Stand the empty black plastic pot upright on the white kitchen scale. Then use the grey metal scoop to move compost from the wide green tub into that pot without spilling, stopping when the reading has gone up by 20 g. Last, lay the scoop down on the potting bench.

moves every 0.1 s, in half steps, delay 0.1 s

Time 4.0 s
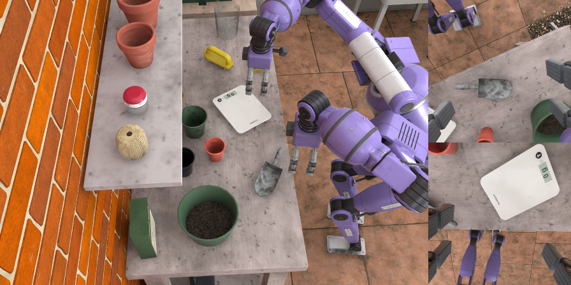C555 R531798522500600500516500599128e583750587 L561793436500600500484500401128e621746379

hold
R500502500
Re500496500 L500502500e499496498
Re501492502 Le499490496
Re501486502 Le499486496
R500502500e501484502 L500502500e498482494
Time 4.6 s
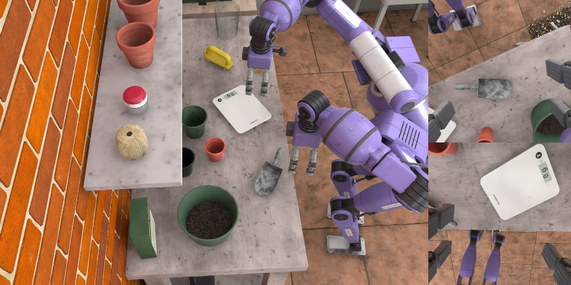C555 R531798522500600500516500599128e583748587 L561793436500600500484500401128e621744378

Re501480502 Le498478494
Re501478504 Le498476494
Re501476502 Le497474492
R500502500e501474502 Le495472493
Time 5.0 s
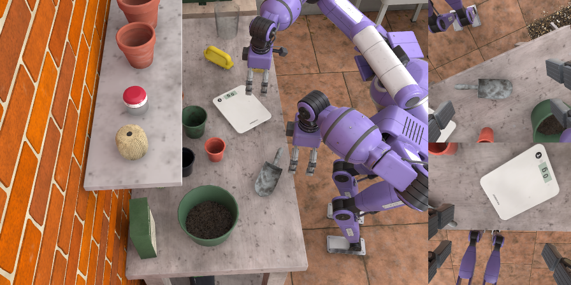C555 R531798522500600500516500599128e583745588 L561793436500600500484500401128e620740377

Re501472502 L500502500e496470495
Re501474502 Le496468495
Re503472501 Le496468495
Re502472499 Le497468497
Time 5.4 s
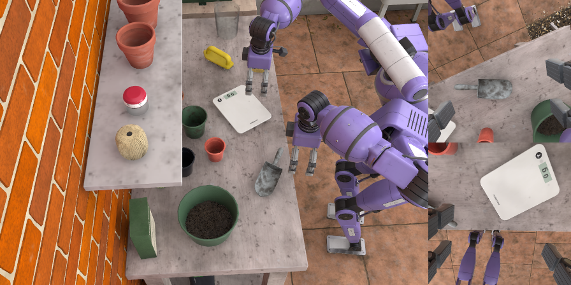C555 R531798522500600500516500599128e583739588 L561793436500600500484500401128e619733376

R500500500e502476499 L500500500e497470499
Re502478499 L500498500e499474498
R500498500e502482499 Le499480498
Re502488499 L500498500
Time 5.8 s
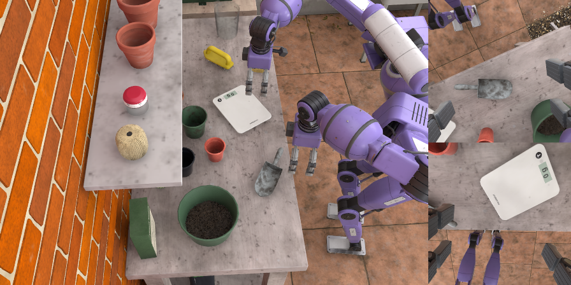C555 R531798522500600500516500599128e583733588 L561793436500600500484500401128e619727375

L500498500
hold
hold
hold
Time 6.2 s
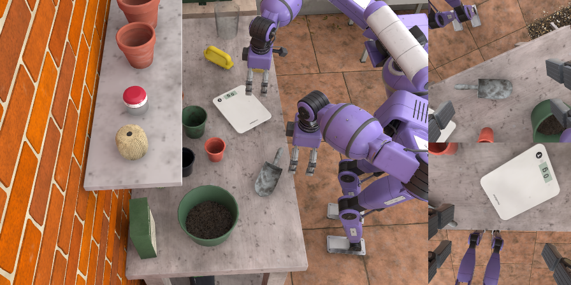C555 R531798522500600500516500599128e584732588 L561793436500600500484500401128e619725375

hold
hold
L497498499
L490498495503498501500
L476498492504494505500
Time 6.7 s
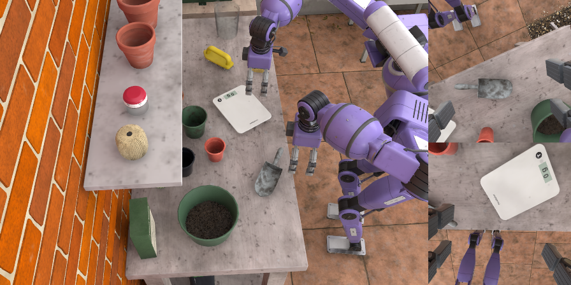C555 R531798522500600500516500599128e584732588 L560793436500600500484500401128e619725375

L461498486507492508500e491528482
L448498480510490511500e486544473
L434504475511486513500e482552473
L424508472511484513500e474562475
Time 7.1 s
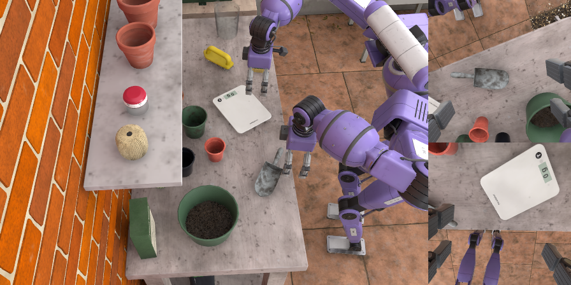C555 R531798522500600500516500599128e584731588 L551792432493600507491506401128e616734370

L414514474514482514500e466574476
L404520475514482514500
L399528479511482513500e444580493
L395540487510482509500e435582502
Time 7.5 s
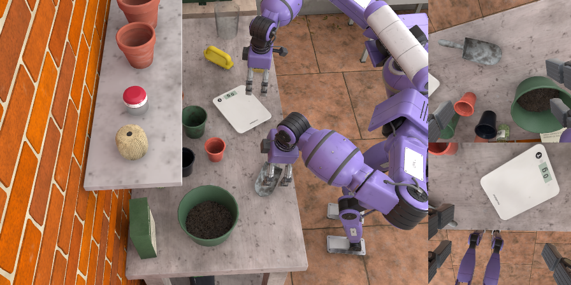C555 R531798522500600500516500599128e584731588 L534795427484598514502515401128e609747366

L391546503508482510500e425578516
L391554516503484509500e418576527
L394556530500486506500e413570542
L396552546498488507500e410554556
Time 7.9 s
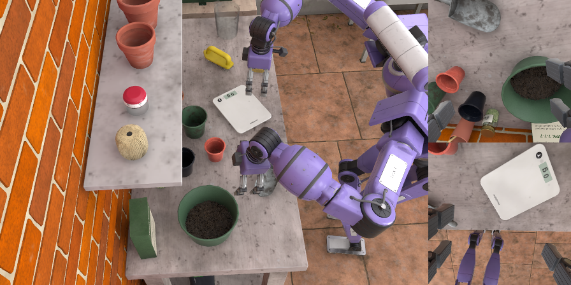C555 R531798522500600500516500599128e584732588 L510806427477596518513521403128e592766370

L403552561492492507500e413544565
L408542569488494509500e415532576
L416532575486496509500e422522579
L428524577484496510500e431514580
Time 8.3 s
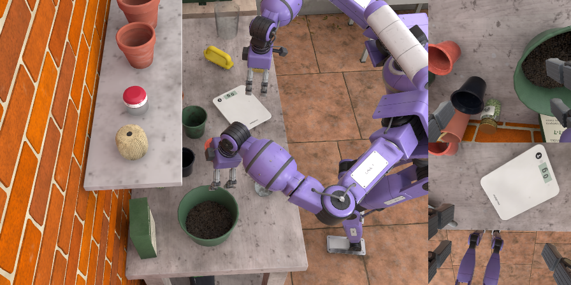C555 R531798522500600500516500599128e584731588 L488817440473595512519517403128e573776385

L437512574485498512500e439506579
L447504570485500512500e452498573
L457500562485500512500e460492566
L464494553487500511500e469492556
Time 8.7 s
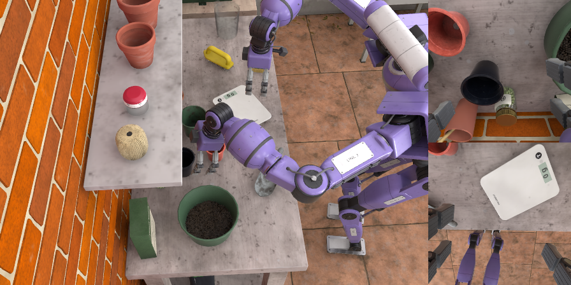C555 R531798522500600500516500599128e584731588 L474821456467594501519507402128e559777403

L473492542489500510500e478492544
L482492528492500507500
L492496513
L497500503
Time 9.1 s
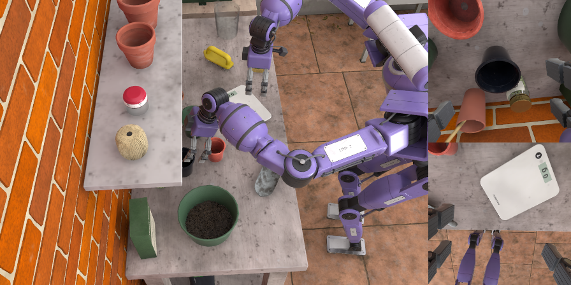C555 R531798522500600500516500599128e584731588 L468819466461592492519500402128e554776413

hold
L500500500
hold
R499500503 L500502500500500500484
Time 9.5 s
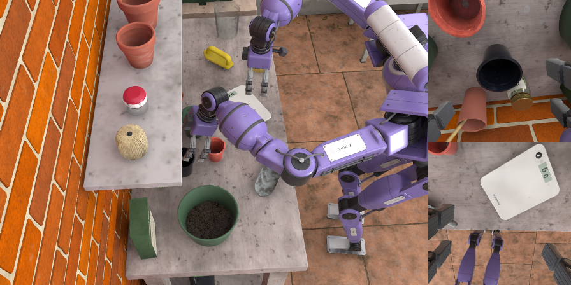C555 R531798522500600500516500599128e584731588 L468819466460592492519500402128e553776414

R497500510498502501500 L496512499
R493500522496506501500 L489524498
R485500541494508500500 L482542496
R479500559490512502500 L475556496
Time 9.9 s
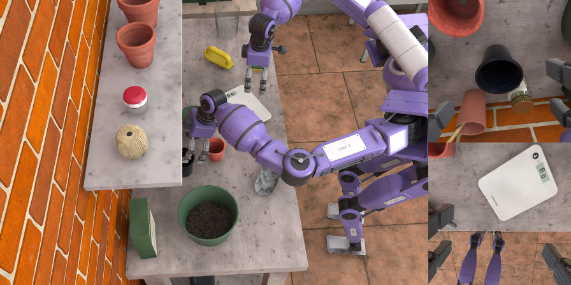C555 R530798527499600497520503598128e586733592 L465825465461592493519500402118e553778415

R472500576486516503500 L471564498
R470500587484518504500e539516556 L473560497
R469500590485520505500 L478550497
R467500591487520505500 L483536495
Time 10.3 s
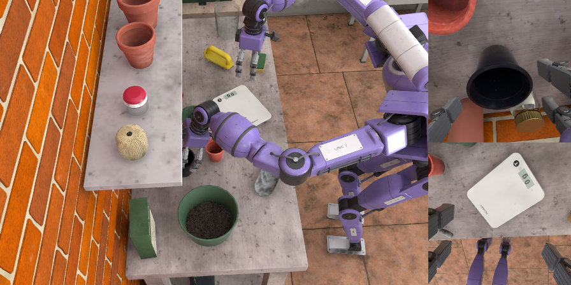C555 R523798545495599486533515593128e594737604 L460838465461592492519500402112e552784419

R467500591487520505500 L490522497
R467500591486520507500 L496512499501500502468
R467500591486520509500e533512533 L498504501
R470500587488518507500
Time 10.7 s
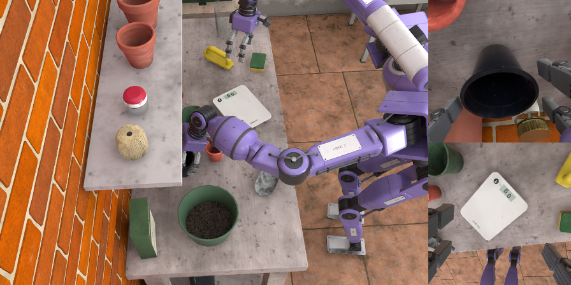C555 R516798566488596477545526585128e601741612 L458841464460591493519500402111e552785420

R473498573489516506500
R479502559493514505500
R485500540496508506500
R491500522497504503500
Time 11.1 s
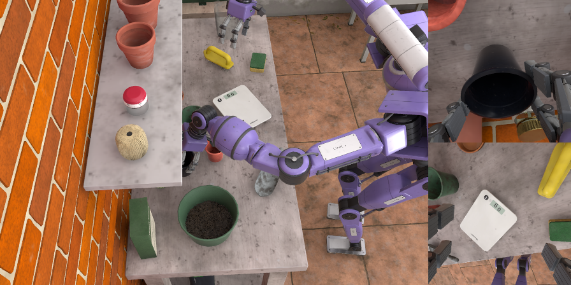C555 R511798579482594472552534578128e605744615 L458841465460591493519500402082e552785420

R495498510
hold
hold
hold
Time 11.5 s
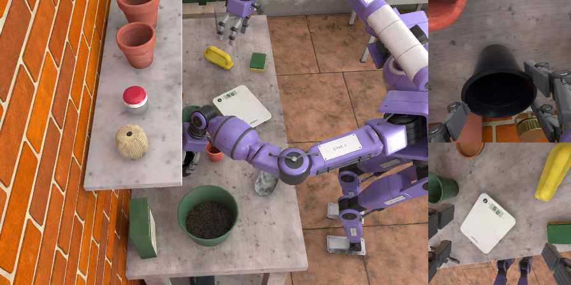C555 R511798580481594471553534578128e605744616 L458841465460591493519500402082e552785420

hold
L500492500
L503482503
L504462505500498500500
L507444508500496500500
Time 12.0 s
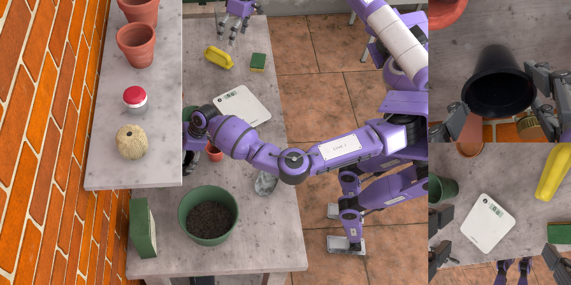C555 R511798580481594471553534578128e605744616 L459838465460591493519500402082e552783420

L509428512500496500500
L511420513500494500500
L514422514500494500500
L518428519499496498500
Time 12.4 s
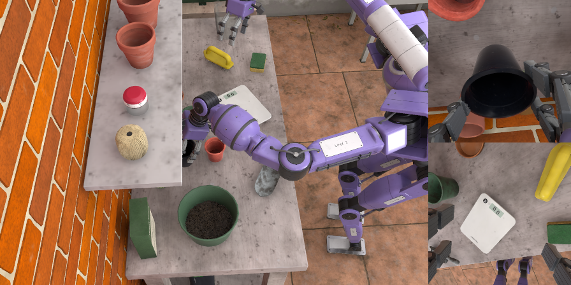C555 R511798580481594471553534578128e605744616 L461822467460591491523501403082e551775421

L529442532499494498500
L538456546500494500500
L551476560500494500500
L561490569
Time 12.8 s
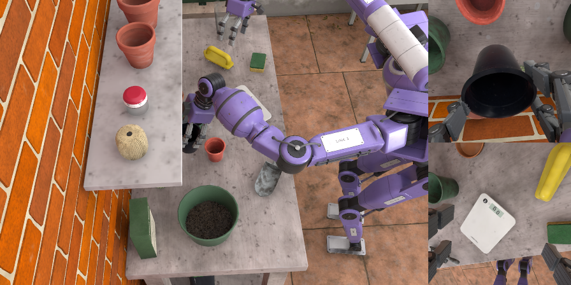C555 R511798580481594471553534578128e605744616 L467811474461591490526500404082e550771422

L566500576499496498500
L566500576499494498500e490510536
L567500578500494500500
L568500577500494500500
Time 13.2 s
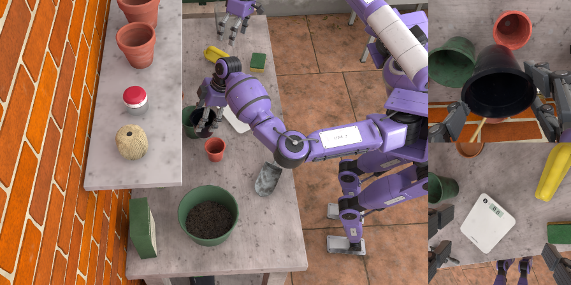C555 R511798580481594471553534578128e605744616 L481809490461591488530500405082e549771428

L569500579499496498500e492488543
L569502579499496498500e494464547
L567500578500494500500e495456551
L566502576502494499500e498456552
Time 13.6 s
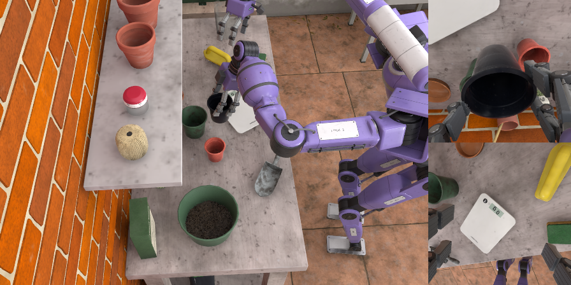C555 R511798580481594471553534578128e605744616 L498809509461591486535500406082e547766440

L561514569501496497500e498474554
L554522561499496498500e500478553
L546542549499494498500e500494547
L536554540502494499500
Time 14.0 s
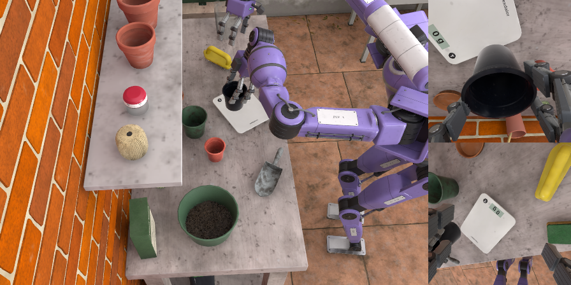C555 R511798580481594471553534578128e605744616 L510812523462591484538500408082e547761449

L527566533502496499500
L522570526500496500500
L518564521
L514552516502498499500
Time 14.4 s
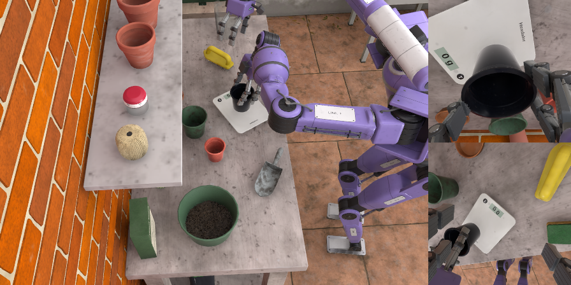C555 R511798580481594471553534578128e605744616 L517826530463591482542500409082e547767457

L510538509
L504526505
L501514502500500500500
L500506500500500500528
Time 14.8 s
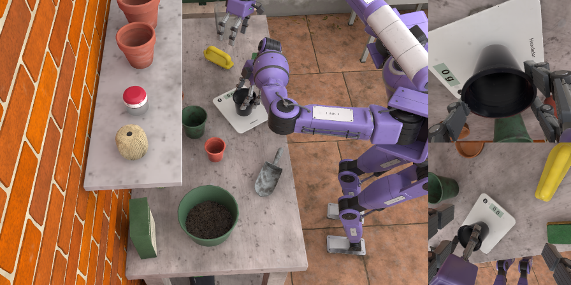C555 R511798580481594471553534578128e605744616 L519836533463591483543500410082e547773460

hold
hold
hold
hold
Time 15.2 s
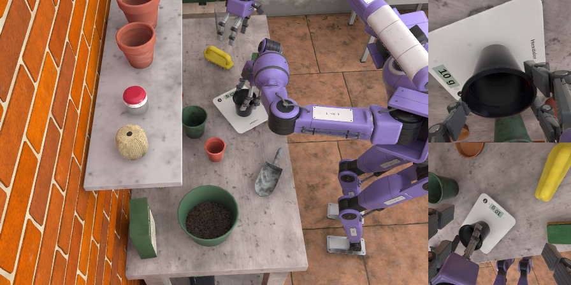C555 R511798580481594471553534578128e605744616 L519836533463591483543500410082e547773460

hold
hold
hold
hold
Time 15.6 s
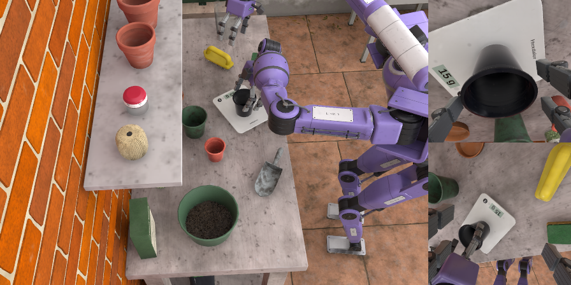C555 R511798580481594471553534578128e605744616 L519836533463591483543500410110e547773460

hold
L503492501
L503478501
L505460502
L507444502
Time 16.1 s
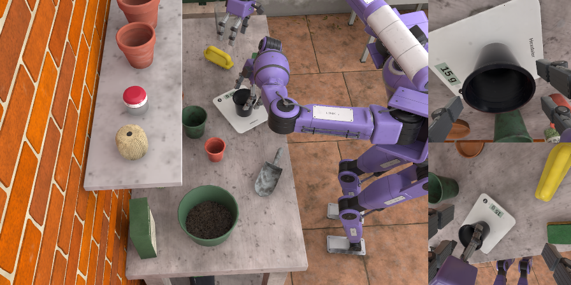C555 R511798580481594471553534578128e605744616 L520833533463591483543500410110e547772460

L512438493499496498500
L519438482499492498500e503442486
L529454462501488497500e503442467
L538468441502482495460e504446447
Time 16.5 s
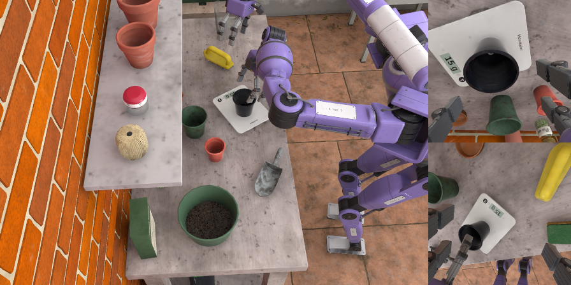C555 R511798580481594471553534578128e605744616 L523819530464592482547500412110e547762458

L548488421504476492460e504468428
L553494411505474492460e505486420
L555502404505472490460
L555504404505470490460
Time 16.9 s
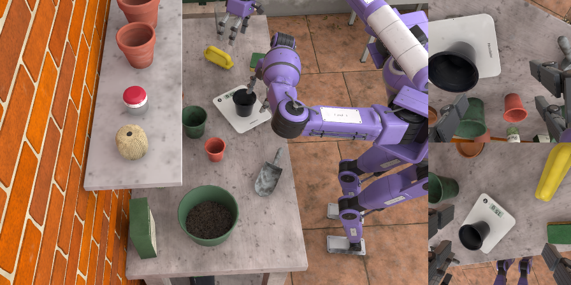C555 R511798580481594471553534578128e605744616 L536817510474594479564501423077e548755438

L553508406505470492473
L552516409505472492500
L549532417505472492500
L544550427505470492500
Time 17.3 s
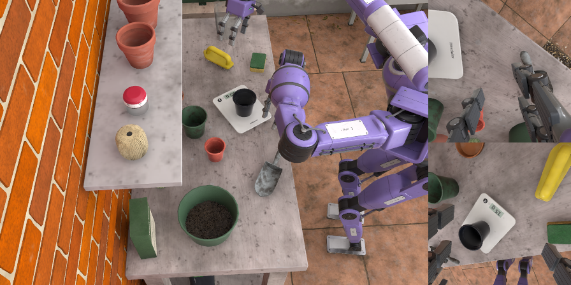C555 R511798580481594471553534578128e605744616 L545819492482596480577501436050e551756423

L535560443506474494500e522522439
L526558454505480496500
L517542470503486497500
L511526483501490497500
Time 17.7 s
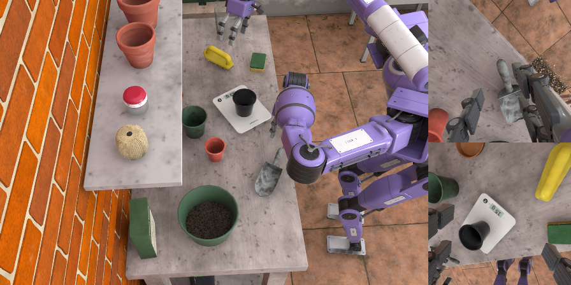C555 R511798580481594471553534578128e605744616 L552831480489598481587501451050e556761409

L505512492
L501504497
hold
hold
L499510498
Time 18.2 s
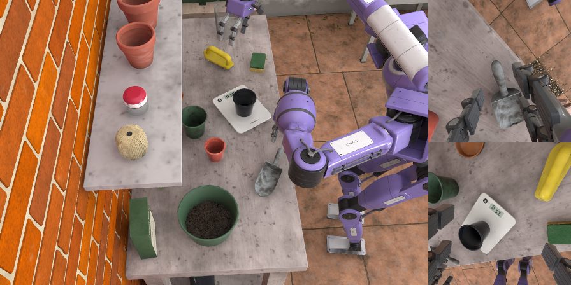C555 R511798580481594471553534578128e605744616 L553834479490598481589500454050e557763406

L497522497
L495538493
L495552491
L494558489
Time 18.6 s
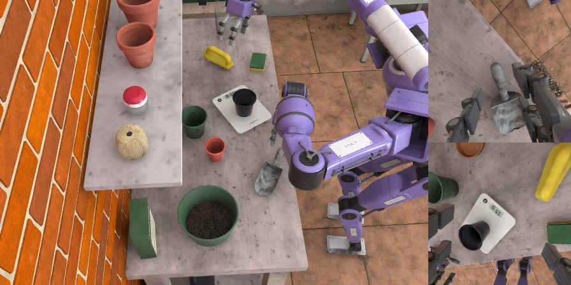C555 R511798580481594471553534578128e605744616 L553840478490598481589500454050e557765406

L494554489
L497542491
L498532494
L499520496
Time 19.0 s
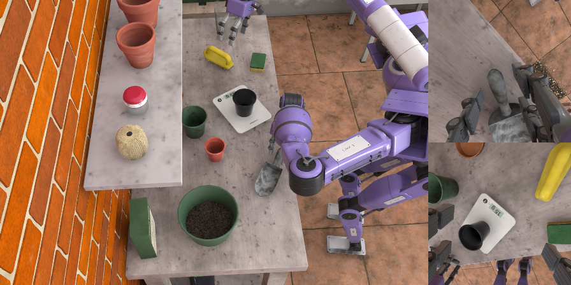C555 R511798580481594471553534578128e605744616 L551852475490598481589500454050e558773405

L499510498
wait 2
L500500500500500500460
L500500500500500500460
L500500500500500500460
hold
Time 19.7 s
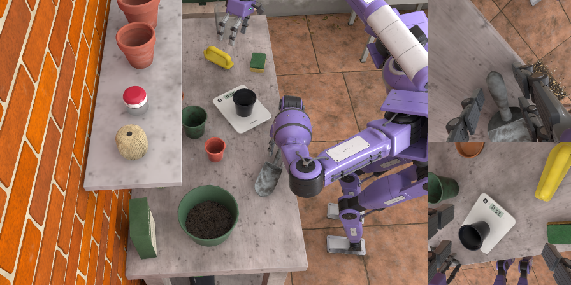C555 R511798580481594471553534578128e605744616 L551853475490598481589500454050e558774404

hold
L500500500500500500460
L500500500500500500469
hold
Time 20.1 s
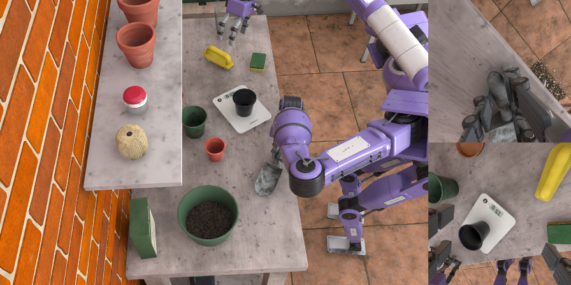C555 R511798580481594471553534578128e605744616 L551853475490598481589500454020e558774404

hold
hold
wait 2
L494494502502496499500
L486488503504492499500
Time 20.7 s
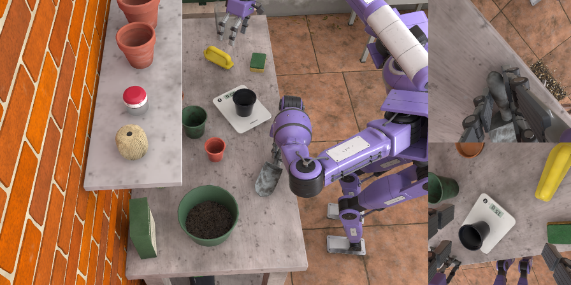C555 R511798580481594471553534578128e605744616 L551853475490598481589500454020e558773404

L476478504505486496500
L465466504505480496500e501476497
L453456504508474497500
L444450503511470496500
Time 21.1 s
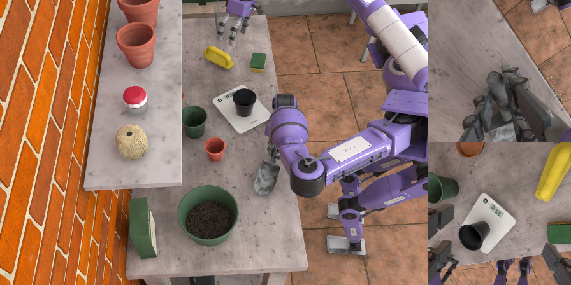C555 R511798580481594471553534578128e605744616 L546848476495599484593499464020e558771403

L439446501513468495500
L437444497512466498500
L437444491513466500500
L438444486513466500500
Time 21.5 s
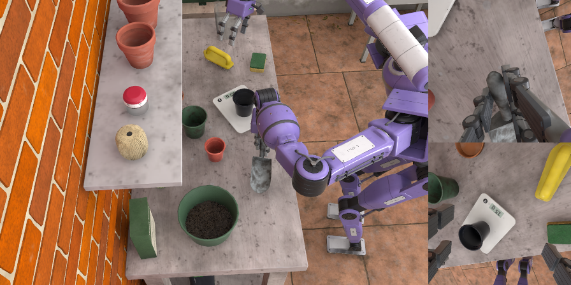C555 R511798580481594471553534578128e605744616 L531835476501600495600498491020e561765400

L441446483513466500500
L441446479513466502500
L444446474514466503500e517478481
L445444471514464503500e515476484
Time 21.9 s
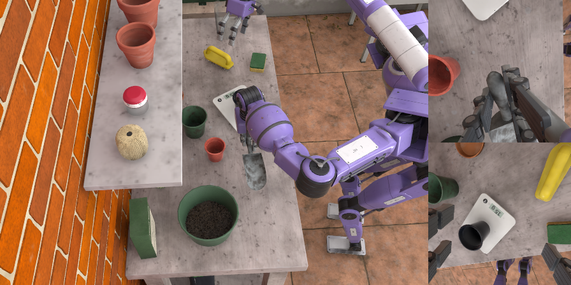C555 R511798580481594471553534578128e605744616 L520824473502600504599497514020e562763398

L448444468514464503500
L451448465512466504500
L452446462511466507500
L455448459511466507500
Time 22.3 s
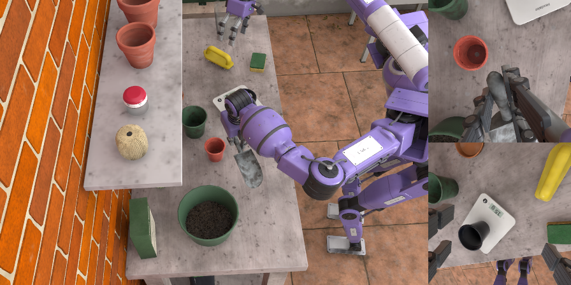C555 R511798580481594471553534578128e605744616 L508812466497599515592497540020e566758394

L458452454513466506500
L458456449512466509500
L457466445510466509500
L457472441510466509500
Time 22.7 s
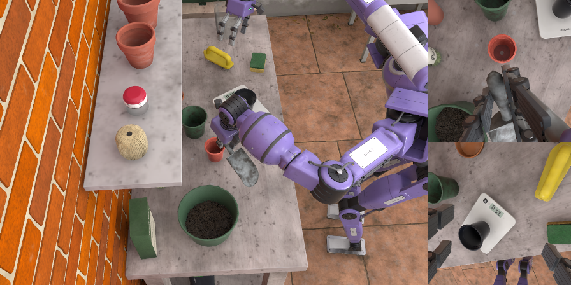C555 R511798580481594471553534578128e605744616 L498801456487596523578496562020e571756389

L459476438510466509500
L460480436509466512500
L464484434509466512500
L468484435507466512500
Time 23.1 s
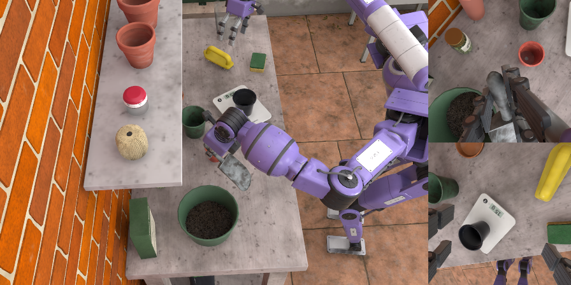C555 R511798580481594471553534578128e605744616 L488796442473593525559496580020e576755384

L471482436507466512500e527490480
L475484437505466513500e525486482
L479484437505466513500
L483484440505466513500
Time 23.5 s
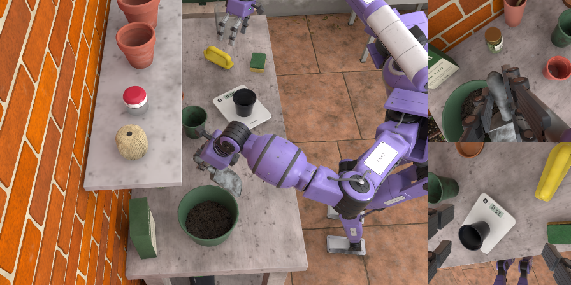C555 R511798580481594471553534578128e605745616 L481792426457588520533495594020e584753378

L485484442503466514500
L488486443500466513500
L490486448500466513500
L492488450501466515500
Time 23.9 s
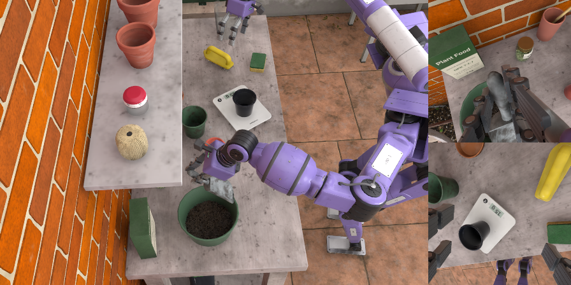C555 R511798580481594471553534578128e605745616 L478789414445583510511495599020e588752375

L496488453499466515500
L496488455497466514500
L498488458496466512500
L499490462496468512500
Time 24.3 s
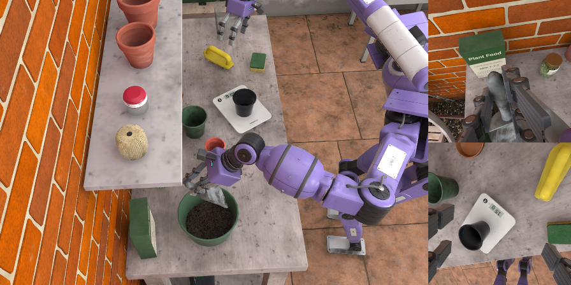C555 R511798580481594471553534578128e605745616 L476786404435576494485495599020e592751373

L500490464496468512500
L501492468494466513500
L502492471493466511500
L502492476493466511500
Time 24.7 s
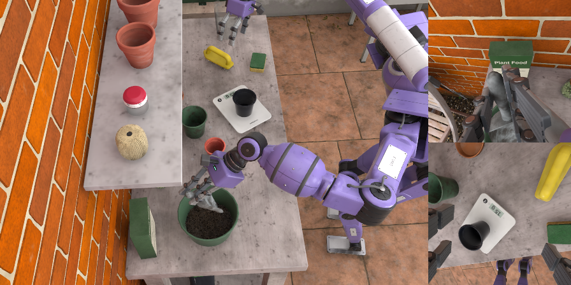C555 R511798580481594471553534578128e605745616 L476784395432568472458496591020e592752373

L499490479491466512500e474498516
L498492482489466510500
L499492485491466510500
L498498488490468508500
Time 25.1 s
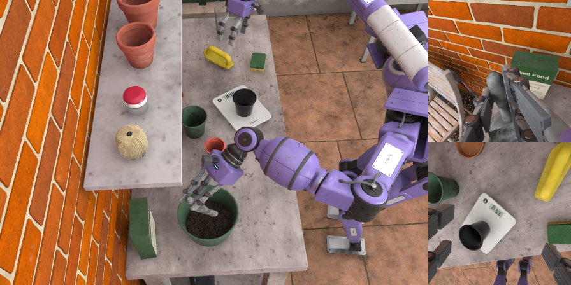C555 R511798580481594471553534578128e605744616 L476782390436560453439497579020e587752376

L495496493491474505500
L496496495493478505500
L499496496495486504500
L499498498497492503500
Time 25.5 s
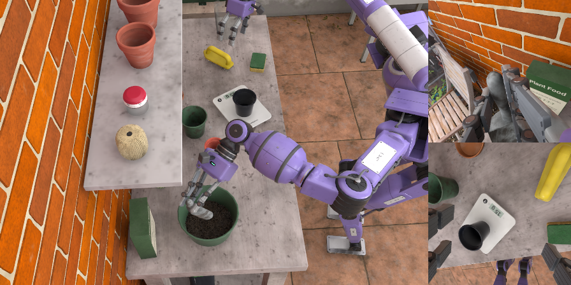C555 R511798580481594471553534578128e605744616 L475781388445554437424498565020e580754381

L500500500498496501500
L500500500
hold
hold
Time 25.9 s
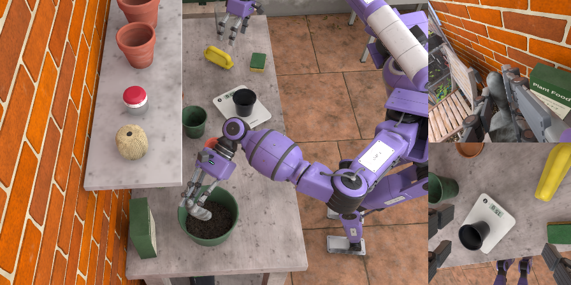C555 R511798580481594471553534578128e605744616 L475781388447552434421498562020e578754382

L505510507494498502500
L510526516489496506500
L517548528480494509500
L522564537472492512500
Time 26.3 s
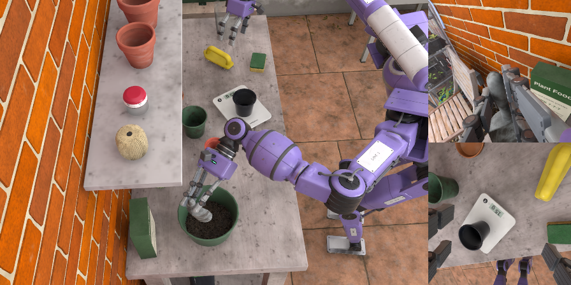C555 R511798580481594471553534578128e605744616 L477785390446546429420499560020e577756383

L525576544468492512500
L522580543468492512500e455540540
L517574536474494510500e458524543
L512564528481496507500e464512541
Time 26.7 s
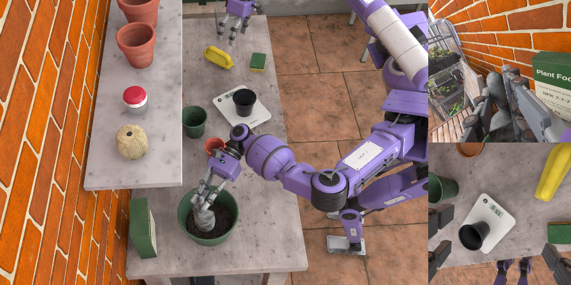C555 R511798580481594471553534578128e605744616 L482804400447521418417506555020e568765391

L510548522491496505500e474502533
R502502499 L509536520496498501500e480500526
L509516524502500499500e485488523
L513510529e487484522
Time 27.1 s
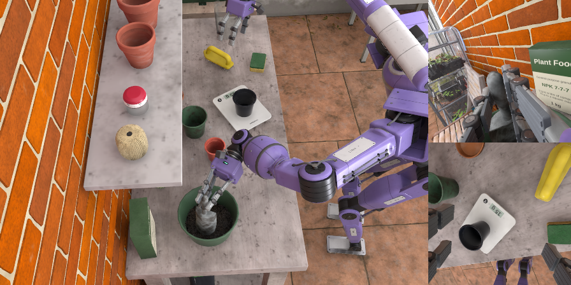C555 R511798580481594471553534578128e605744616 L484812405448515416416506554020e563765397

L513502536506500498500e485482524
L513502536505500496500e487476524
L513502536505500496500e486480526
L513498536506498498500e488478526
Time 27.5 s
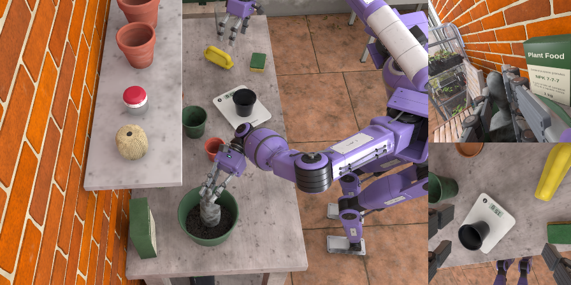C555 R511798580481594471553534578128e605745616 L487812412448518417416506554020e561762401

L513500529508498497500e492484518
L507498521509500497500e499478509
L499500496519500493500e511472490
L489496476526500490500
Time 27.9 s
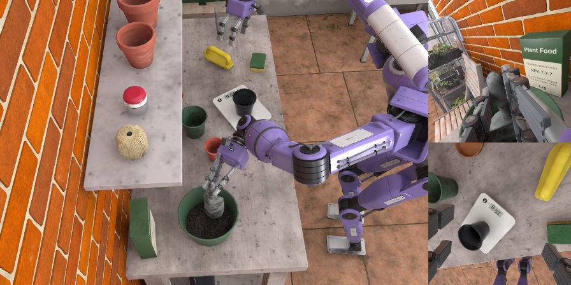C555 R510797580481594471552535578128e605744616 L489812417449527418416504554020e560755404

L487498458531500487500
L483490453536500487500
L482484449536500487500
L480474450535502490500
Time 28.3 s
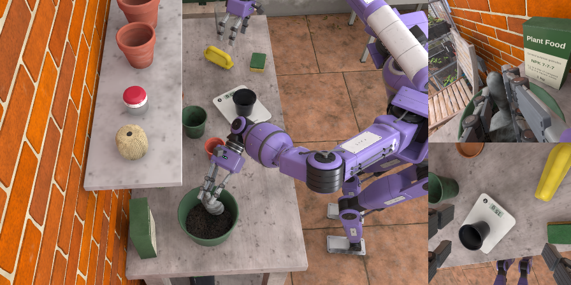C555 R511798580481594471553534578128e605744616 L485811407454552428416499554020e569751393

L482472449533498490500
L485474448532494488500
L488482449530490489500
L491488450531486491500
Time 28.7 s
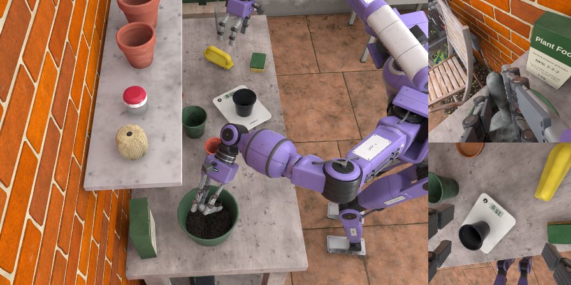C555 R511798580481594471553534578128e605744616 L481805395462573443413494549020e575749387

L495494451531484493500
L501498449531482493500
L504502452532482495500
L507504455532482495500
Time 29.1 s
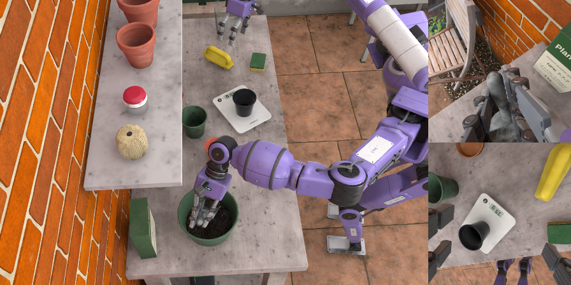C555 R511798580481594471553534578128e605744616 L481805386473586456408489537020e577749385

L510504458531482497500
L514508461531482497500
L517510464533482499500
L518512468533482499500
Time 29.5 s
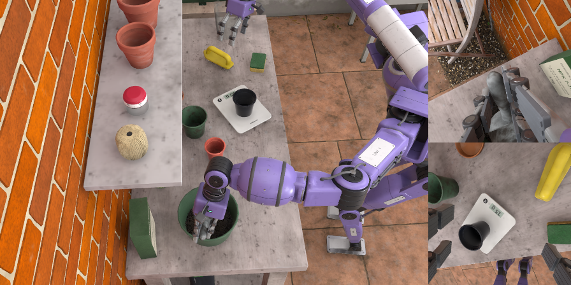C555 R511798580481594471553534578128e605744616 L484807376481596479403484518020e580751382

L520512472532482499500
L519514476528484501500
L514510484522488501500
L510506492513494502500
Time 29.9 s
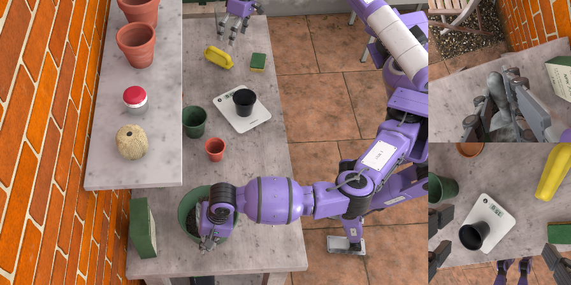C555 R511798580481594471553534578128e605744616 L487810371482598496402482504020e582752380

L506502498506498500500
hold
hold
hold
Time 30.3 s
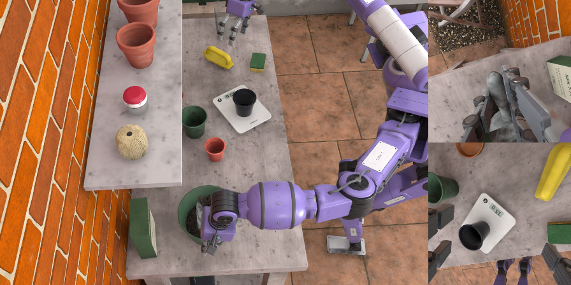C555 R511798580481594471553534578128e605744616 L488810370482598499402482501020e583753379

L500498500
hold
L499498503
L499500509503502501500
L499500520501506502500
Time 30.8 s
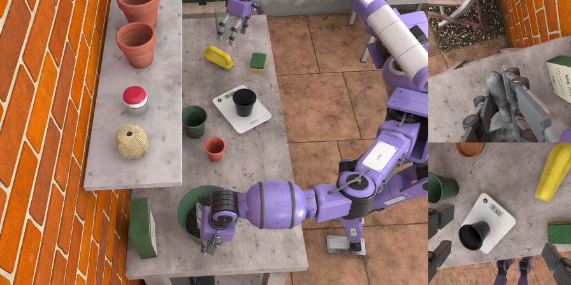C555 R511798580481594471553534578128e605744616 L488810370482598499402482502020e583753379

L497498533500510500500
L492496550500514500500
L491496563500516500500
L491494576497520499500e488488513
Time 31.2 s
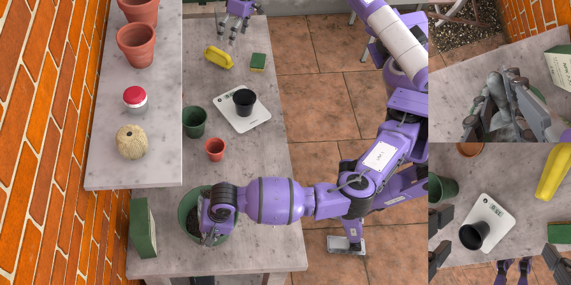C555 R511798580481594471553534578128e605744616 L487810377482598501402482509020e582753379

L489494587497524499500
L488494596500526500500
L489496598500526500500
L489494598500526500500
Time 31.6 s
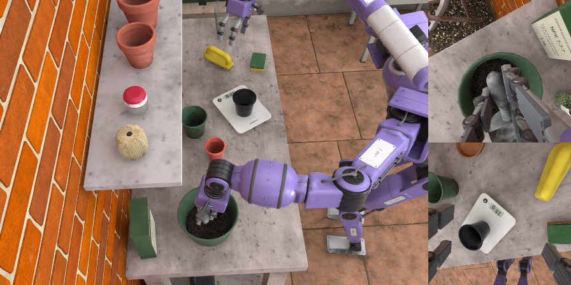C555 R511798580481594471553534578128e605744616 L485809396482598502405483526020e579751382

L490494601500526500500
L491494603501524502500
L491494605499524503500
L494496606498526501500e467490539
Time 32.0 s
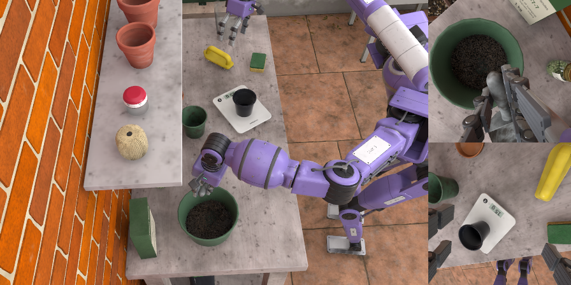C555 R511798580481594471553534578128e605744616 L482808421482598504413482546020e571751390

L494496606500526500500e463490545
L494494606500524500500
L496494606498524501500
L496494608499524503500
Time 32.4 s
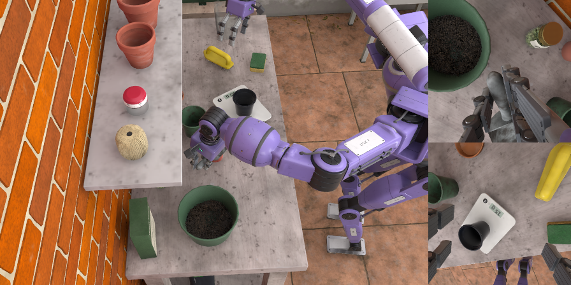C555 R511798580481594471553534578128e605744616 L481807442483598506422483561020e565750398

L497496610501524502500
L498496607501524502500
L500496606501524502500
L501496608501524502500
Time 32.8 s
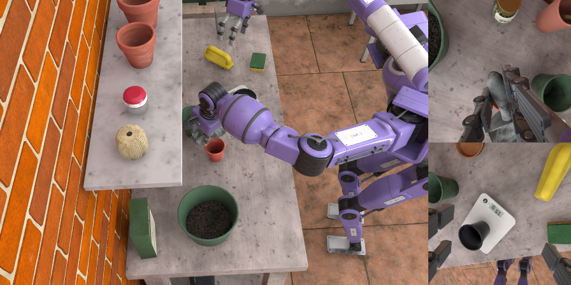C555 R511798580481594471553534578128e605744616 L481806469483598508437483576020e556750413

L501498608499524503500
L503500607499522503500
L506502604499522503500e478498574
L508500597498520505500e486492567
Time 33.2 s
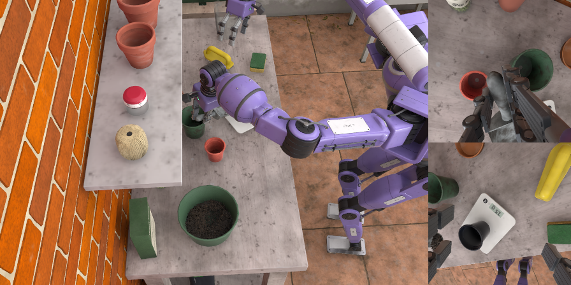C555 R511798580481594471553534578128e605744616 L481806493483598510452483586020e551751430

L509494584497518510500
L514488567494514513500
L517480553492510518500
L521472541489508523500
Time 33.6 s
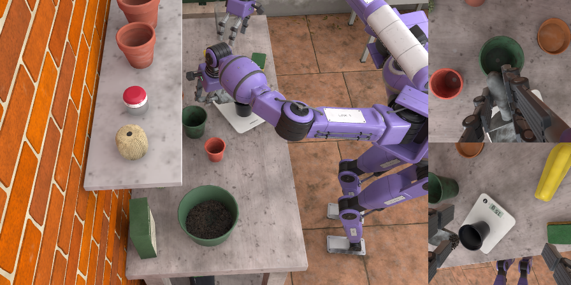C555 R511798580481594471553534578128e605744616 L483805509478597509463484592020e550749438

L525468527486504526500
L528464520484500527500
L531464516483500530500
L533466516485500529500
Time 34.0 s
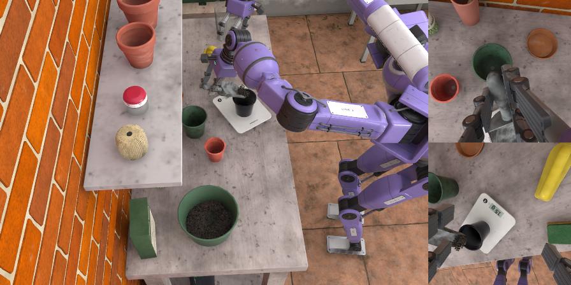C555 R511798580481594471553534578128e605744616 L489798517458591500470487594020e551742441

L531472516486500526500
L526478514487500522500
L524484513490500519500
L518490508494500513500
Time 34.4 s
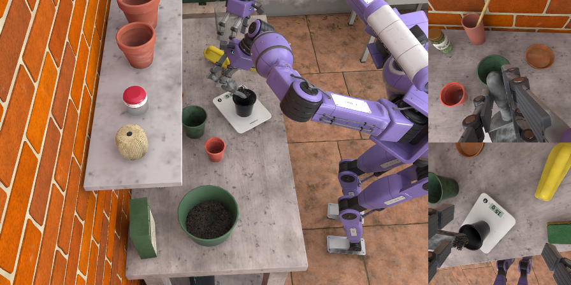C555 R511798580481594471553534578128e605744616 L495792520440579490472491596020e554735445

L510494505496500506500
L506496504497500503500
hold
hold
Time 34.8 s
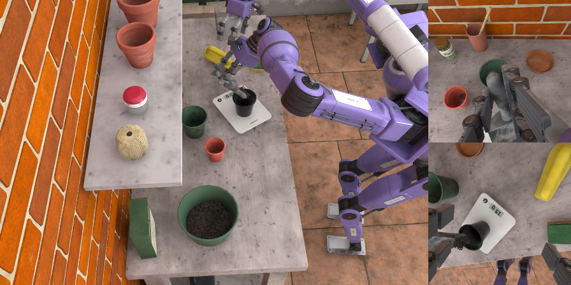C555 R511798580481594471553534578128e605744616 L498790521434574487473493596020e554733447

hold
hold
hold
hold
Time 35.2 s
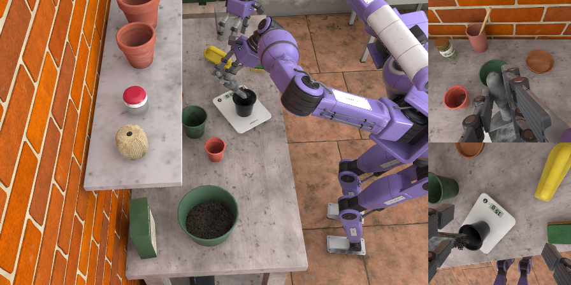C555 R511798580481594471553534578128e605744616 L498791521434574487473493596020e554733447

L515492507493500511500
L531486514489500523500
L539484520487500528500e512476545
L539486520486500526500
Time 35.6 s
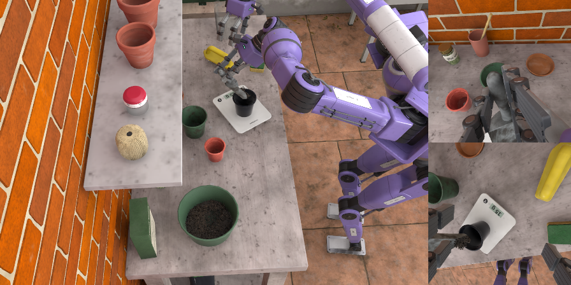C555 R511798580481594471553534578128e605744616 L501789523428567484474494596020e555731450

L538488518485498524500
L538492518487498524500
L540494522487500524500
L542496521486500526500e517490564
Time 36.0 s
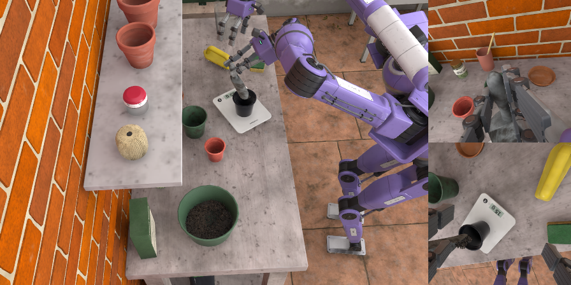C555 R511798580481594471553534578128e605744616 L511786528415547477474499597020e558728464

L547500523485500529500e530482583
L542502523486500526500e544470586
L506500504497500503500e530466530
L470496483510498480500e502474459
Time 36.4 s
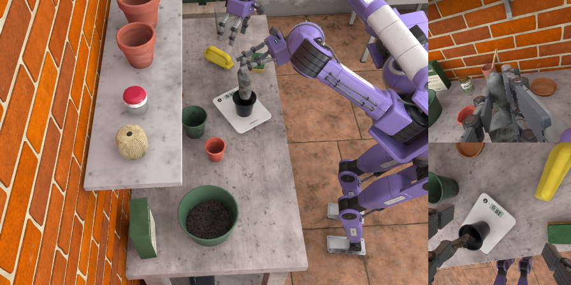C555 R511798580481594471553534578128e605744616 L520787532408528474474504597020e564724478

L459496474514498474500
L468504482510502481500
L485500495505502492500
R501500504
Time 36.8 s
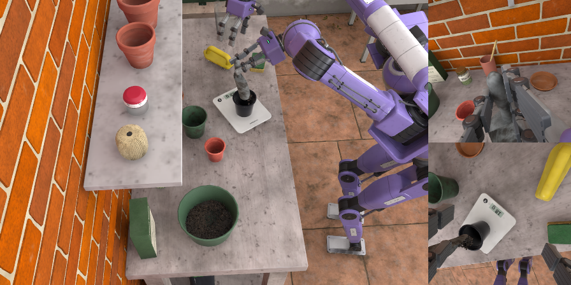C555 R511798580481594471553534578128e605744616 L513787528413543476474501597020e563721469

hold
hold
hold
hold
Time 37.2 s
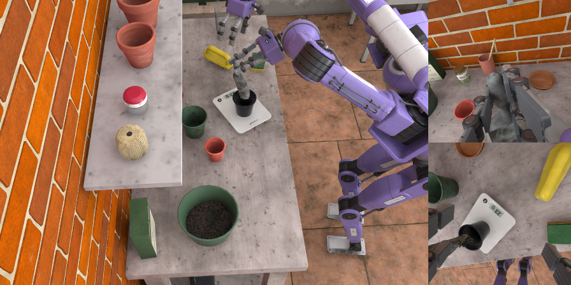C555 R511798580481594471553534578128e605744616 L513786528413544477474500597020e563721468

L500498500
L500498500
hold
L501500502
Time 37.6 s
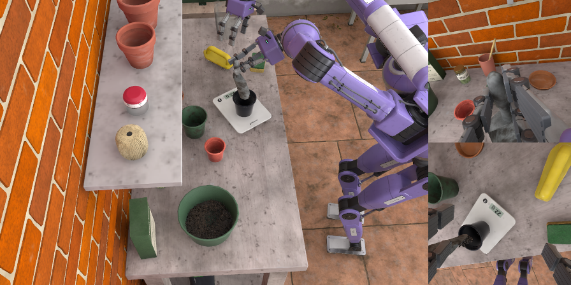C555 R511798580481594471553534578128e605744616 L513786528413544477474500597020e563721468

L511506507496500508500
L524512513491500516500
L531512516490500519500
L531508516490500519500
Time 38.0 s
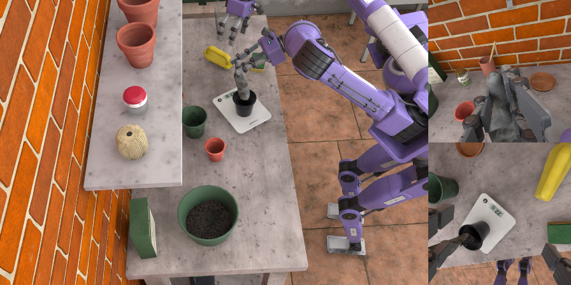C555 R511798580481594471553534578128e605744616 L515788530411538476474502597020e564722472

L538506518487500524500
L542504521486498526500e534506581
L512500509496500508500e520492531
L474496488508500482500e491482457
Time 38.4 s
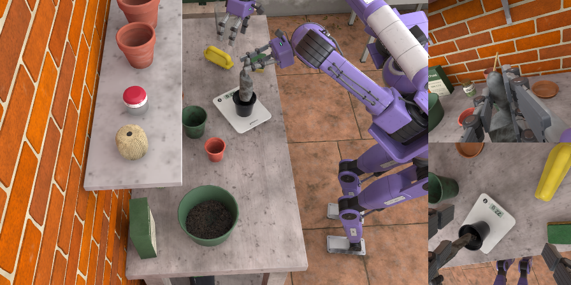C555 R511798580481594471553534578128e605744616 L524790534406519473474506596020e569723487

L459496474514500474500e480484433
R498502494 L467500478512500481500e485490446
L482500492505500490500
R501500504
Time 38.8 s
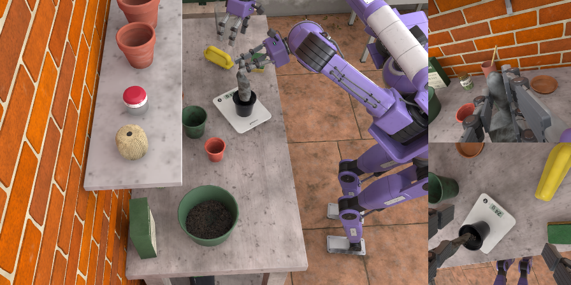C555 R511798580481594471553534578128e605744616 L517789530410534475474502596020e566721477

hold
hold
hold
hold
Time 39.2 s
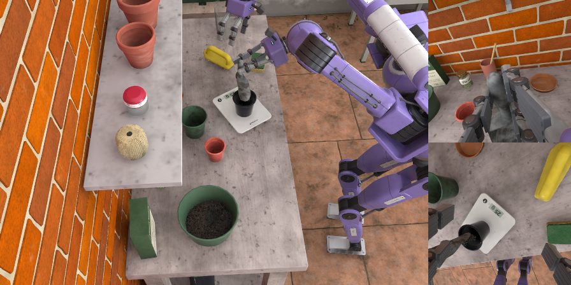C555 R511798580481594471553534578128e605744616 L516789530410536475474503596020e565721476

hold
hold
L512500504496500508500
L525500510493500515500
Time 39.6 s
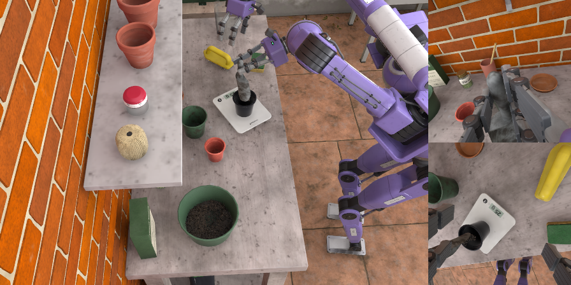C555 R511798580481594471553534578128e605744616 L516789531410536475474503596020e565721476

L531502516490500519500
L532502518490500520500
L537502521488500526500
L539500520487500524500e535512573
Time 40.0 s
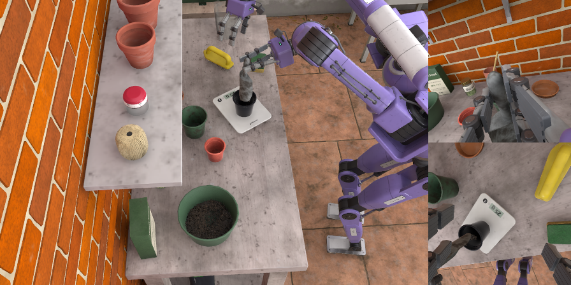C555 R511798580481594471553534578128e605744616 L524789534406519473473506596020e570724490

L508500504497500503500e518490519
L471498485510500481500e487478454
L459498474515500476500e476480434
R498500494 L467498480510500481500
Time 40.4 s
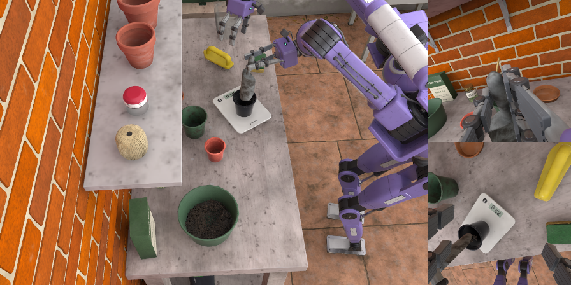C555 R511798581481594471553534578128e605744616 L523789534406520473473505596020e570721486

L485498493505500490500
hold
R501500504
hold
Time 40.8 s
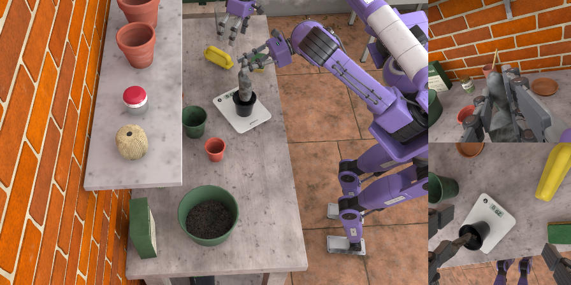C555 R511798580481594471553534578128e605744616 L520789532408528474474504596020e568720482

hold
hold
hold
hold
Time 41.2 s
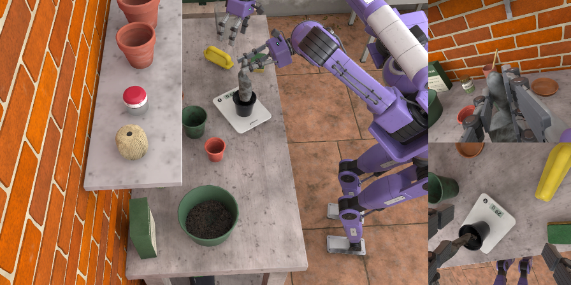C555 R511798580481594471553534578128e605744616 L520789532408528474474504596020e568720482

hold
hold
hold
hold
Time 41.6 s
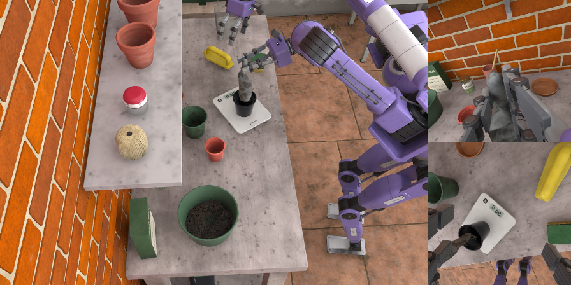C555 R511798580481594471553534578128e605744616 L520789532408528474474504596020e568720482

hold
hold
hold
hold
L513500506496500508500
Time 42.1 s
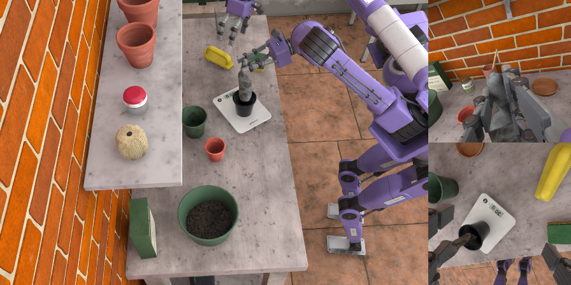C555 R511798580481594471553534578128e605744616 L520789532408528474474504596020e568720482

L524500513493500515500
L528500518490500519500
L530500517490500519500
L537500519489500523500
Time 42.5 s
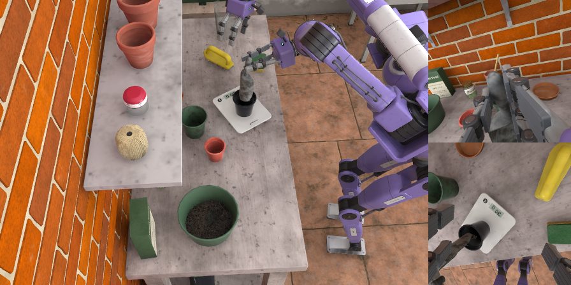C555 R511798580481594471553534578128e605744616 L524789534405518473473506596020e571722490

L538502518487500524500e543514572
L508500504498500505500e532486529
L472496487508500482500e497466463
L460496476512498474500e480466439
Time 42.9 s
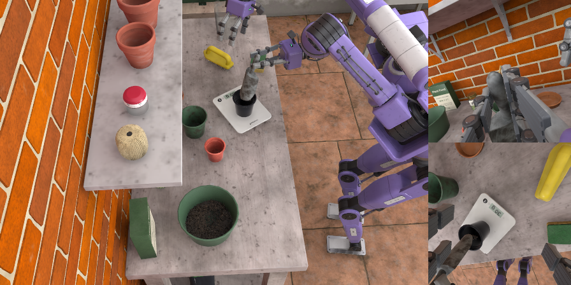C555 R511798581481594471553534578128e605744616 L530790537404504472473509596020e577723500

R498502494 L469500479510500481500e480482450
L485500493505500492500
L498500501501500497500
hold
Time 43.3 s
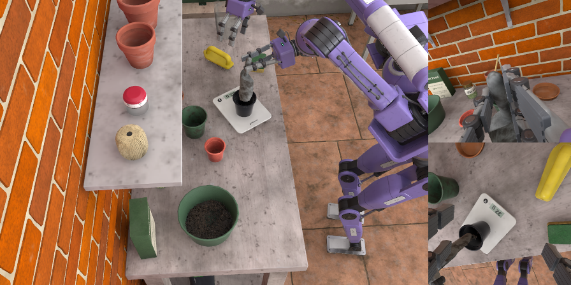C555 R511798580481594471553534578128e605744616 L523789534406520472473506596020e574719490

L500498500
hold
hold
R501500502
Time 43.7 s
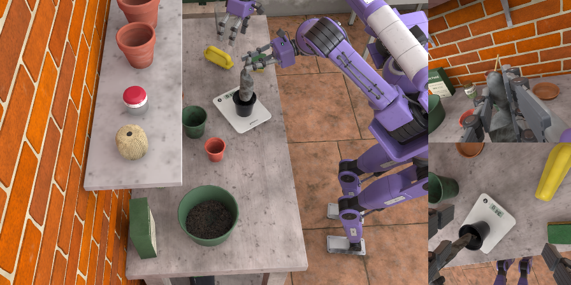C555 R511798580481594471553534578128e605744616 L523789534406520473473506596020e574719490

hold
hold
hold
hold
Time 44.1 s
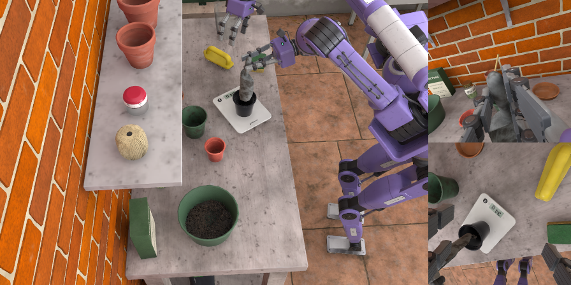C555 R511798580481594471553534578128e605744616 L523789534406520473473506596020e574719490

hold
L523502511494504513500
L545502520487508528500
L553504523484508533500
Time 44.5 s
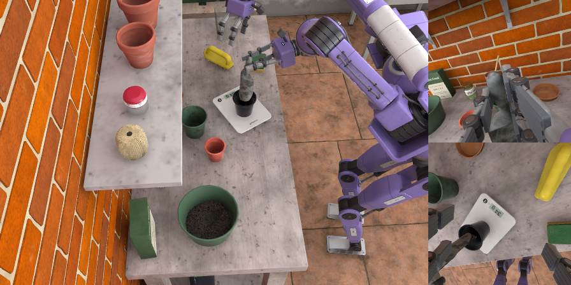C555 R511798580481594471553534578128e605744616 L526790535404513474475507597020e577721497

L548506521486506531500
L540510515488506526500
L531510510490504520500e528528549
L524506506493502515500e529516538
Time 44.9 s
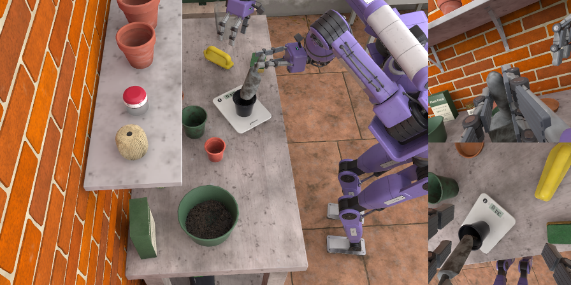C555 R511798580481594471553534578128e605744616 L536791539403489479478511597020e583728510

L514502503497502510500e521506524
hold
hold
hold
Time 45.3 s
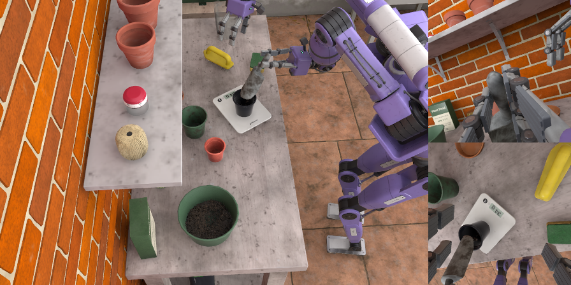C555 R511798580481594471553534578128e605744616 L539792540403482481478512597020e586729513

L500500500
hold
hold
hold
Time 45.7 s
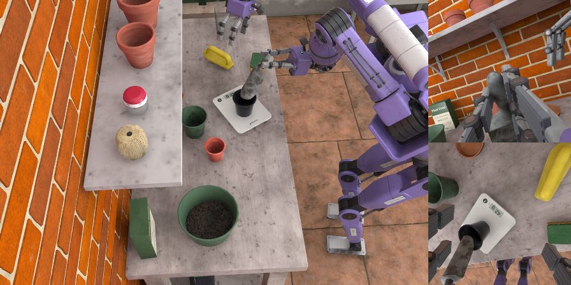C555 R511798580481594471553534578128e605744616 L539792540403483481478512597020e586729513

L500500500
hold
hold
hold
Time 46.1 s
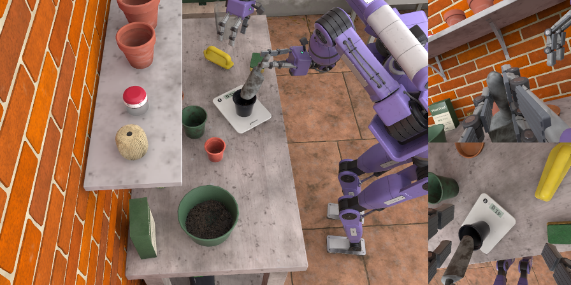C555 R511798580481594471553534578128e605744616 L539792540403483481478512597020e586729513

hold
L495496498501500497500
L488490496504500492500
L478484491507500483500
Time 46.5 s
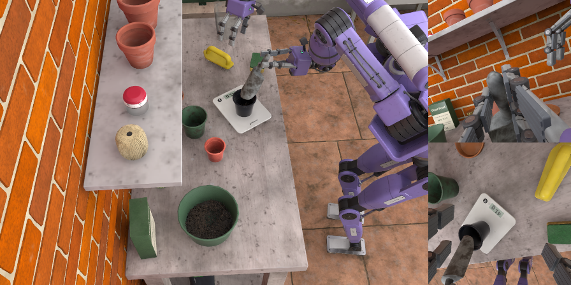C555 R511798580481594471553534578128e605744616 L539792540403484481478512597020e586728512

L467478486508500476500
L457474481511500473500
L450474480514500467500
L448478479515502465500
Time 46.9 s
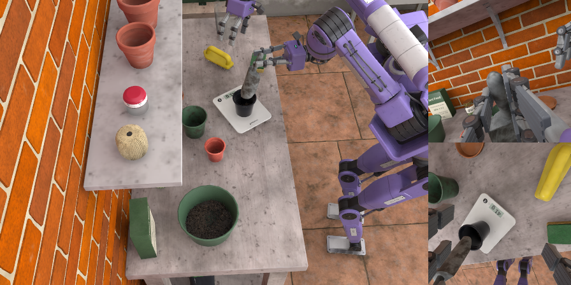C555 R511798580481594471553534578128e605744616 L530787536402505480480509598020e579716495

L448482479515502465500e461474397
L447488477514500467500e453494394
L445490477514500467500e457504399
L445496477514500467500e456520401
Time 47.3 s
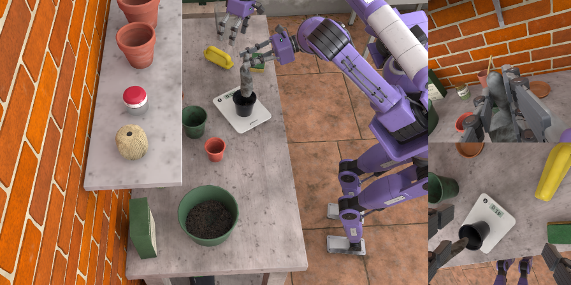C555 R511798580481594471553534578128e605744616 L520783532406530482482504598020e572713477

L445498477516500467500e460526408
L445504477515500465500
L448506479514502467500
L450514480514502467500
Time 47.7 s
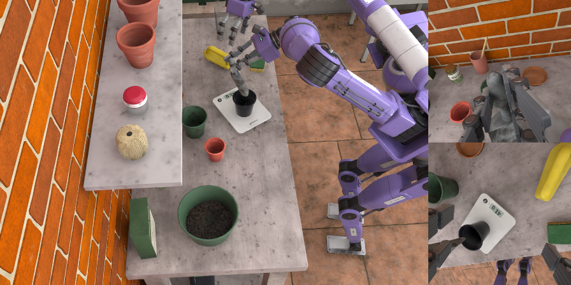C555 R511798580481594471553534578128e605744616 L506783527420559487482497598020e563718454

L452518479516500467500
L456520473514500467500
L466526464512500468500
L482530449513498470500
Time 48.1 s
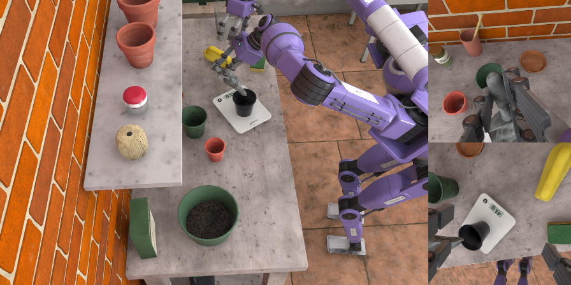C555 R511798580481594471553534578128e605744616 L497787522436576493481493598020e559723447

L498534435509498473500
L513538419508498474500e504516428
L524540408505496473500
L529542404505496473500
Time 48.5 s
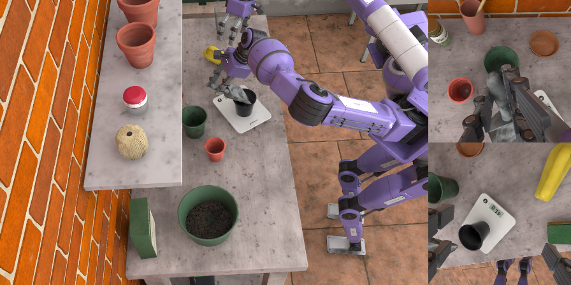C555 R511798580481594471553534578128e605744616 L496796505457590499477490597020e559730428

L530544406505496473500
L530546406503498473500
L532546407503498473500
L535548409503498473500
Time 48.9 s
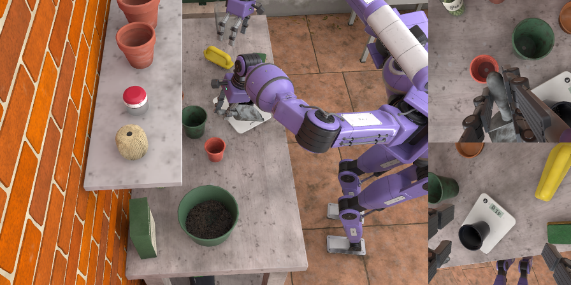C555 R511798580481594471553534578128e605744616 L502804487473596501474491596020e562734414

L535550409503498473500e527522439
L533554414503498473500
L532560423503498473500
L524572438502498476500
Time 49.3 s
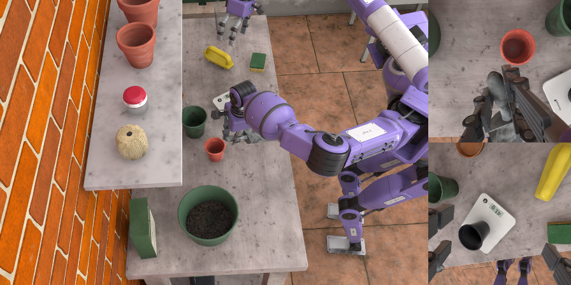C555 R511798580481594471553534578128e605744616 L510818465495600504471495596020e568742398

L518584451503500478500
L512594464503500480500
L508596474504500482500e480540509
L507586483501500485500
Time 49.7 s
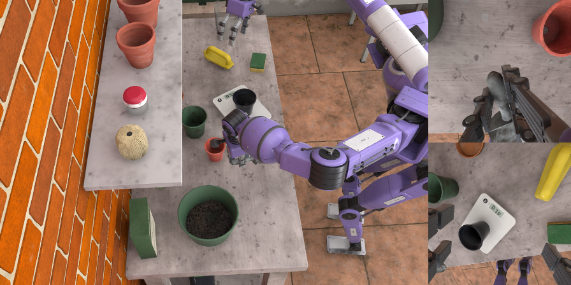C555 R511798580481594471553534578128e605744616 L514834455510599506470497595020e567749396

L504570488500500489500
L505550492502500493500
L502530495501500497500
L500514500
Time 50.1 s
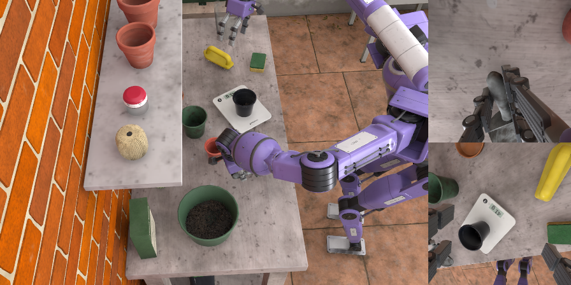C555 R511798580481594471553534578128e605744616 L515850452520598507470499595020e563757399

L500508500499500498530
hold
hold
hold
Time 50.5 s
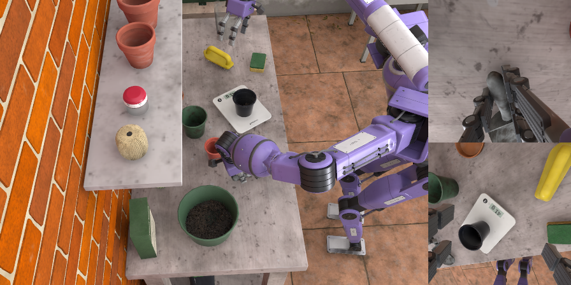C555 R511798580481594471553534578128e605744616 L515853452521598507470499595020e562758399

hold
hold
hold
hold
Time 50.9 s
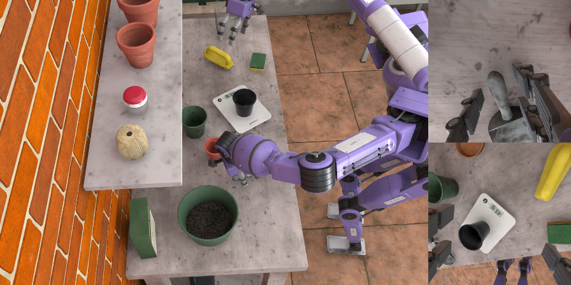C555 R511798580481594471553534578128e605744616 L515853452521598507470499595050e562758399

hold
hold
L498490501
L496478499
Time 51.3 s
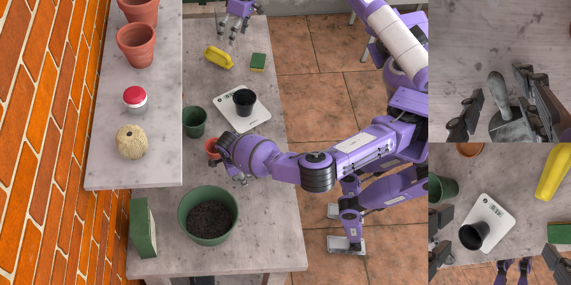C555 R511798580481594471553534578128e605744616 L515853452521598507470499595050e562758399

L492460496
L491444499500500500540
L491432510502500499540
L494428525501500497540
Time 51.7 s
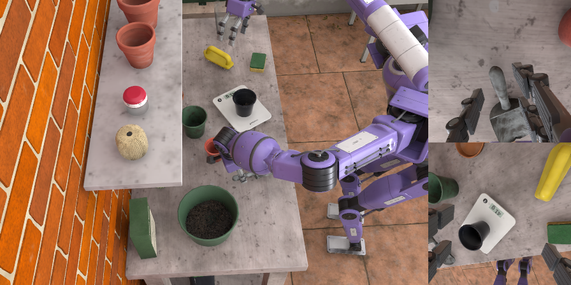C555 R511798580481594471553534578128e605744616 L513844451520598507470499595050e563755399

L502430548501500496540e491468527
L509436567500500494540
L514442580501500491540
L513448589503500490540
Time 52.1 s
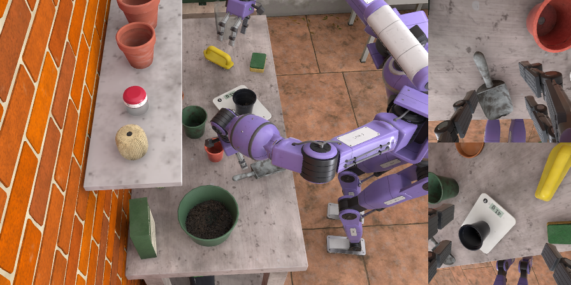C555 R511798580481594471553534578128e605744616 L514829461523597508469499595078e562749403

L510460592503498490500
L506472598504498492500
L501488602502500493500
L495498604502500493500e466508589
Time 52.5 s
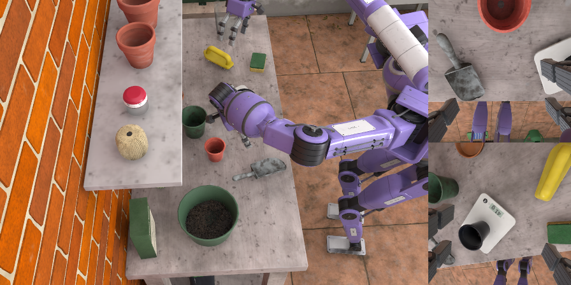C555 R511798580481594471553534578128e605744616 L516819485530595511469499595118e554747421

L494502606503500490500e471512591
L494502606504498492500e473518597
L494502606504498492500
L495504604504500492500
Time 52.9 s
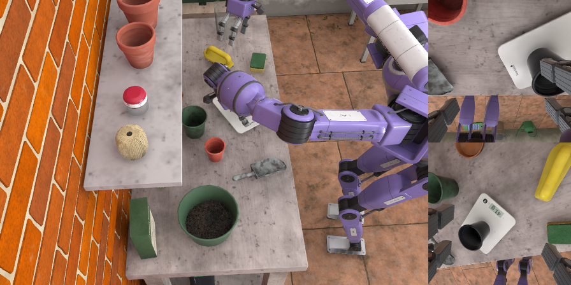C555 R511798580481594471553534578128e605744616 L515819505536593512468500595118e550750437

L495506593504500494500
L496504578503500497500
L496500553501498497500
L498500530
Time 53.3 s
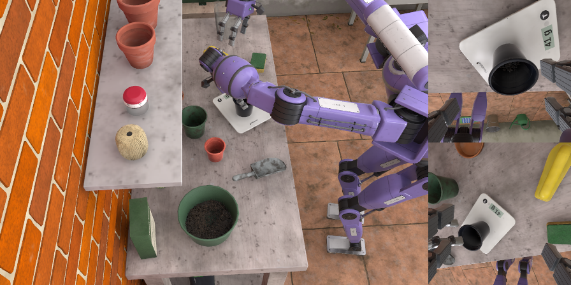C555 R511798580481594471553534578128e605744616 L514820526541590514468500595118e548756458

L498500513502500499500
hold
hold
hold
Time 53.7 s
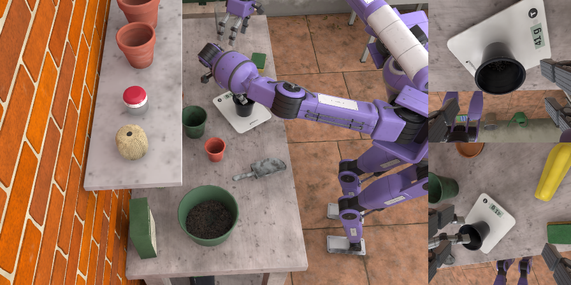C555 R511798580481594471553534578128e605744616 L514820530542590514468500595118e548757463

L500500500
L500502500500500500494
L505512502
L510524505
L517542507
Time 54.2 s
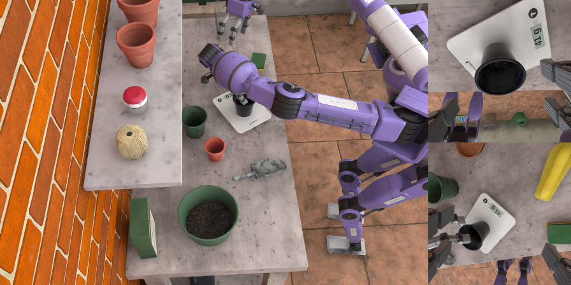C555 R511798580481594471553534578128e605744616 L514821530542590514468500595118e548758463

L524556508
L524554508
L520542508
L513528506
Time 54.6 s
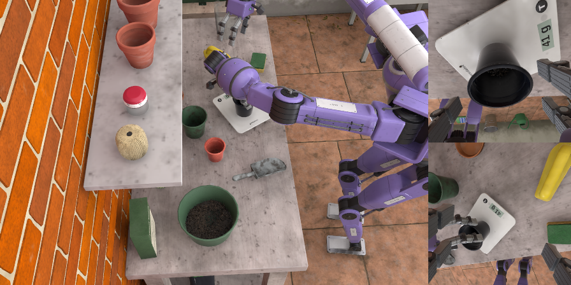C555 R511798580481594471553534578128e605744616 L519832532542590514468500595112e547762461

L505516502
L503506501
hold
hold
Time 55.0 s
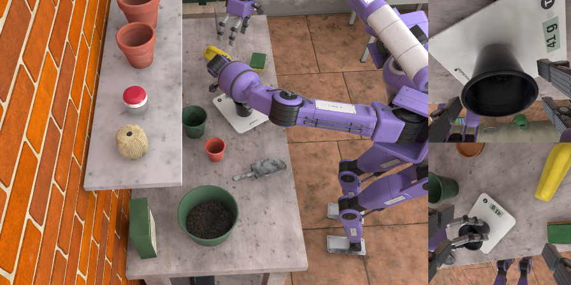C555 R511798580481594471553534578128e605744616 L521836533542590514468500595112e547764460

L500500500500500500468
hold
hold
hold
hold
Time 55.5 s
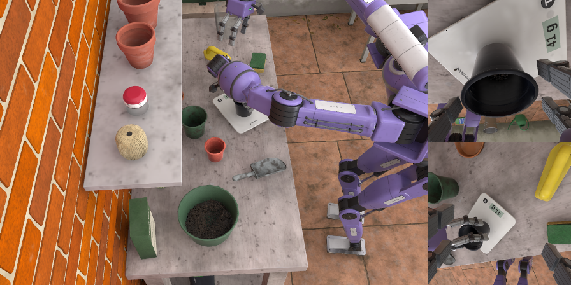C555 R511798580481594471553534578128e605744616 L521836533542590514468500595103e547764460

hold
hold
hold
hold
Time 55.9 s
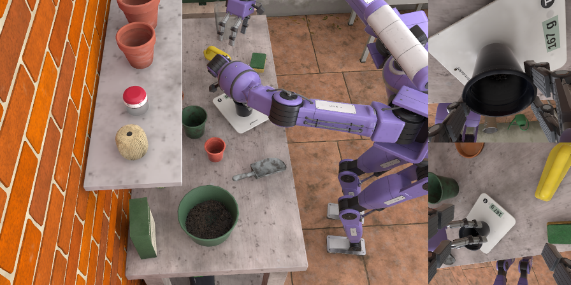C555 R511798580481594471553534578128e605744616 L521836533542590514468500595082e547764460

hold
L499494496499498503500
L497484492498496505500
L495468487498494507500
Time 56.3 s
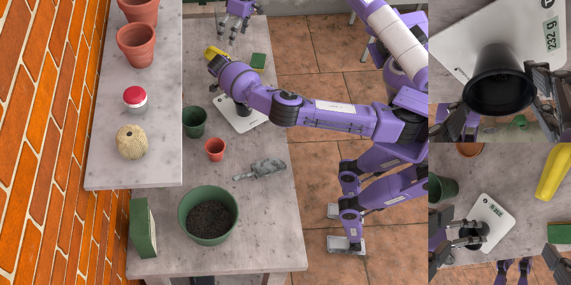C555 R511798580481594471553534578128e605744616 L521836533541590514467500595082e547763459

L494454483497492510500
L491440476494488513500e509438467
L491430469493486515500
L488430462493484515500
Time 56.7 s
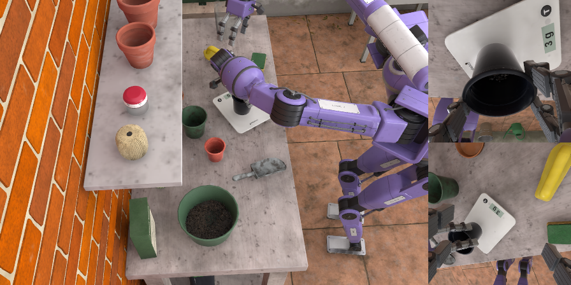C555 R511798580481594471553534578128e605744616 L519826529533593514461500592082e548753453

L487440452491484516500
L483454440489484517500
L479466429489484517500
L474480416490484514500
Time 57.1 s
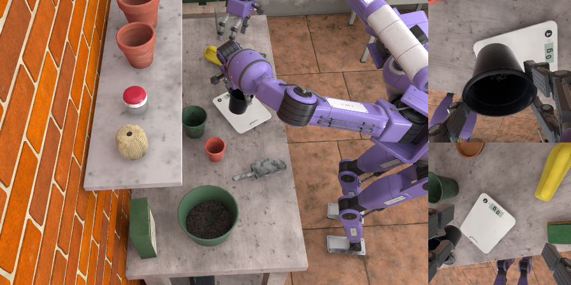C555 R511798580481594471553534578128e605744616 L516813518519598511450500587082e552740442

L472492406490484514500
L472500399488484515500
L470500400486484516500e525480444
L470500400486484514500e525482451
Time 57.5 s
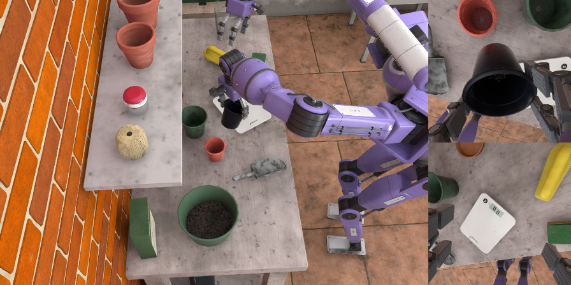C555 R511798580481594471553534578128e605744616 L510810498506600505439499579082e556735428

L472500399486484514500e525486451
L472502399486484514500e523490453
L471502398486484514500e521494458
L471502398485482512500e521496463
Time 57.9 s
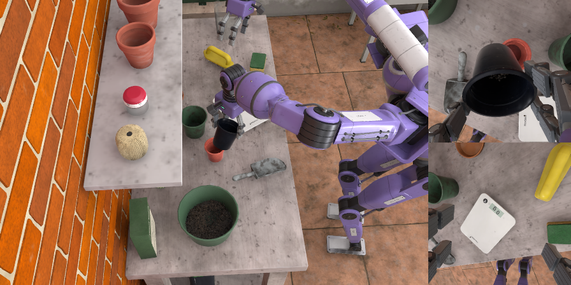C555 R511798580481594471553534578128e605744616 L504810475494600495430500571082e562732417

L470500400485482512500
L470498400483484512500
L471500398483484512500
L471500398483484512500
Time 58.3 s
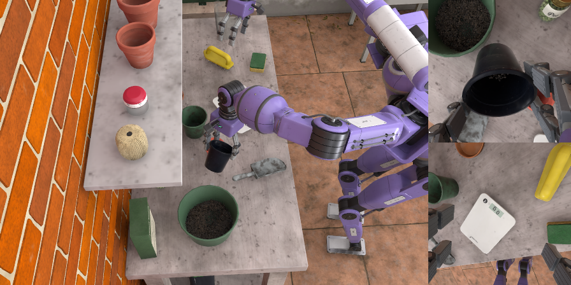C555 R511798580481594471553534578128e605744616 L496811450486597481420500560082e567732406

L471502398483484511500e510502481
L472500399483484511500e508500487
L474500403483484511500
L476500411480486509500
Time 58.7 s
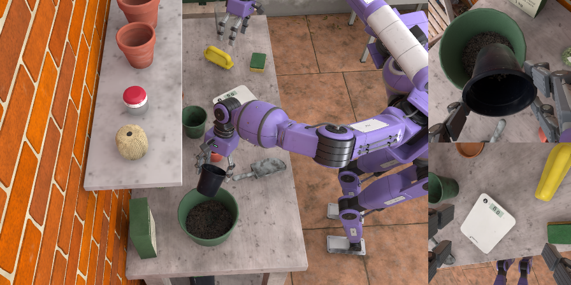C555 R511798580481594471553534578128e605744616 L490811427481592467413500549082e570733402

L478500421476488511500
L483500440473492514500e494516496
L487500458471494513500
L492500471469496513500
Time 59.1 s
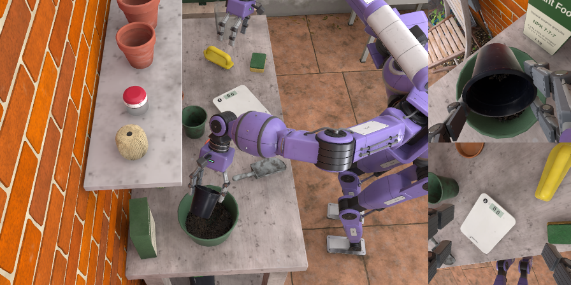C555 R511798580481594471553534578128e605744616 L485811412477585452409500543082e569735401

L494498483467500514500e488508513
L497498491467502514500e486516509
L497498491467500514500
L496498489468500516500
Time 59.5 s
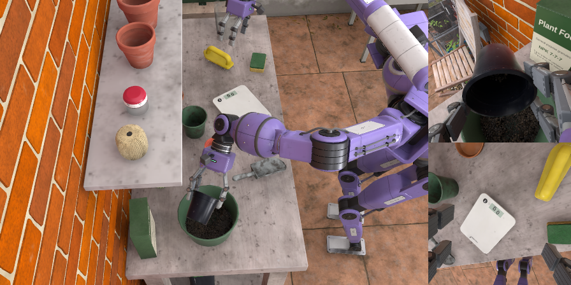C555 R511798580481594471553534578128e605744616 L484810407469565431409500541082e565738405

L497500491467500514500e478528516
L497498491465500515500
L498500488465500515500
L498498488467500514500
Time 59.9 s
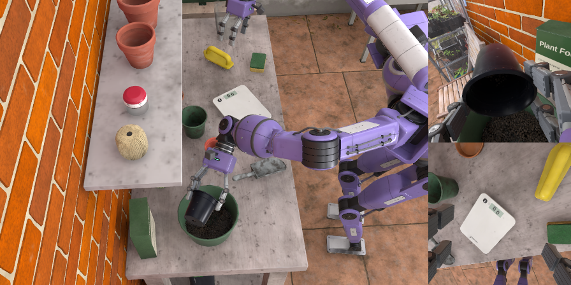C555 R511798580481594471553534578128e605745616 L483810405463544418409500541082e562742408

L497498491467500514500
L497498491467500514500
L497498491467500514500
L498500488467500514500
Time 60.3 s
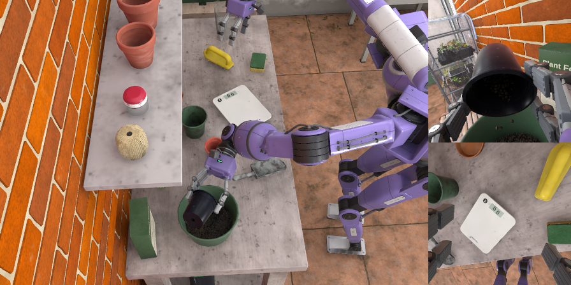C555 R511798580481594471553534578128e605744616 L482810403459518410409500541082e557747414

L498498490469500513500
L499498492474500511500
L498498494480500509500
L499500496485500505500
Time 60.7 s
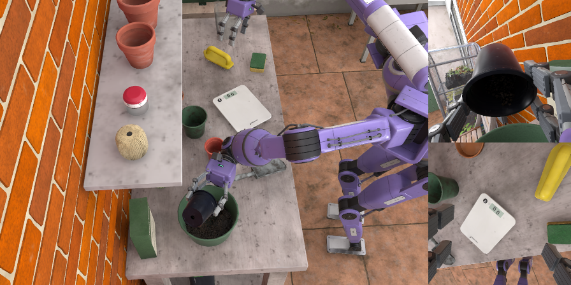C555 R511798580481594471553534578128e605744616 L482809400459493409409500541082e553754419

L499500498491500503500
hold
hold
hold
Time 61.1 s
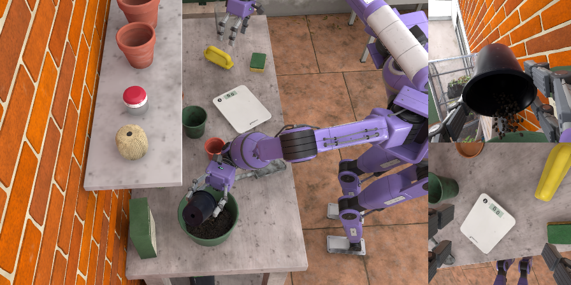C555 R511798580481594471553534578128e605744616 L481809400459484410409500541082e552756421

hold
hold
hold
hold
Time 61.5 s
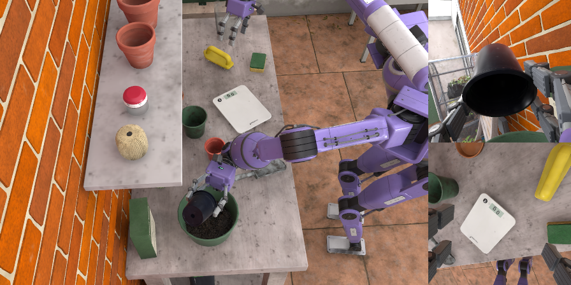C555 R511798580481594471553534578128e605744616 L482809400459484410409500541082e552756421

hold
hold
hold
hold
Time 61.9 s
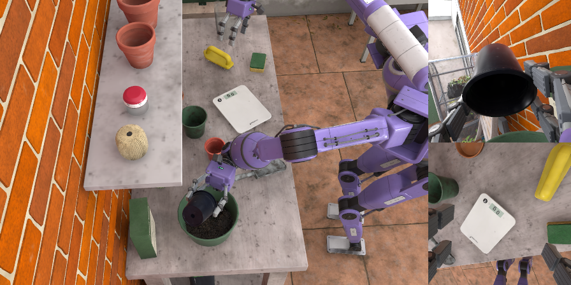C555 R511798580481594471553534578128e605744616 L482809400459484410409500541082e552756421

L501500504504500499500
L503500508509500497500e503484501
L505500513516500492500
L507502519522500490500
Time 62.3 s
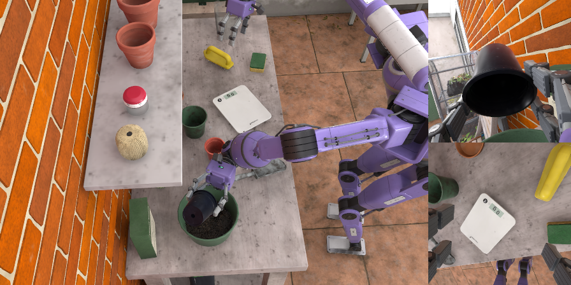C555 R511798580481594471553534578128e605744616 L482809401459490409409500541082e553753421

L508504523528500488500
L507502525533500486500
L510500526535500485500
L510500526533498486500
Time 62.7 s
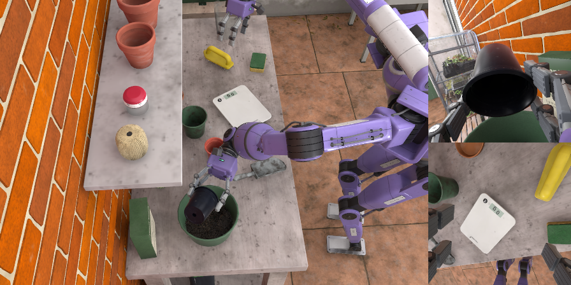C555 R511798580481594471553534578128e605744616 L484810406459514410409500541082e556747416

L510502526533500486500
L509504531535500485500
L512502538533502486500
L514500550531506485500e516478486
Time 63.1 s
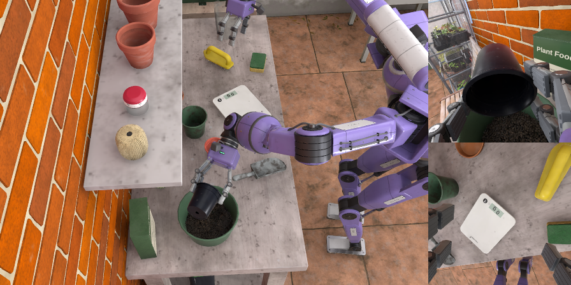C555 R511798580481594471553534578128e605744616 L486810412462538416409500541082e559743412

L517500566531510485500e512478493
L523500581531512485500e509482497
L525502593531514485500e505484502
L525504599528516483500
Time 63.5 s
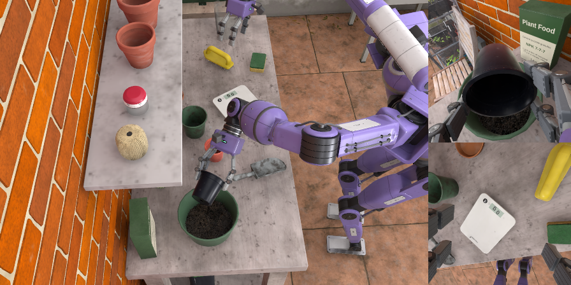C555 R511798580481594471553534578128e605745616 L490810426462561430412500548082e562739409

L527502603527518482500
L529502602527518482500
L529502602527518482500e495492517
L529502602527518480500e493492522
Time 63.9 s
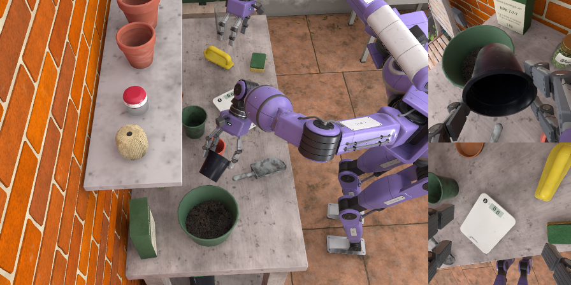C555 R511798580481594471553534578128e605745616 L497811452465581453420500560082e562736413

L527500603526518478500
L527502603524518479500
L527504603523518477500
L529502602523518477500
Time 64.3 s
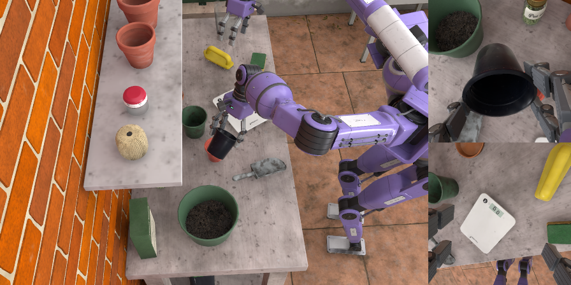C555 R511798580481594471553534578128e605744616 L504811474474593474430500571082e559737419

L529502602523516477500e481510541
L529502602521516475500e481510547
L529500602520518474500e479516552
L527504599520518474500
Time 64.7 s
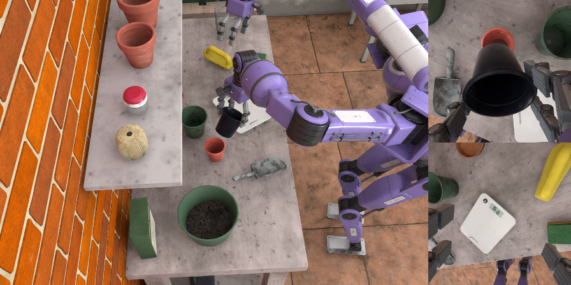C555 R511798580481594471553534578128e605744616 L510811495488599490438500579082e555739426

L526510595520518474500
L525522587518518472500
L521534575516518473500
L519550563516518473500
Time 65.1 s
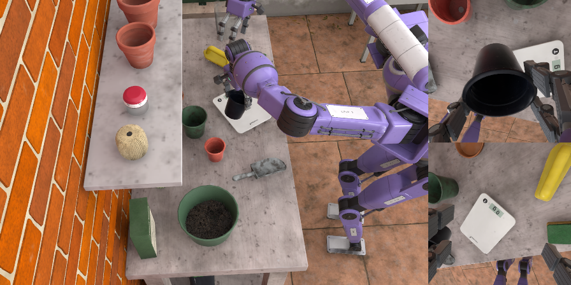C555 R511798580481594471553534578128e605744616 L516813516509599504450501587082e550746439

L517562553516516473500
L514564546514516474500
L511560536511514477500
L508552529508510482500
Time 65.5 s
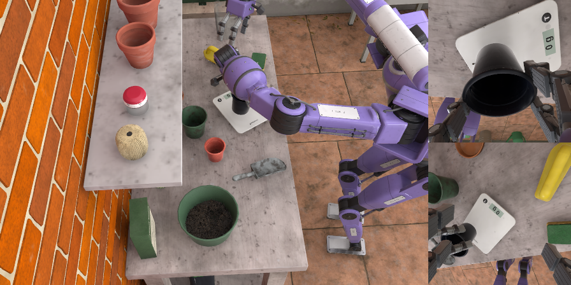C555 R511798580481594471553534578128e605744616 L520827529534593513464500593082e547763453

L505540519505506490500
L503528509502502495500
L501516502501500497500
L500508500500500500528
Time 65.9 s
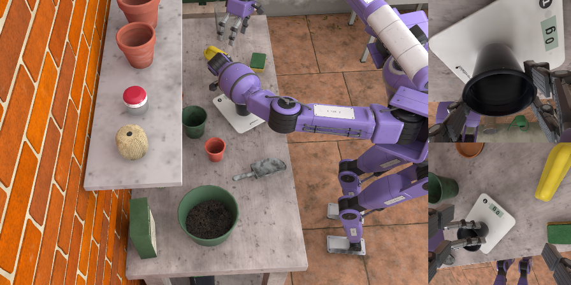C555 R511798580481594471553534578128e605744616 L521835533541590514468500595082e547769458

hold
L500500500
hold
hold
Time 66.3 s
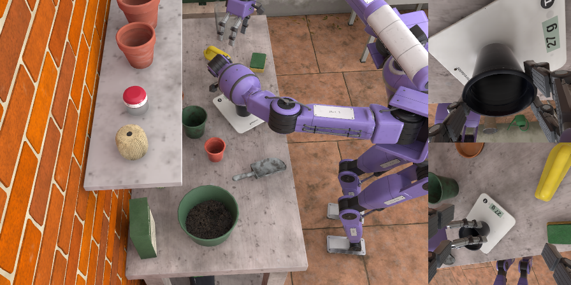C555 R511798580481594471553534578128e605744616 L521836533541590514468500595082e547769458

hold
hold
hold
hold
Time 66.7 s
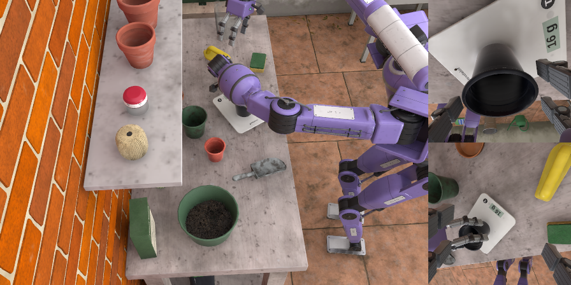C555 R511798580481594471553534578128e605744616 L521836533541590514468500595110e547769458

hold
L497490499
L497478499
L495460498
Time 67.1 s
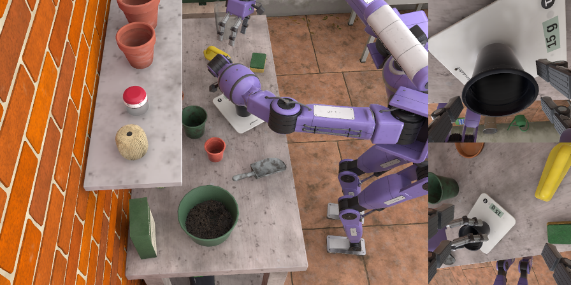C555 R511798580481594471553534578128e605744616 L521834533541590514468500595110e547768458

L492446496
L491436486
L490438474
L489454451499500503500
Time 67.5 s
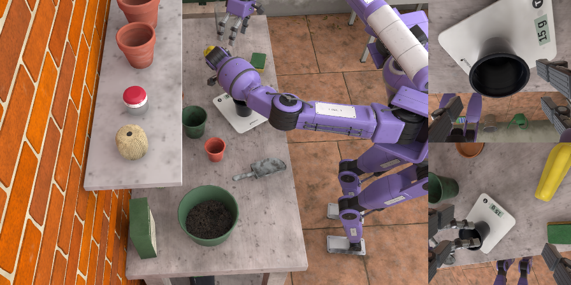C555 R511798580481594471553534578128e605744616 L519824531541590514468500595110e547763457

L489470428498502507460
L488486407496502508460
L488496396496500508460e509478414
L490502391496500508460
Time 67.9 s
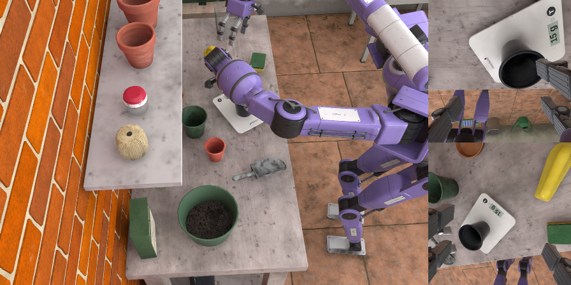C555 R511798580481594471553534578128e605744616 L516816513536592513468500595104e548756438

L490500391496500508460
L488500391496500508471
L488502391496502508500
L489502393496502508500
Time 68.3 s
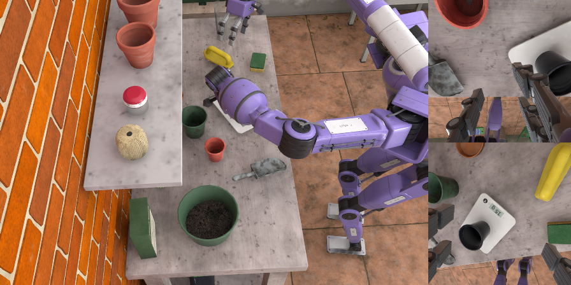C555 R511798580481594471553534578128e605745616 L514817492531595511468499595050e552754423

L489504393496500508500
L490512395496500508500
L489522400496500508500e532500442
L491528412496500506500e528502454
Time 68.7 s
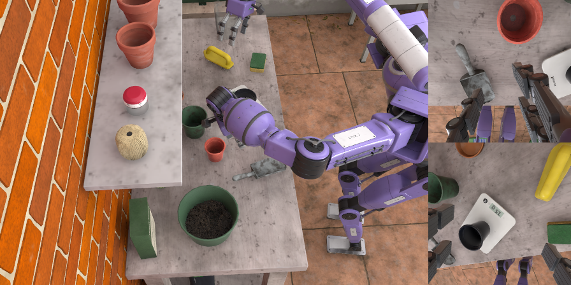C555 R511798580481594471553534578128e605745616 L511818468524597509469499595050e559754406

L491528429496502506500e523502464
L495524451
L496514472499500503500
L499508485
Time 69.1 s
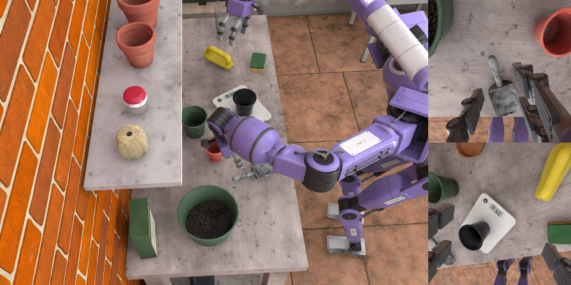C555 R511798580481594471553534578128e605744616 L510824452521598507469500595050e564754398

hold
hold
hold
hold
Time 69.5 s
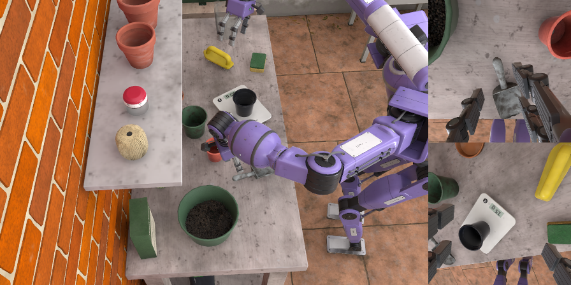C555 R511798580481594471553534578128e605744616 L510825450520598506469500595050e565755397

L501510502
L503522503
L510540503
L511554502
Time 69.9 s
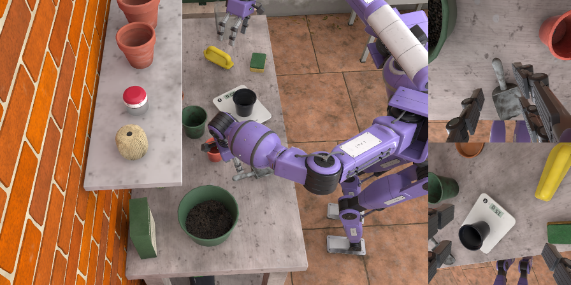C555 R511798580481594471553534578128e605744616 L510827450520598506469500595050e565755397

L512564504
L513568506
L513564506
L512558504
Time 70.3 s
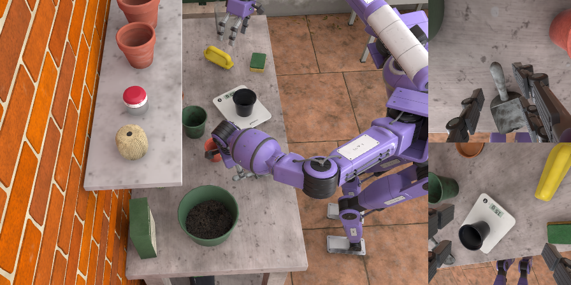C555 R511798580481594471553534578128e605744616 L513841451520598506469500595050e564761396

L510546503
L507534502e500504500
L505520502e500502500
L503510501e500502500
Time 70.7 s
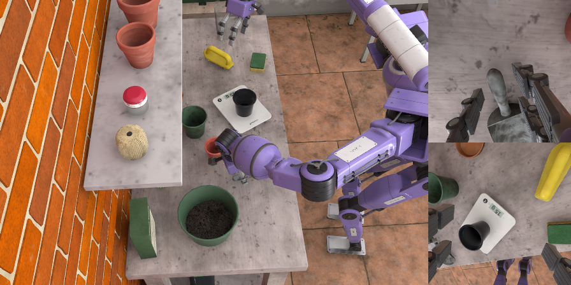C555 R511798580481594471553534578128e605745616 L515852452520598506469500595050e563765396

L500504500
hold
hold
L500500500500500500460
L500500500500500500460
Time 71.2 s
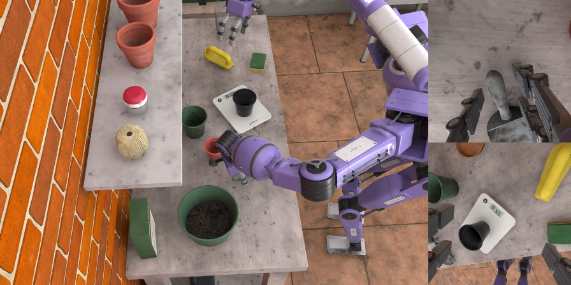C555 R511798580481594471553534578128e605744616 L515853452520598506469500595050e563765397

L500500500500500500460
L500500500500500500460
L500500500500500500467
hold
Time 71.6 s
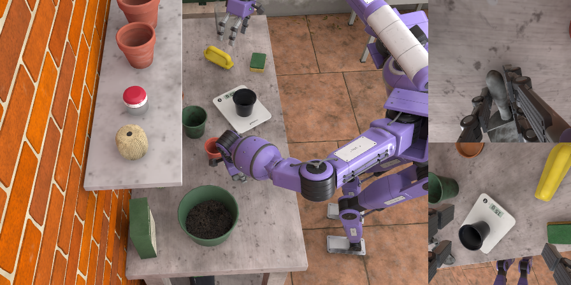C555 R511798580481594471553534578128e605744616 L515853452520598506469500595021e563765397

hold
hold
hold
hold
L499490496499498503500
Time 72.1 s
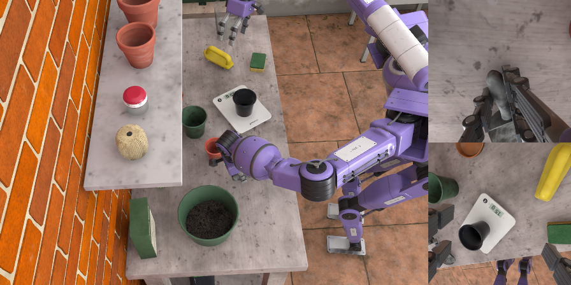C555 R511798580481594471553534578128e605744616 L515853452520598506469500595020e563765397

L499480492499498504500
L497462486498496507500
L496444478497492510500
L494426470497490514500
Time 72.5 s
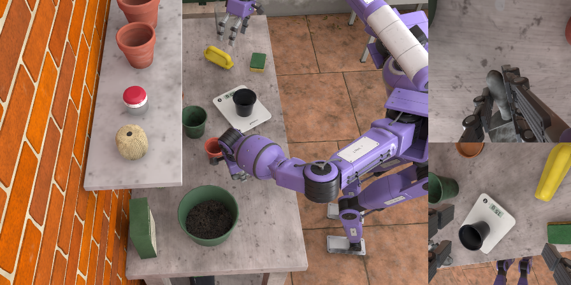C555 R511798580481594471553534578128e605744616 L514847450515599505466500594020e565762394

L494414466495488517500
L495406463495486517500
L498404465493486517500
L496404465492488518500
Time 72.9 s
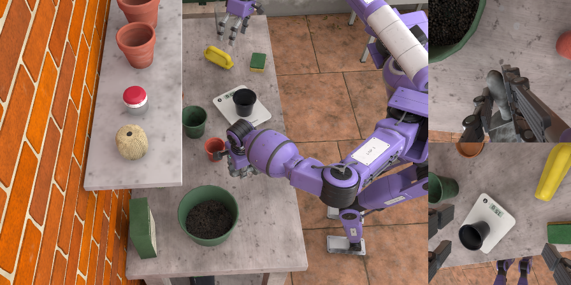C555 R511798580481594471553534578128e605744616 L513827442501600503458498590020e574754386

L495408463492488518500
L491416458492486518500e536470481
L484426450490484519500
L478436444488484519500
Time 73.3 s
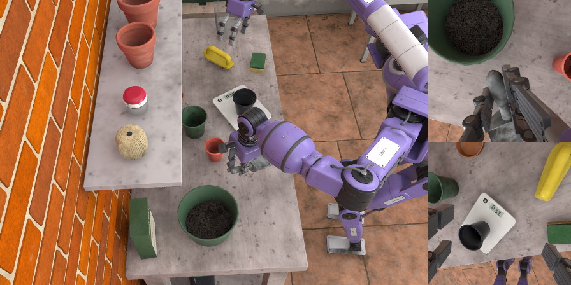C555 R511798580481594471553534578128e605744616 L512808433486599496449496586020e583747381

L474446439487484522500
L468456435485484523500
L465464432483484523500
L464466434483482523500
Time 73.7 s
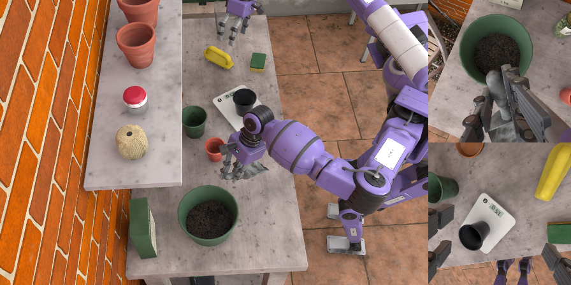C555 R511798580481594471553534578128e605744616 L504795417469593481438496578020e589744377

L463468439482482521500
L462470441480484522500
L463472445478484521500
L463474450477484519500
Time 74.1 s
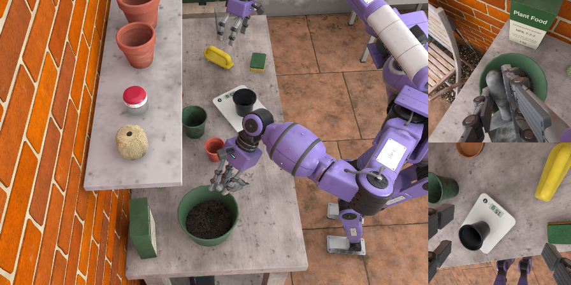C555 R511798580481594471553534578128e605744616 L497789406459584465430495571020e590744376

L461478452479484518500e485496512
L459480457477484519500e480496516
L458480460476484517500e473498520
L457484464476486515500
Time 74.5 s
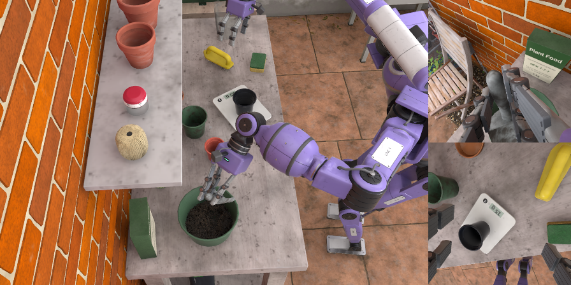C555 R511798580481594471553534578128e605745616 L488784395453570446422496563020e586744379

L459488468477486513500
L463492475480488509500
L470494483484492508500
L481496490489496506500
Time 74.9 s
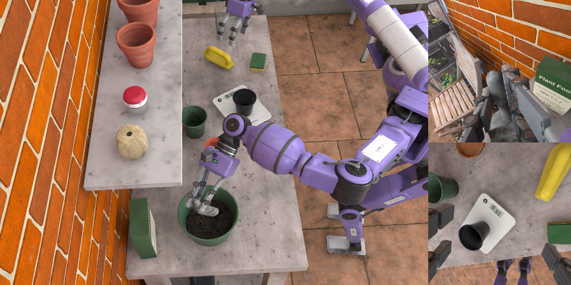C555 R511798580481594471553534578128e605744616 L479781388454556431416498555020e579745384

L489498493494498502500
L495500498498498501500
hold
hold
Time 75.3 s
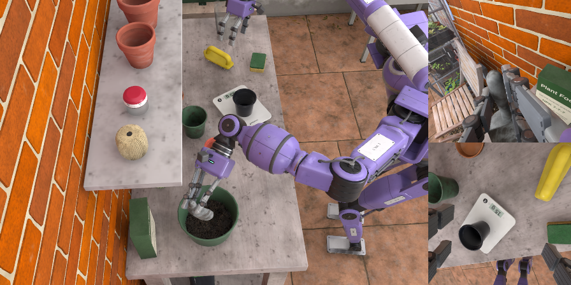C555 R511798580481594471553534578128e605744616 L477781387454553428415498553020e577746386

hold
L503512508494500502500
L507526519487500505500
L512546532477502508500
L515564541470500511500
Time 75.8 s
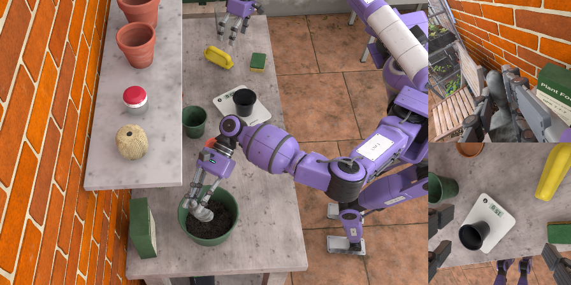C555 R511798580481594471553534578128e605744616 L478784389453548426415499553020e576747387

L517578547466500512500
L517580547468500512500e456540537
L516576539476500509500e456534543
L513566529481500507500e463520543
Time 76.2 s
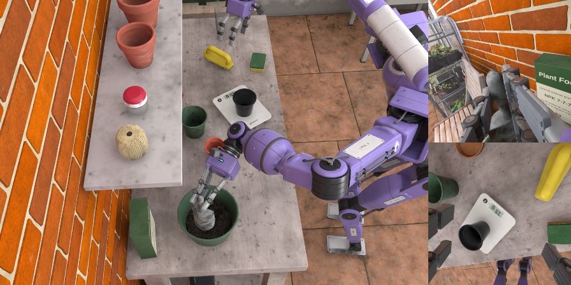C555 R511798580481594471553534578128e605745616 L482800399449525418416504553020e568755393

L508548523489500504500e471508538
L507534519e478498533
L509518524e485484529
L513508531504500499500e487480528
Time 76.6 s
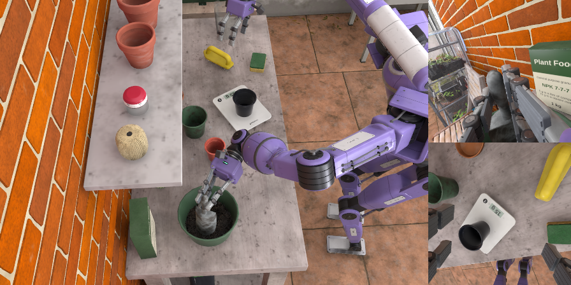C555 R511798580481594471553534578128e605744616 L484812405448514416415506553020e560756403

L515504535506500498500e488478526
Re502498499 L515500535505498496500e488480526
L513500536e489488523
L512498534506500498500e493494517
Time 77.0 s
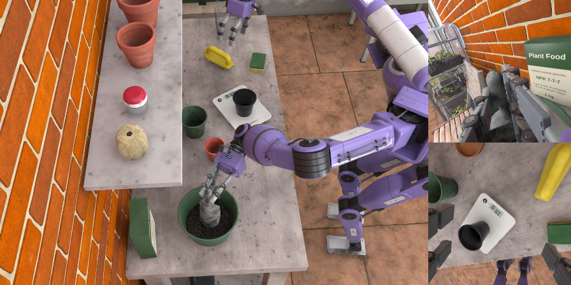C555 R511798580481594471553534578128e605744616 L487813412448517416415506553020e558753408

L510500528508500497500
L507498521509500497500
L499498498517500494500
L490496474526500490500
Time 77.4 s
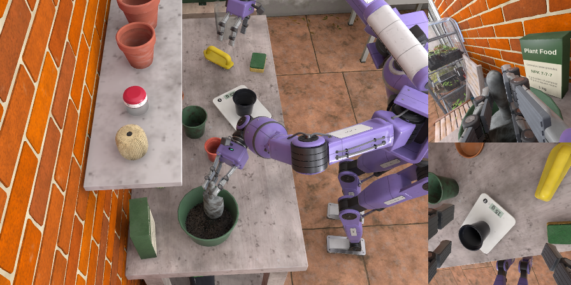C555 R511798580481594471553534578128e605744615 L489813418449524417416505553020e559751408

L485494459534500488500
L482492451536500487500
L482484449534500488500
L480474450534500488500
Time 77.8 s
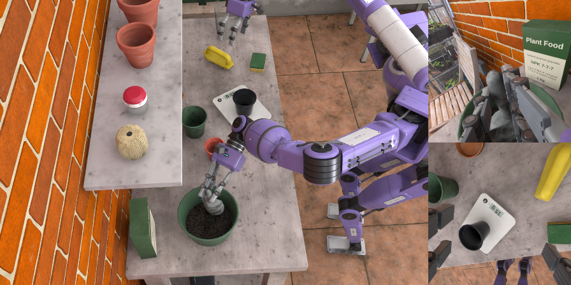C555 R511798580481594471553534578128e605744616 L486812410453546425415500553020e565748399

L482472449533498490500
L484474449533494490500
L488482449533490490500
L492488450531486491500
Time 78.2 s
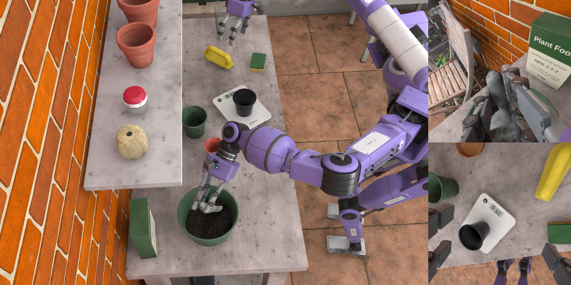C555 R511798580481594471553534578128e605744616 L482806399460568438414495551020e574745389

L496494448531484491500
L499496451531482493500
L504500452530482495500
L507502455530482495500
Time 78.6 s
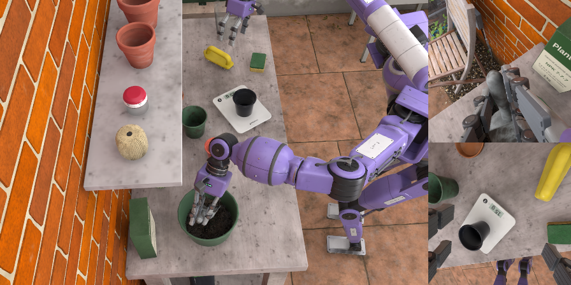C555 R511798580481594471553534578128e605744616 L481805387472584453408490538020e577746386

L510506458533482497500
L514508461533482497500
L517510464533482499500
L518512468532482499500
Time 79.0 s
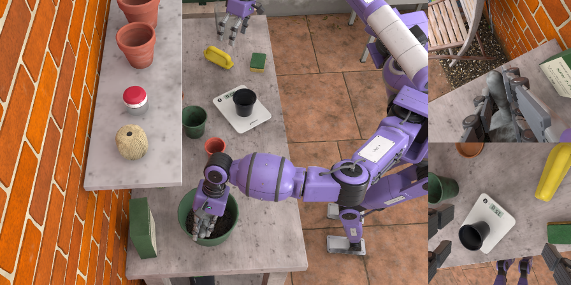C555 R511798580481594471553534578128e605744616 L483806378480594472403486522020e579747384

L518514472532484499500
L519514476530484500500
L514510484522488501500
L508504493513494502500
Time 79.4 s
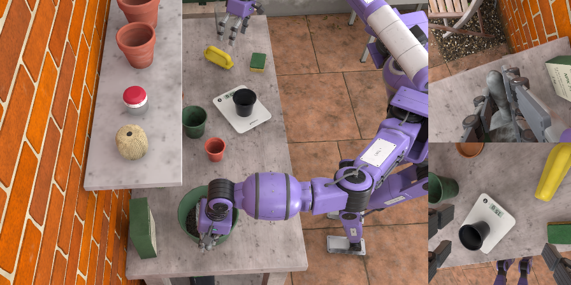C555 R511798580481594471553534578128e605744616 L487809371483598494401484505020e581750381

hold
hold
L500498500500498500500
hold
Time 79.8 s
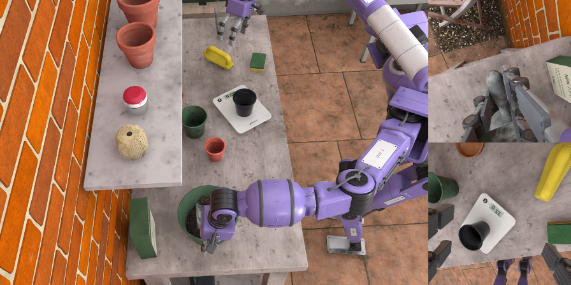C555 R511798580481594471553534578128e605744616 L488810370483598499402483501020e582751380

hold
hold
hold
L501500502
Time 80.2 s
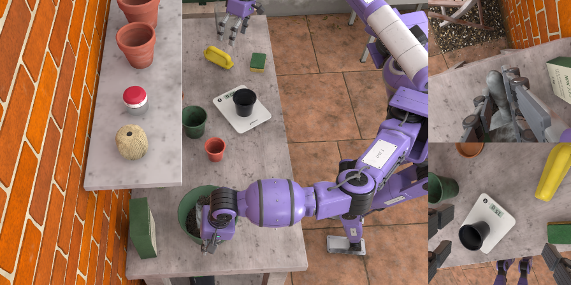C555 R511798580481594471553534578128e605744616 L488810370483598498402483500020e582751380

L500500506502502499500
L498500513502506499500
L497498527500508500500
L494496543498512501500
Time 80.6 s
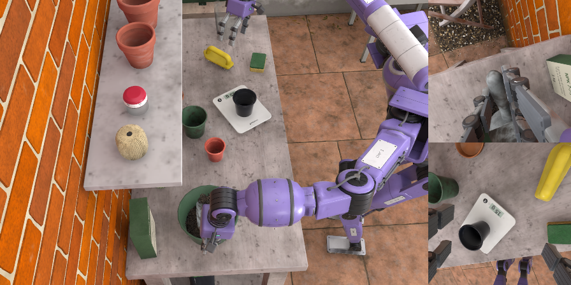C555 R511798580481594471553534578128e605744616 L488810372483599499401483503020e582751380

L491494558500516500500
L491496569500520500500e491492510
L491496582498522501500e488486513
L488494591498524501500
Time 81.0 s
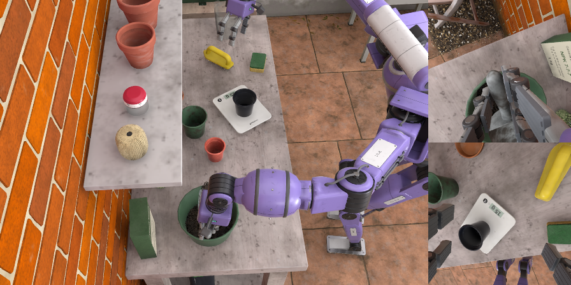C555 R511798580481594471553534578128e605744616 L486809384483598500403483514020e581750381

L489494598500526500500
L489496598500526500500
L489496600500526500500
L492494601500526500500
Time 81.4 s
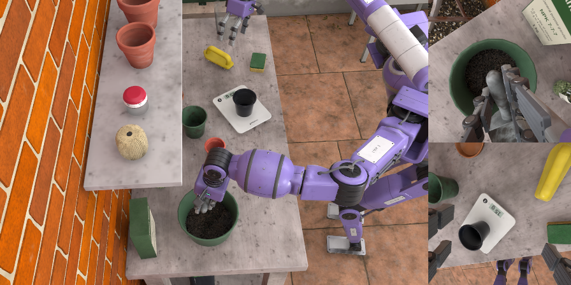C555 R511798580481594471553534578128e605744616 L483808408482598502408483535020e575748387

L493494605498526501500
L492494607498524501500
L492494607500524500500e467488544
L494496606500526500500e468488546
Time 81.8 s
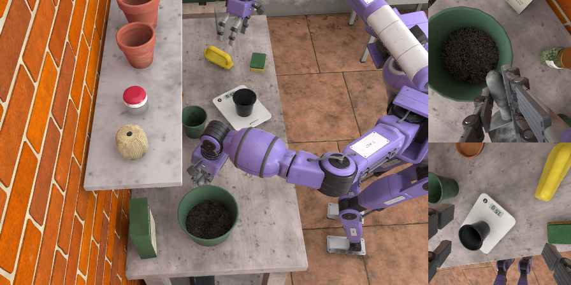C555 R511798580481594471553534578128e605744616 L482807428483598503415483551020e570748393

L496494606499526503500
L496496606501524502500
L496494606501524502500
L498496607498524501500
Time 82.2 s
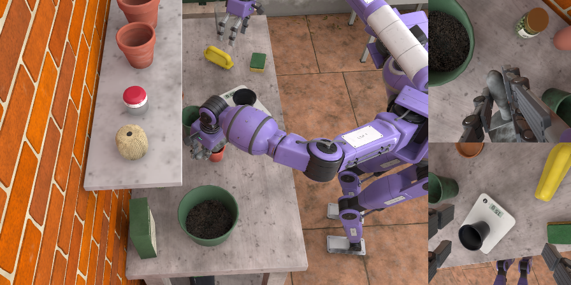C555 R511798580481594471553534578128e605744616 L481806455483598506429483568020e561746406

L498496607499524503500
L501496608501524502500
L503498607501522502500
L502500606499522503500
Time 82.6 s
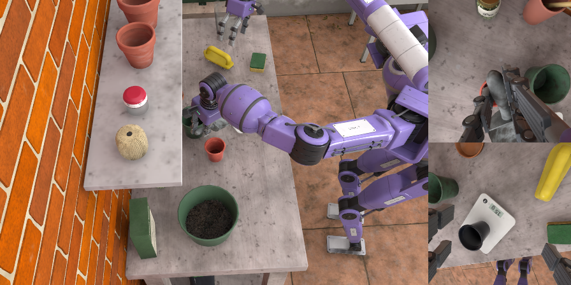C555 R511798580481594471553534578128e605744616 L481806476483598508441483579020e556746417

L504502605499522503500e479498571
L507502602499522503500e483498570
L509496590498520507500e486494562
L513490576496516512500
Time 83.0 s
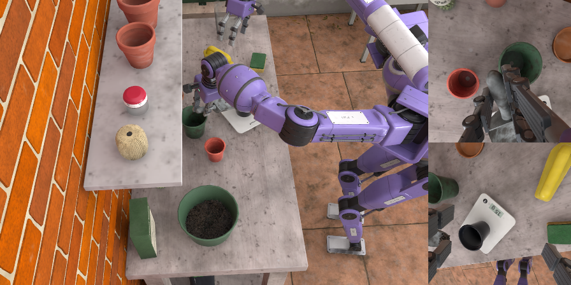C555 R511798580481594471553534578128e605744616 L482806499483598509456484588020e551747433

L515484558493512515500
L519476546490508519500
L523470534487504524500
L525464523485502529500
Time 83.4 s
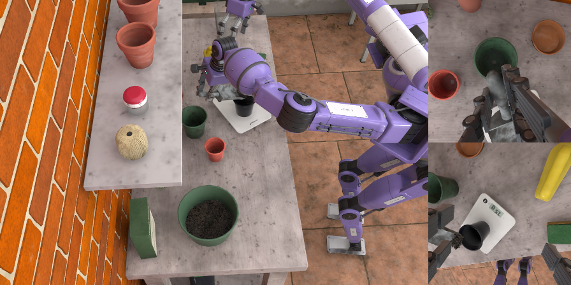C555 R511798580481594471553534578128e605744616 L485803513472596505466485593020e551743441

L530464517483502530500
L533466516483500530500
L533470516487500528500
L531476514487500524500
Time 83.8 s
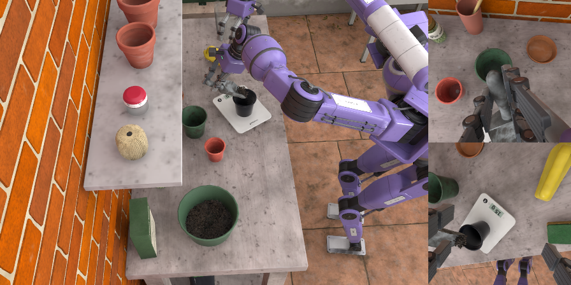C555 R511798580481594471553534578128e605744616 L492795518447585493471489595020e555732444

L526482514488500519500
L519486512491500516500
L513492508495500510500
L510496503496500506500
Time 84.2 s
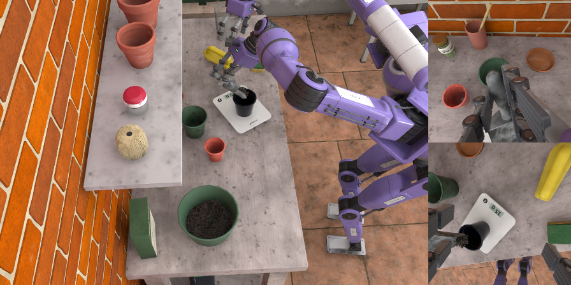C555 R511798580481594471553534578128e605744616 L497791521436576488472492596020e556729448

hold
hold
hold
hold
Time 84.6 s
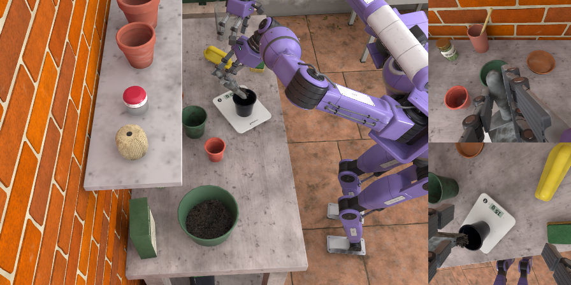C555 R511798580481594471553534578128e605744616 L499790521434574486472493596020e557728449

hold
L518492508494500513500
L537486519486498526500
L546490526484498531500
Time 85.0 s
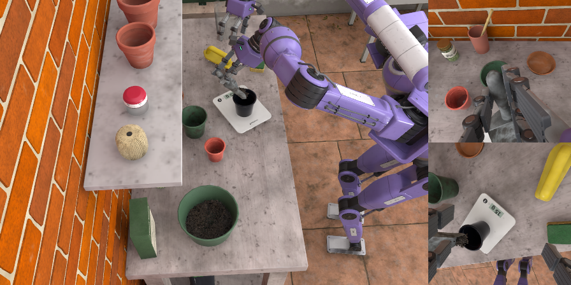C555 R511798580481594471553534578128e605744616 L500790522431571485473494596020e557727450

L546496526483500530500e514484563
L544500522485500529500e518484568
L546504522485500529500e516496573
L547502523485500529500e516502575
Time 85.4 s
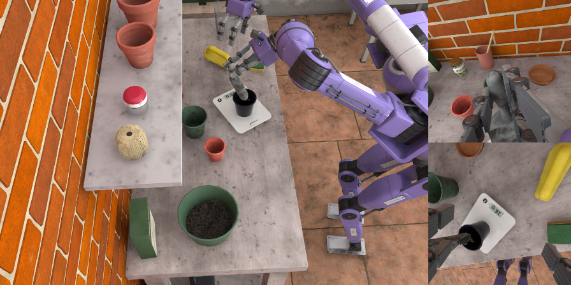C555 R511798580481594471553534578128e605744616 L510789527416550478473499596020e561723464

L547500525485500529500
L550502527483500530500e529504587
L544504522484498527500e541496589
L506500504498498505500e520486527
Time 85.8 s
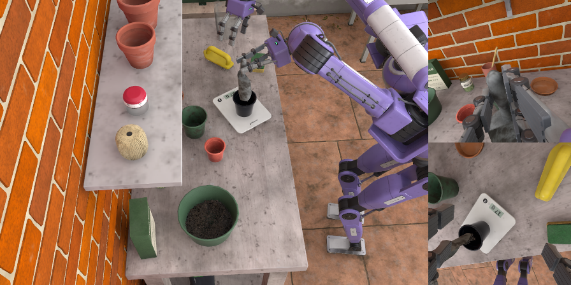C555 R511798580481594471553534578128e605744616 L521789532407526473473504596020e565724481

L469496484512500481500e491480452
L459498474514500474500
L470498481510502480500
L485498495
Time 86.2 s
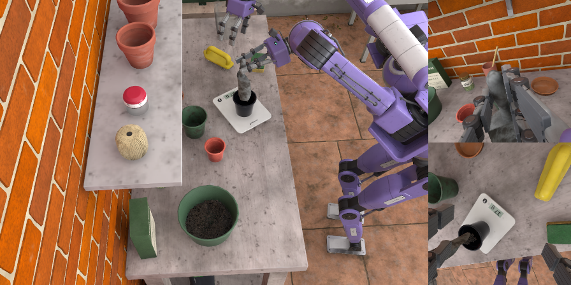C555 R511798580481594471553534578128e605744616 L518789531409533473473502596020e566721479

hold
L501500502
hold
hold
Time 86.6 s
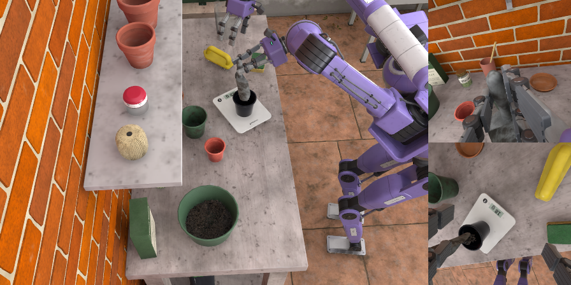C555 R511798580481594471553534578128e605744616 L516789530411537475474502596020e565720475

hold
hold
hold
hold
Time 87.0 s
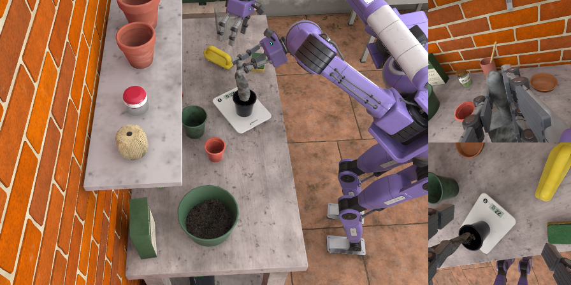C555 R511798580481594471553534578128e605744616 L516789530411537475474502596020e565720475

hold
hold
hold
hold
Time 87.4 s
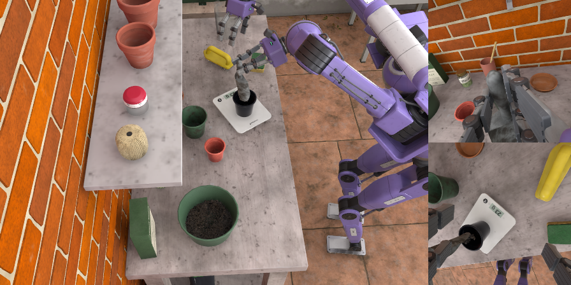C555 R511798580481594471553534578128e605744616 L516789530411537475474502596020e565720475

hold
hold
hold
hold
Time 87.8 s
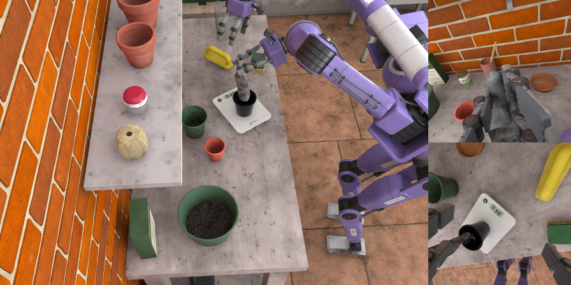C555 R511798580481594471553534578128e605744616 L516789530411537475474502596020e565720475

L515500505496500508500
L528500513492500518500
L534502517489498521500
L534502517489498521500
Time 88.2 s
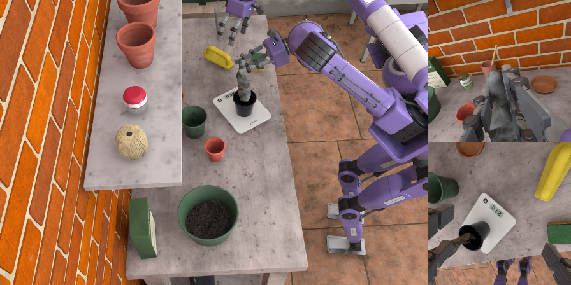C555 R511798580481594471553534578128e605744616 L520789532408528473473504596020e567722483

L539502520488500526500
L539500520488500526500e537508572
L508500504497500503500e518492521
L471498485510500480500e487478454
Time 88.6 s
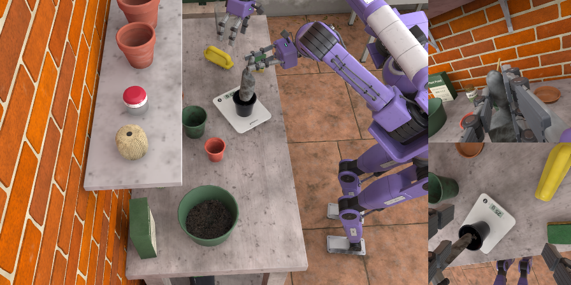C555 R511798580481594471553534578128e605744616 L527790535405511472472506596020e572724494

L460498476512500474500
L468498482510500481500
L485498493505500492500
hold
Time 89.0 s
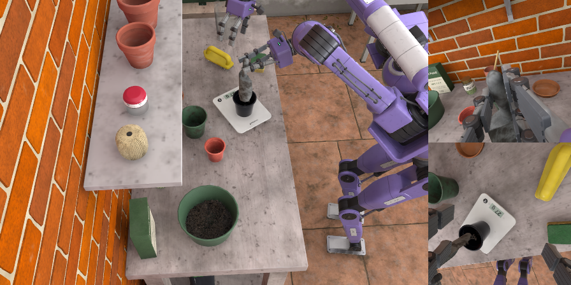C555 R511798580481594471553534578128e605744616 L520790532408526473473504596020e569720484

hold
hold
hold
hold
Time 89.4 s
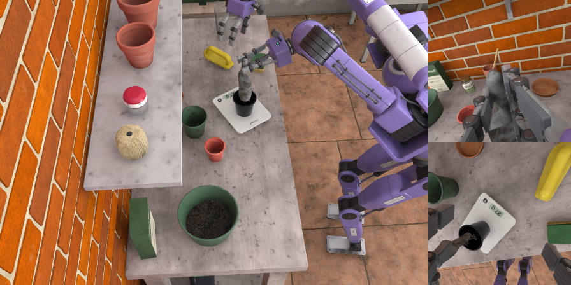C555 R511798580481594471553534578128e605744616 L520789532408527473473504596020e569720483

hold
hold
L511500507496500508500
L524502513492500513500
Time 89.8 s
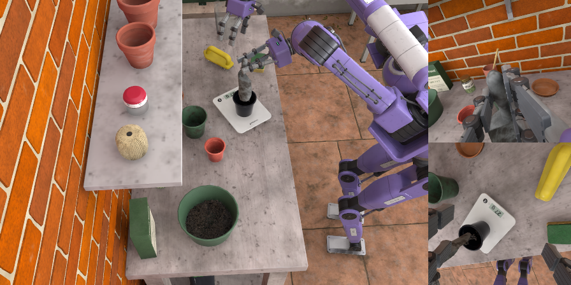C555 R511798580481594471553534578128e605744616 L520789532408527473473504596020e569720483

L529500515491500516500
L530498517490500519500
L537502519487500524500
L538504518488500526500e538518571
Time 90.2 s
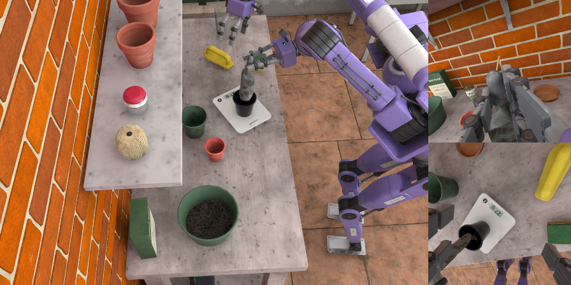C555 R511798580481594471553534578128e605744616 L526789535405514472472507596020e572723492

L508500504498500505500e520492520
L472496487510500481500
L460496476514500474500
L469500479510500481500
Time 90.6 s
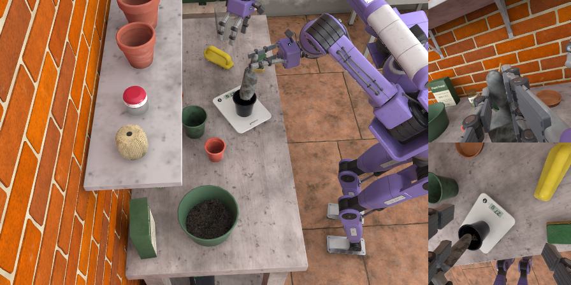C555 R511798581481594471553535578128e605744616 L527789536405510471472507596020e575722496

L485500493504500492500
hold
L501500502500500500500
hold
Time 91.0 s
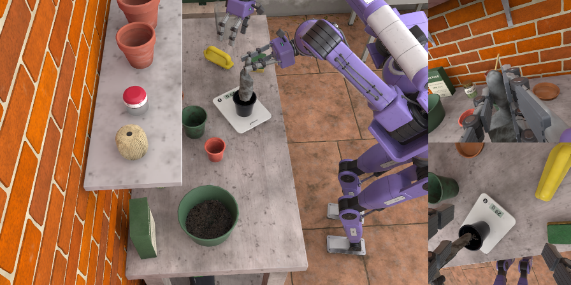C555 R511798580481594471553534578128e605744616 L523790534406520472473505596020e572720490

hold
hold
hold
hold
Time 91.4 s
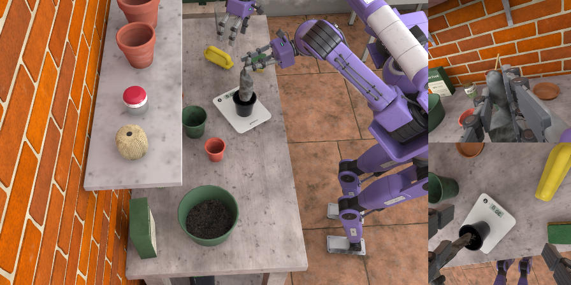C555 R511798580481594471553534578128e605744616 L523790534406520472473505596020e572720489

hold
hold
hold
hold
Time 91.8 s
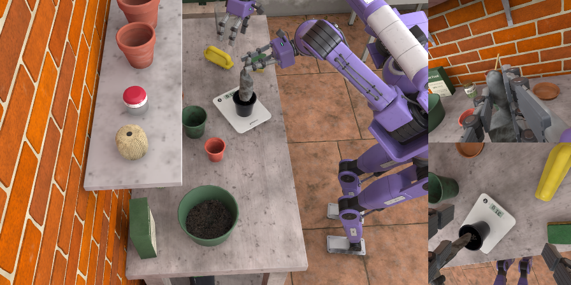C555 R511798580481594471553534578128e605744616 L523790534406520472473505596020e572720489

hold
hold
hold
hold
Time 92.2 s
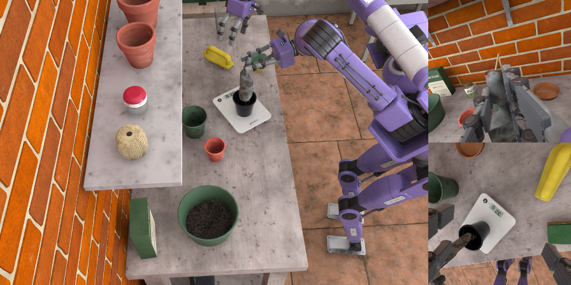C555 R511798580481594471553534578128e605744616 L523790534406520472473505596020e572720489

hold
hold
hold
L521498511494500513500
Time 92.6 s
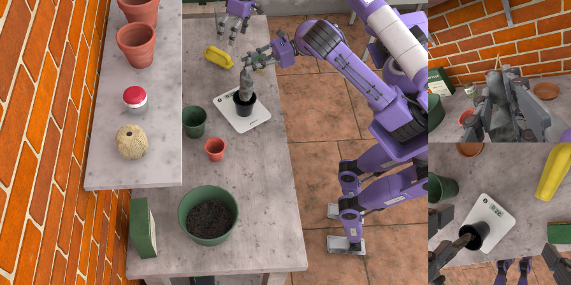C555 R511798580481594471553534578128e605744616 L523790534406520472473505596020e572720489

L542500521486500526500
L551504528482500532500
L543506525485500529500
L507502502498500505500
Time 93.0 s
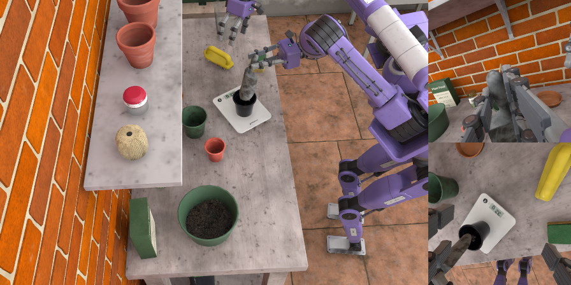C555 R511798580481594471553534578128e605744616 L530790537404502471472509596020e577725501

L470494481510500480500
L460492476514500474500
L470498483510500481500e484476455
L487500494505500492500
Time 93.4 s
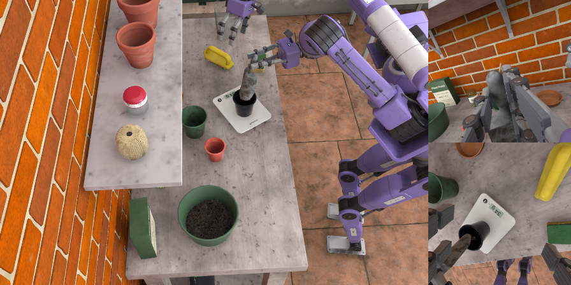C555 R511798580481594471553534578128e605744616 L527789535405512472472507596020e574722494

hold
hold
hold
hold
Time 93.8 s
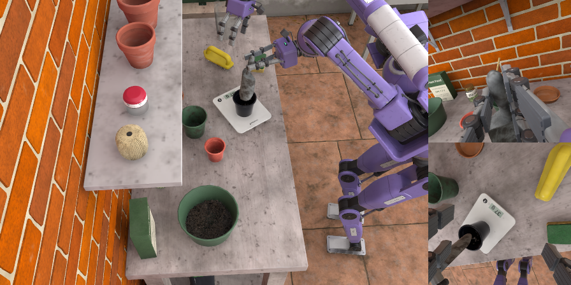C555 R511798580481594471553534578128e605744616 L526790535405514472472506596020e574721494

hold
hold
hold
hold
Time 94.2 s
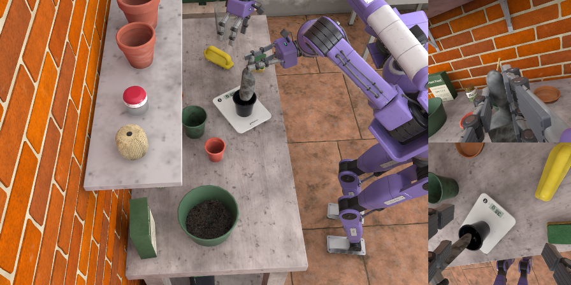C555 R511798580481594471553534578128e605744616 L526789535405514472472506596020e574721494

hold
hold
hold
L497498499
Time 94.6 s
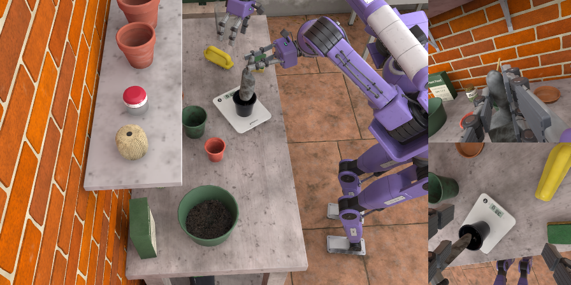C555 R511798580481594471553534578128e605744616 L526789535405514472472506596020e574721494

L492496496501500496500
L487494494503500490500
L476490487509500484500
L466486483513500478500
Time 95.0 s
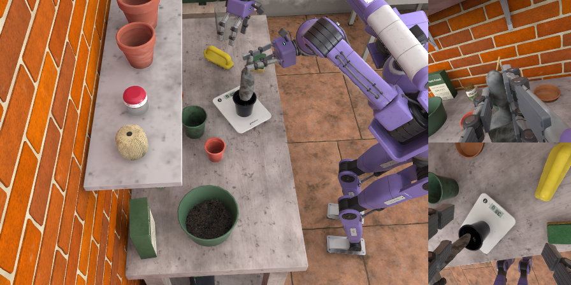C555 R511798580481594471553534578128e605744616 L524789534406518472472506596020e573720491

L458484477516500473500
L452488473516500469500
L447490472517500466500
L448494474517500466500
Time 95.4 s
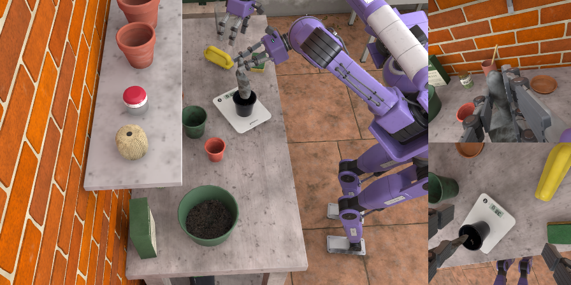C555 R511798580481594471553534578128e605744616 L515786530412540475473501596020e568716474

L450498473518502468500e484504425
L451504475518502468500
L453508475516500469500
L454510474516500469500
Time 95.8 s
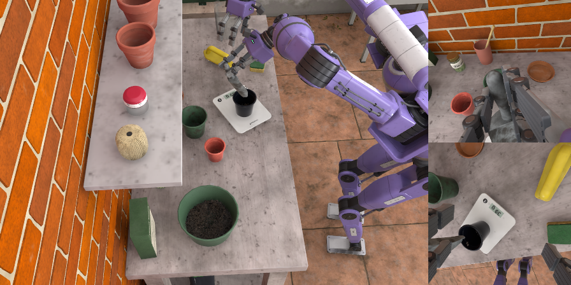C555 R511798580481594471553534578128e605744616 L502786523428567483473495596020e562719454

L464516464516500469500
L476518451515500471500
L494522432513500472500
L507524414509500473500
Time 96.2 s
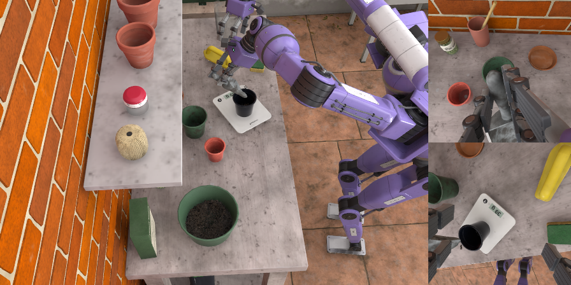C555 R511798580481594471553534578128e605744616 L495789516444582490471491595020e560723444

L518526404508500474500e512514409
L523528400508498474500e519512410
L527530399506498475500
L527532399506500475500
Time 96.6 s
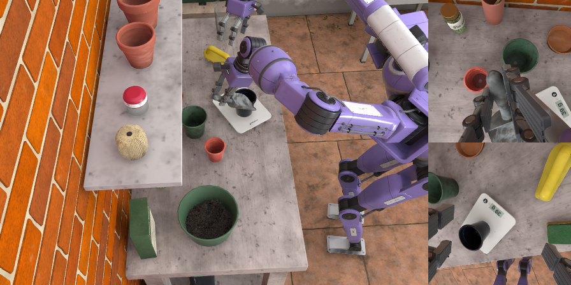C555 R511798580481594471553534578128e605744616 L498795495461592497469491595020e562727424

L528534401505500473500
L530534402505500473500
L530538406504502475500
L526546414504502475500e522526449
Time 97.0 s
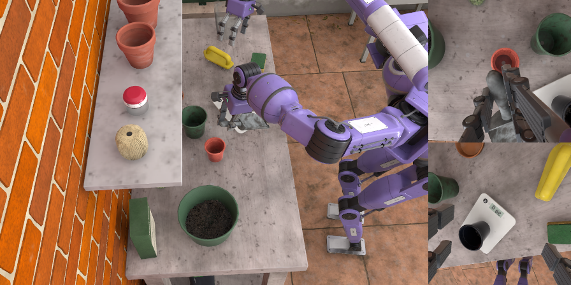C555 R511798580481594471553534578128e605744616 L505803470482598501468493594020e569735402

L520562431504500475500e510526469
L513576448503500478500e498530484
L507590468503502480500
L503600478503502480500
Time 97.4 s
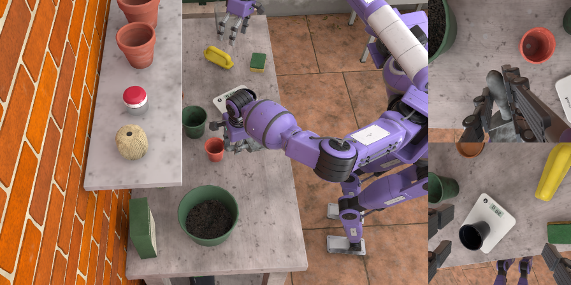C555 R511798580481594471553534578128e605744616 L509818456500600504468496595020e569742397

L500604483501502480500
L500602487502502482500
L501590491503502486500
L501574491502502489500e481532518
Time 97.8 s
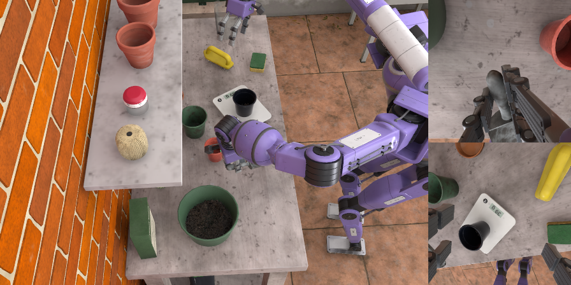C555 R511798580481594471553534578128e605744616 L510839453514599506469499595020e564751400

L502552495e486524514
L501532497499500498500e492516507
L501516497
L500508500500500500530
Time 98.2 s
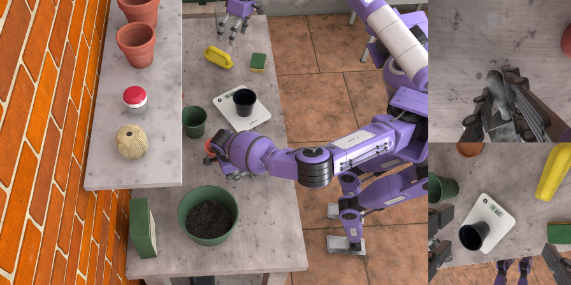C555 R511798580481594471553534578128e605744616 L510852452519598506469500595020e560757403

L500504500
hold
hold
hold
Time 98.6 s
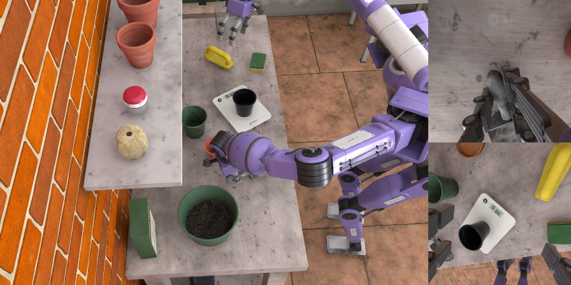C555 R511798580481594471553534578128e605744616 L510853452519598506470500595028e560757403

hold
hold
hold
hold
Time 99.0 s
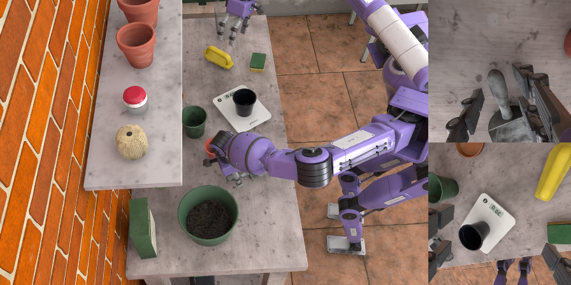C555 R511798580481594471553534578128e605744616 L510853452519598506470500595050e560757403

L500492500
L497482499
L493466498
L490452497
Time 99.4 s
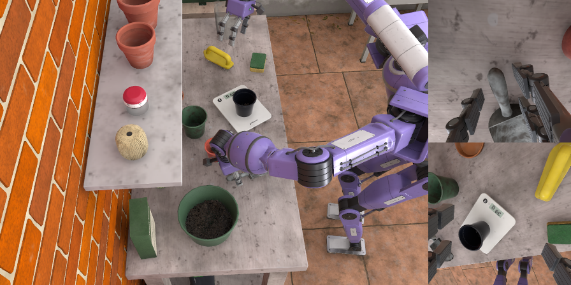C555 R511798580481594471553534578128e605744616 L510851452519598506470500595050e561757403

L488436496
L485426495499500498540
L483422495499500498540
L483426495500500500540
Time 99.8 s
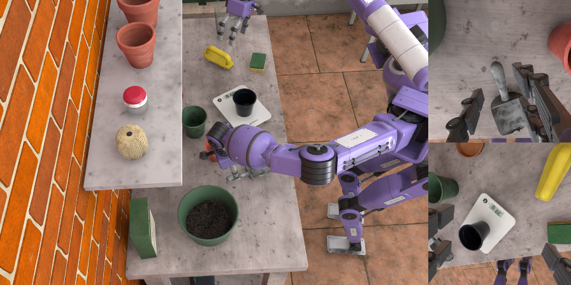C555 R511798580481594471553534578128e605744616 L507837451519598506470500595050e562752402

L485436495500500500540
L490448497500500500540e503476508
L493462498500500500536
L496478499
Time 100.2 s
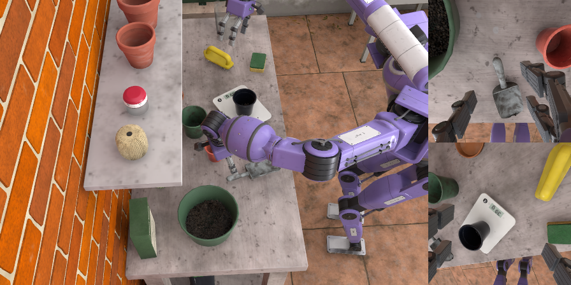C555 R511798580481594471553534578128e605744616 L504823450519598507469500595082e563747403

L497490499
hold
hold
hold
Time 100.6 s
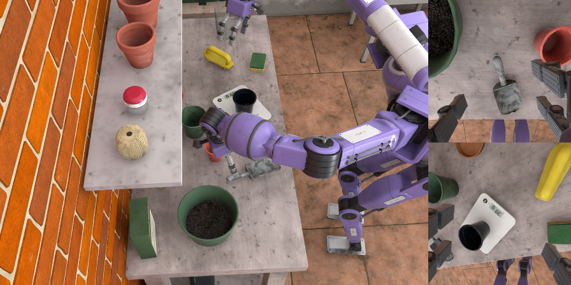C555 R511798580481594471553534578128e605744616 L503819449519598507470500595100e563745403

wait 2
L502500512499500498518
L503500526501500497500
L505502549501500496500
L507502568502500495500
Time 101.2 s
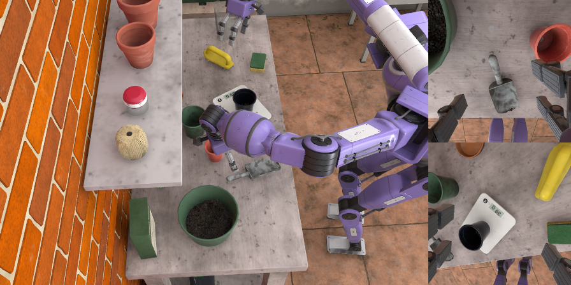C555 R511798580481594471553534578128e605744616 L504820454521598507469500595100e562746405

L510500588502500493500
L513500600503498490500
L513502606503498490500
L513502606504500492500e476500568
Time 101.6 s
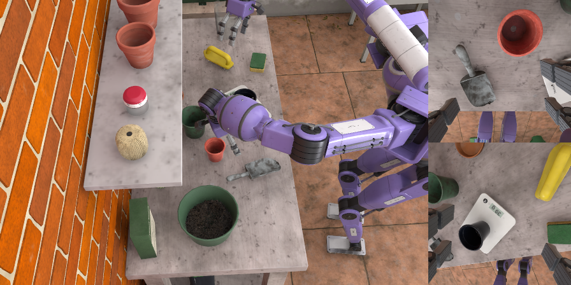C555 R511798580481594471553534578128e605744616 L506820473527596509469500595118e556747415

L512500604504500492500
L512500604504500492500
L514502603504500492500
L512500604504498492500
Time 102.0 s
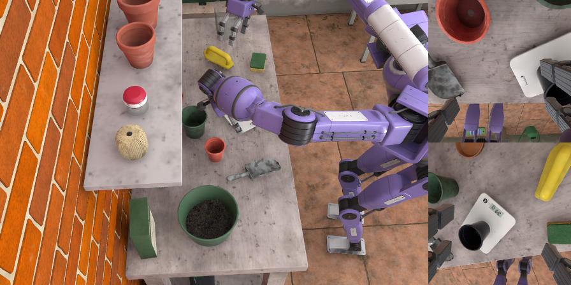C555 R511798580481594471553534578128e605744616 L509820497533594510469500595118e551748432

L512502604504498492500
L514502603504500492500
L512502591504500492500
L510500575504500494500
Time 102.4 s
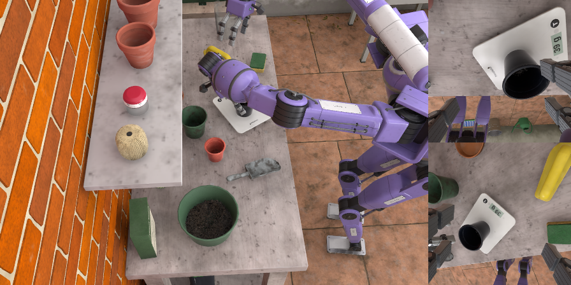C555 R511798580481594471553534578128e605744616 L513820522540591513468501595118e548754455

L506500551503500497500
L503500531
L501500515
L501500504
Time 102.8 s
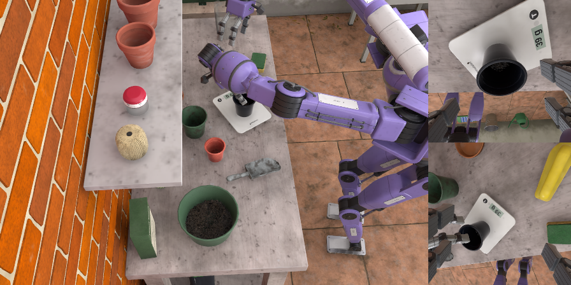C555 R511798580481594471553534578128e605744616 L514820530541590514468500595118e549757463

hold
hold
L505510502500500500494
L510524505
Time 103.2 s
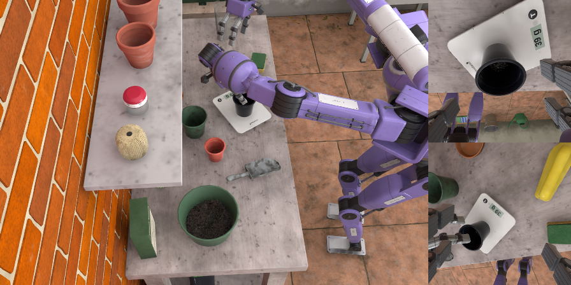C555 R511798580481594471553534578128e605744616 L514820530541590514468500595118e548756463

L519544506
L524556508
L524554508
L520542508
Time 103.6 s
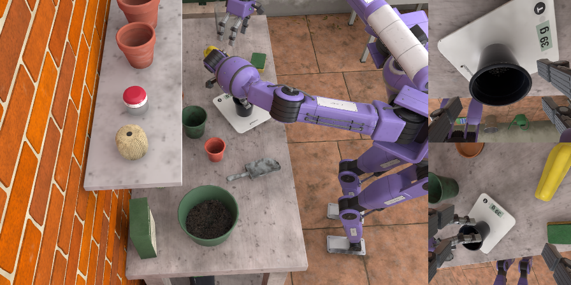C555 R511798580481594471553534578128e605744616 L518831532541590514468500595112e548760461

L512528504e499504498
L507516502
hold
hold
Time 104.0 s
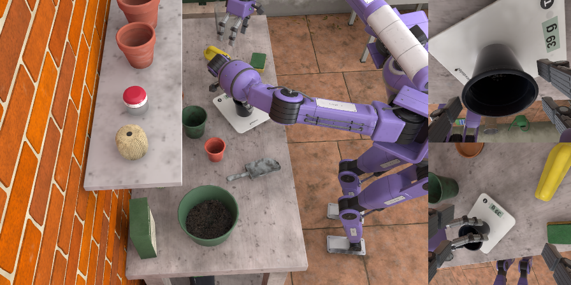C555 R511798580481594471553534578128e605744616 L521836533541590514468500595112e547761461

L500500500500500500469
hold
hold
hold
hold
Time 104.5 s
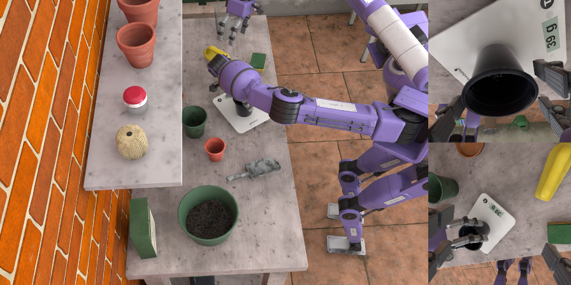C555 R511798580481594471553534578128e605744616 L521836533541590514468500595096e547761461

hold
hold
hold
hold
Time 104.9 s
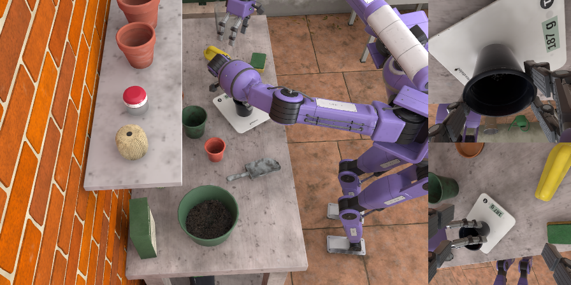C555 R511798580481594471553534578128e605744616 L521836533541590514468500595082e547761461

hold
L499494496500498500500
L497486492499496503500
L495470487498494507500
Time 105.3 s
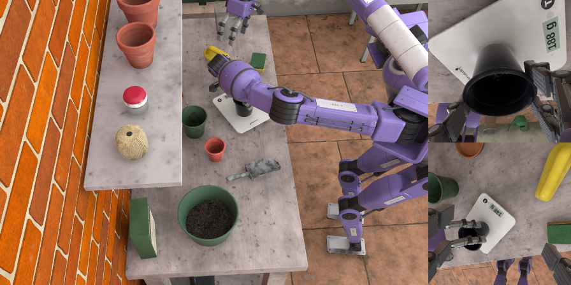C555 R511798580481594471553534578128e605744616 L521835532541590514467500594082e547761460

L496454482495490510500
L493438475494486513500
L491430469493486515500
L488430462492486518500
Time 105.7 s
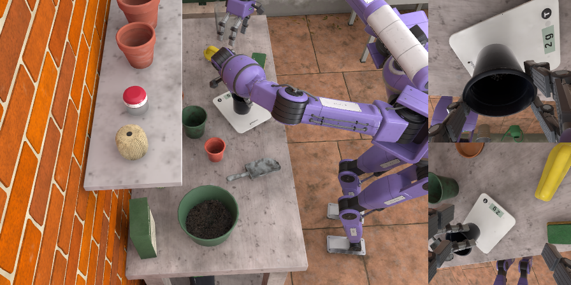C555 R511798580481594471553534578128e605744616 L519824528531594514459500591082e548752453

L486438454491484516500
L483454440491482516500
L478468427491484516500
L475482413488484515500
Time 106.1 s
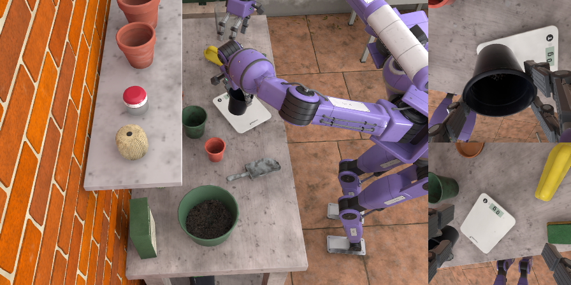C555 R511798580481594471553534578128e605744616 L515811514515598510447499585082e553737439

L472492404488484515500e524468442
L470498400488484515500
L472500399486484516500
L471502398486484514500
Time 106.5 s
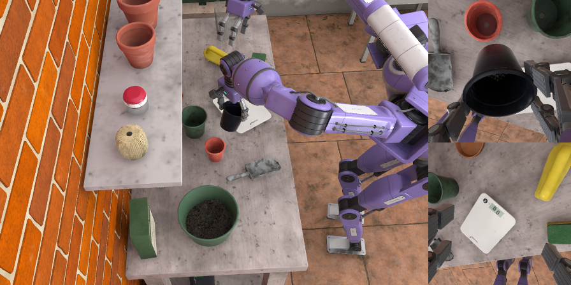C555 R511798580481594471553534578128e605744616 L509810495504600504437499578082e557732429

L470500398486484514500
L471502398486484514500
L472502399484484514500
L472500399483482512500e522490467
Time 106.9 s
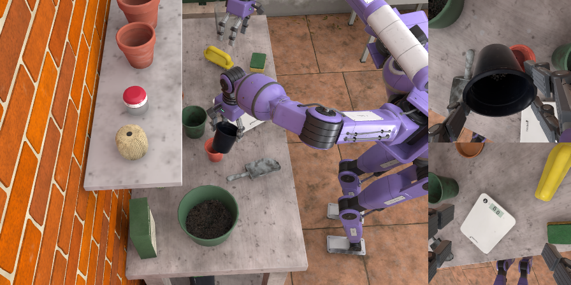C555 R511798580481594471553534578128e605744616 L503811472493599493428500569082e562731417

L470500398483482512500e521492469
L470500398483484512500e519498470
L471500398483484512500e516500473
L471500398483484511500
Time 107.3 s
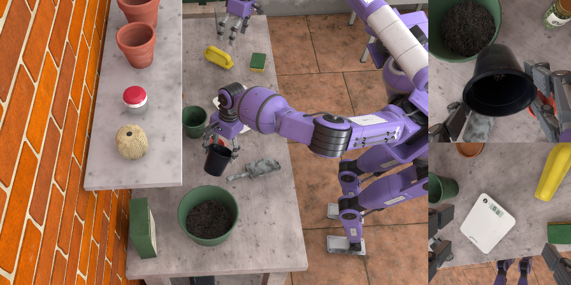C555 R511798580481594471553534578128e605744616 L496811449485597480420500559082e567730409

L472500399483484511500
L472502399483484511500
L474502403483484511500e504520477
L475500413479486512500e501518485
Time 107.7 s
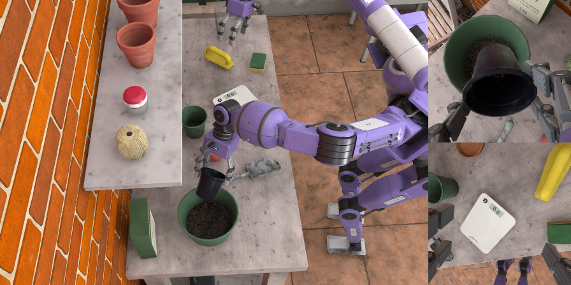C555 R511798580481594471553534578128e605744616 L490811427481592466413500549082e569731404

L480500428476488511500e497510497
L485498448472492512500e492510503
L489498464469496513500e491514503
L492500477467498514500
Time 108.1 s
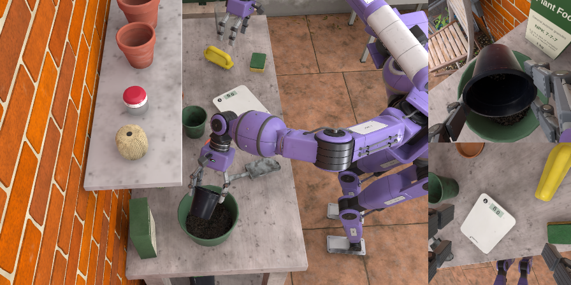C555 R511798580481594471553534578128e605744616 L486811412476582447409500541082e569734402

L495498487468500516500e486510514
L497500491468500516500e483518512
L497500491467500514500e481518518
L497498491465500515500e480510526
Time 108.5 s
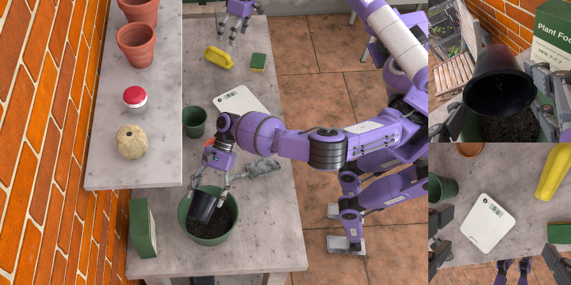C555 R511798580481594471553534578128e605744616 L484811408467560427409500541082e565738405

L497498491465500515500
L497500491467500514500
L498500488467500514500
L498498488467500514500
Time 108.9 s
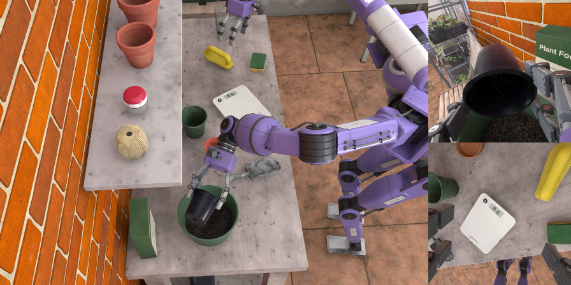C555 R511798580481594471553534578128e605744616 L484810406462539416409500541082e561740410

L497498491467500514500
L497498491465500515500
L498498490465500515500
L498498488467500514500
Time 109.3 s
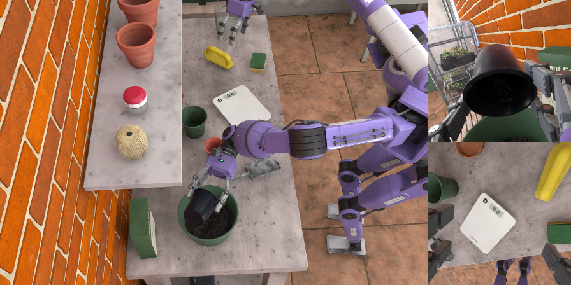C555 R511798580481594471553534578128e605744616 L483810404459511409409500541082e556746417

L498500490471500513500e481528535
L497498492474500511500e482530532
L499498496477500508500
L499500496485500505500
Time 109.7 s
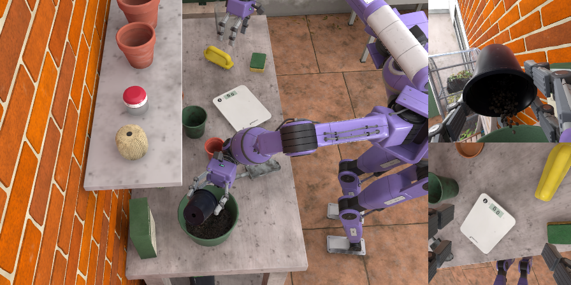C555 R511798580481594471553534578128e605744616 L482809402459487410409500541082e552753424

L501500496492500503500
L500500500496500501500
hold
hold
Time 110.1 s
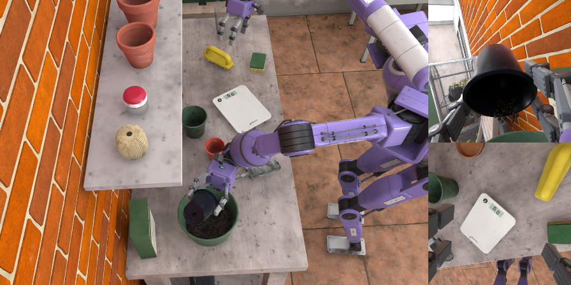C555 R511798580481594471553534578128e605744616 L482810401460481411409500541082e551756426

hold
hold
hold
hold
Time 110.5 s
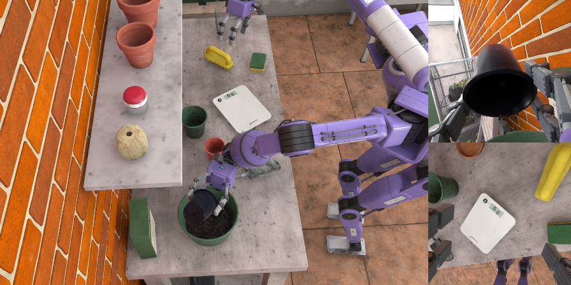C555 R511798580481594471553534578128e605744616 L482810401460481411409500541082e551756426

hold
hold
hold
L505488507492500503500
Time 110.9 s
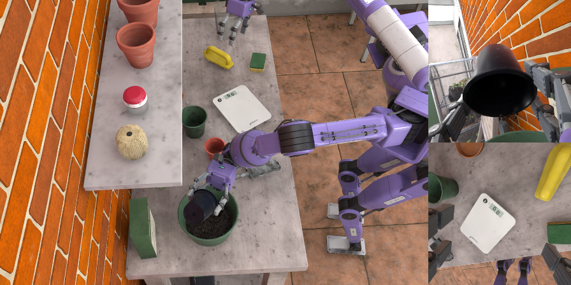C555 R511798580481594471553534578128e605744616 L482810401460481411409500541082e551756426

L507478514486500507500
L506476517484500508500
L507478514485500505500
L503486509491500503500
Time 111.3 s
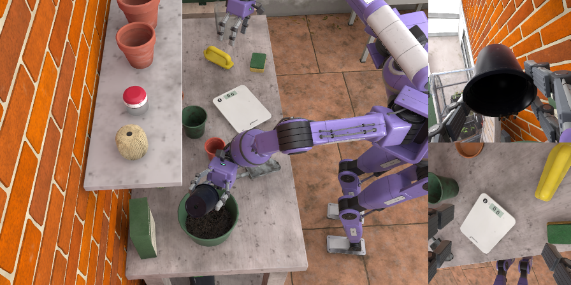C555 R511798580481594471553534578128e605744616 L484805405461469413409500541082e550756429

hold
hold
hold
L502502499504500499500
L502502499511500496500
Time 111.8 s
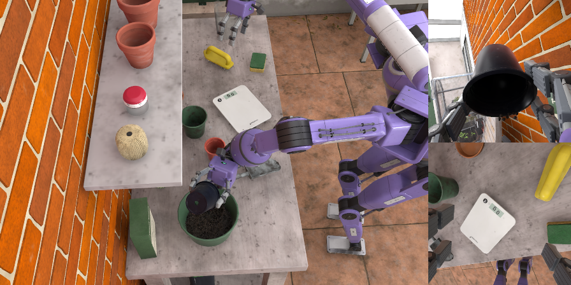C555 R511798580481594471553534578128e605744616 L484804405461468414409500541082e550757429

L501504497520500491500
L502506499528500488500
L502508499531500487500e516460473
L502506499533500486500e520460472
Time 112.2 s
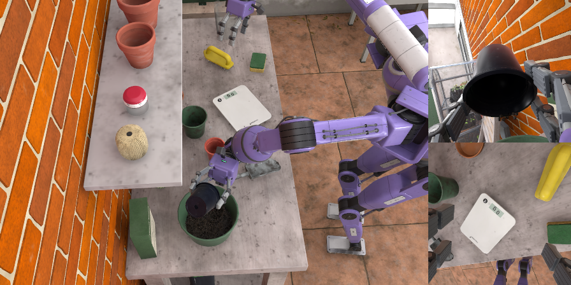C555 R511798580481594471553534578128e605744616 L484805405460483410409500541082e552752425

L502508499533500486500
L504510499535500485500
L501504497535500485500
L501508497533500486500
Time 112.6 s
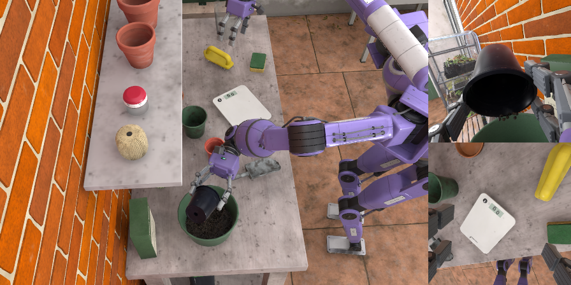C555 R511798580481594471553534578128e605744616 L485807405459511409409500541082e556744418

L502508499533500486500
L503508501533500486500e525498453
L502506499533500486500
L503508497532500484500
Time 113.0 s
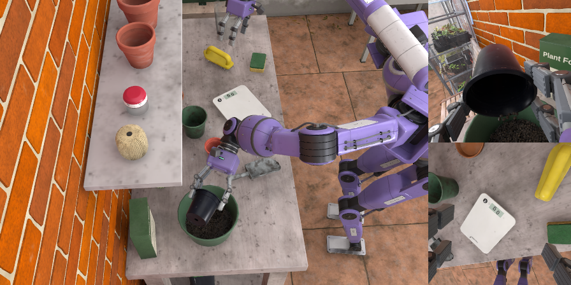C555 R511798580481594471553534578128e605744616 L485808405462538416409500541082e562741408

L502506499533500486500
L503506501533500486500
L503506501533500486500
L502508499533500486500
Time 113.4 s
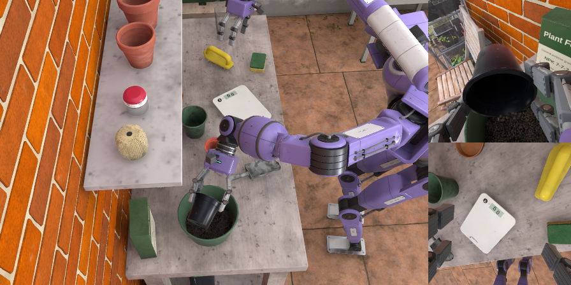C555 R511798580481594471553534578128e605744616 L486810405469565431409500541082e568740399

L504508499533500486500
L504506499533500486500
L504506501533500486500
L503506501533500486500
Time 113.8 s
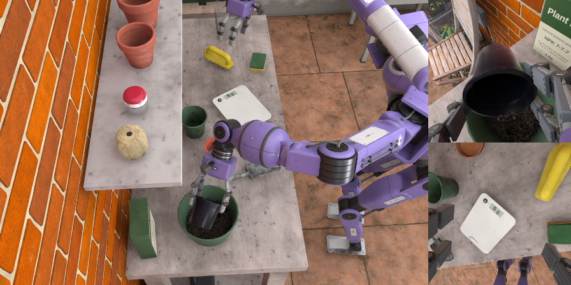C555 R511798580481594471553534578128e605744616 L487812404476581447409500541082e571740395

L502506499531500487500
L502506499529500487500
L503504501522500490500
L503502501513500495500
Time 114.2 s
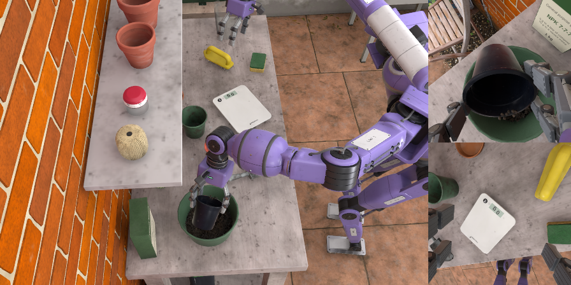C555 R511798580481594471553534578128e605744616 L487813405486594469409500541082e573742392

L501500502506500498500
L500500500
hold
hold
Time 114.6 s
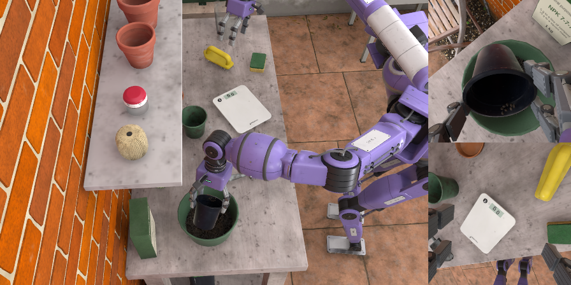C555 R511798580481594471553534578128e605744616 L487813405488596475409500542082e573743391

hold
hold
hold
hold
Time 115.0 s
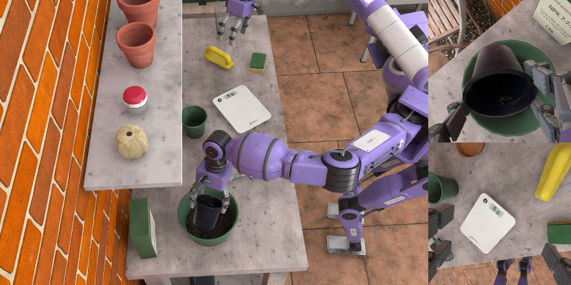C555 R511798580481594471553534578128e605744616 L487813405488596475409500541082e573743391

hold
hold
hold
hold
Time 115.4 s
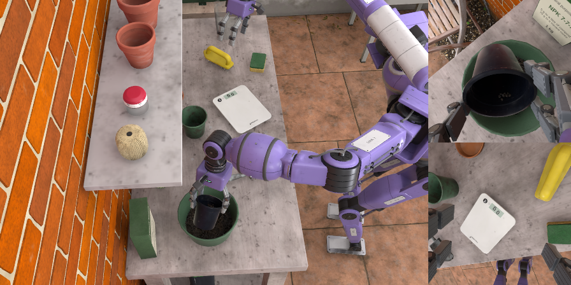C555 R511798580481594471553534578128e605744616 L487813405488596475409500541082e573743391

hold
hold
hold
hold
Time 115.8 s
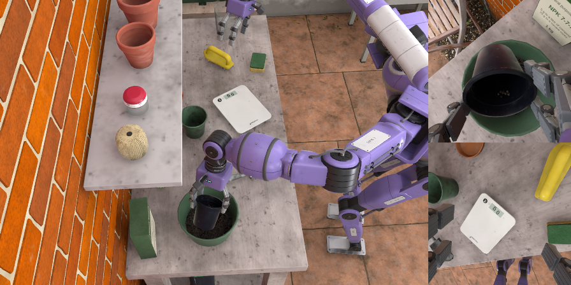C555 R511798580481594471553534578128e605744616 L487813405488596475409500541082e573743391

hold
hold
hold
hold
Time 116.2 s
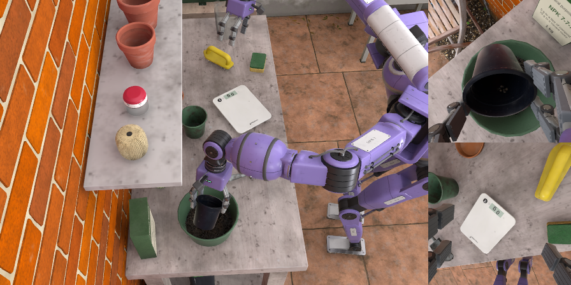C555 R511798580481594471553534578128e605744616 L487813405488596475409500541082e573743391

hold
hold
hold
hold
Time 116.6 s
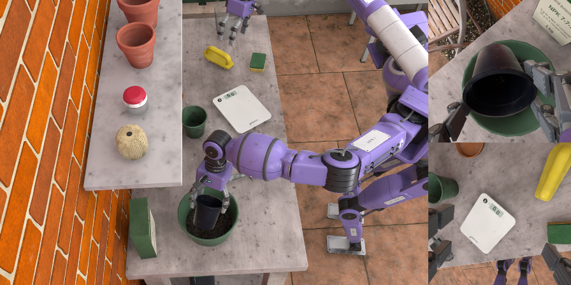C555 R511798580481594471553534578128e605744616 L487813405488596475409500541082e573743391

hold
hold
hold
L503494509502500499500
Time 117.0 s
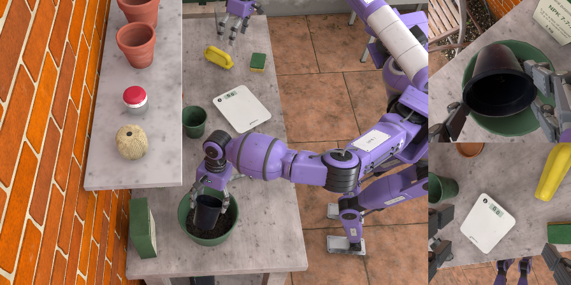C555 R511798580481594471553534578128e605744616 L487813405488596475409500541082e573743391

L510488522504504499500e501490502
L517482541508508497500e505482502
L522478560509510495500e503488503
L524482578511514494500e498490507
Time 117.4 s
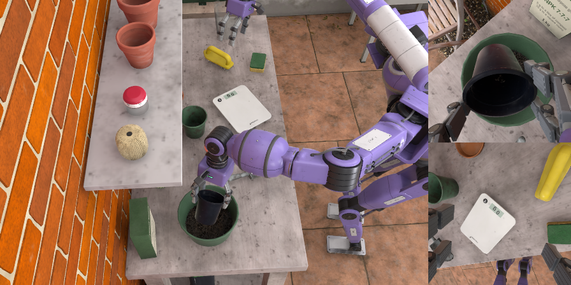C555 R511798580481594471553534578128e605744616 L490810411489597479411500545082e574740392

L527490592512516493500
L525496599514516491500
L525502604514518491500
L523506604514518491500
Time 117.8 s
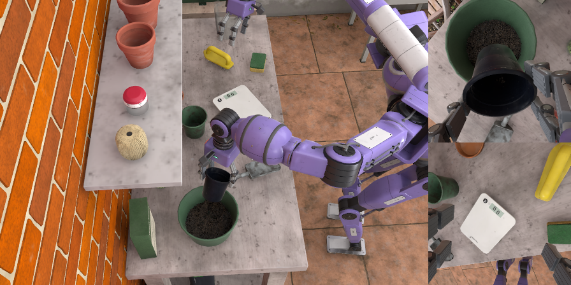C555 R511798580481594471553534578128e605744616 L495808429492599488416500554082e572739394

L524506602513516489500e474496535
L524506602511516490500e473498537
L523506604512516491500e474498539
L523508604513516489500
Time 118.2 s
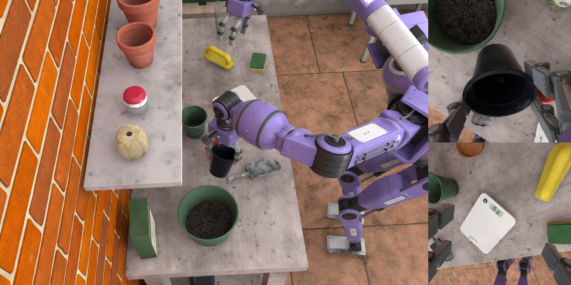C555 R511798580481594471553534578128e605744616 L501809452498600497424501565082e567739401

L523506604513518489500
L524508602511518490500
L524506602511516490500
L524506602511516490500
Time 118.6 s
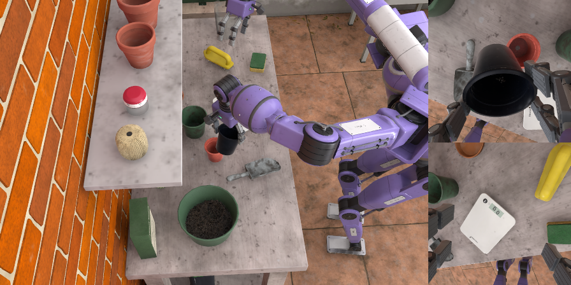C555 R511798580481594471553534578128e605744616 L506811475507600505433500574082e560740412

L524506602510516488500e474506563
L522506603510516488500e474508569
L523504604509516488500
L525512597509516488500
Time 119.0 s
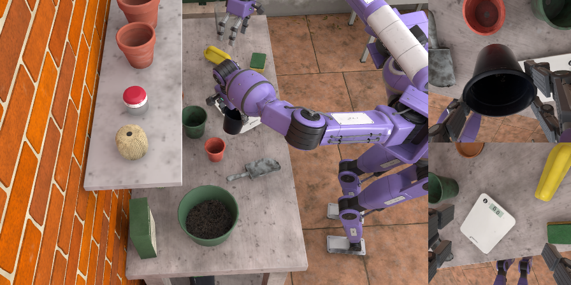C555 R511798580481594471553534578128e605744616 L513813501519598512444500583082e553743431

L522520590509516488500
L520534578508516487500
L517544570508516487500
L515556560508516487500
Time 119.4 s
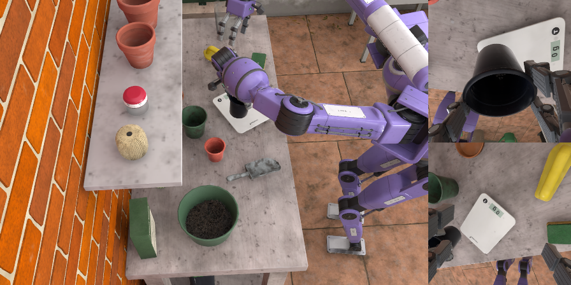C555 R511798580481594471553534578128e605744616 L517817518529595514454501589082e549749443

L515560552507516489500
L512558538505512492500
L508548529504510492500
L504536518502506495500
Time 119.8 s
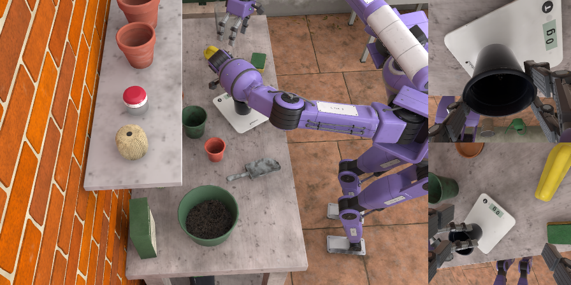C555 R511798580481594471553534578128e605744616 L520829530539591514465500594082e547760455

L503524509
L501514502
L500508500500500500528
hold
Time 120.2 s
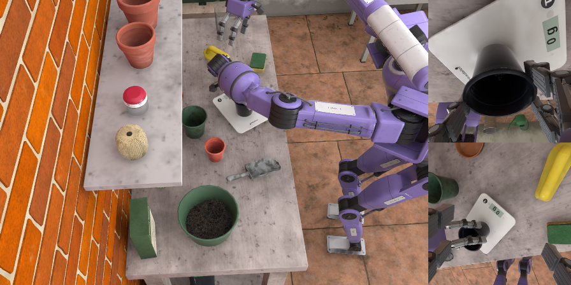C555 R511798580481594471553534578128e605744616 L521836533542590514468500595082e547765459

hold
hold
L499502498500500500500
hold
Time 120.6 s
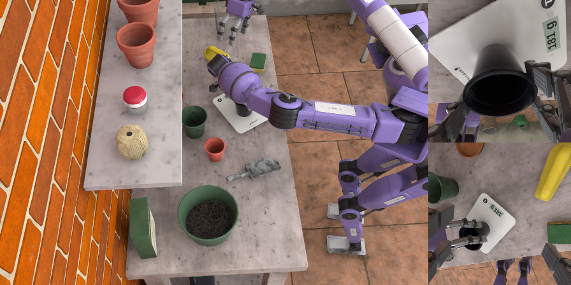C555 R511798580481594471553534578128e605744616 L521836533542590514468500595090e547765459

hold
hold
hold
hold
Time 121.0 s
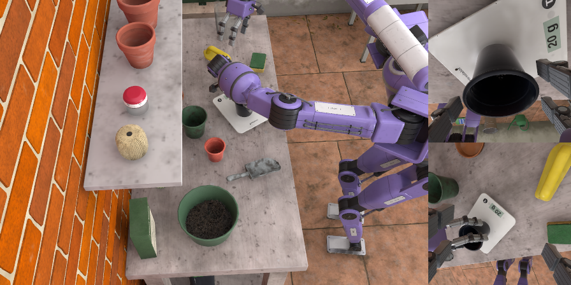C555 R511798580481594471553534578128e605744616 L521836533542590514468500595110e547765459

L498492501
L498480501
L496462499
L492448496
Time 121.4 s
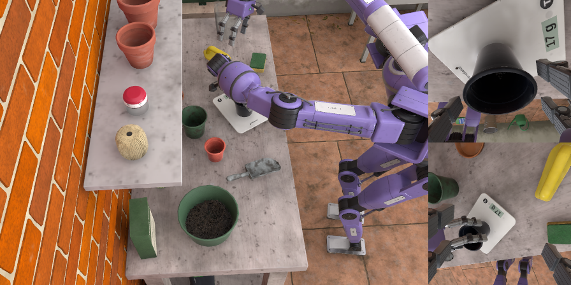C555 R511798580481594471553534578128e605744616 L521833533542590514468500595110e547763459

L490440489
L490440478501500502500
L489452459499500503500
L488466438498500505460
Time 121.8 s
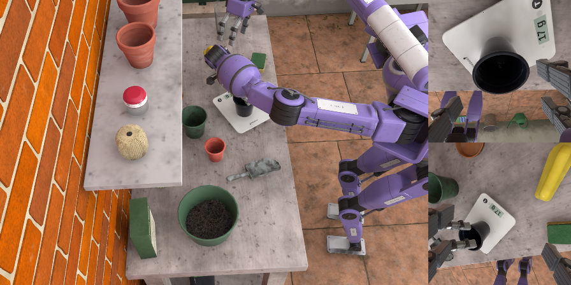C555 R511798580481594471553534578128e605744616 L518820529541590514468500595110e548756455

L486482420498502505460
L485494405498502505460e509476424
L485500399496500508460e511480419
L484498397496500508460e514486421
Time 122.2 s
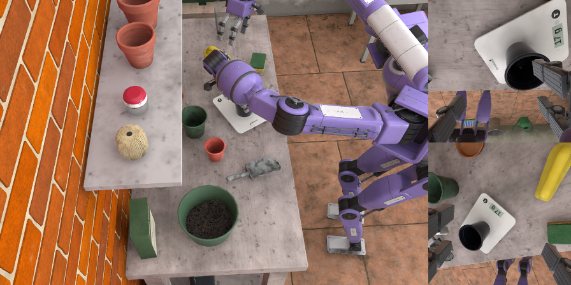C555 R511798580481594471553534578128e605744616 L515817510536592512468500595085e549751438

L486500397498500505475e517490424
L486500397498500507500
L484502397496502508500
L485504399496502506500
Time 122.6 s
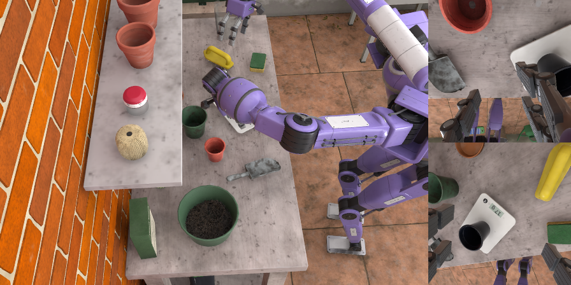C555 R511798580481594471553534578128e605744616 L512817490531594511468499595052e552750424

L486510403496500506500
L488522407496500508500
L488538413496500508500
L489550421496500508500
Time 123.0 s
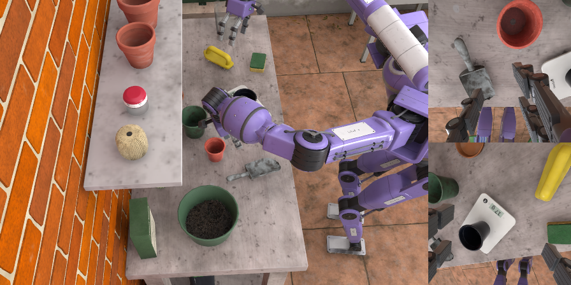C555 R511798580481594471553534578128e605744616 L508820466525596509469500595050e559751407

L489554434496500508500
L492548448498500505500e515512476
L496536465499502503500e507506485
L496522478499502503500
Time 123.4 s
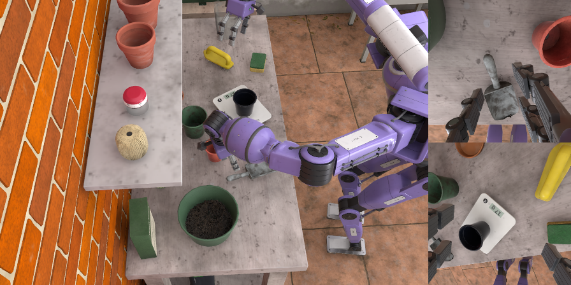C555 R511798580481594471553534578128e605744616 L506830453521597507469500595050e562753402

L498510490499500503500
hold
hold
hold
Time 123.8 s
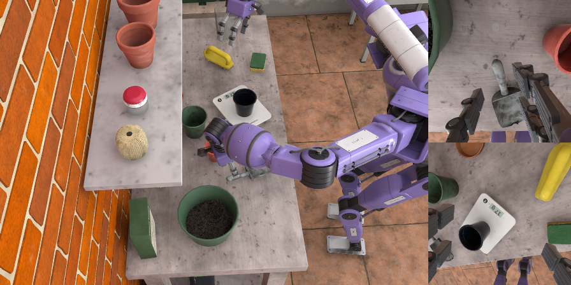C555 R511798580481594471553534578128e605744616 L506833450520598506469500595050e562754401

L501510502
L503522503
L508540504
L510552505
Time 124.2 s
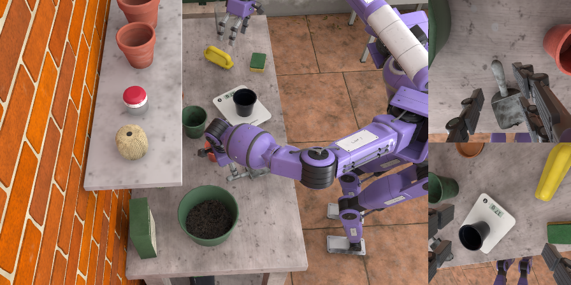C555 R511798580481594471553534578128e605744616 L506836451520598506469500595050e562755401

L512558504
L510554503
L508544504
L507532502
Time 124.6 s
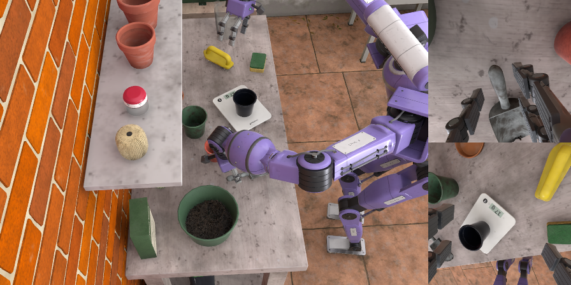C555 R511798580481594471553534578128e605744616 L509849452520598506469500595050e561761401

L504520501
L503512501
hold
hold
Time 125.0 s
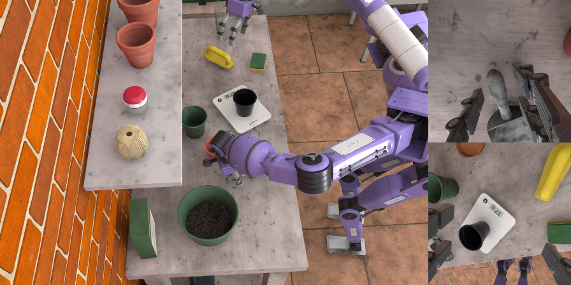C555 R511798580481594471553534578128e605744616 L510853452520598506469500595050e561762401

L500500500500500500460
L500500500500500500460
L500500500500500500460
hold
L500500500500500500460
L500500500500500500466
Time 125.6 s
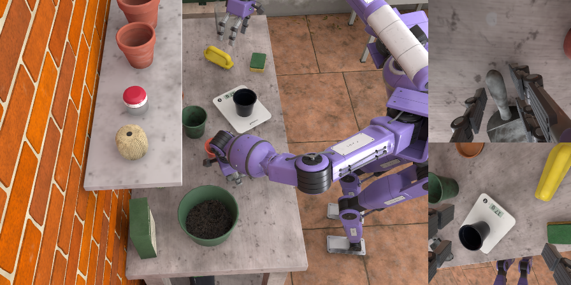C555 R511798580481594471553534578128e605744616 L510853452520598506469500595033e561762401

hold
hold
hold
hold
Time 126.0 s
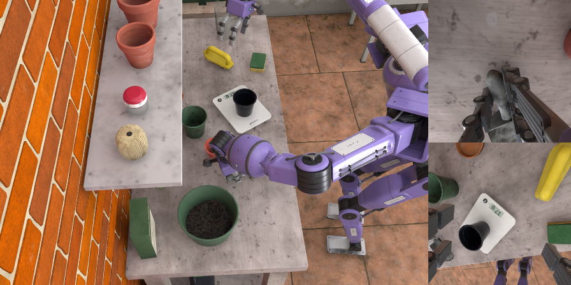C555 R511798580481594471553534578128e605744616 L510853452520598506469500595020e561762401

L501490496499498503500
L498476490499496504500
L498456482498494507500e518468481
L497440474497492510500
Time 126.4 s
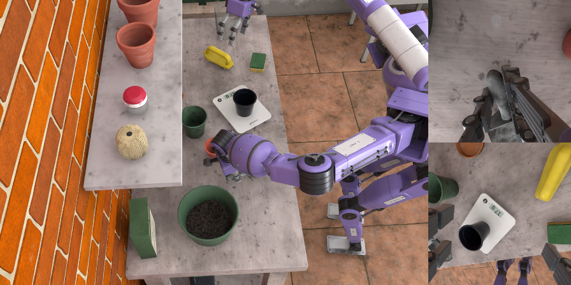C555 R511798580481594471553534578128e605744616 L509848450516599506467500594020e563759398

L497422467497488514500
L499408462493484517500
L500400460492484520500
L501400461492484520500
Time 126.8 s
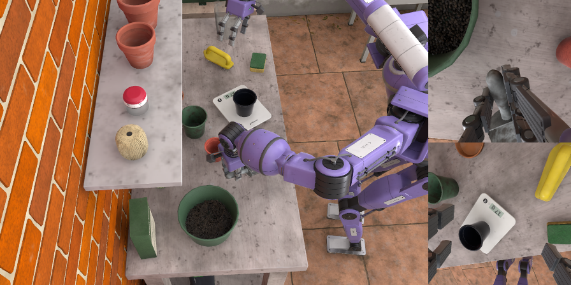C555 R511798580481594471553534578128e605744616 L509831443503600503458498591020e570751391

L501402461492484518500
L498406458492484518500
L493416451490482519500e541474477
L488426445487482522500e536478481
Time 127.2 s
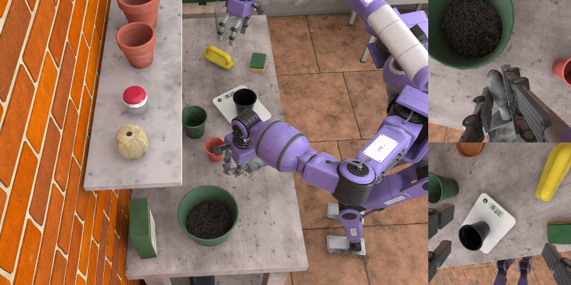C555 R511798580481594471553534578128e605744616 L509810433487599497447496585020e581744383

L481438437485482523500
L475448430483480523500
L470458428483478523500
L469462431480478522500
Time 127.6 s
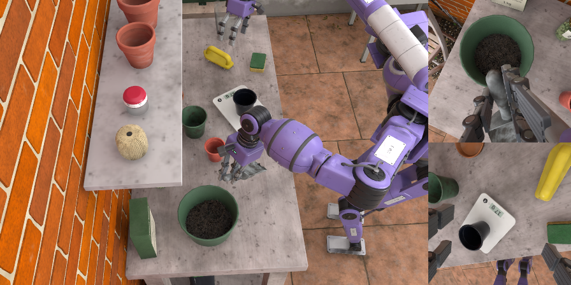C555 R511798580481594471553534578128e605744616 L504797419472594482436495577020e588741379

L467466433478480523500
L467468438476480521500
L466470442475480520500
L464472447475480520500e486492514
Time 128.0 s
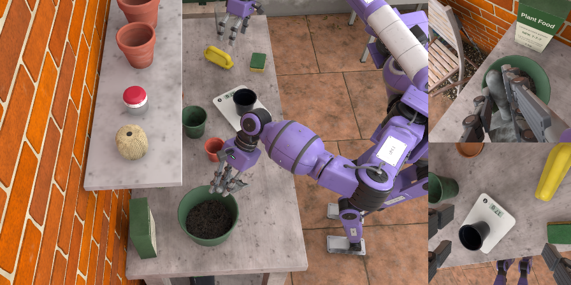C555 R511798580481594471553534578128e605744616 L496788403460582459424496565020e588741378

L463476452475480518500
L460478455474480516500
L458482460474480516500
L457486464473482514500
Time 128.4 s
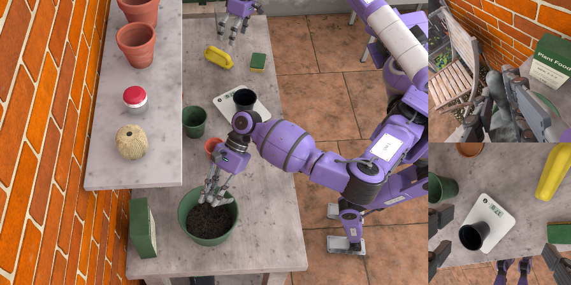C555 R511798580481594471553534578128e605744616 L487783392459567438415496553020e583740383

L462490471476486509500
L467492480479490507500
L478494487487492505500
L487498492492494503500
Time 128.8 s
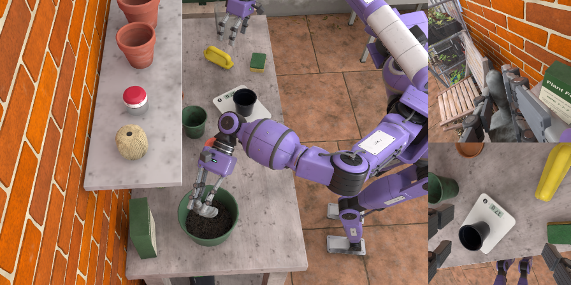C555 R511798580481594471553534578128e605744616 L480781387461555426411498546020e577741388

hold
L498502501498500501500
hold
L500500500
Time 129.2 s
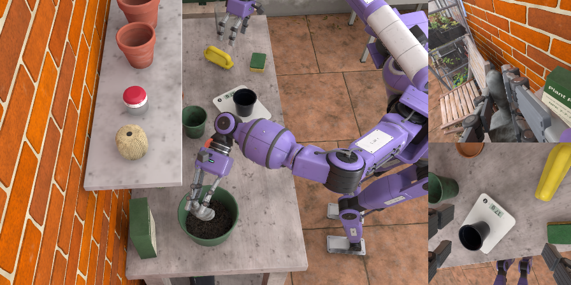C555 R511798580481594471553534578128e605744616 L479781387462552424410498544020e575741390

hold
L503502503498500501500
L508512510494500502500
L513528519486500503500
L522548530477500506500e483512512
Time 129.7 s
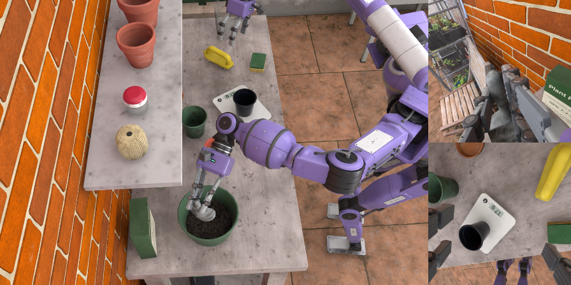C555 R511798580481594471553534578128e605744616 L481784389461548421410499544020e574742390

L528564541469500509500e472518523
L531574544467500508500e461528533
L529576545469500507500
L524574536475498507500e455534546
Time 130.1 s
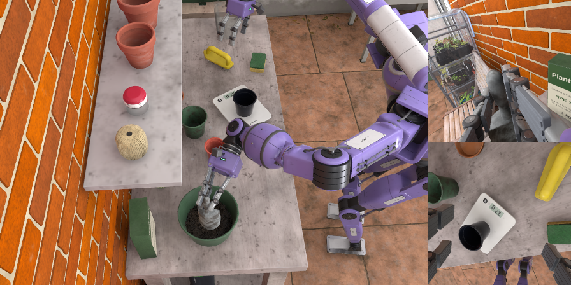C555 R511798580481594471553534578128e605744616 L487798397458527413410503544020e569746395

L518564527482498504500e459522551
L512548521490500502500
L507534521496500499500
L506520523
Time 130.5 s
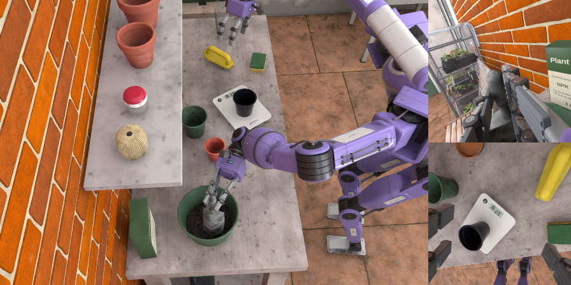C555 R511798580481594471553534578128e605744616 L490811403458515411410506544020e560753405

L508510529502500499500
L508504535506500500500e489488523
L508500535e489482527
L508498535504500499500e491488522
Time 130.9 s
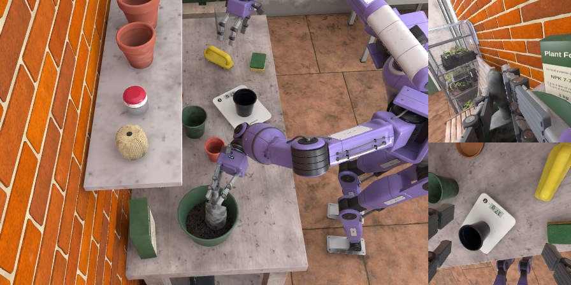C555 R511798580481594471553534578128e605744616 L492812410458516411410505544020e558753409

L510500533506500498500e493496515
L508500527508500497500e497496510
L504498516511500496500e503494497
L498496494519500495500e516486475
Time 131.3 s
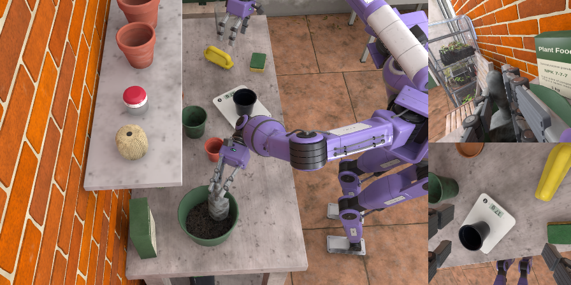C555 R511798580481594471553534578128e605744616 L494813416458521412410505544020e557751412

L492496473528500494500
L491496457533500492500
L488492449535500492500
L487484447535500492500
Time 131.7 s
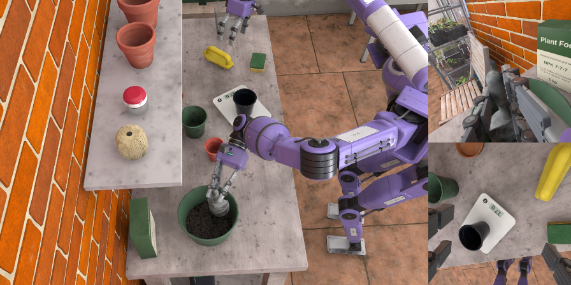C555 R511798580481594471553534578128e605744616 L492812409460542419410500544020e562748403

L486476450533500492500
L486472450533498492500
L488474449531496493500
L492480450531492493500
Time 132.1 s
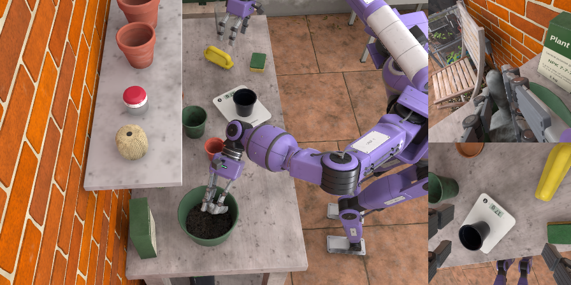C555 R511798580481594471553534578128e605744616 L489807398465565432409495542020e573745390

L495488451531490493500
L498494454532488495500
L501498455533486497500
L505500456533486497500
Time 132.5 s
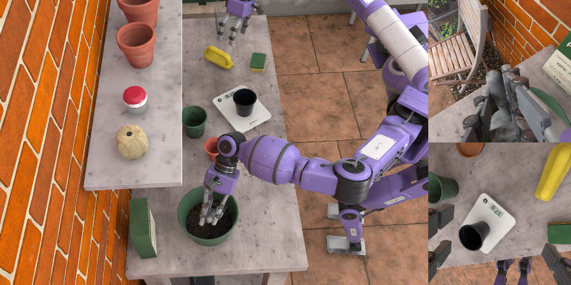C555 R511798580481594471553534578128e605744616 L488805387474582448406490532020e579744384

L508502459533486497500
L510506462533486497500
L510508464533486499500
L514510467534486500500
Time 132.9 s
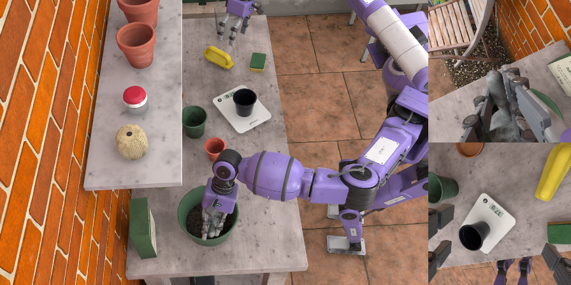C555 R511798580481594471553534578128e605744616 L490806377482594472402486517020e584746380

L515512471534486500500
L516514475532486501500
L515514482528488501500
L510508488520492501500
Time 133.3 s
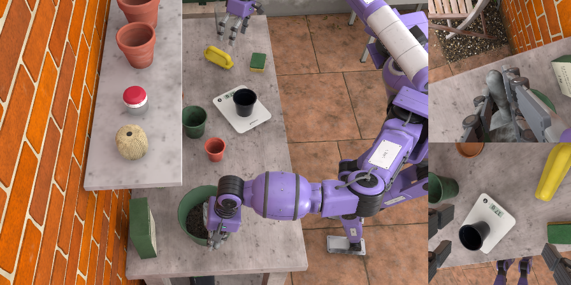C555 R511798580481594471553534578128e605744616 L493809372483598491402483505020e587748377

L506504494511496502500
L503502497504498501500
L502498499502498499500
hold
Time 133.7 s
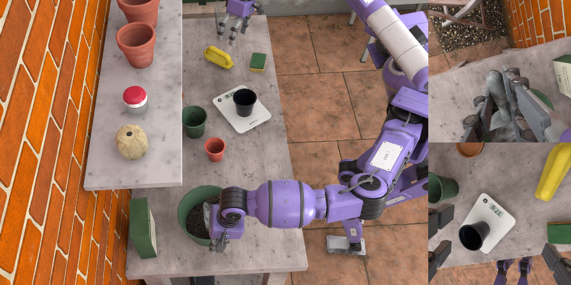C555 R511798580481594471553534578128e605744616 L494810371483598498402483500020e589749376

hold
L500500500
hold
hold
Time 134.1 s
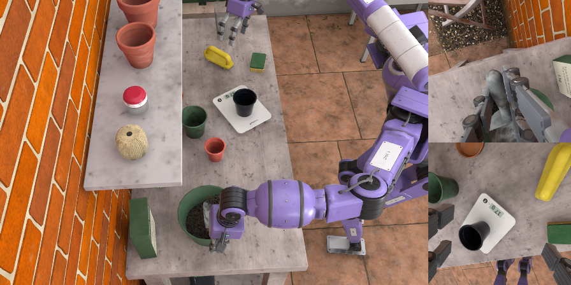C555 R511798580481594471553534578128e605744616 L494810371483598498402483500020e589749376

L500500506502502499500
L497498516500506500500
L496498529500508500500
L492496541500512500500
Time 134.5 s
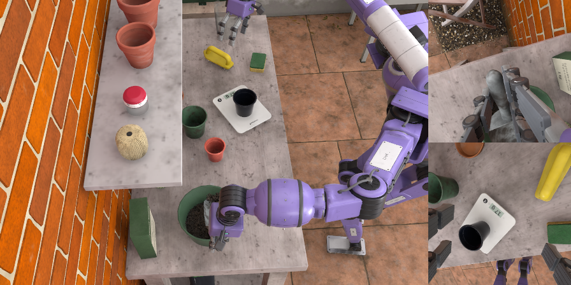C555 R511798580481594471553534578128e605744616 L493810373483598499402483503020e589749376

L488496555500516500500e489490510
L487496569498520501500
L487496581498522501500
L487496592500524500500
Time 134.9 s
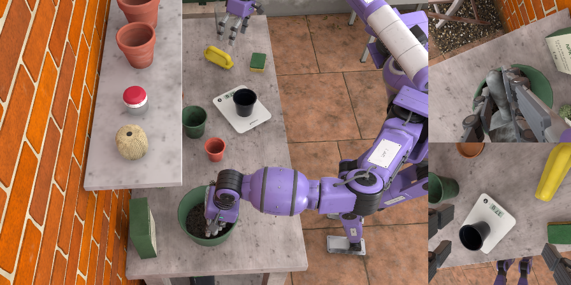C555 R511798580481594471553534578128e605744616 L491809389482598500403483518020e585747379

L484494597500526500500
L484494597498526501500
L485494599498526501500
L485496601500524500500e464488536
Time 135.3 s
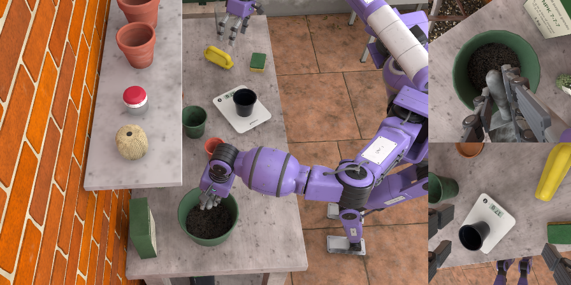C555 R511798580481594471553534578128e605744616 L488808408482598501408483535020e581747382

L486496603500524500500
L487492605500526500500
L489494606498526501500
L489496606499526503500
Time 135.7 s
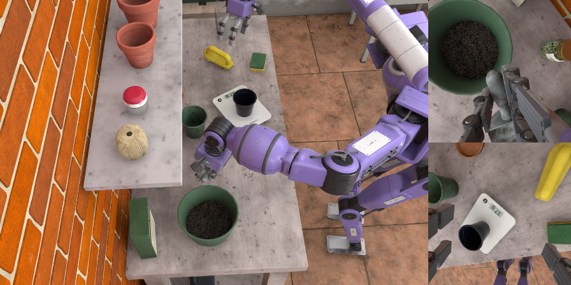C555 R511798580481594471553534578128e605744616 L485807434483598503418484554020e570745393

L490496608501524502500
L492494607500524500500
L494494606498524501500
L494496606499524503500e467490561
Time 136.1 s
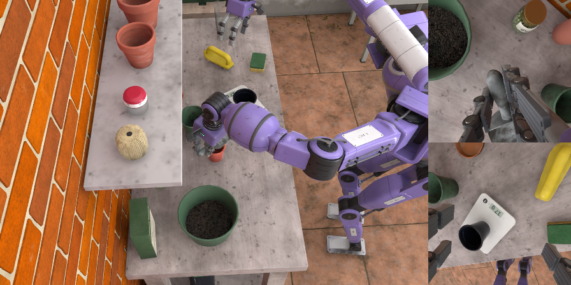C555 R511798580481594471553534578128e605744616 L483806455483598505428484568020e564745402

L494496606501524502500
L496494606501524502500
L500500606501524502500
L498502607499522503500
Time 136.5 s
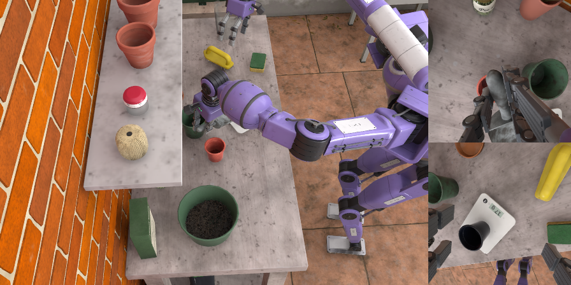C555 R511798580481594471553534578128e605744616 L482806479483598508442484580020e557744417

L499502604499522503500
L503500601499522504500
L505496590496518508500
L508492576493516511500
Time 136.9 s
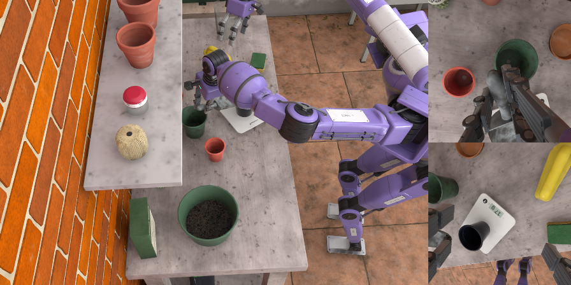C555 R511798580481594471553534578128e605744616 L483806502482598509457484589020e552745432

L514484561493512515500
L517476547490508520500
L522468532488506526500e512456517
L527464522487504528500e516452509
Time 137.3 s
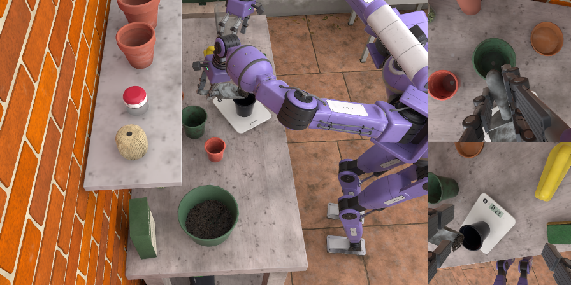C555 R511798580481594471553534578128e605744616 L486801515466594502467486593020e552739442

L531464516485500529500
L531466516483500530500
L531472516484500527500
L531476516487500524500
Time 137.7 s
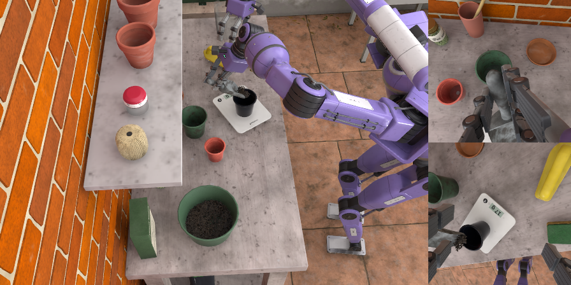C555 R511798580481594471553534578128e605744616 L493794519445583492471490595020e556730445

L526482512490500520500
L520486510491498516500
L513492506493498509500
L508496505496500506500
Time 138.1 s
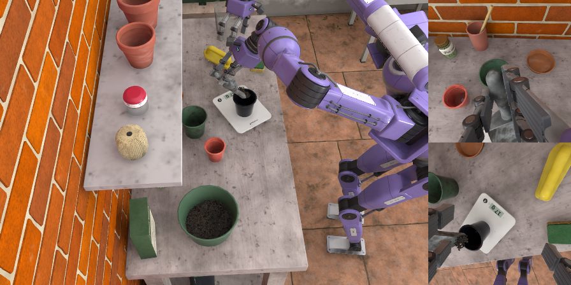C555 R511798580481594471553534578128e605744616 L498791521434574486471492595020e558726450

L503498503
L502498499
hold
hold
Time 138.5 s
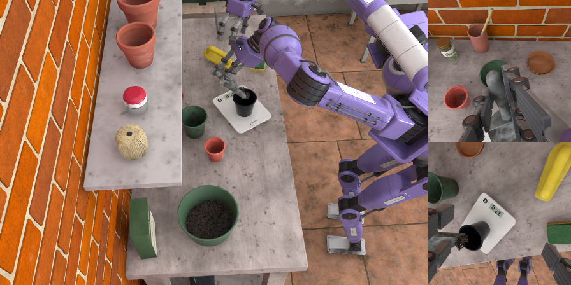C555 R511798580481594471553534578128e605744616 L498790521433573486472493596020e558726450

hold
L516494509493500511500
L531488516487500524500
L540488522487500528500
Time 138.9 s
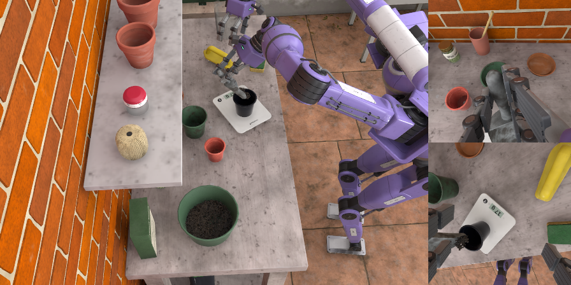C555 R511798580481594471553534578128e605744616 L501790522429569484472494596020e558725451

L542494521486500526500
L539500520485500524500e515486560
L539502520485500524500
L542502521486500526500
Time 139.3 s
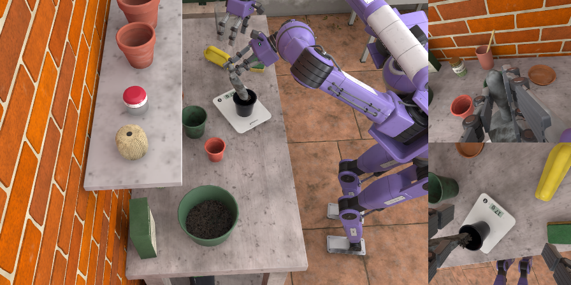C555 R511798580481594471553534578128e605744616 L509789527417550478473498596020e561722463

L542502521488498526500
L542502521488498526500
L542502523486500526500
L545502524485500529500
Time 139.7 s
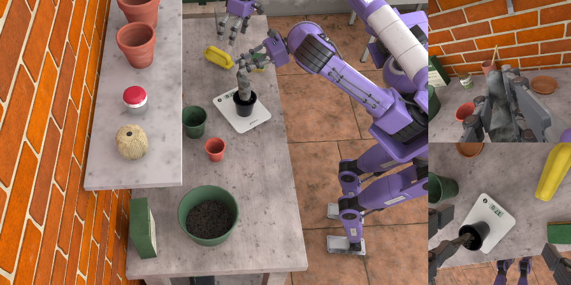C555 R511798580481594471553534578128e605744616 L519789532408530473473502596020e565722477

L542502521486500526500e540504581
L508500504497500503500e530480530
L471498485510498480500e496474461
L459496474514498474500e481478437
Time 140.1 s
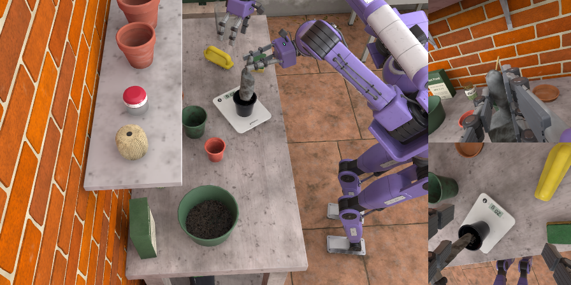C555 R511798581481594471553534578128e605744616 L524789534406519472472505596020e571722491

L467500480510502481500
L485498495505502492500
hold
hold
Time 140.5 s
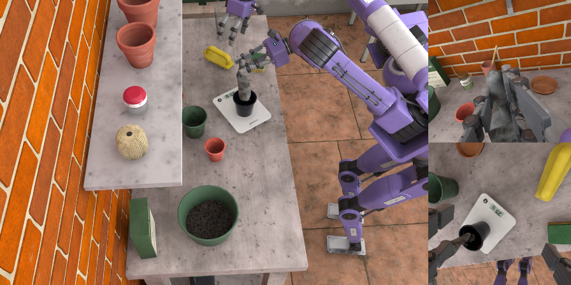C555 R511798580481594471553534578128e605744616 L518789531409532474473502596020e568719480

hold
hold
hold
hold
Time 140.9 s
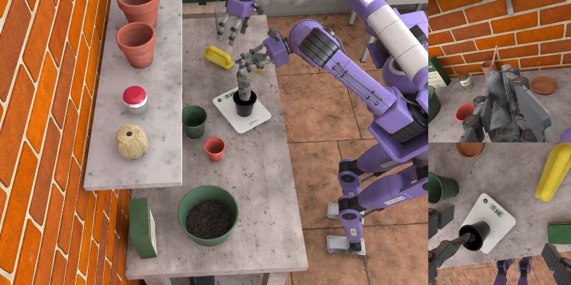C555 R511798580481594471553534578128e605744616 L518789531409532474473502596020e568719480

hold
L513500506495500508500
L526502512491500516500
L531502516490500519500
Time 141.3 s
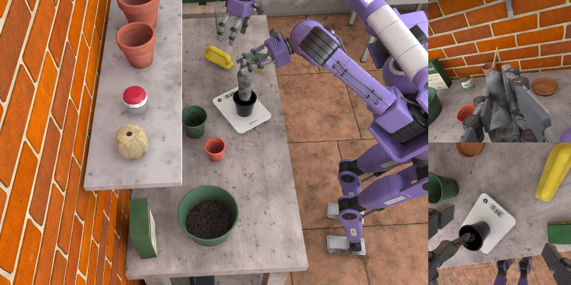C555 R511798580481594471553534578128e605744616 L520789532408528473473503596020e569719482

L532500518490500520500
L539502520488500526500
L539502520486500526500
L508500504497500503500
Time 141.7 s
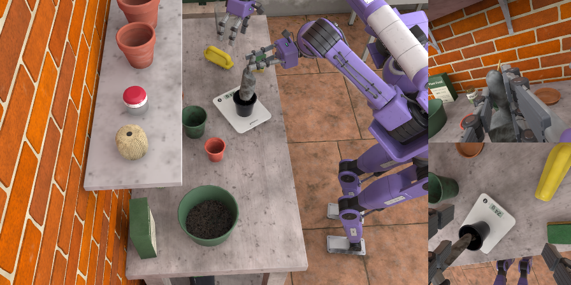C555 R511798580481594471553534578128e605744616 L529790537404506472472507596020e575725498

L471498485510500480500
L460496476513500476500
R499500496 L468500482510500481500
L485500493
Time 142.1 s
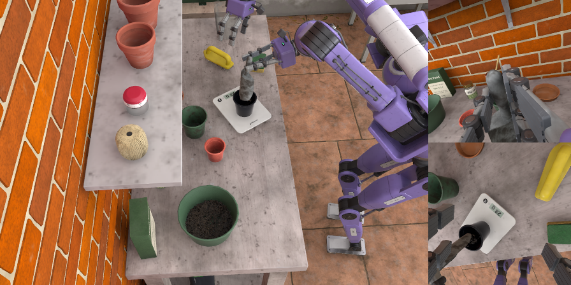C555 R511798580481594471553534578128e605744616 L523789533406520472472505596020e571722490

L496498501501500497500
hold
hold
L501500497
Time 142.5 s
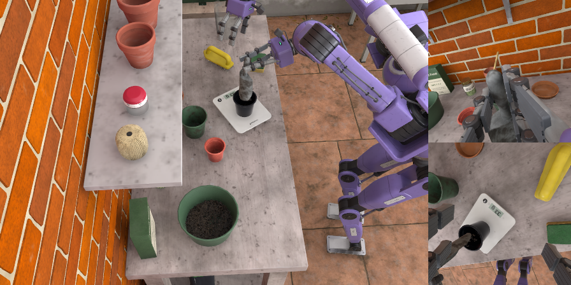C555 R511798580481594471553534578128e605744616 L522789533407523472473504596020e570721486

hold
hold
hold
hold
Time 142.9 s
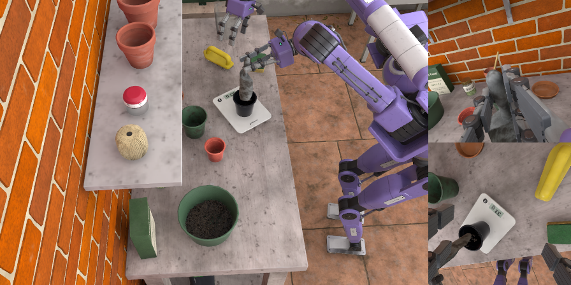C555 R511798580481594471553534578128e605744616 L522789533407523472473504596020e570721486

L513500506496500508500e513502525
L526500514492500518500
L540502522486500526500
L540502522486500526500
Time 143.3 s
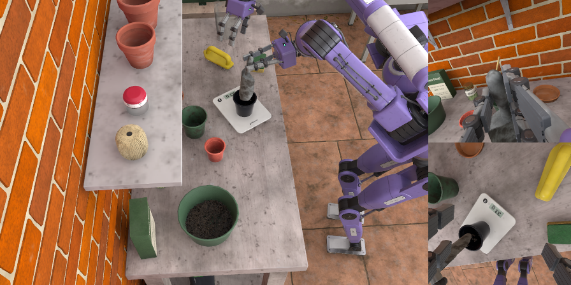C555 R511798580481594471553534578128e605744616 L527790536405510472472506596020e574723495

L506500504497500503500
L469498484510500480500
L459496474515500476500
R499500496 L470500481510500481500
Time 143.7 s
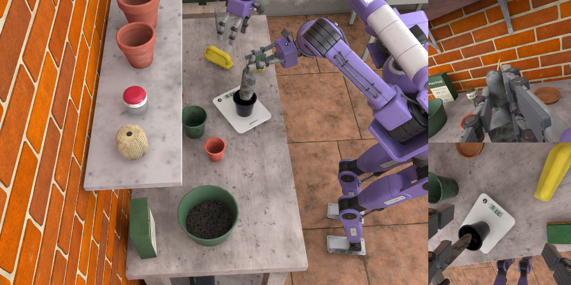C555 R511798580481594471553534578128e605744616 L524790534406517472472505596020e572722490

L487500494
hold
hold
R502500499
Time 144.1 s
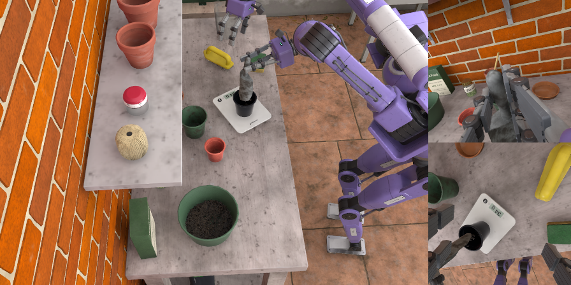C555 R511798580481594471553534578128e605744616 L522790533406521472473505596020e570721487

hold
R500500500 L500498500
hold
hold
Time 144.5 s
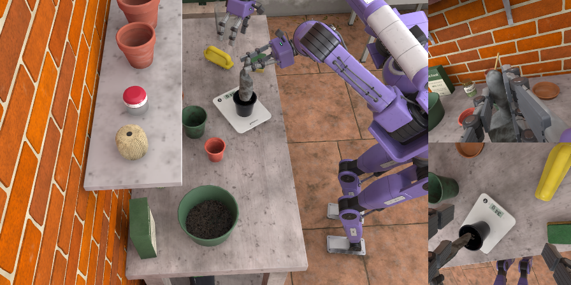C555 R511798580481594471553534578128e605744616 L522790533406521472473504596020e570721487

hold
L513500506496500508500
L526500514491500516500
L540502522487500524500
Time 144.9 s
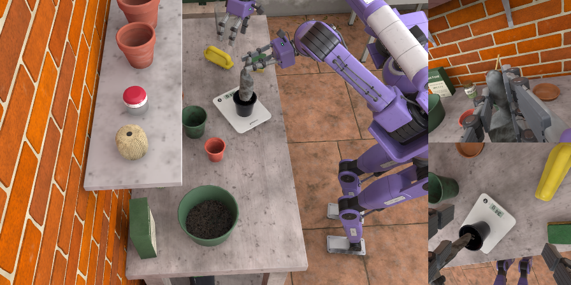C555 R511798580481594471553534578128e605744616 L524790534406517472472505596020e571722489

R501500502 L540502522488500526500
L508500504498500505500e510502516
L469498484510500481500
L460496476512500474500
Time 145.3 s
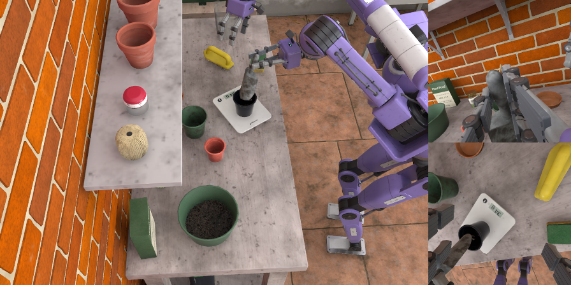C555 R511798581481594471553534578128e605744616 L527790536405511471472506596020e574723495

L470500481510500481500
L487500494505500492500
L496500501
hold
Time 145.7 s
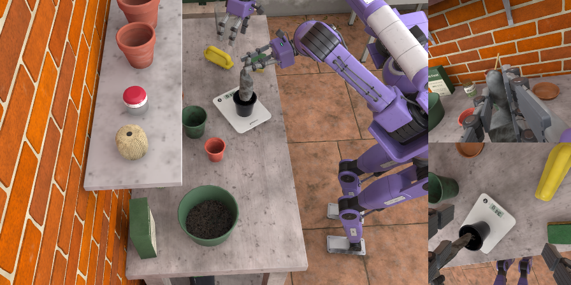C555 R511798580481594471553534578128e605744616 L523790534406521472472504596020e571721488

hold
hold
hold
hold
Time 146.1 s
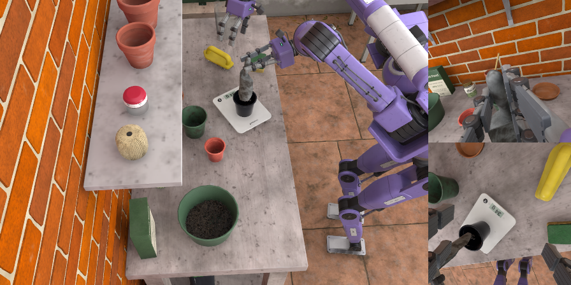C555 R511798580481594471553534578128e605744616 L523790533406520472472504596020e571721488

hold
hold
L515498505496500508500
L529498515491500516500
L542502523486500526500
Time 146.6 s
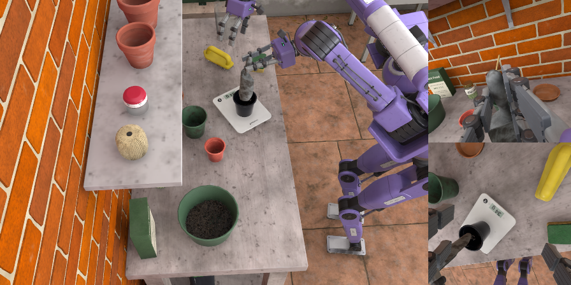C555 R511798580481594471553534578128e605744616 L525790534405516472472505596020e571722490

R501500502 L540504522486500526500
L508502504498500505500
L469496484510500481500
L460496476514500474500
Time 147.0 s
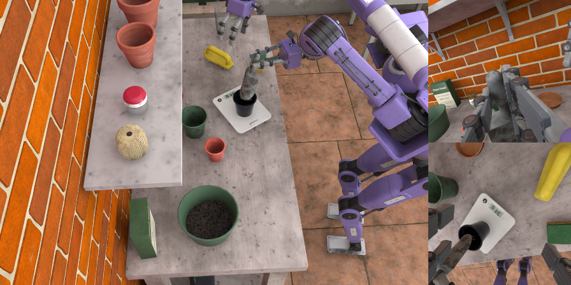C555 R511798581481594471553534578128e605744616 L529790537404506471472507596020e575726500

L470498481510500481500
L487500494505500492500
L496500501
hold
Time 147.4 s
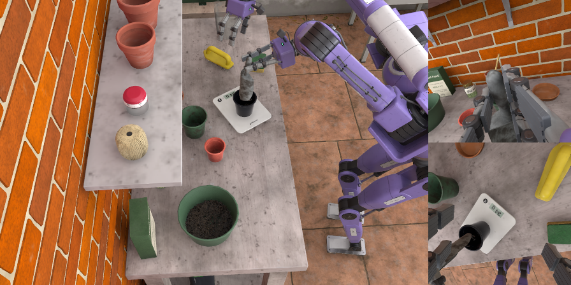C555 R511798580481594471553534578128e605744616 L523790534406519472472504596020e571722489

hold
hold
hold
hold
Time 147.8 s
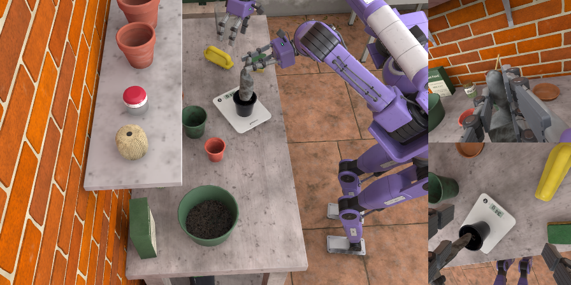C555 R511798580481594471553534578128e605744616 L523790534406519472472504596020e571722489

hold
hold
L515498507495500508500e514502527
L531500514490500519500e525510551
L542502523486500526500e531522568
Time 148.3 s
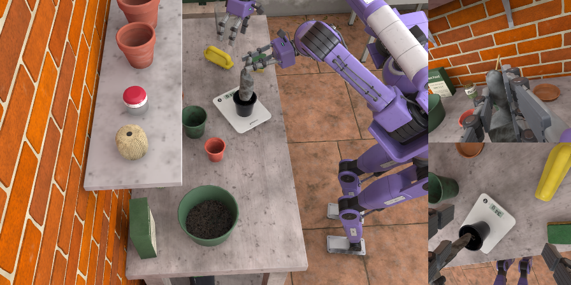C555 R511798580481594471553534578128e605744616 L525789535405514472472506596020e573723494

L540504522486500526500e538522571
L506500504498500505500e518496519
L470496483510500481500e484474457
L460496476514500474500
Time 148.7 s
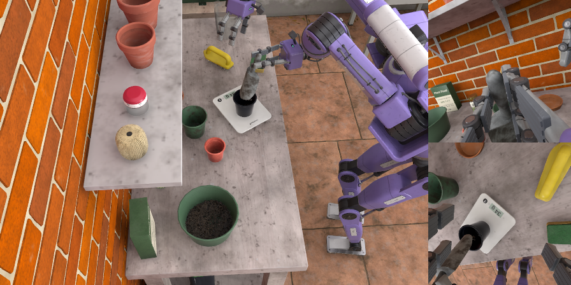C555 R511798581481594471553534578128e605744616 L530790537404504471471508596020e576723498

R499500496 L470498481510500480500
L487500494
R501500504
L501500502
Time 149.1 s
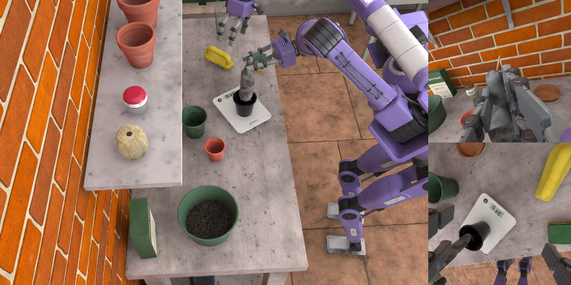C555 R511798580481594471553534578128e605744616 L524789534406517472472505596020e573720492

hold
hold
hold
hold
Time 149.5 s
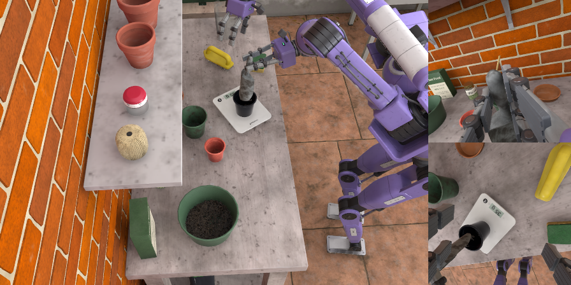C555 R511798580481594471553534578128e605744616 L524790534406517472472505596020e573720492

hold
hold
L494496496503500497500
L487494492505500492500
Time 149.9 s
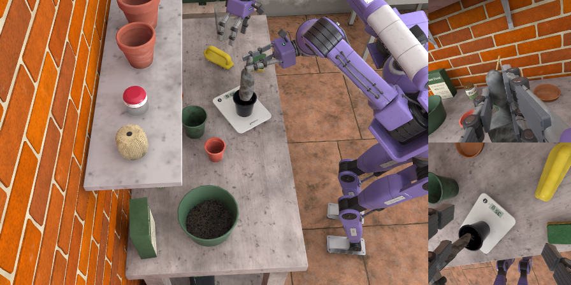C555 R511798580481594471553534578128e605744616 L524790534406517472472505596020e573720491

L476490487509500484500
R499500498 L466488483511500477500
L456486478515500471500
L451488475516502469500
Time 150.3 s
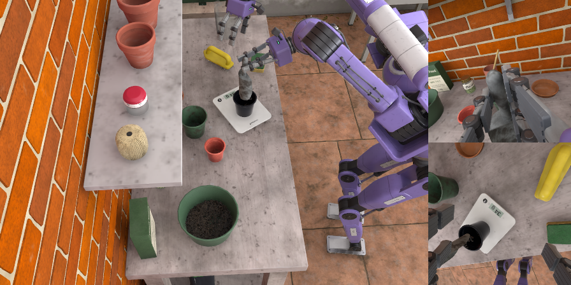C555 R511798580481594471553534578128e605744616 L519788532409530473472503596020e570717482

L450492473518502468500
L450496473518500468500e482500421
L451502475516500469500e483508430
L451504475516500469500e481516437
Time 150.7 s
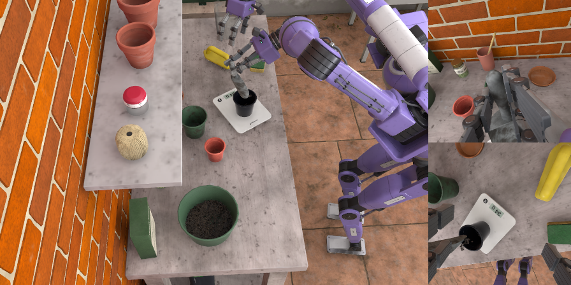C555 R511798580481594471553534578128e605744616 L507786525421558479472497596020e564717460

L453508475518500468500e481522441
L456512473518500468500e482526445
L459516462515498471500e484528449
L460516448515496476500e485526448
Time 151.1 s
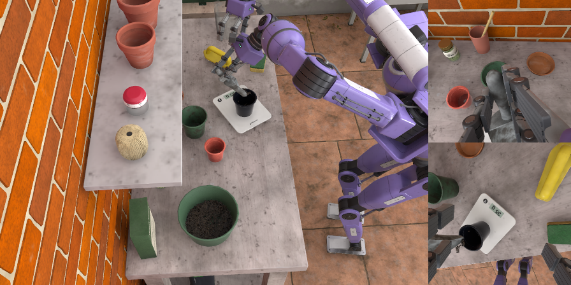C555 R511798580481594471553534578128e605744616 L497788520436576487471492595020e561721450

L462516431511492479500e492522441
L468518416511488483500e497520437
L470518405510486486500
L471516398508484487500
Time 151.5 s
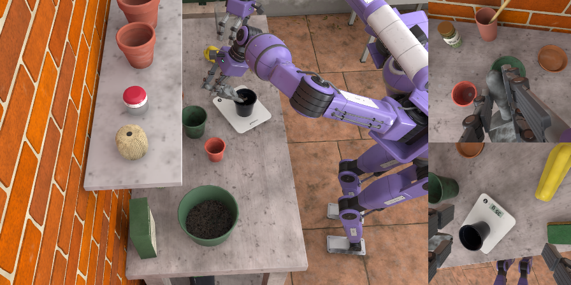C555 R511798580481594471553534578128e605744616 L489792506451587491464489592020e559726437

L471516398508484487500
L473518397508484487500
L475518396510484488500
L477518396510484488500e513518447
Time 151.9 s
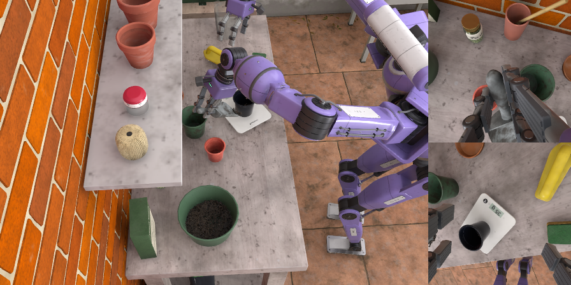C555 R511798580481594471553534578128e605744616 L482796483461592492452487587020e560731423

L478520397509484488500e513516455
L480518399509484490500e512520455
L484514397508484493500e515518454
L486508397505484496500
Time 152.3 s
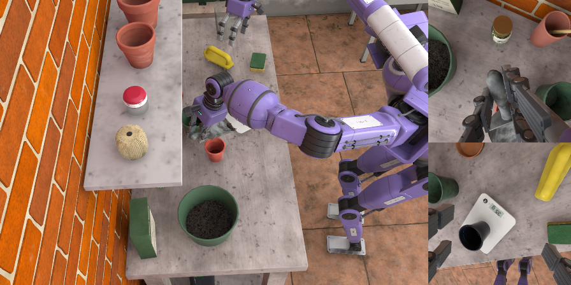C555 R511798580481594471553534578128e605744616 L477800460471595495440486579020e562736412

L492498396498484501500
L497488397493482505500
L499478398486480509500
L503472401483480512500
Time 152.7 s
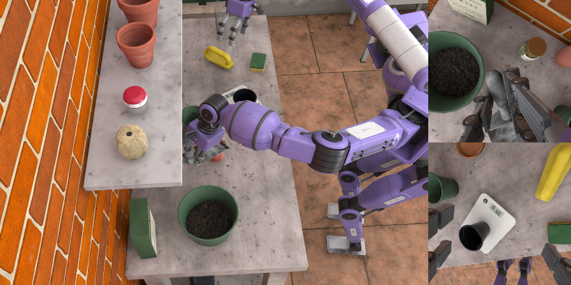C555 R511798580481594471553534578128e605744616 L475800437471595492431485571020e567738402

L504472405481480513500e528484473
L502472406481480511500
L501474408480480509500
L500476413480480509500
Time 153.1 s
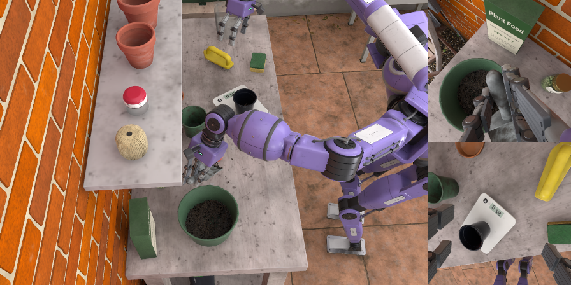C555 R511798580481594471553534578128e605744616 L475794415465590474422487561020e573735395

L499478415477480508500
L498478418477480508500
L496480431477482508500
L498484448476484509500
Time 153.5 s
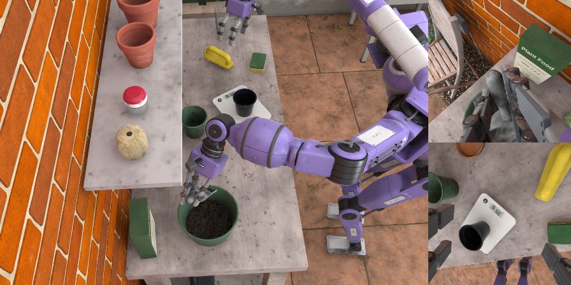C555 R511798580481594471553534578128e605744616 L475789393465580452413491549020e575736393

L499492479473488508500e489494517
L499498509469494509500e480488528
R501500502 L499504539465498510500e476492534
L503512554465498508500
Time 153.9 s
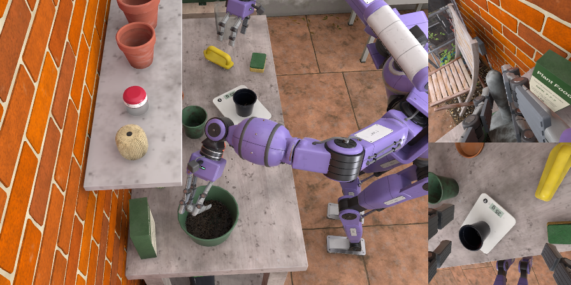C555 R511798580481594471553534578128e605744616 L474787389464568436410494544020e573734396

L505518560465498508500
L503518561465500508500
L506518557465500508500
L508514559465500508500
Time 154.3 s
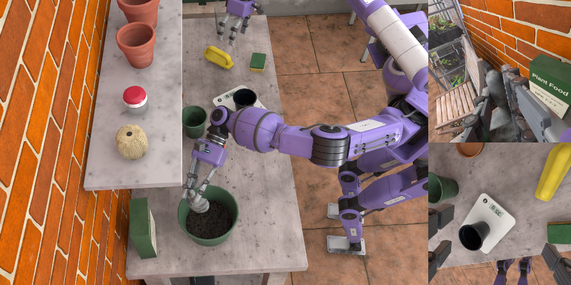C555 R511798580481594471553534578128e605744616 L475791402460544420410499544020e565735406

L512512555463500509500
L513508553463500509500e465516568
L514512550465500508500
L514512550465498508500
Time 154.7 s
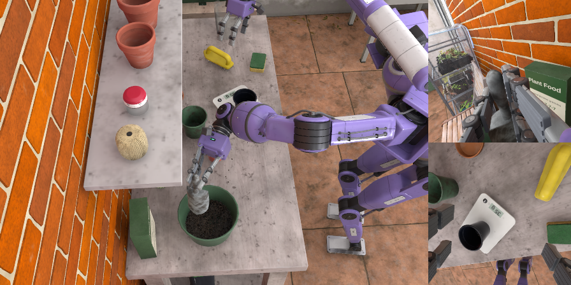C555 R511798580481594471553534578128e605744616 L478793414458517411410505544020e557739421

L513518548463498509500
L511520547465500508500
L511524541467500508500e479538571
L511524536470500506500e484526586
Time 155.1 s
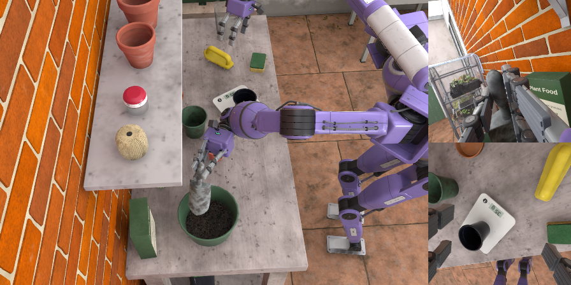C555 R511798580481594471553534578128e605744616 L481798426458486410409511541020e549750440

Re502494499 L508518529479500506500e489518576
L505510519485500505500e496516548
Le499506526
hold
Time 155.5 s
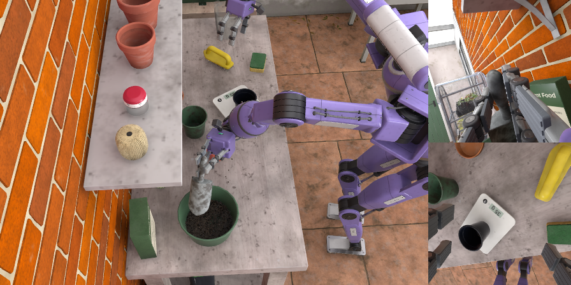C555 R511798580481594471553535578128e605743615 L482801432459471414409513539020e548753451

L500500500
hold
hold
hold
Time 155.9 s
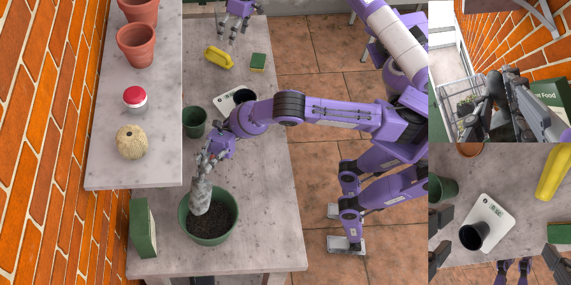C555 R511798580481594471553534578128e605744616 L482801432459471414409513539020e548753452

hold
hold
L501488496502500499500
L500476489506502498500
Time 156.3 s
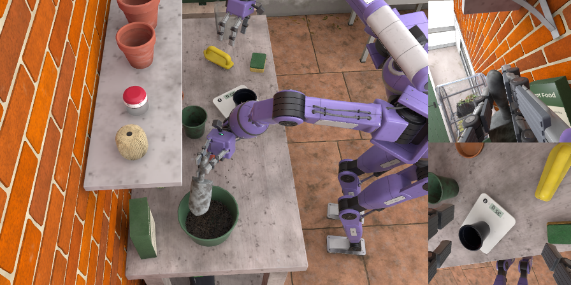C555 R511798580481594471553534578128e605744616 L482801432459471414409513539020e548753452

L501456480514506497500
L503442473519508495500
L509436471525508493500
L518442472529510492500
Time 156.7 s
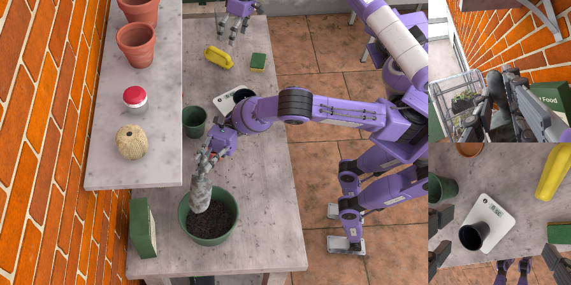C555 R511798580481594471553534578128e605744615 L482793428454480413411511544020e552741444

L527456480530512489500e547434413
L533474486530510489500e546458405
L535486490529510487500e544478405
L534494494529512485500e547488406
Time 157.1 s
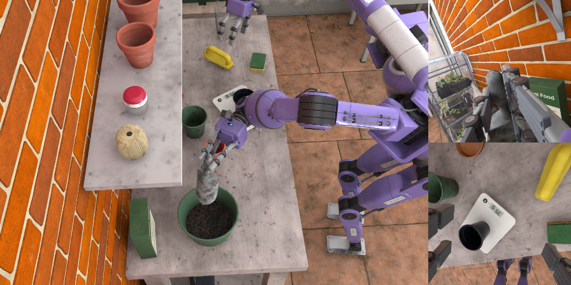C555 R511798580481594471553534578128e605744615 L489783423446508417417506555020e564725420

L532496495529512485500e546502409
L530500495529510485500e543512414
L526506497528510483500e542516423
L523510500527512482500e541520430
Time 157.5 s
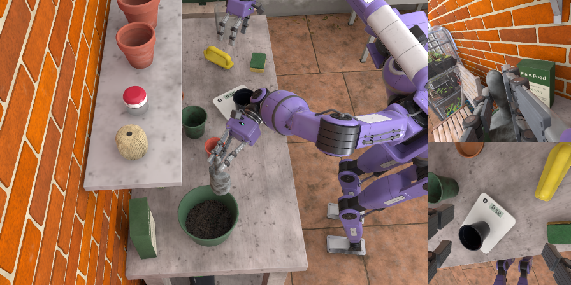C555 R511798580481594471553534578128e605744615 L496782422441533427423502564020e574726401

L522512501527512480500e540518441
L520514501527512480500
L517518507524512479500
L517520511524512479500
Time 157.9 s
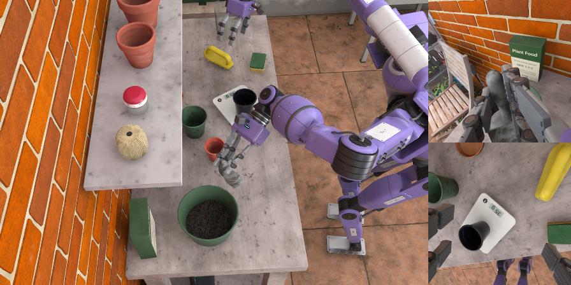C555 R511798580481594471553534578128e605744616 L501785422441556442430500571020e582730389

L516526514526512478500
L514530514523512477500
L511532517523514475500
L512534521523514475500
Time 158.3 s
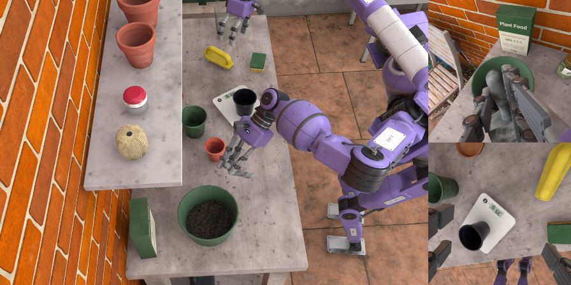C555 R511798580481594471553534578128e605744616 L504790425447573457436499577020e586732385

L511536526522512473500
L513540529520512474500
L512544534520514474500e490500508
L513546536518514472500
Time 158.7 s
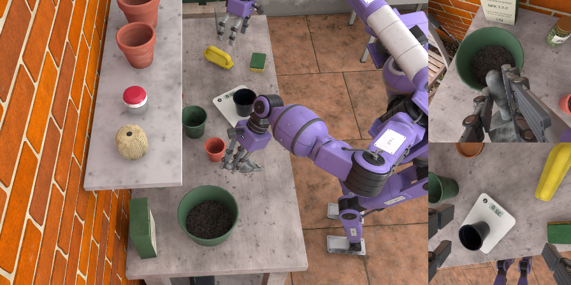C555 R511798580481594471553534578128e605744616 L507799431461589475443498582020e586734384

L514552538517514470500
L512560538517514470500
L507570536516512473500
L503580531514512474500
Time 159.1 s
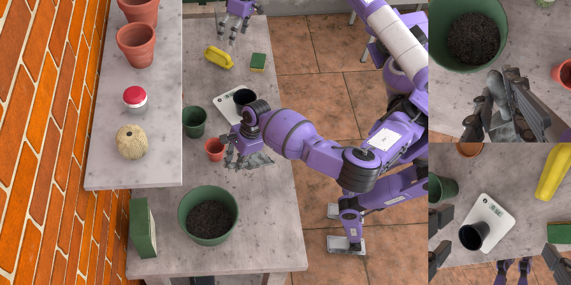C555 R511798580481594471553534578128e605744616 L510811439480598490452499588020e581735387

L500590530513514472500e453526534
L498594529513512472500
L498596529510512475500
L501594525508512476500
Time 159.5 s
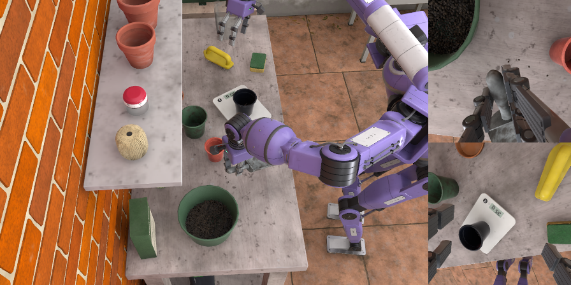C555 R511798580481594471553534578128e605743616 L510833447504600502462500592020e568744397

L502580523508510480500
L502564518505506485500
L502544510504504492500
L501526504
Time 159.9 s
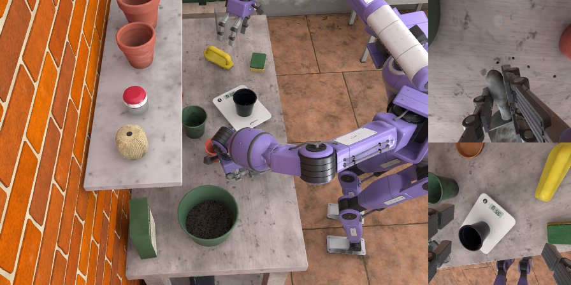C555 R511798580481594471553534578128e605743616 L510849451518598505468501595020e561752403

L501512502
L500506500500500500530
L500502500
hold
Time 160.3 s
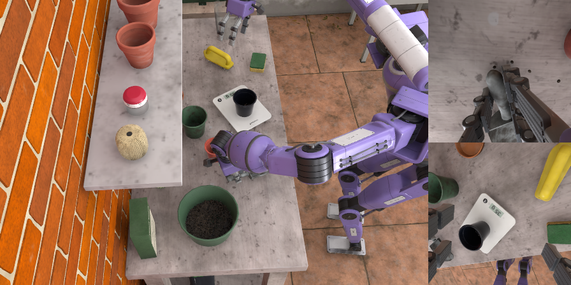C555 R511798580481594471553534578128e605743616 L510853452519598506469500595020e560755404

hold
L500500500500500500500
hold
hold
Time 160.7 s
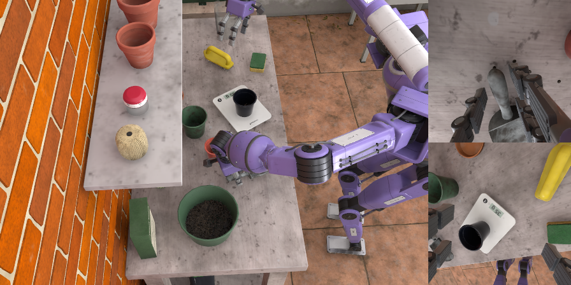C555 R511798580481594471553534578128e605743615 L510853452519598506469500595050e560755404

hold
hold
hold
hold
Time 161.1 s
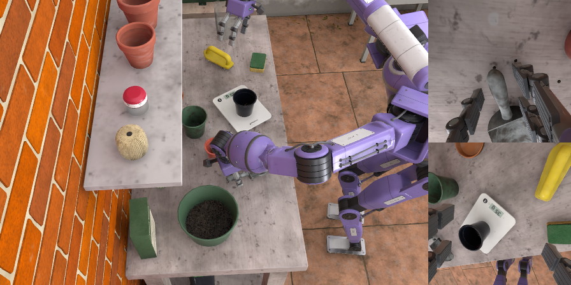C555 R511798580481594471553534578128e605743615 L510853452519598506469500595050e560755404

L499490498e499490503
L497480499
L493466498
L490452497
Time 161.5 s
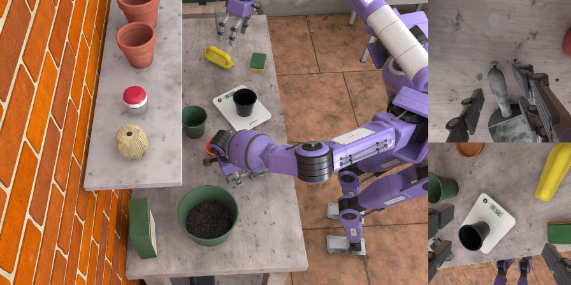C555 R511798580481594471553534578128e605744615 L510851451519598506469500595050e560753404

L486436497
L485428495499500498540
L485422495500500500540
L485426495500500500540
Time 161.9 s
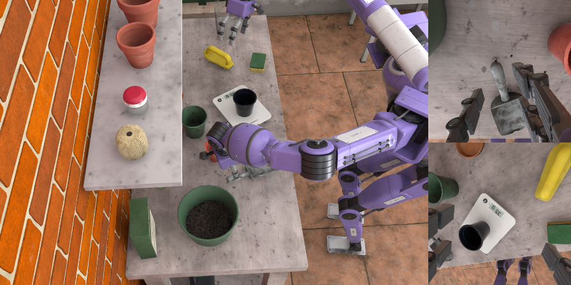C555 R511798580481594471553534578128e605744615 L506835450519598506469500595050e562747403

L486434497500500500540
L489446498500500500535e503478508
L493464498e501482508
L496478499
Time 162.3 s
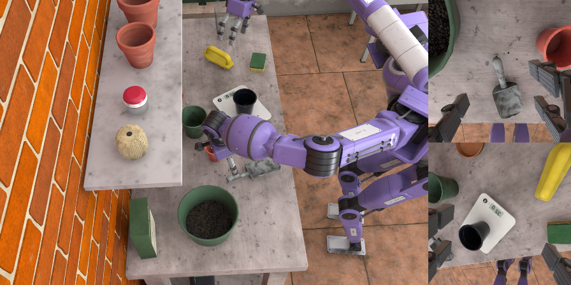C555 R511798580481594471553534578128e605744615 L504822450519598507469500595101e563743404

hold
hold
hold
hold
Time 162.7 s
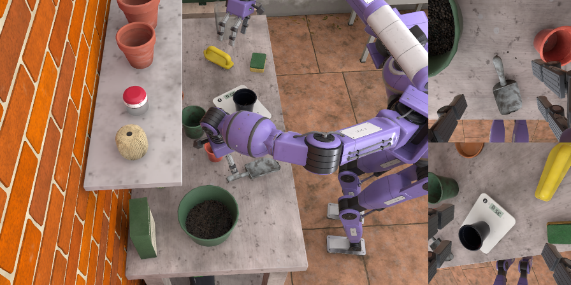C555 R511798580481594471553534578128e605744615 L503820450519598507469500595100e564742405

hold
hold
hold
hold
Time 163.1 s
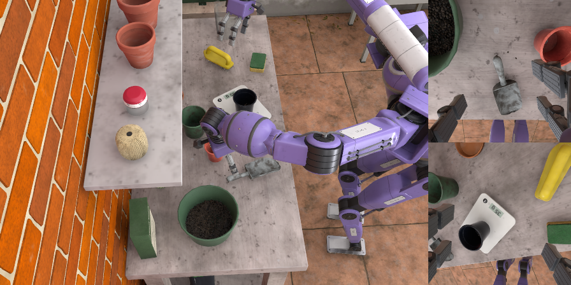C555 R511798580481594471553534578128e605744615 L503820450519598506469500595100e563742405

hold
hold
hold
hold
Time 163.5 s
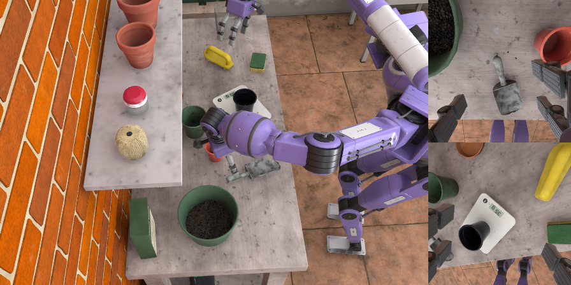C555 R511798580481594471553534578128e605744615 L503820450519598506469500595100e563742405

done
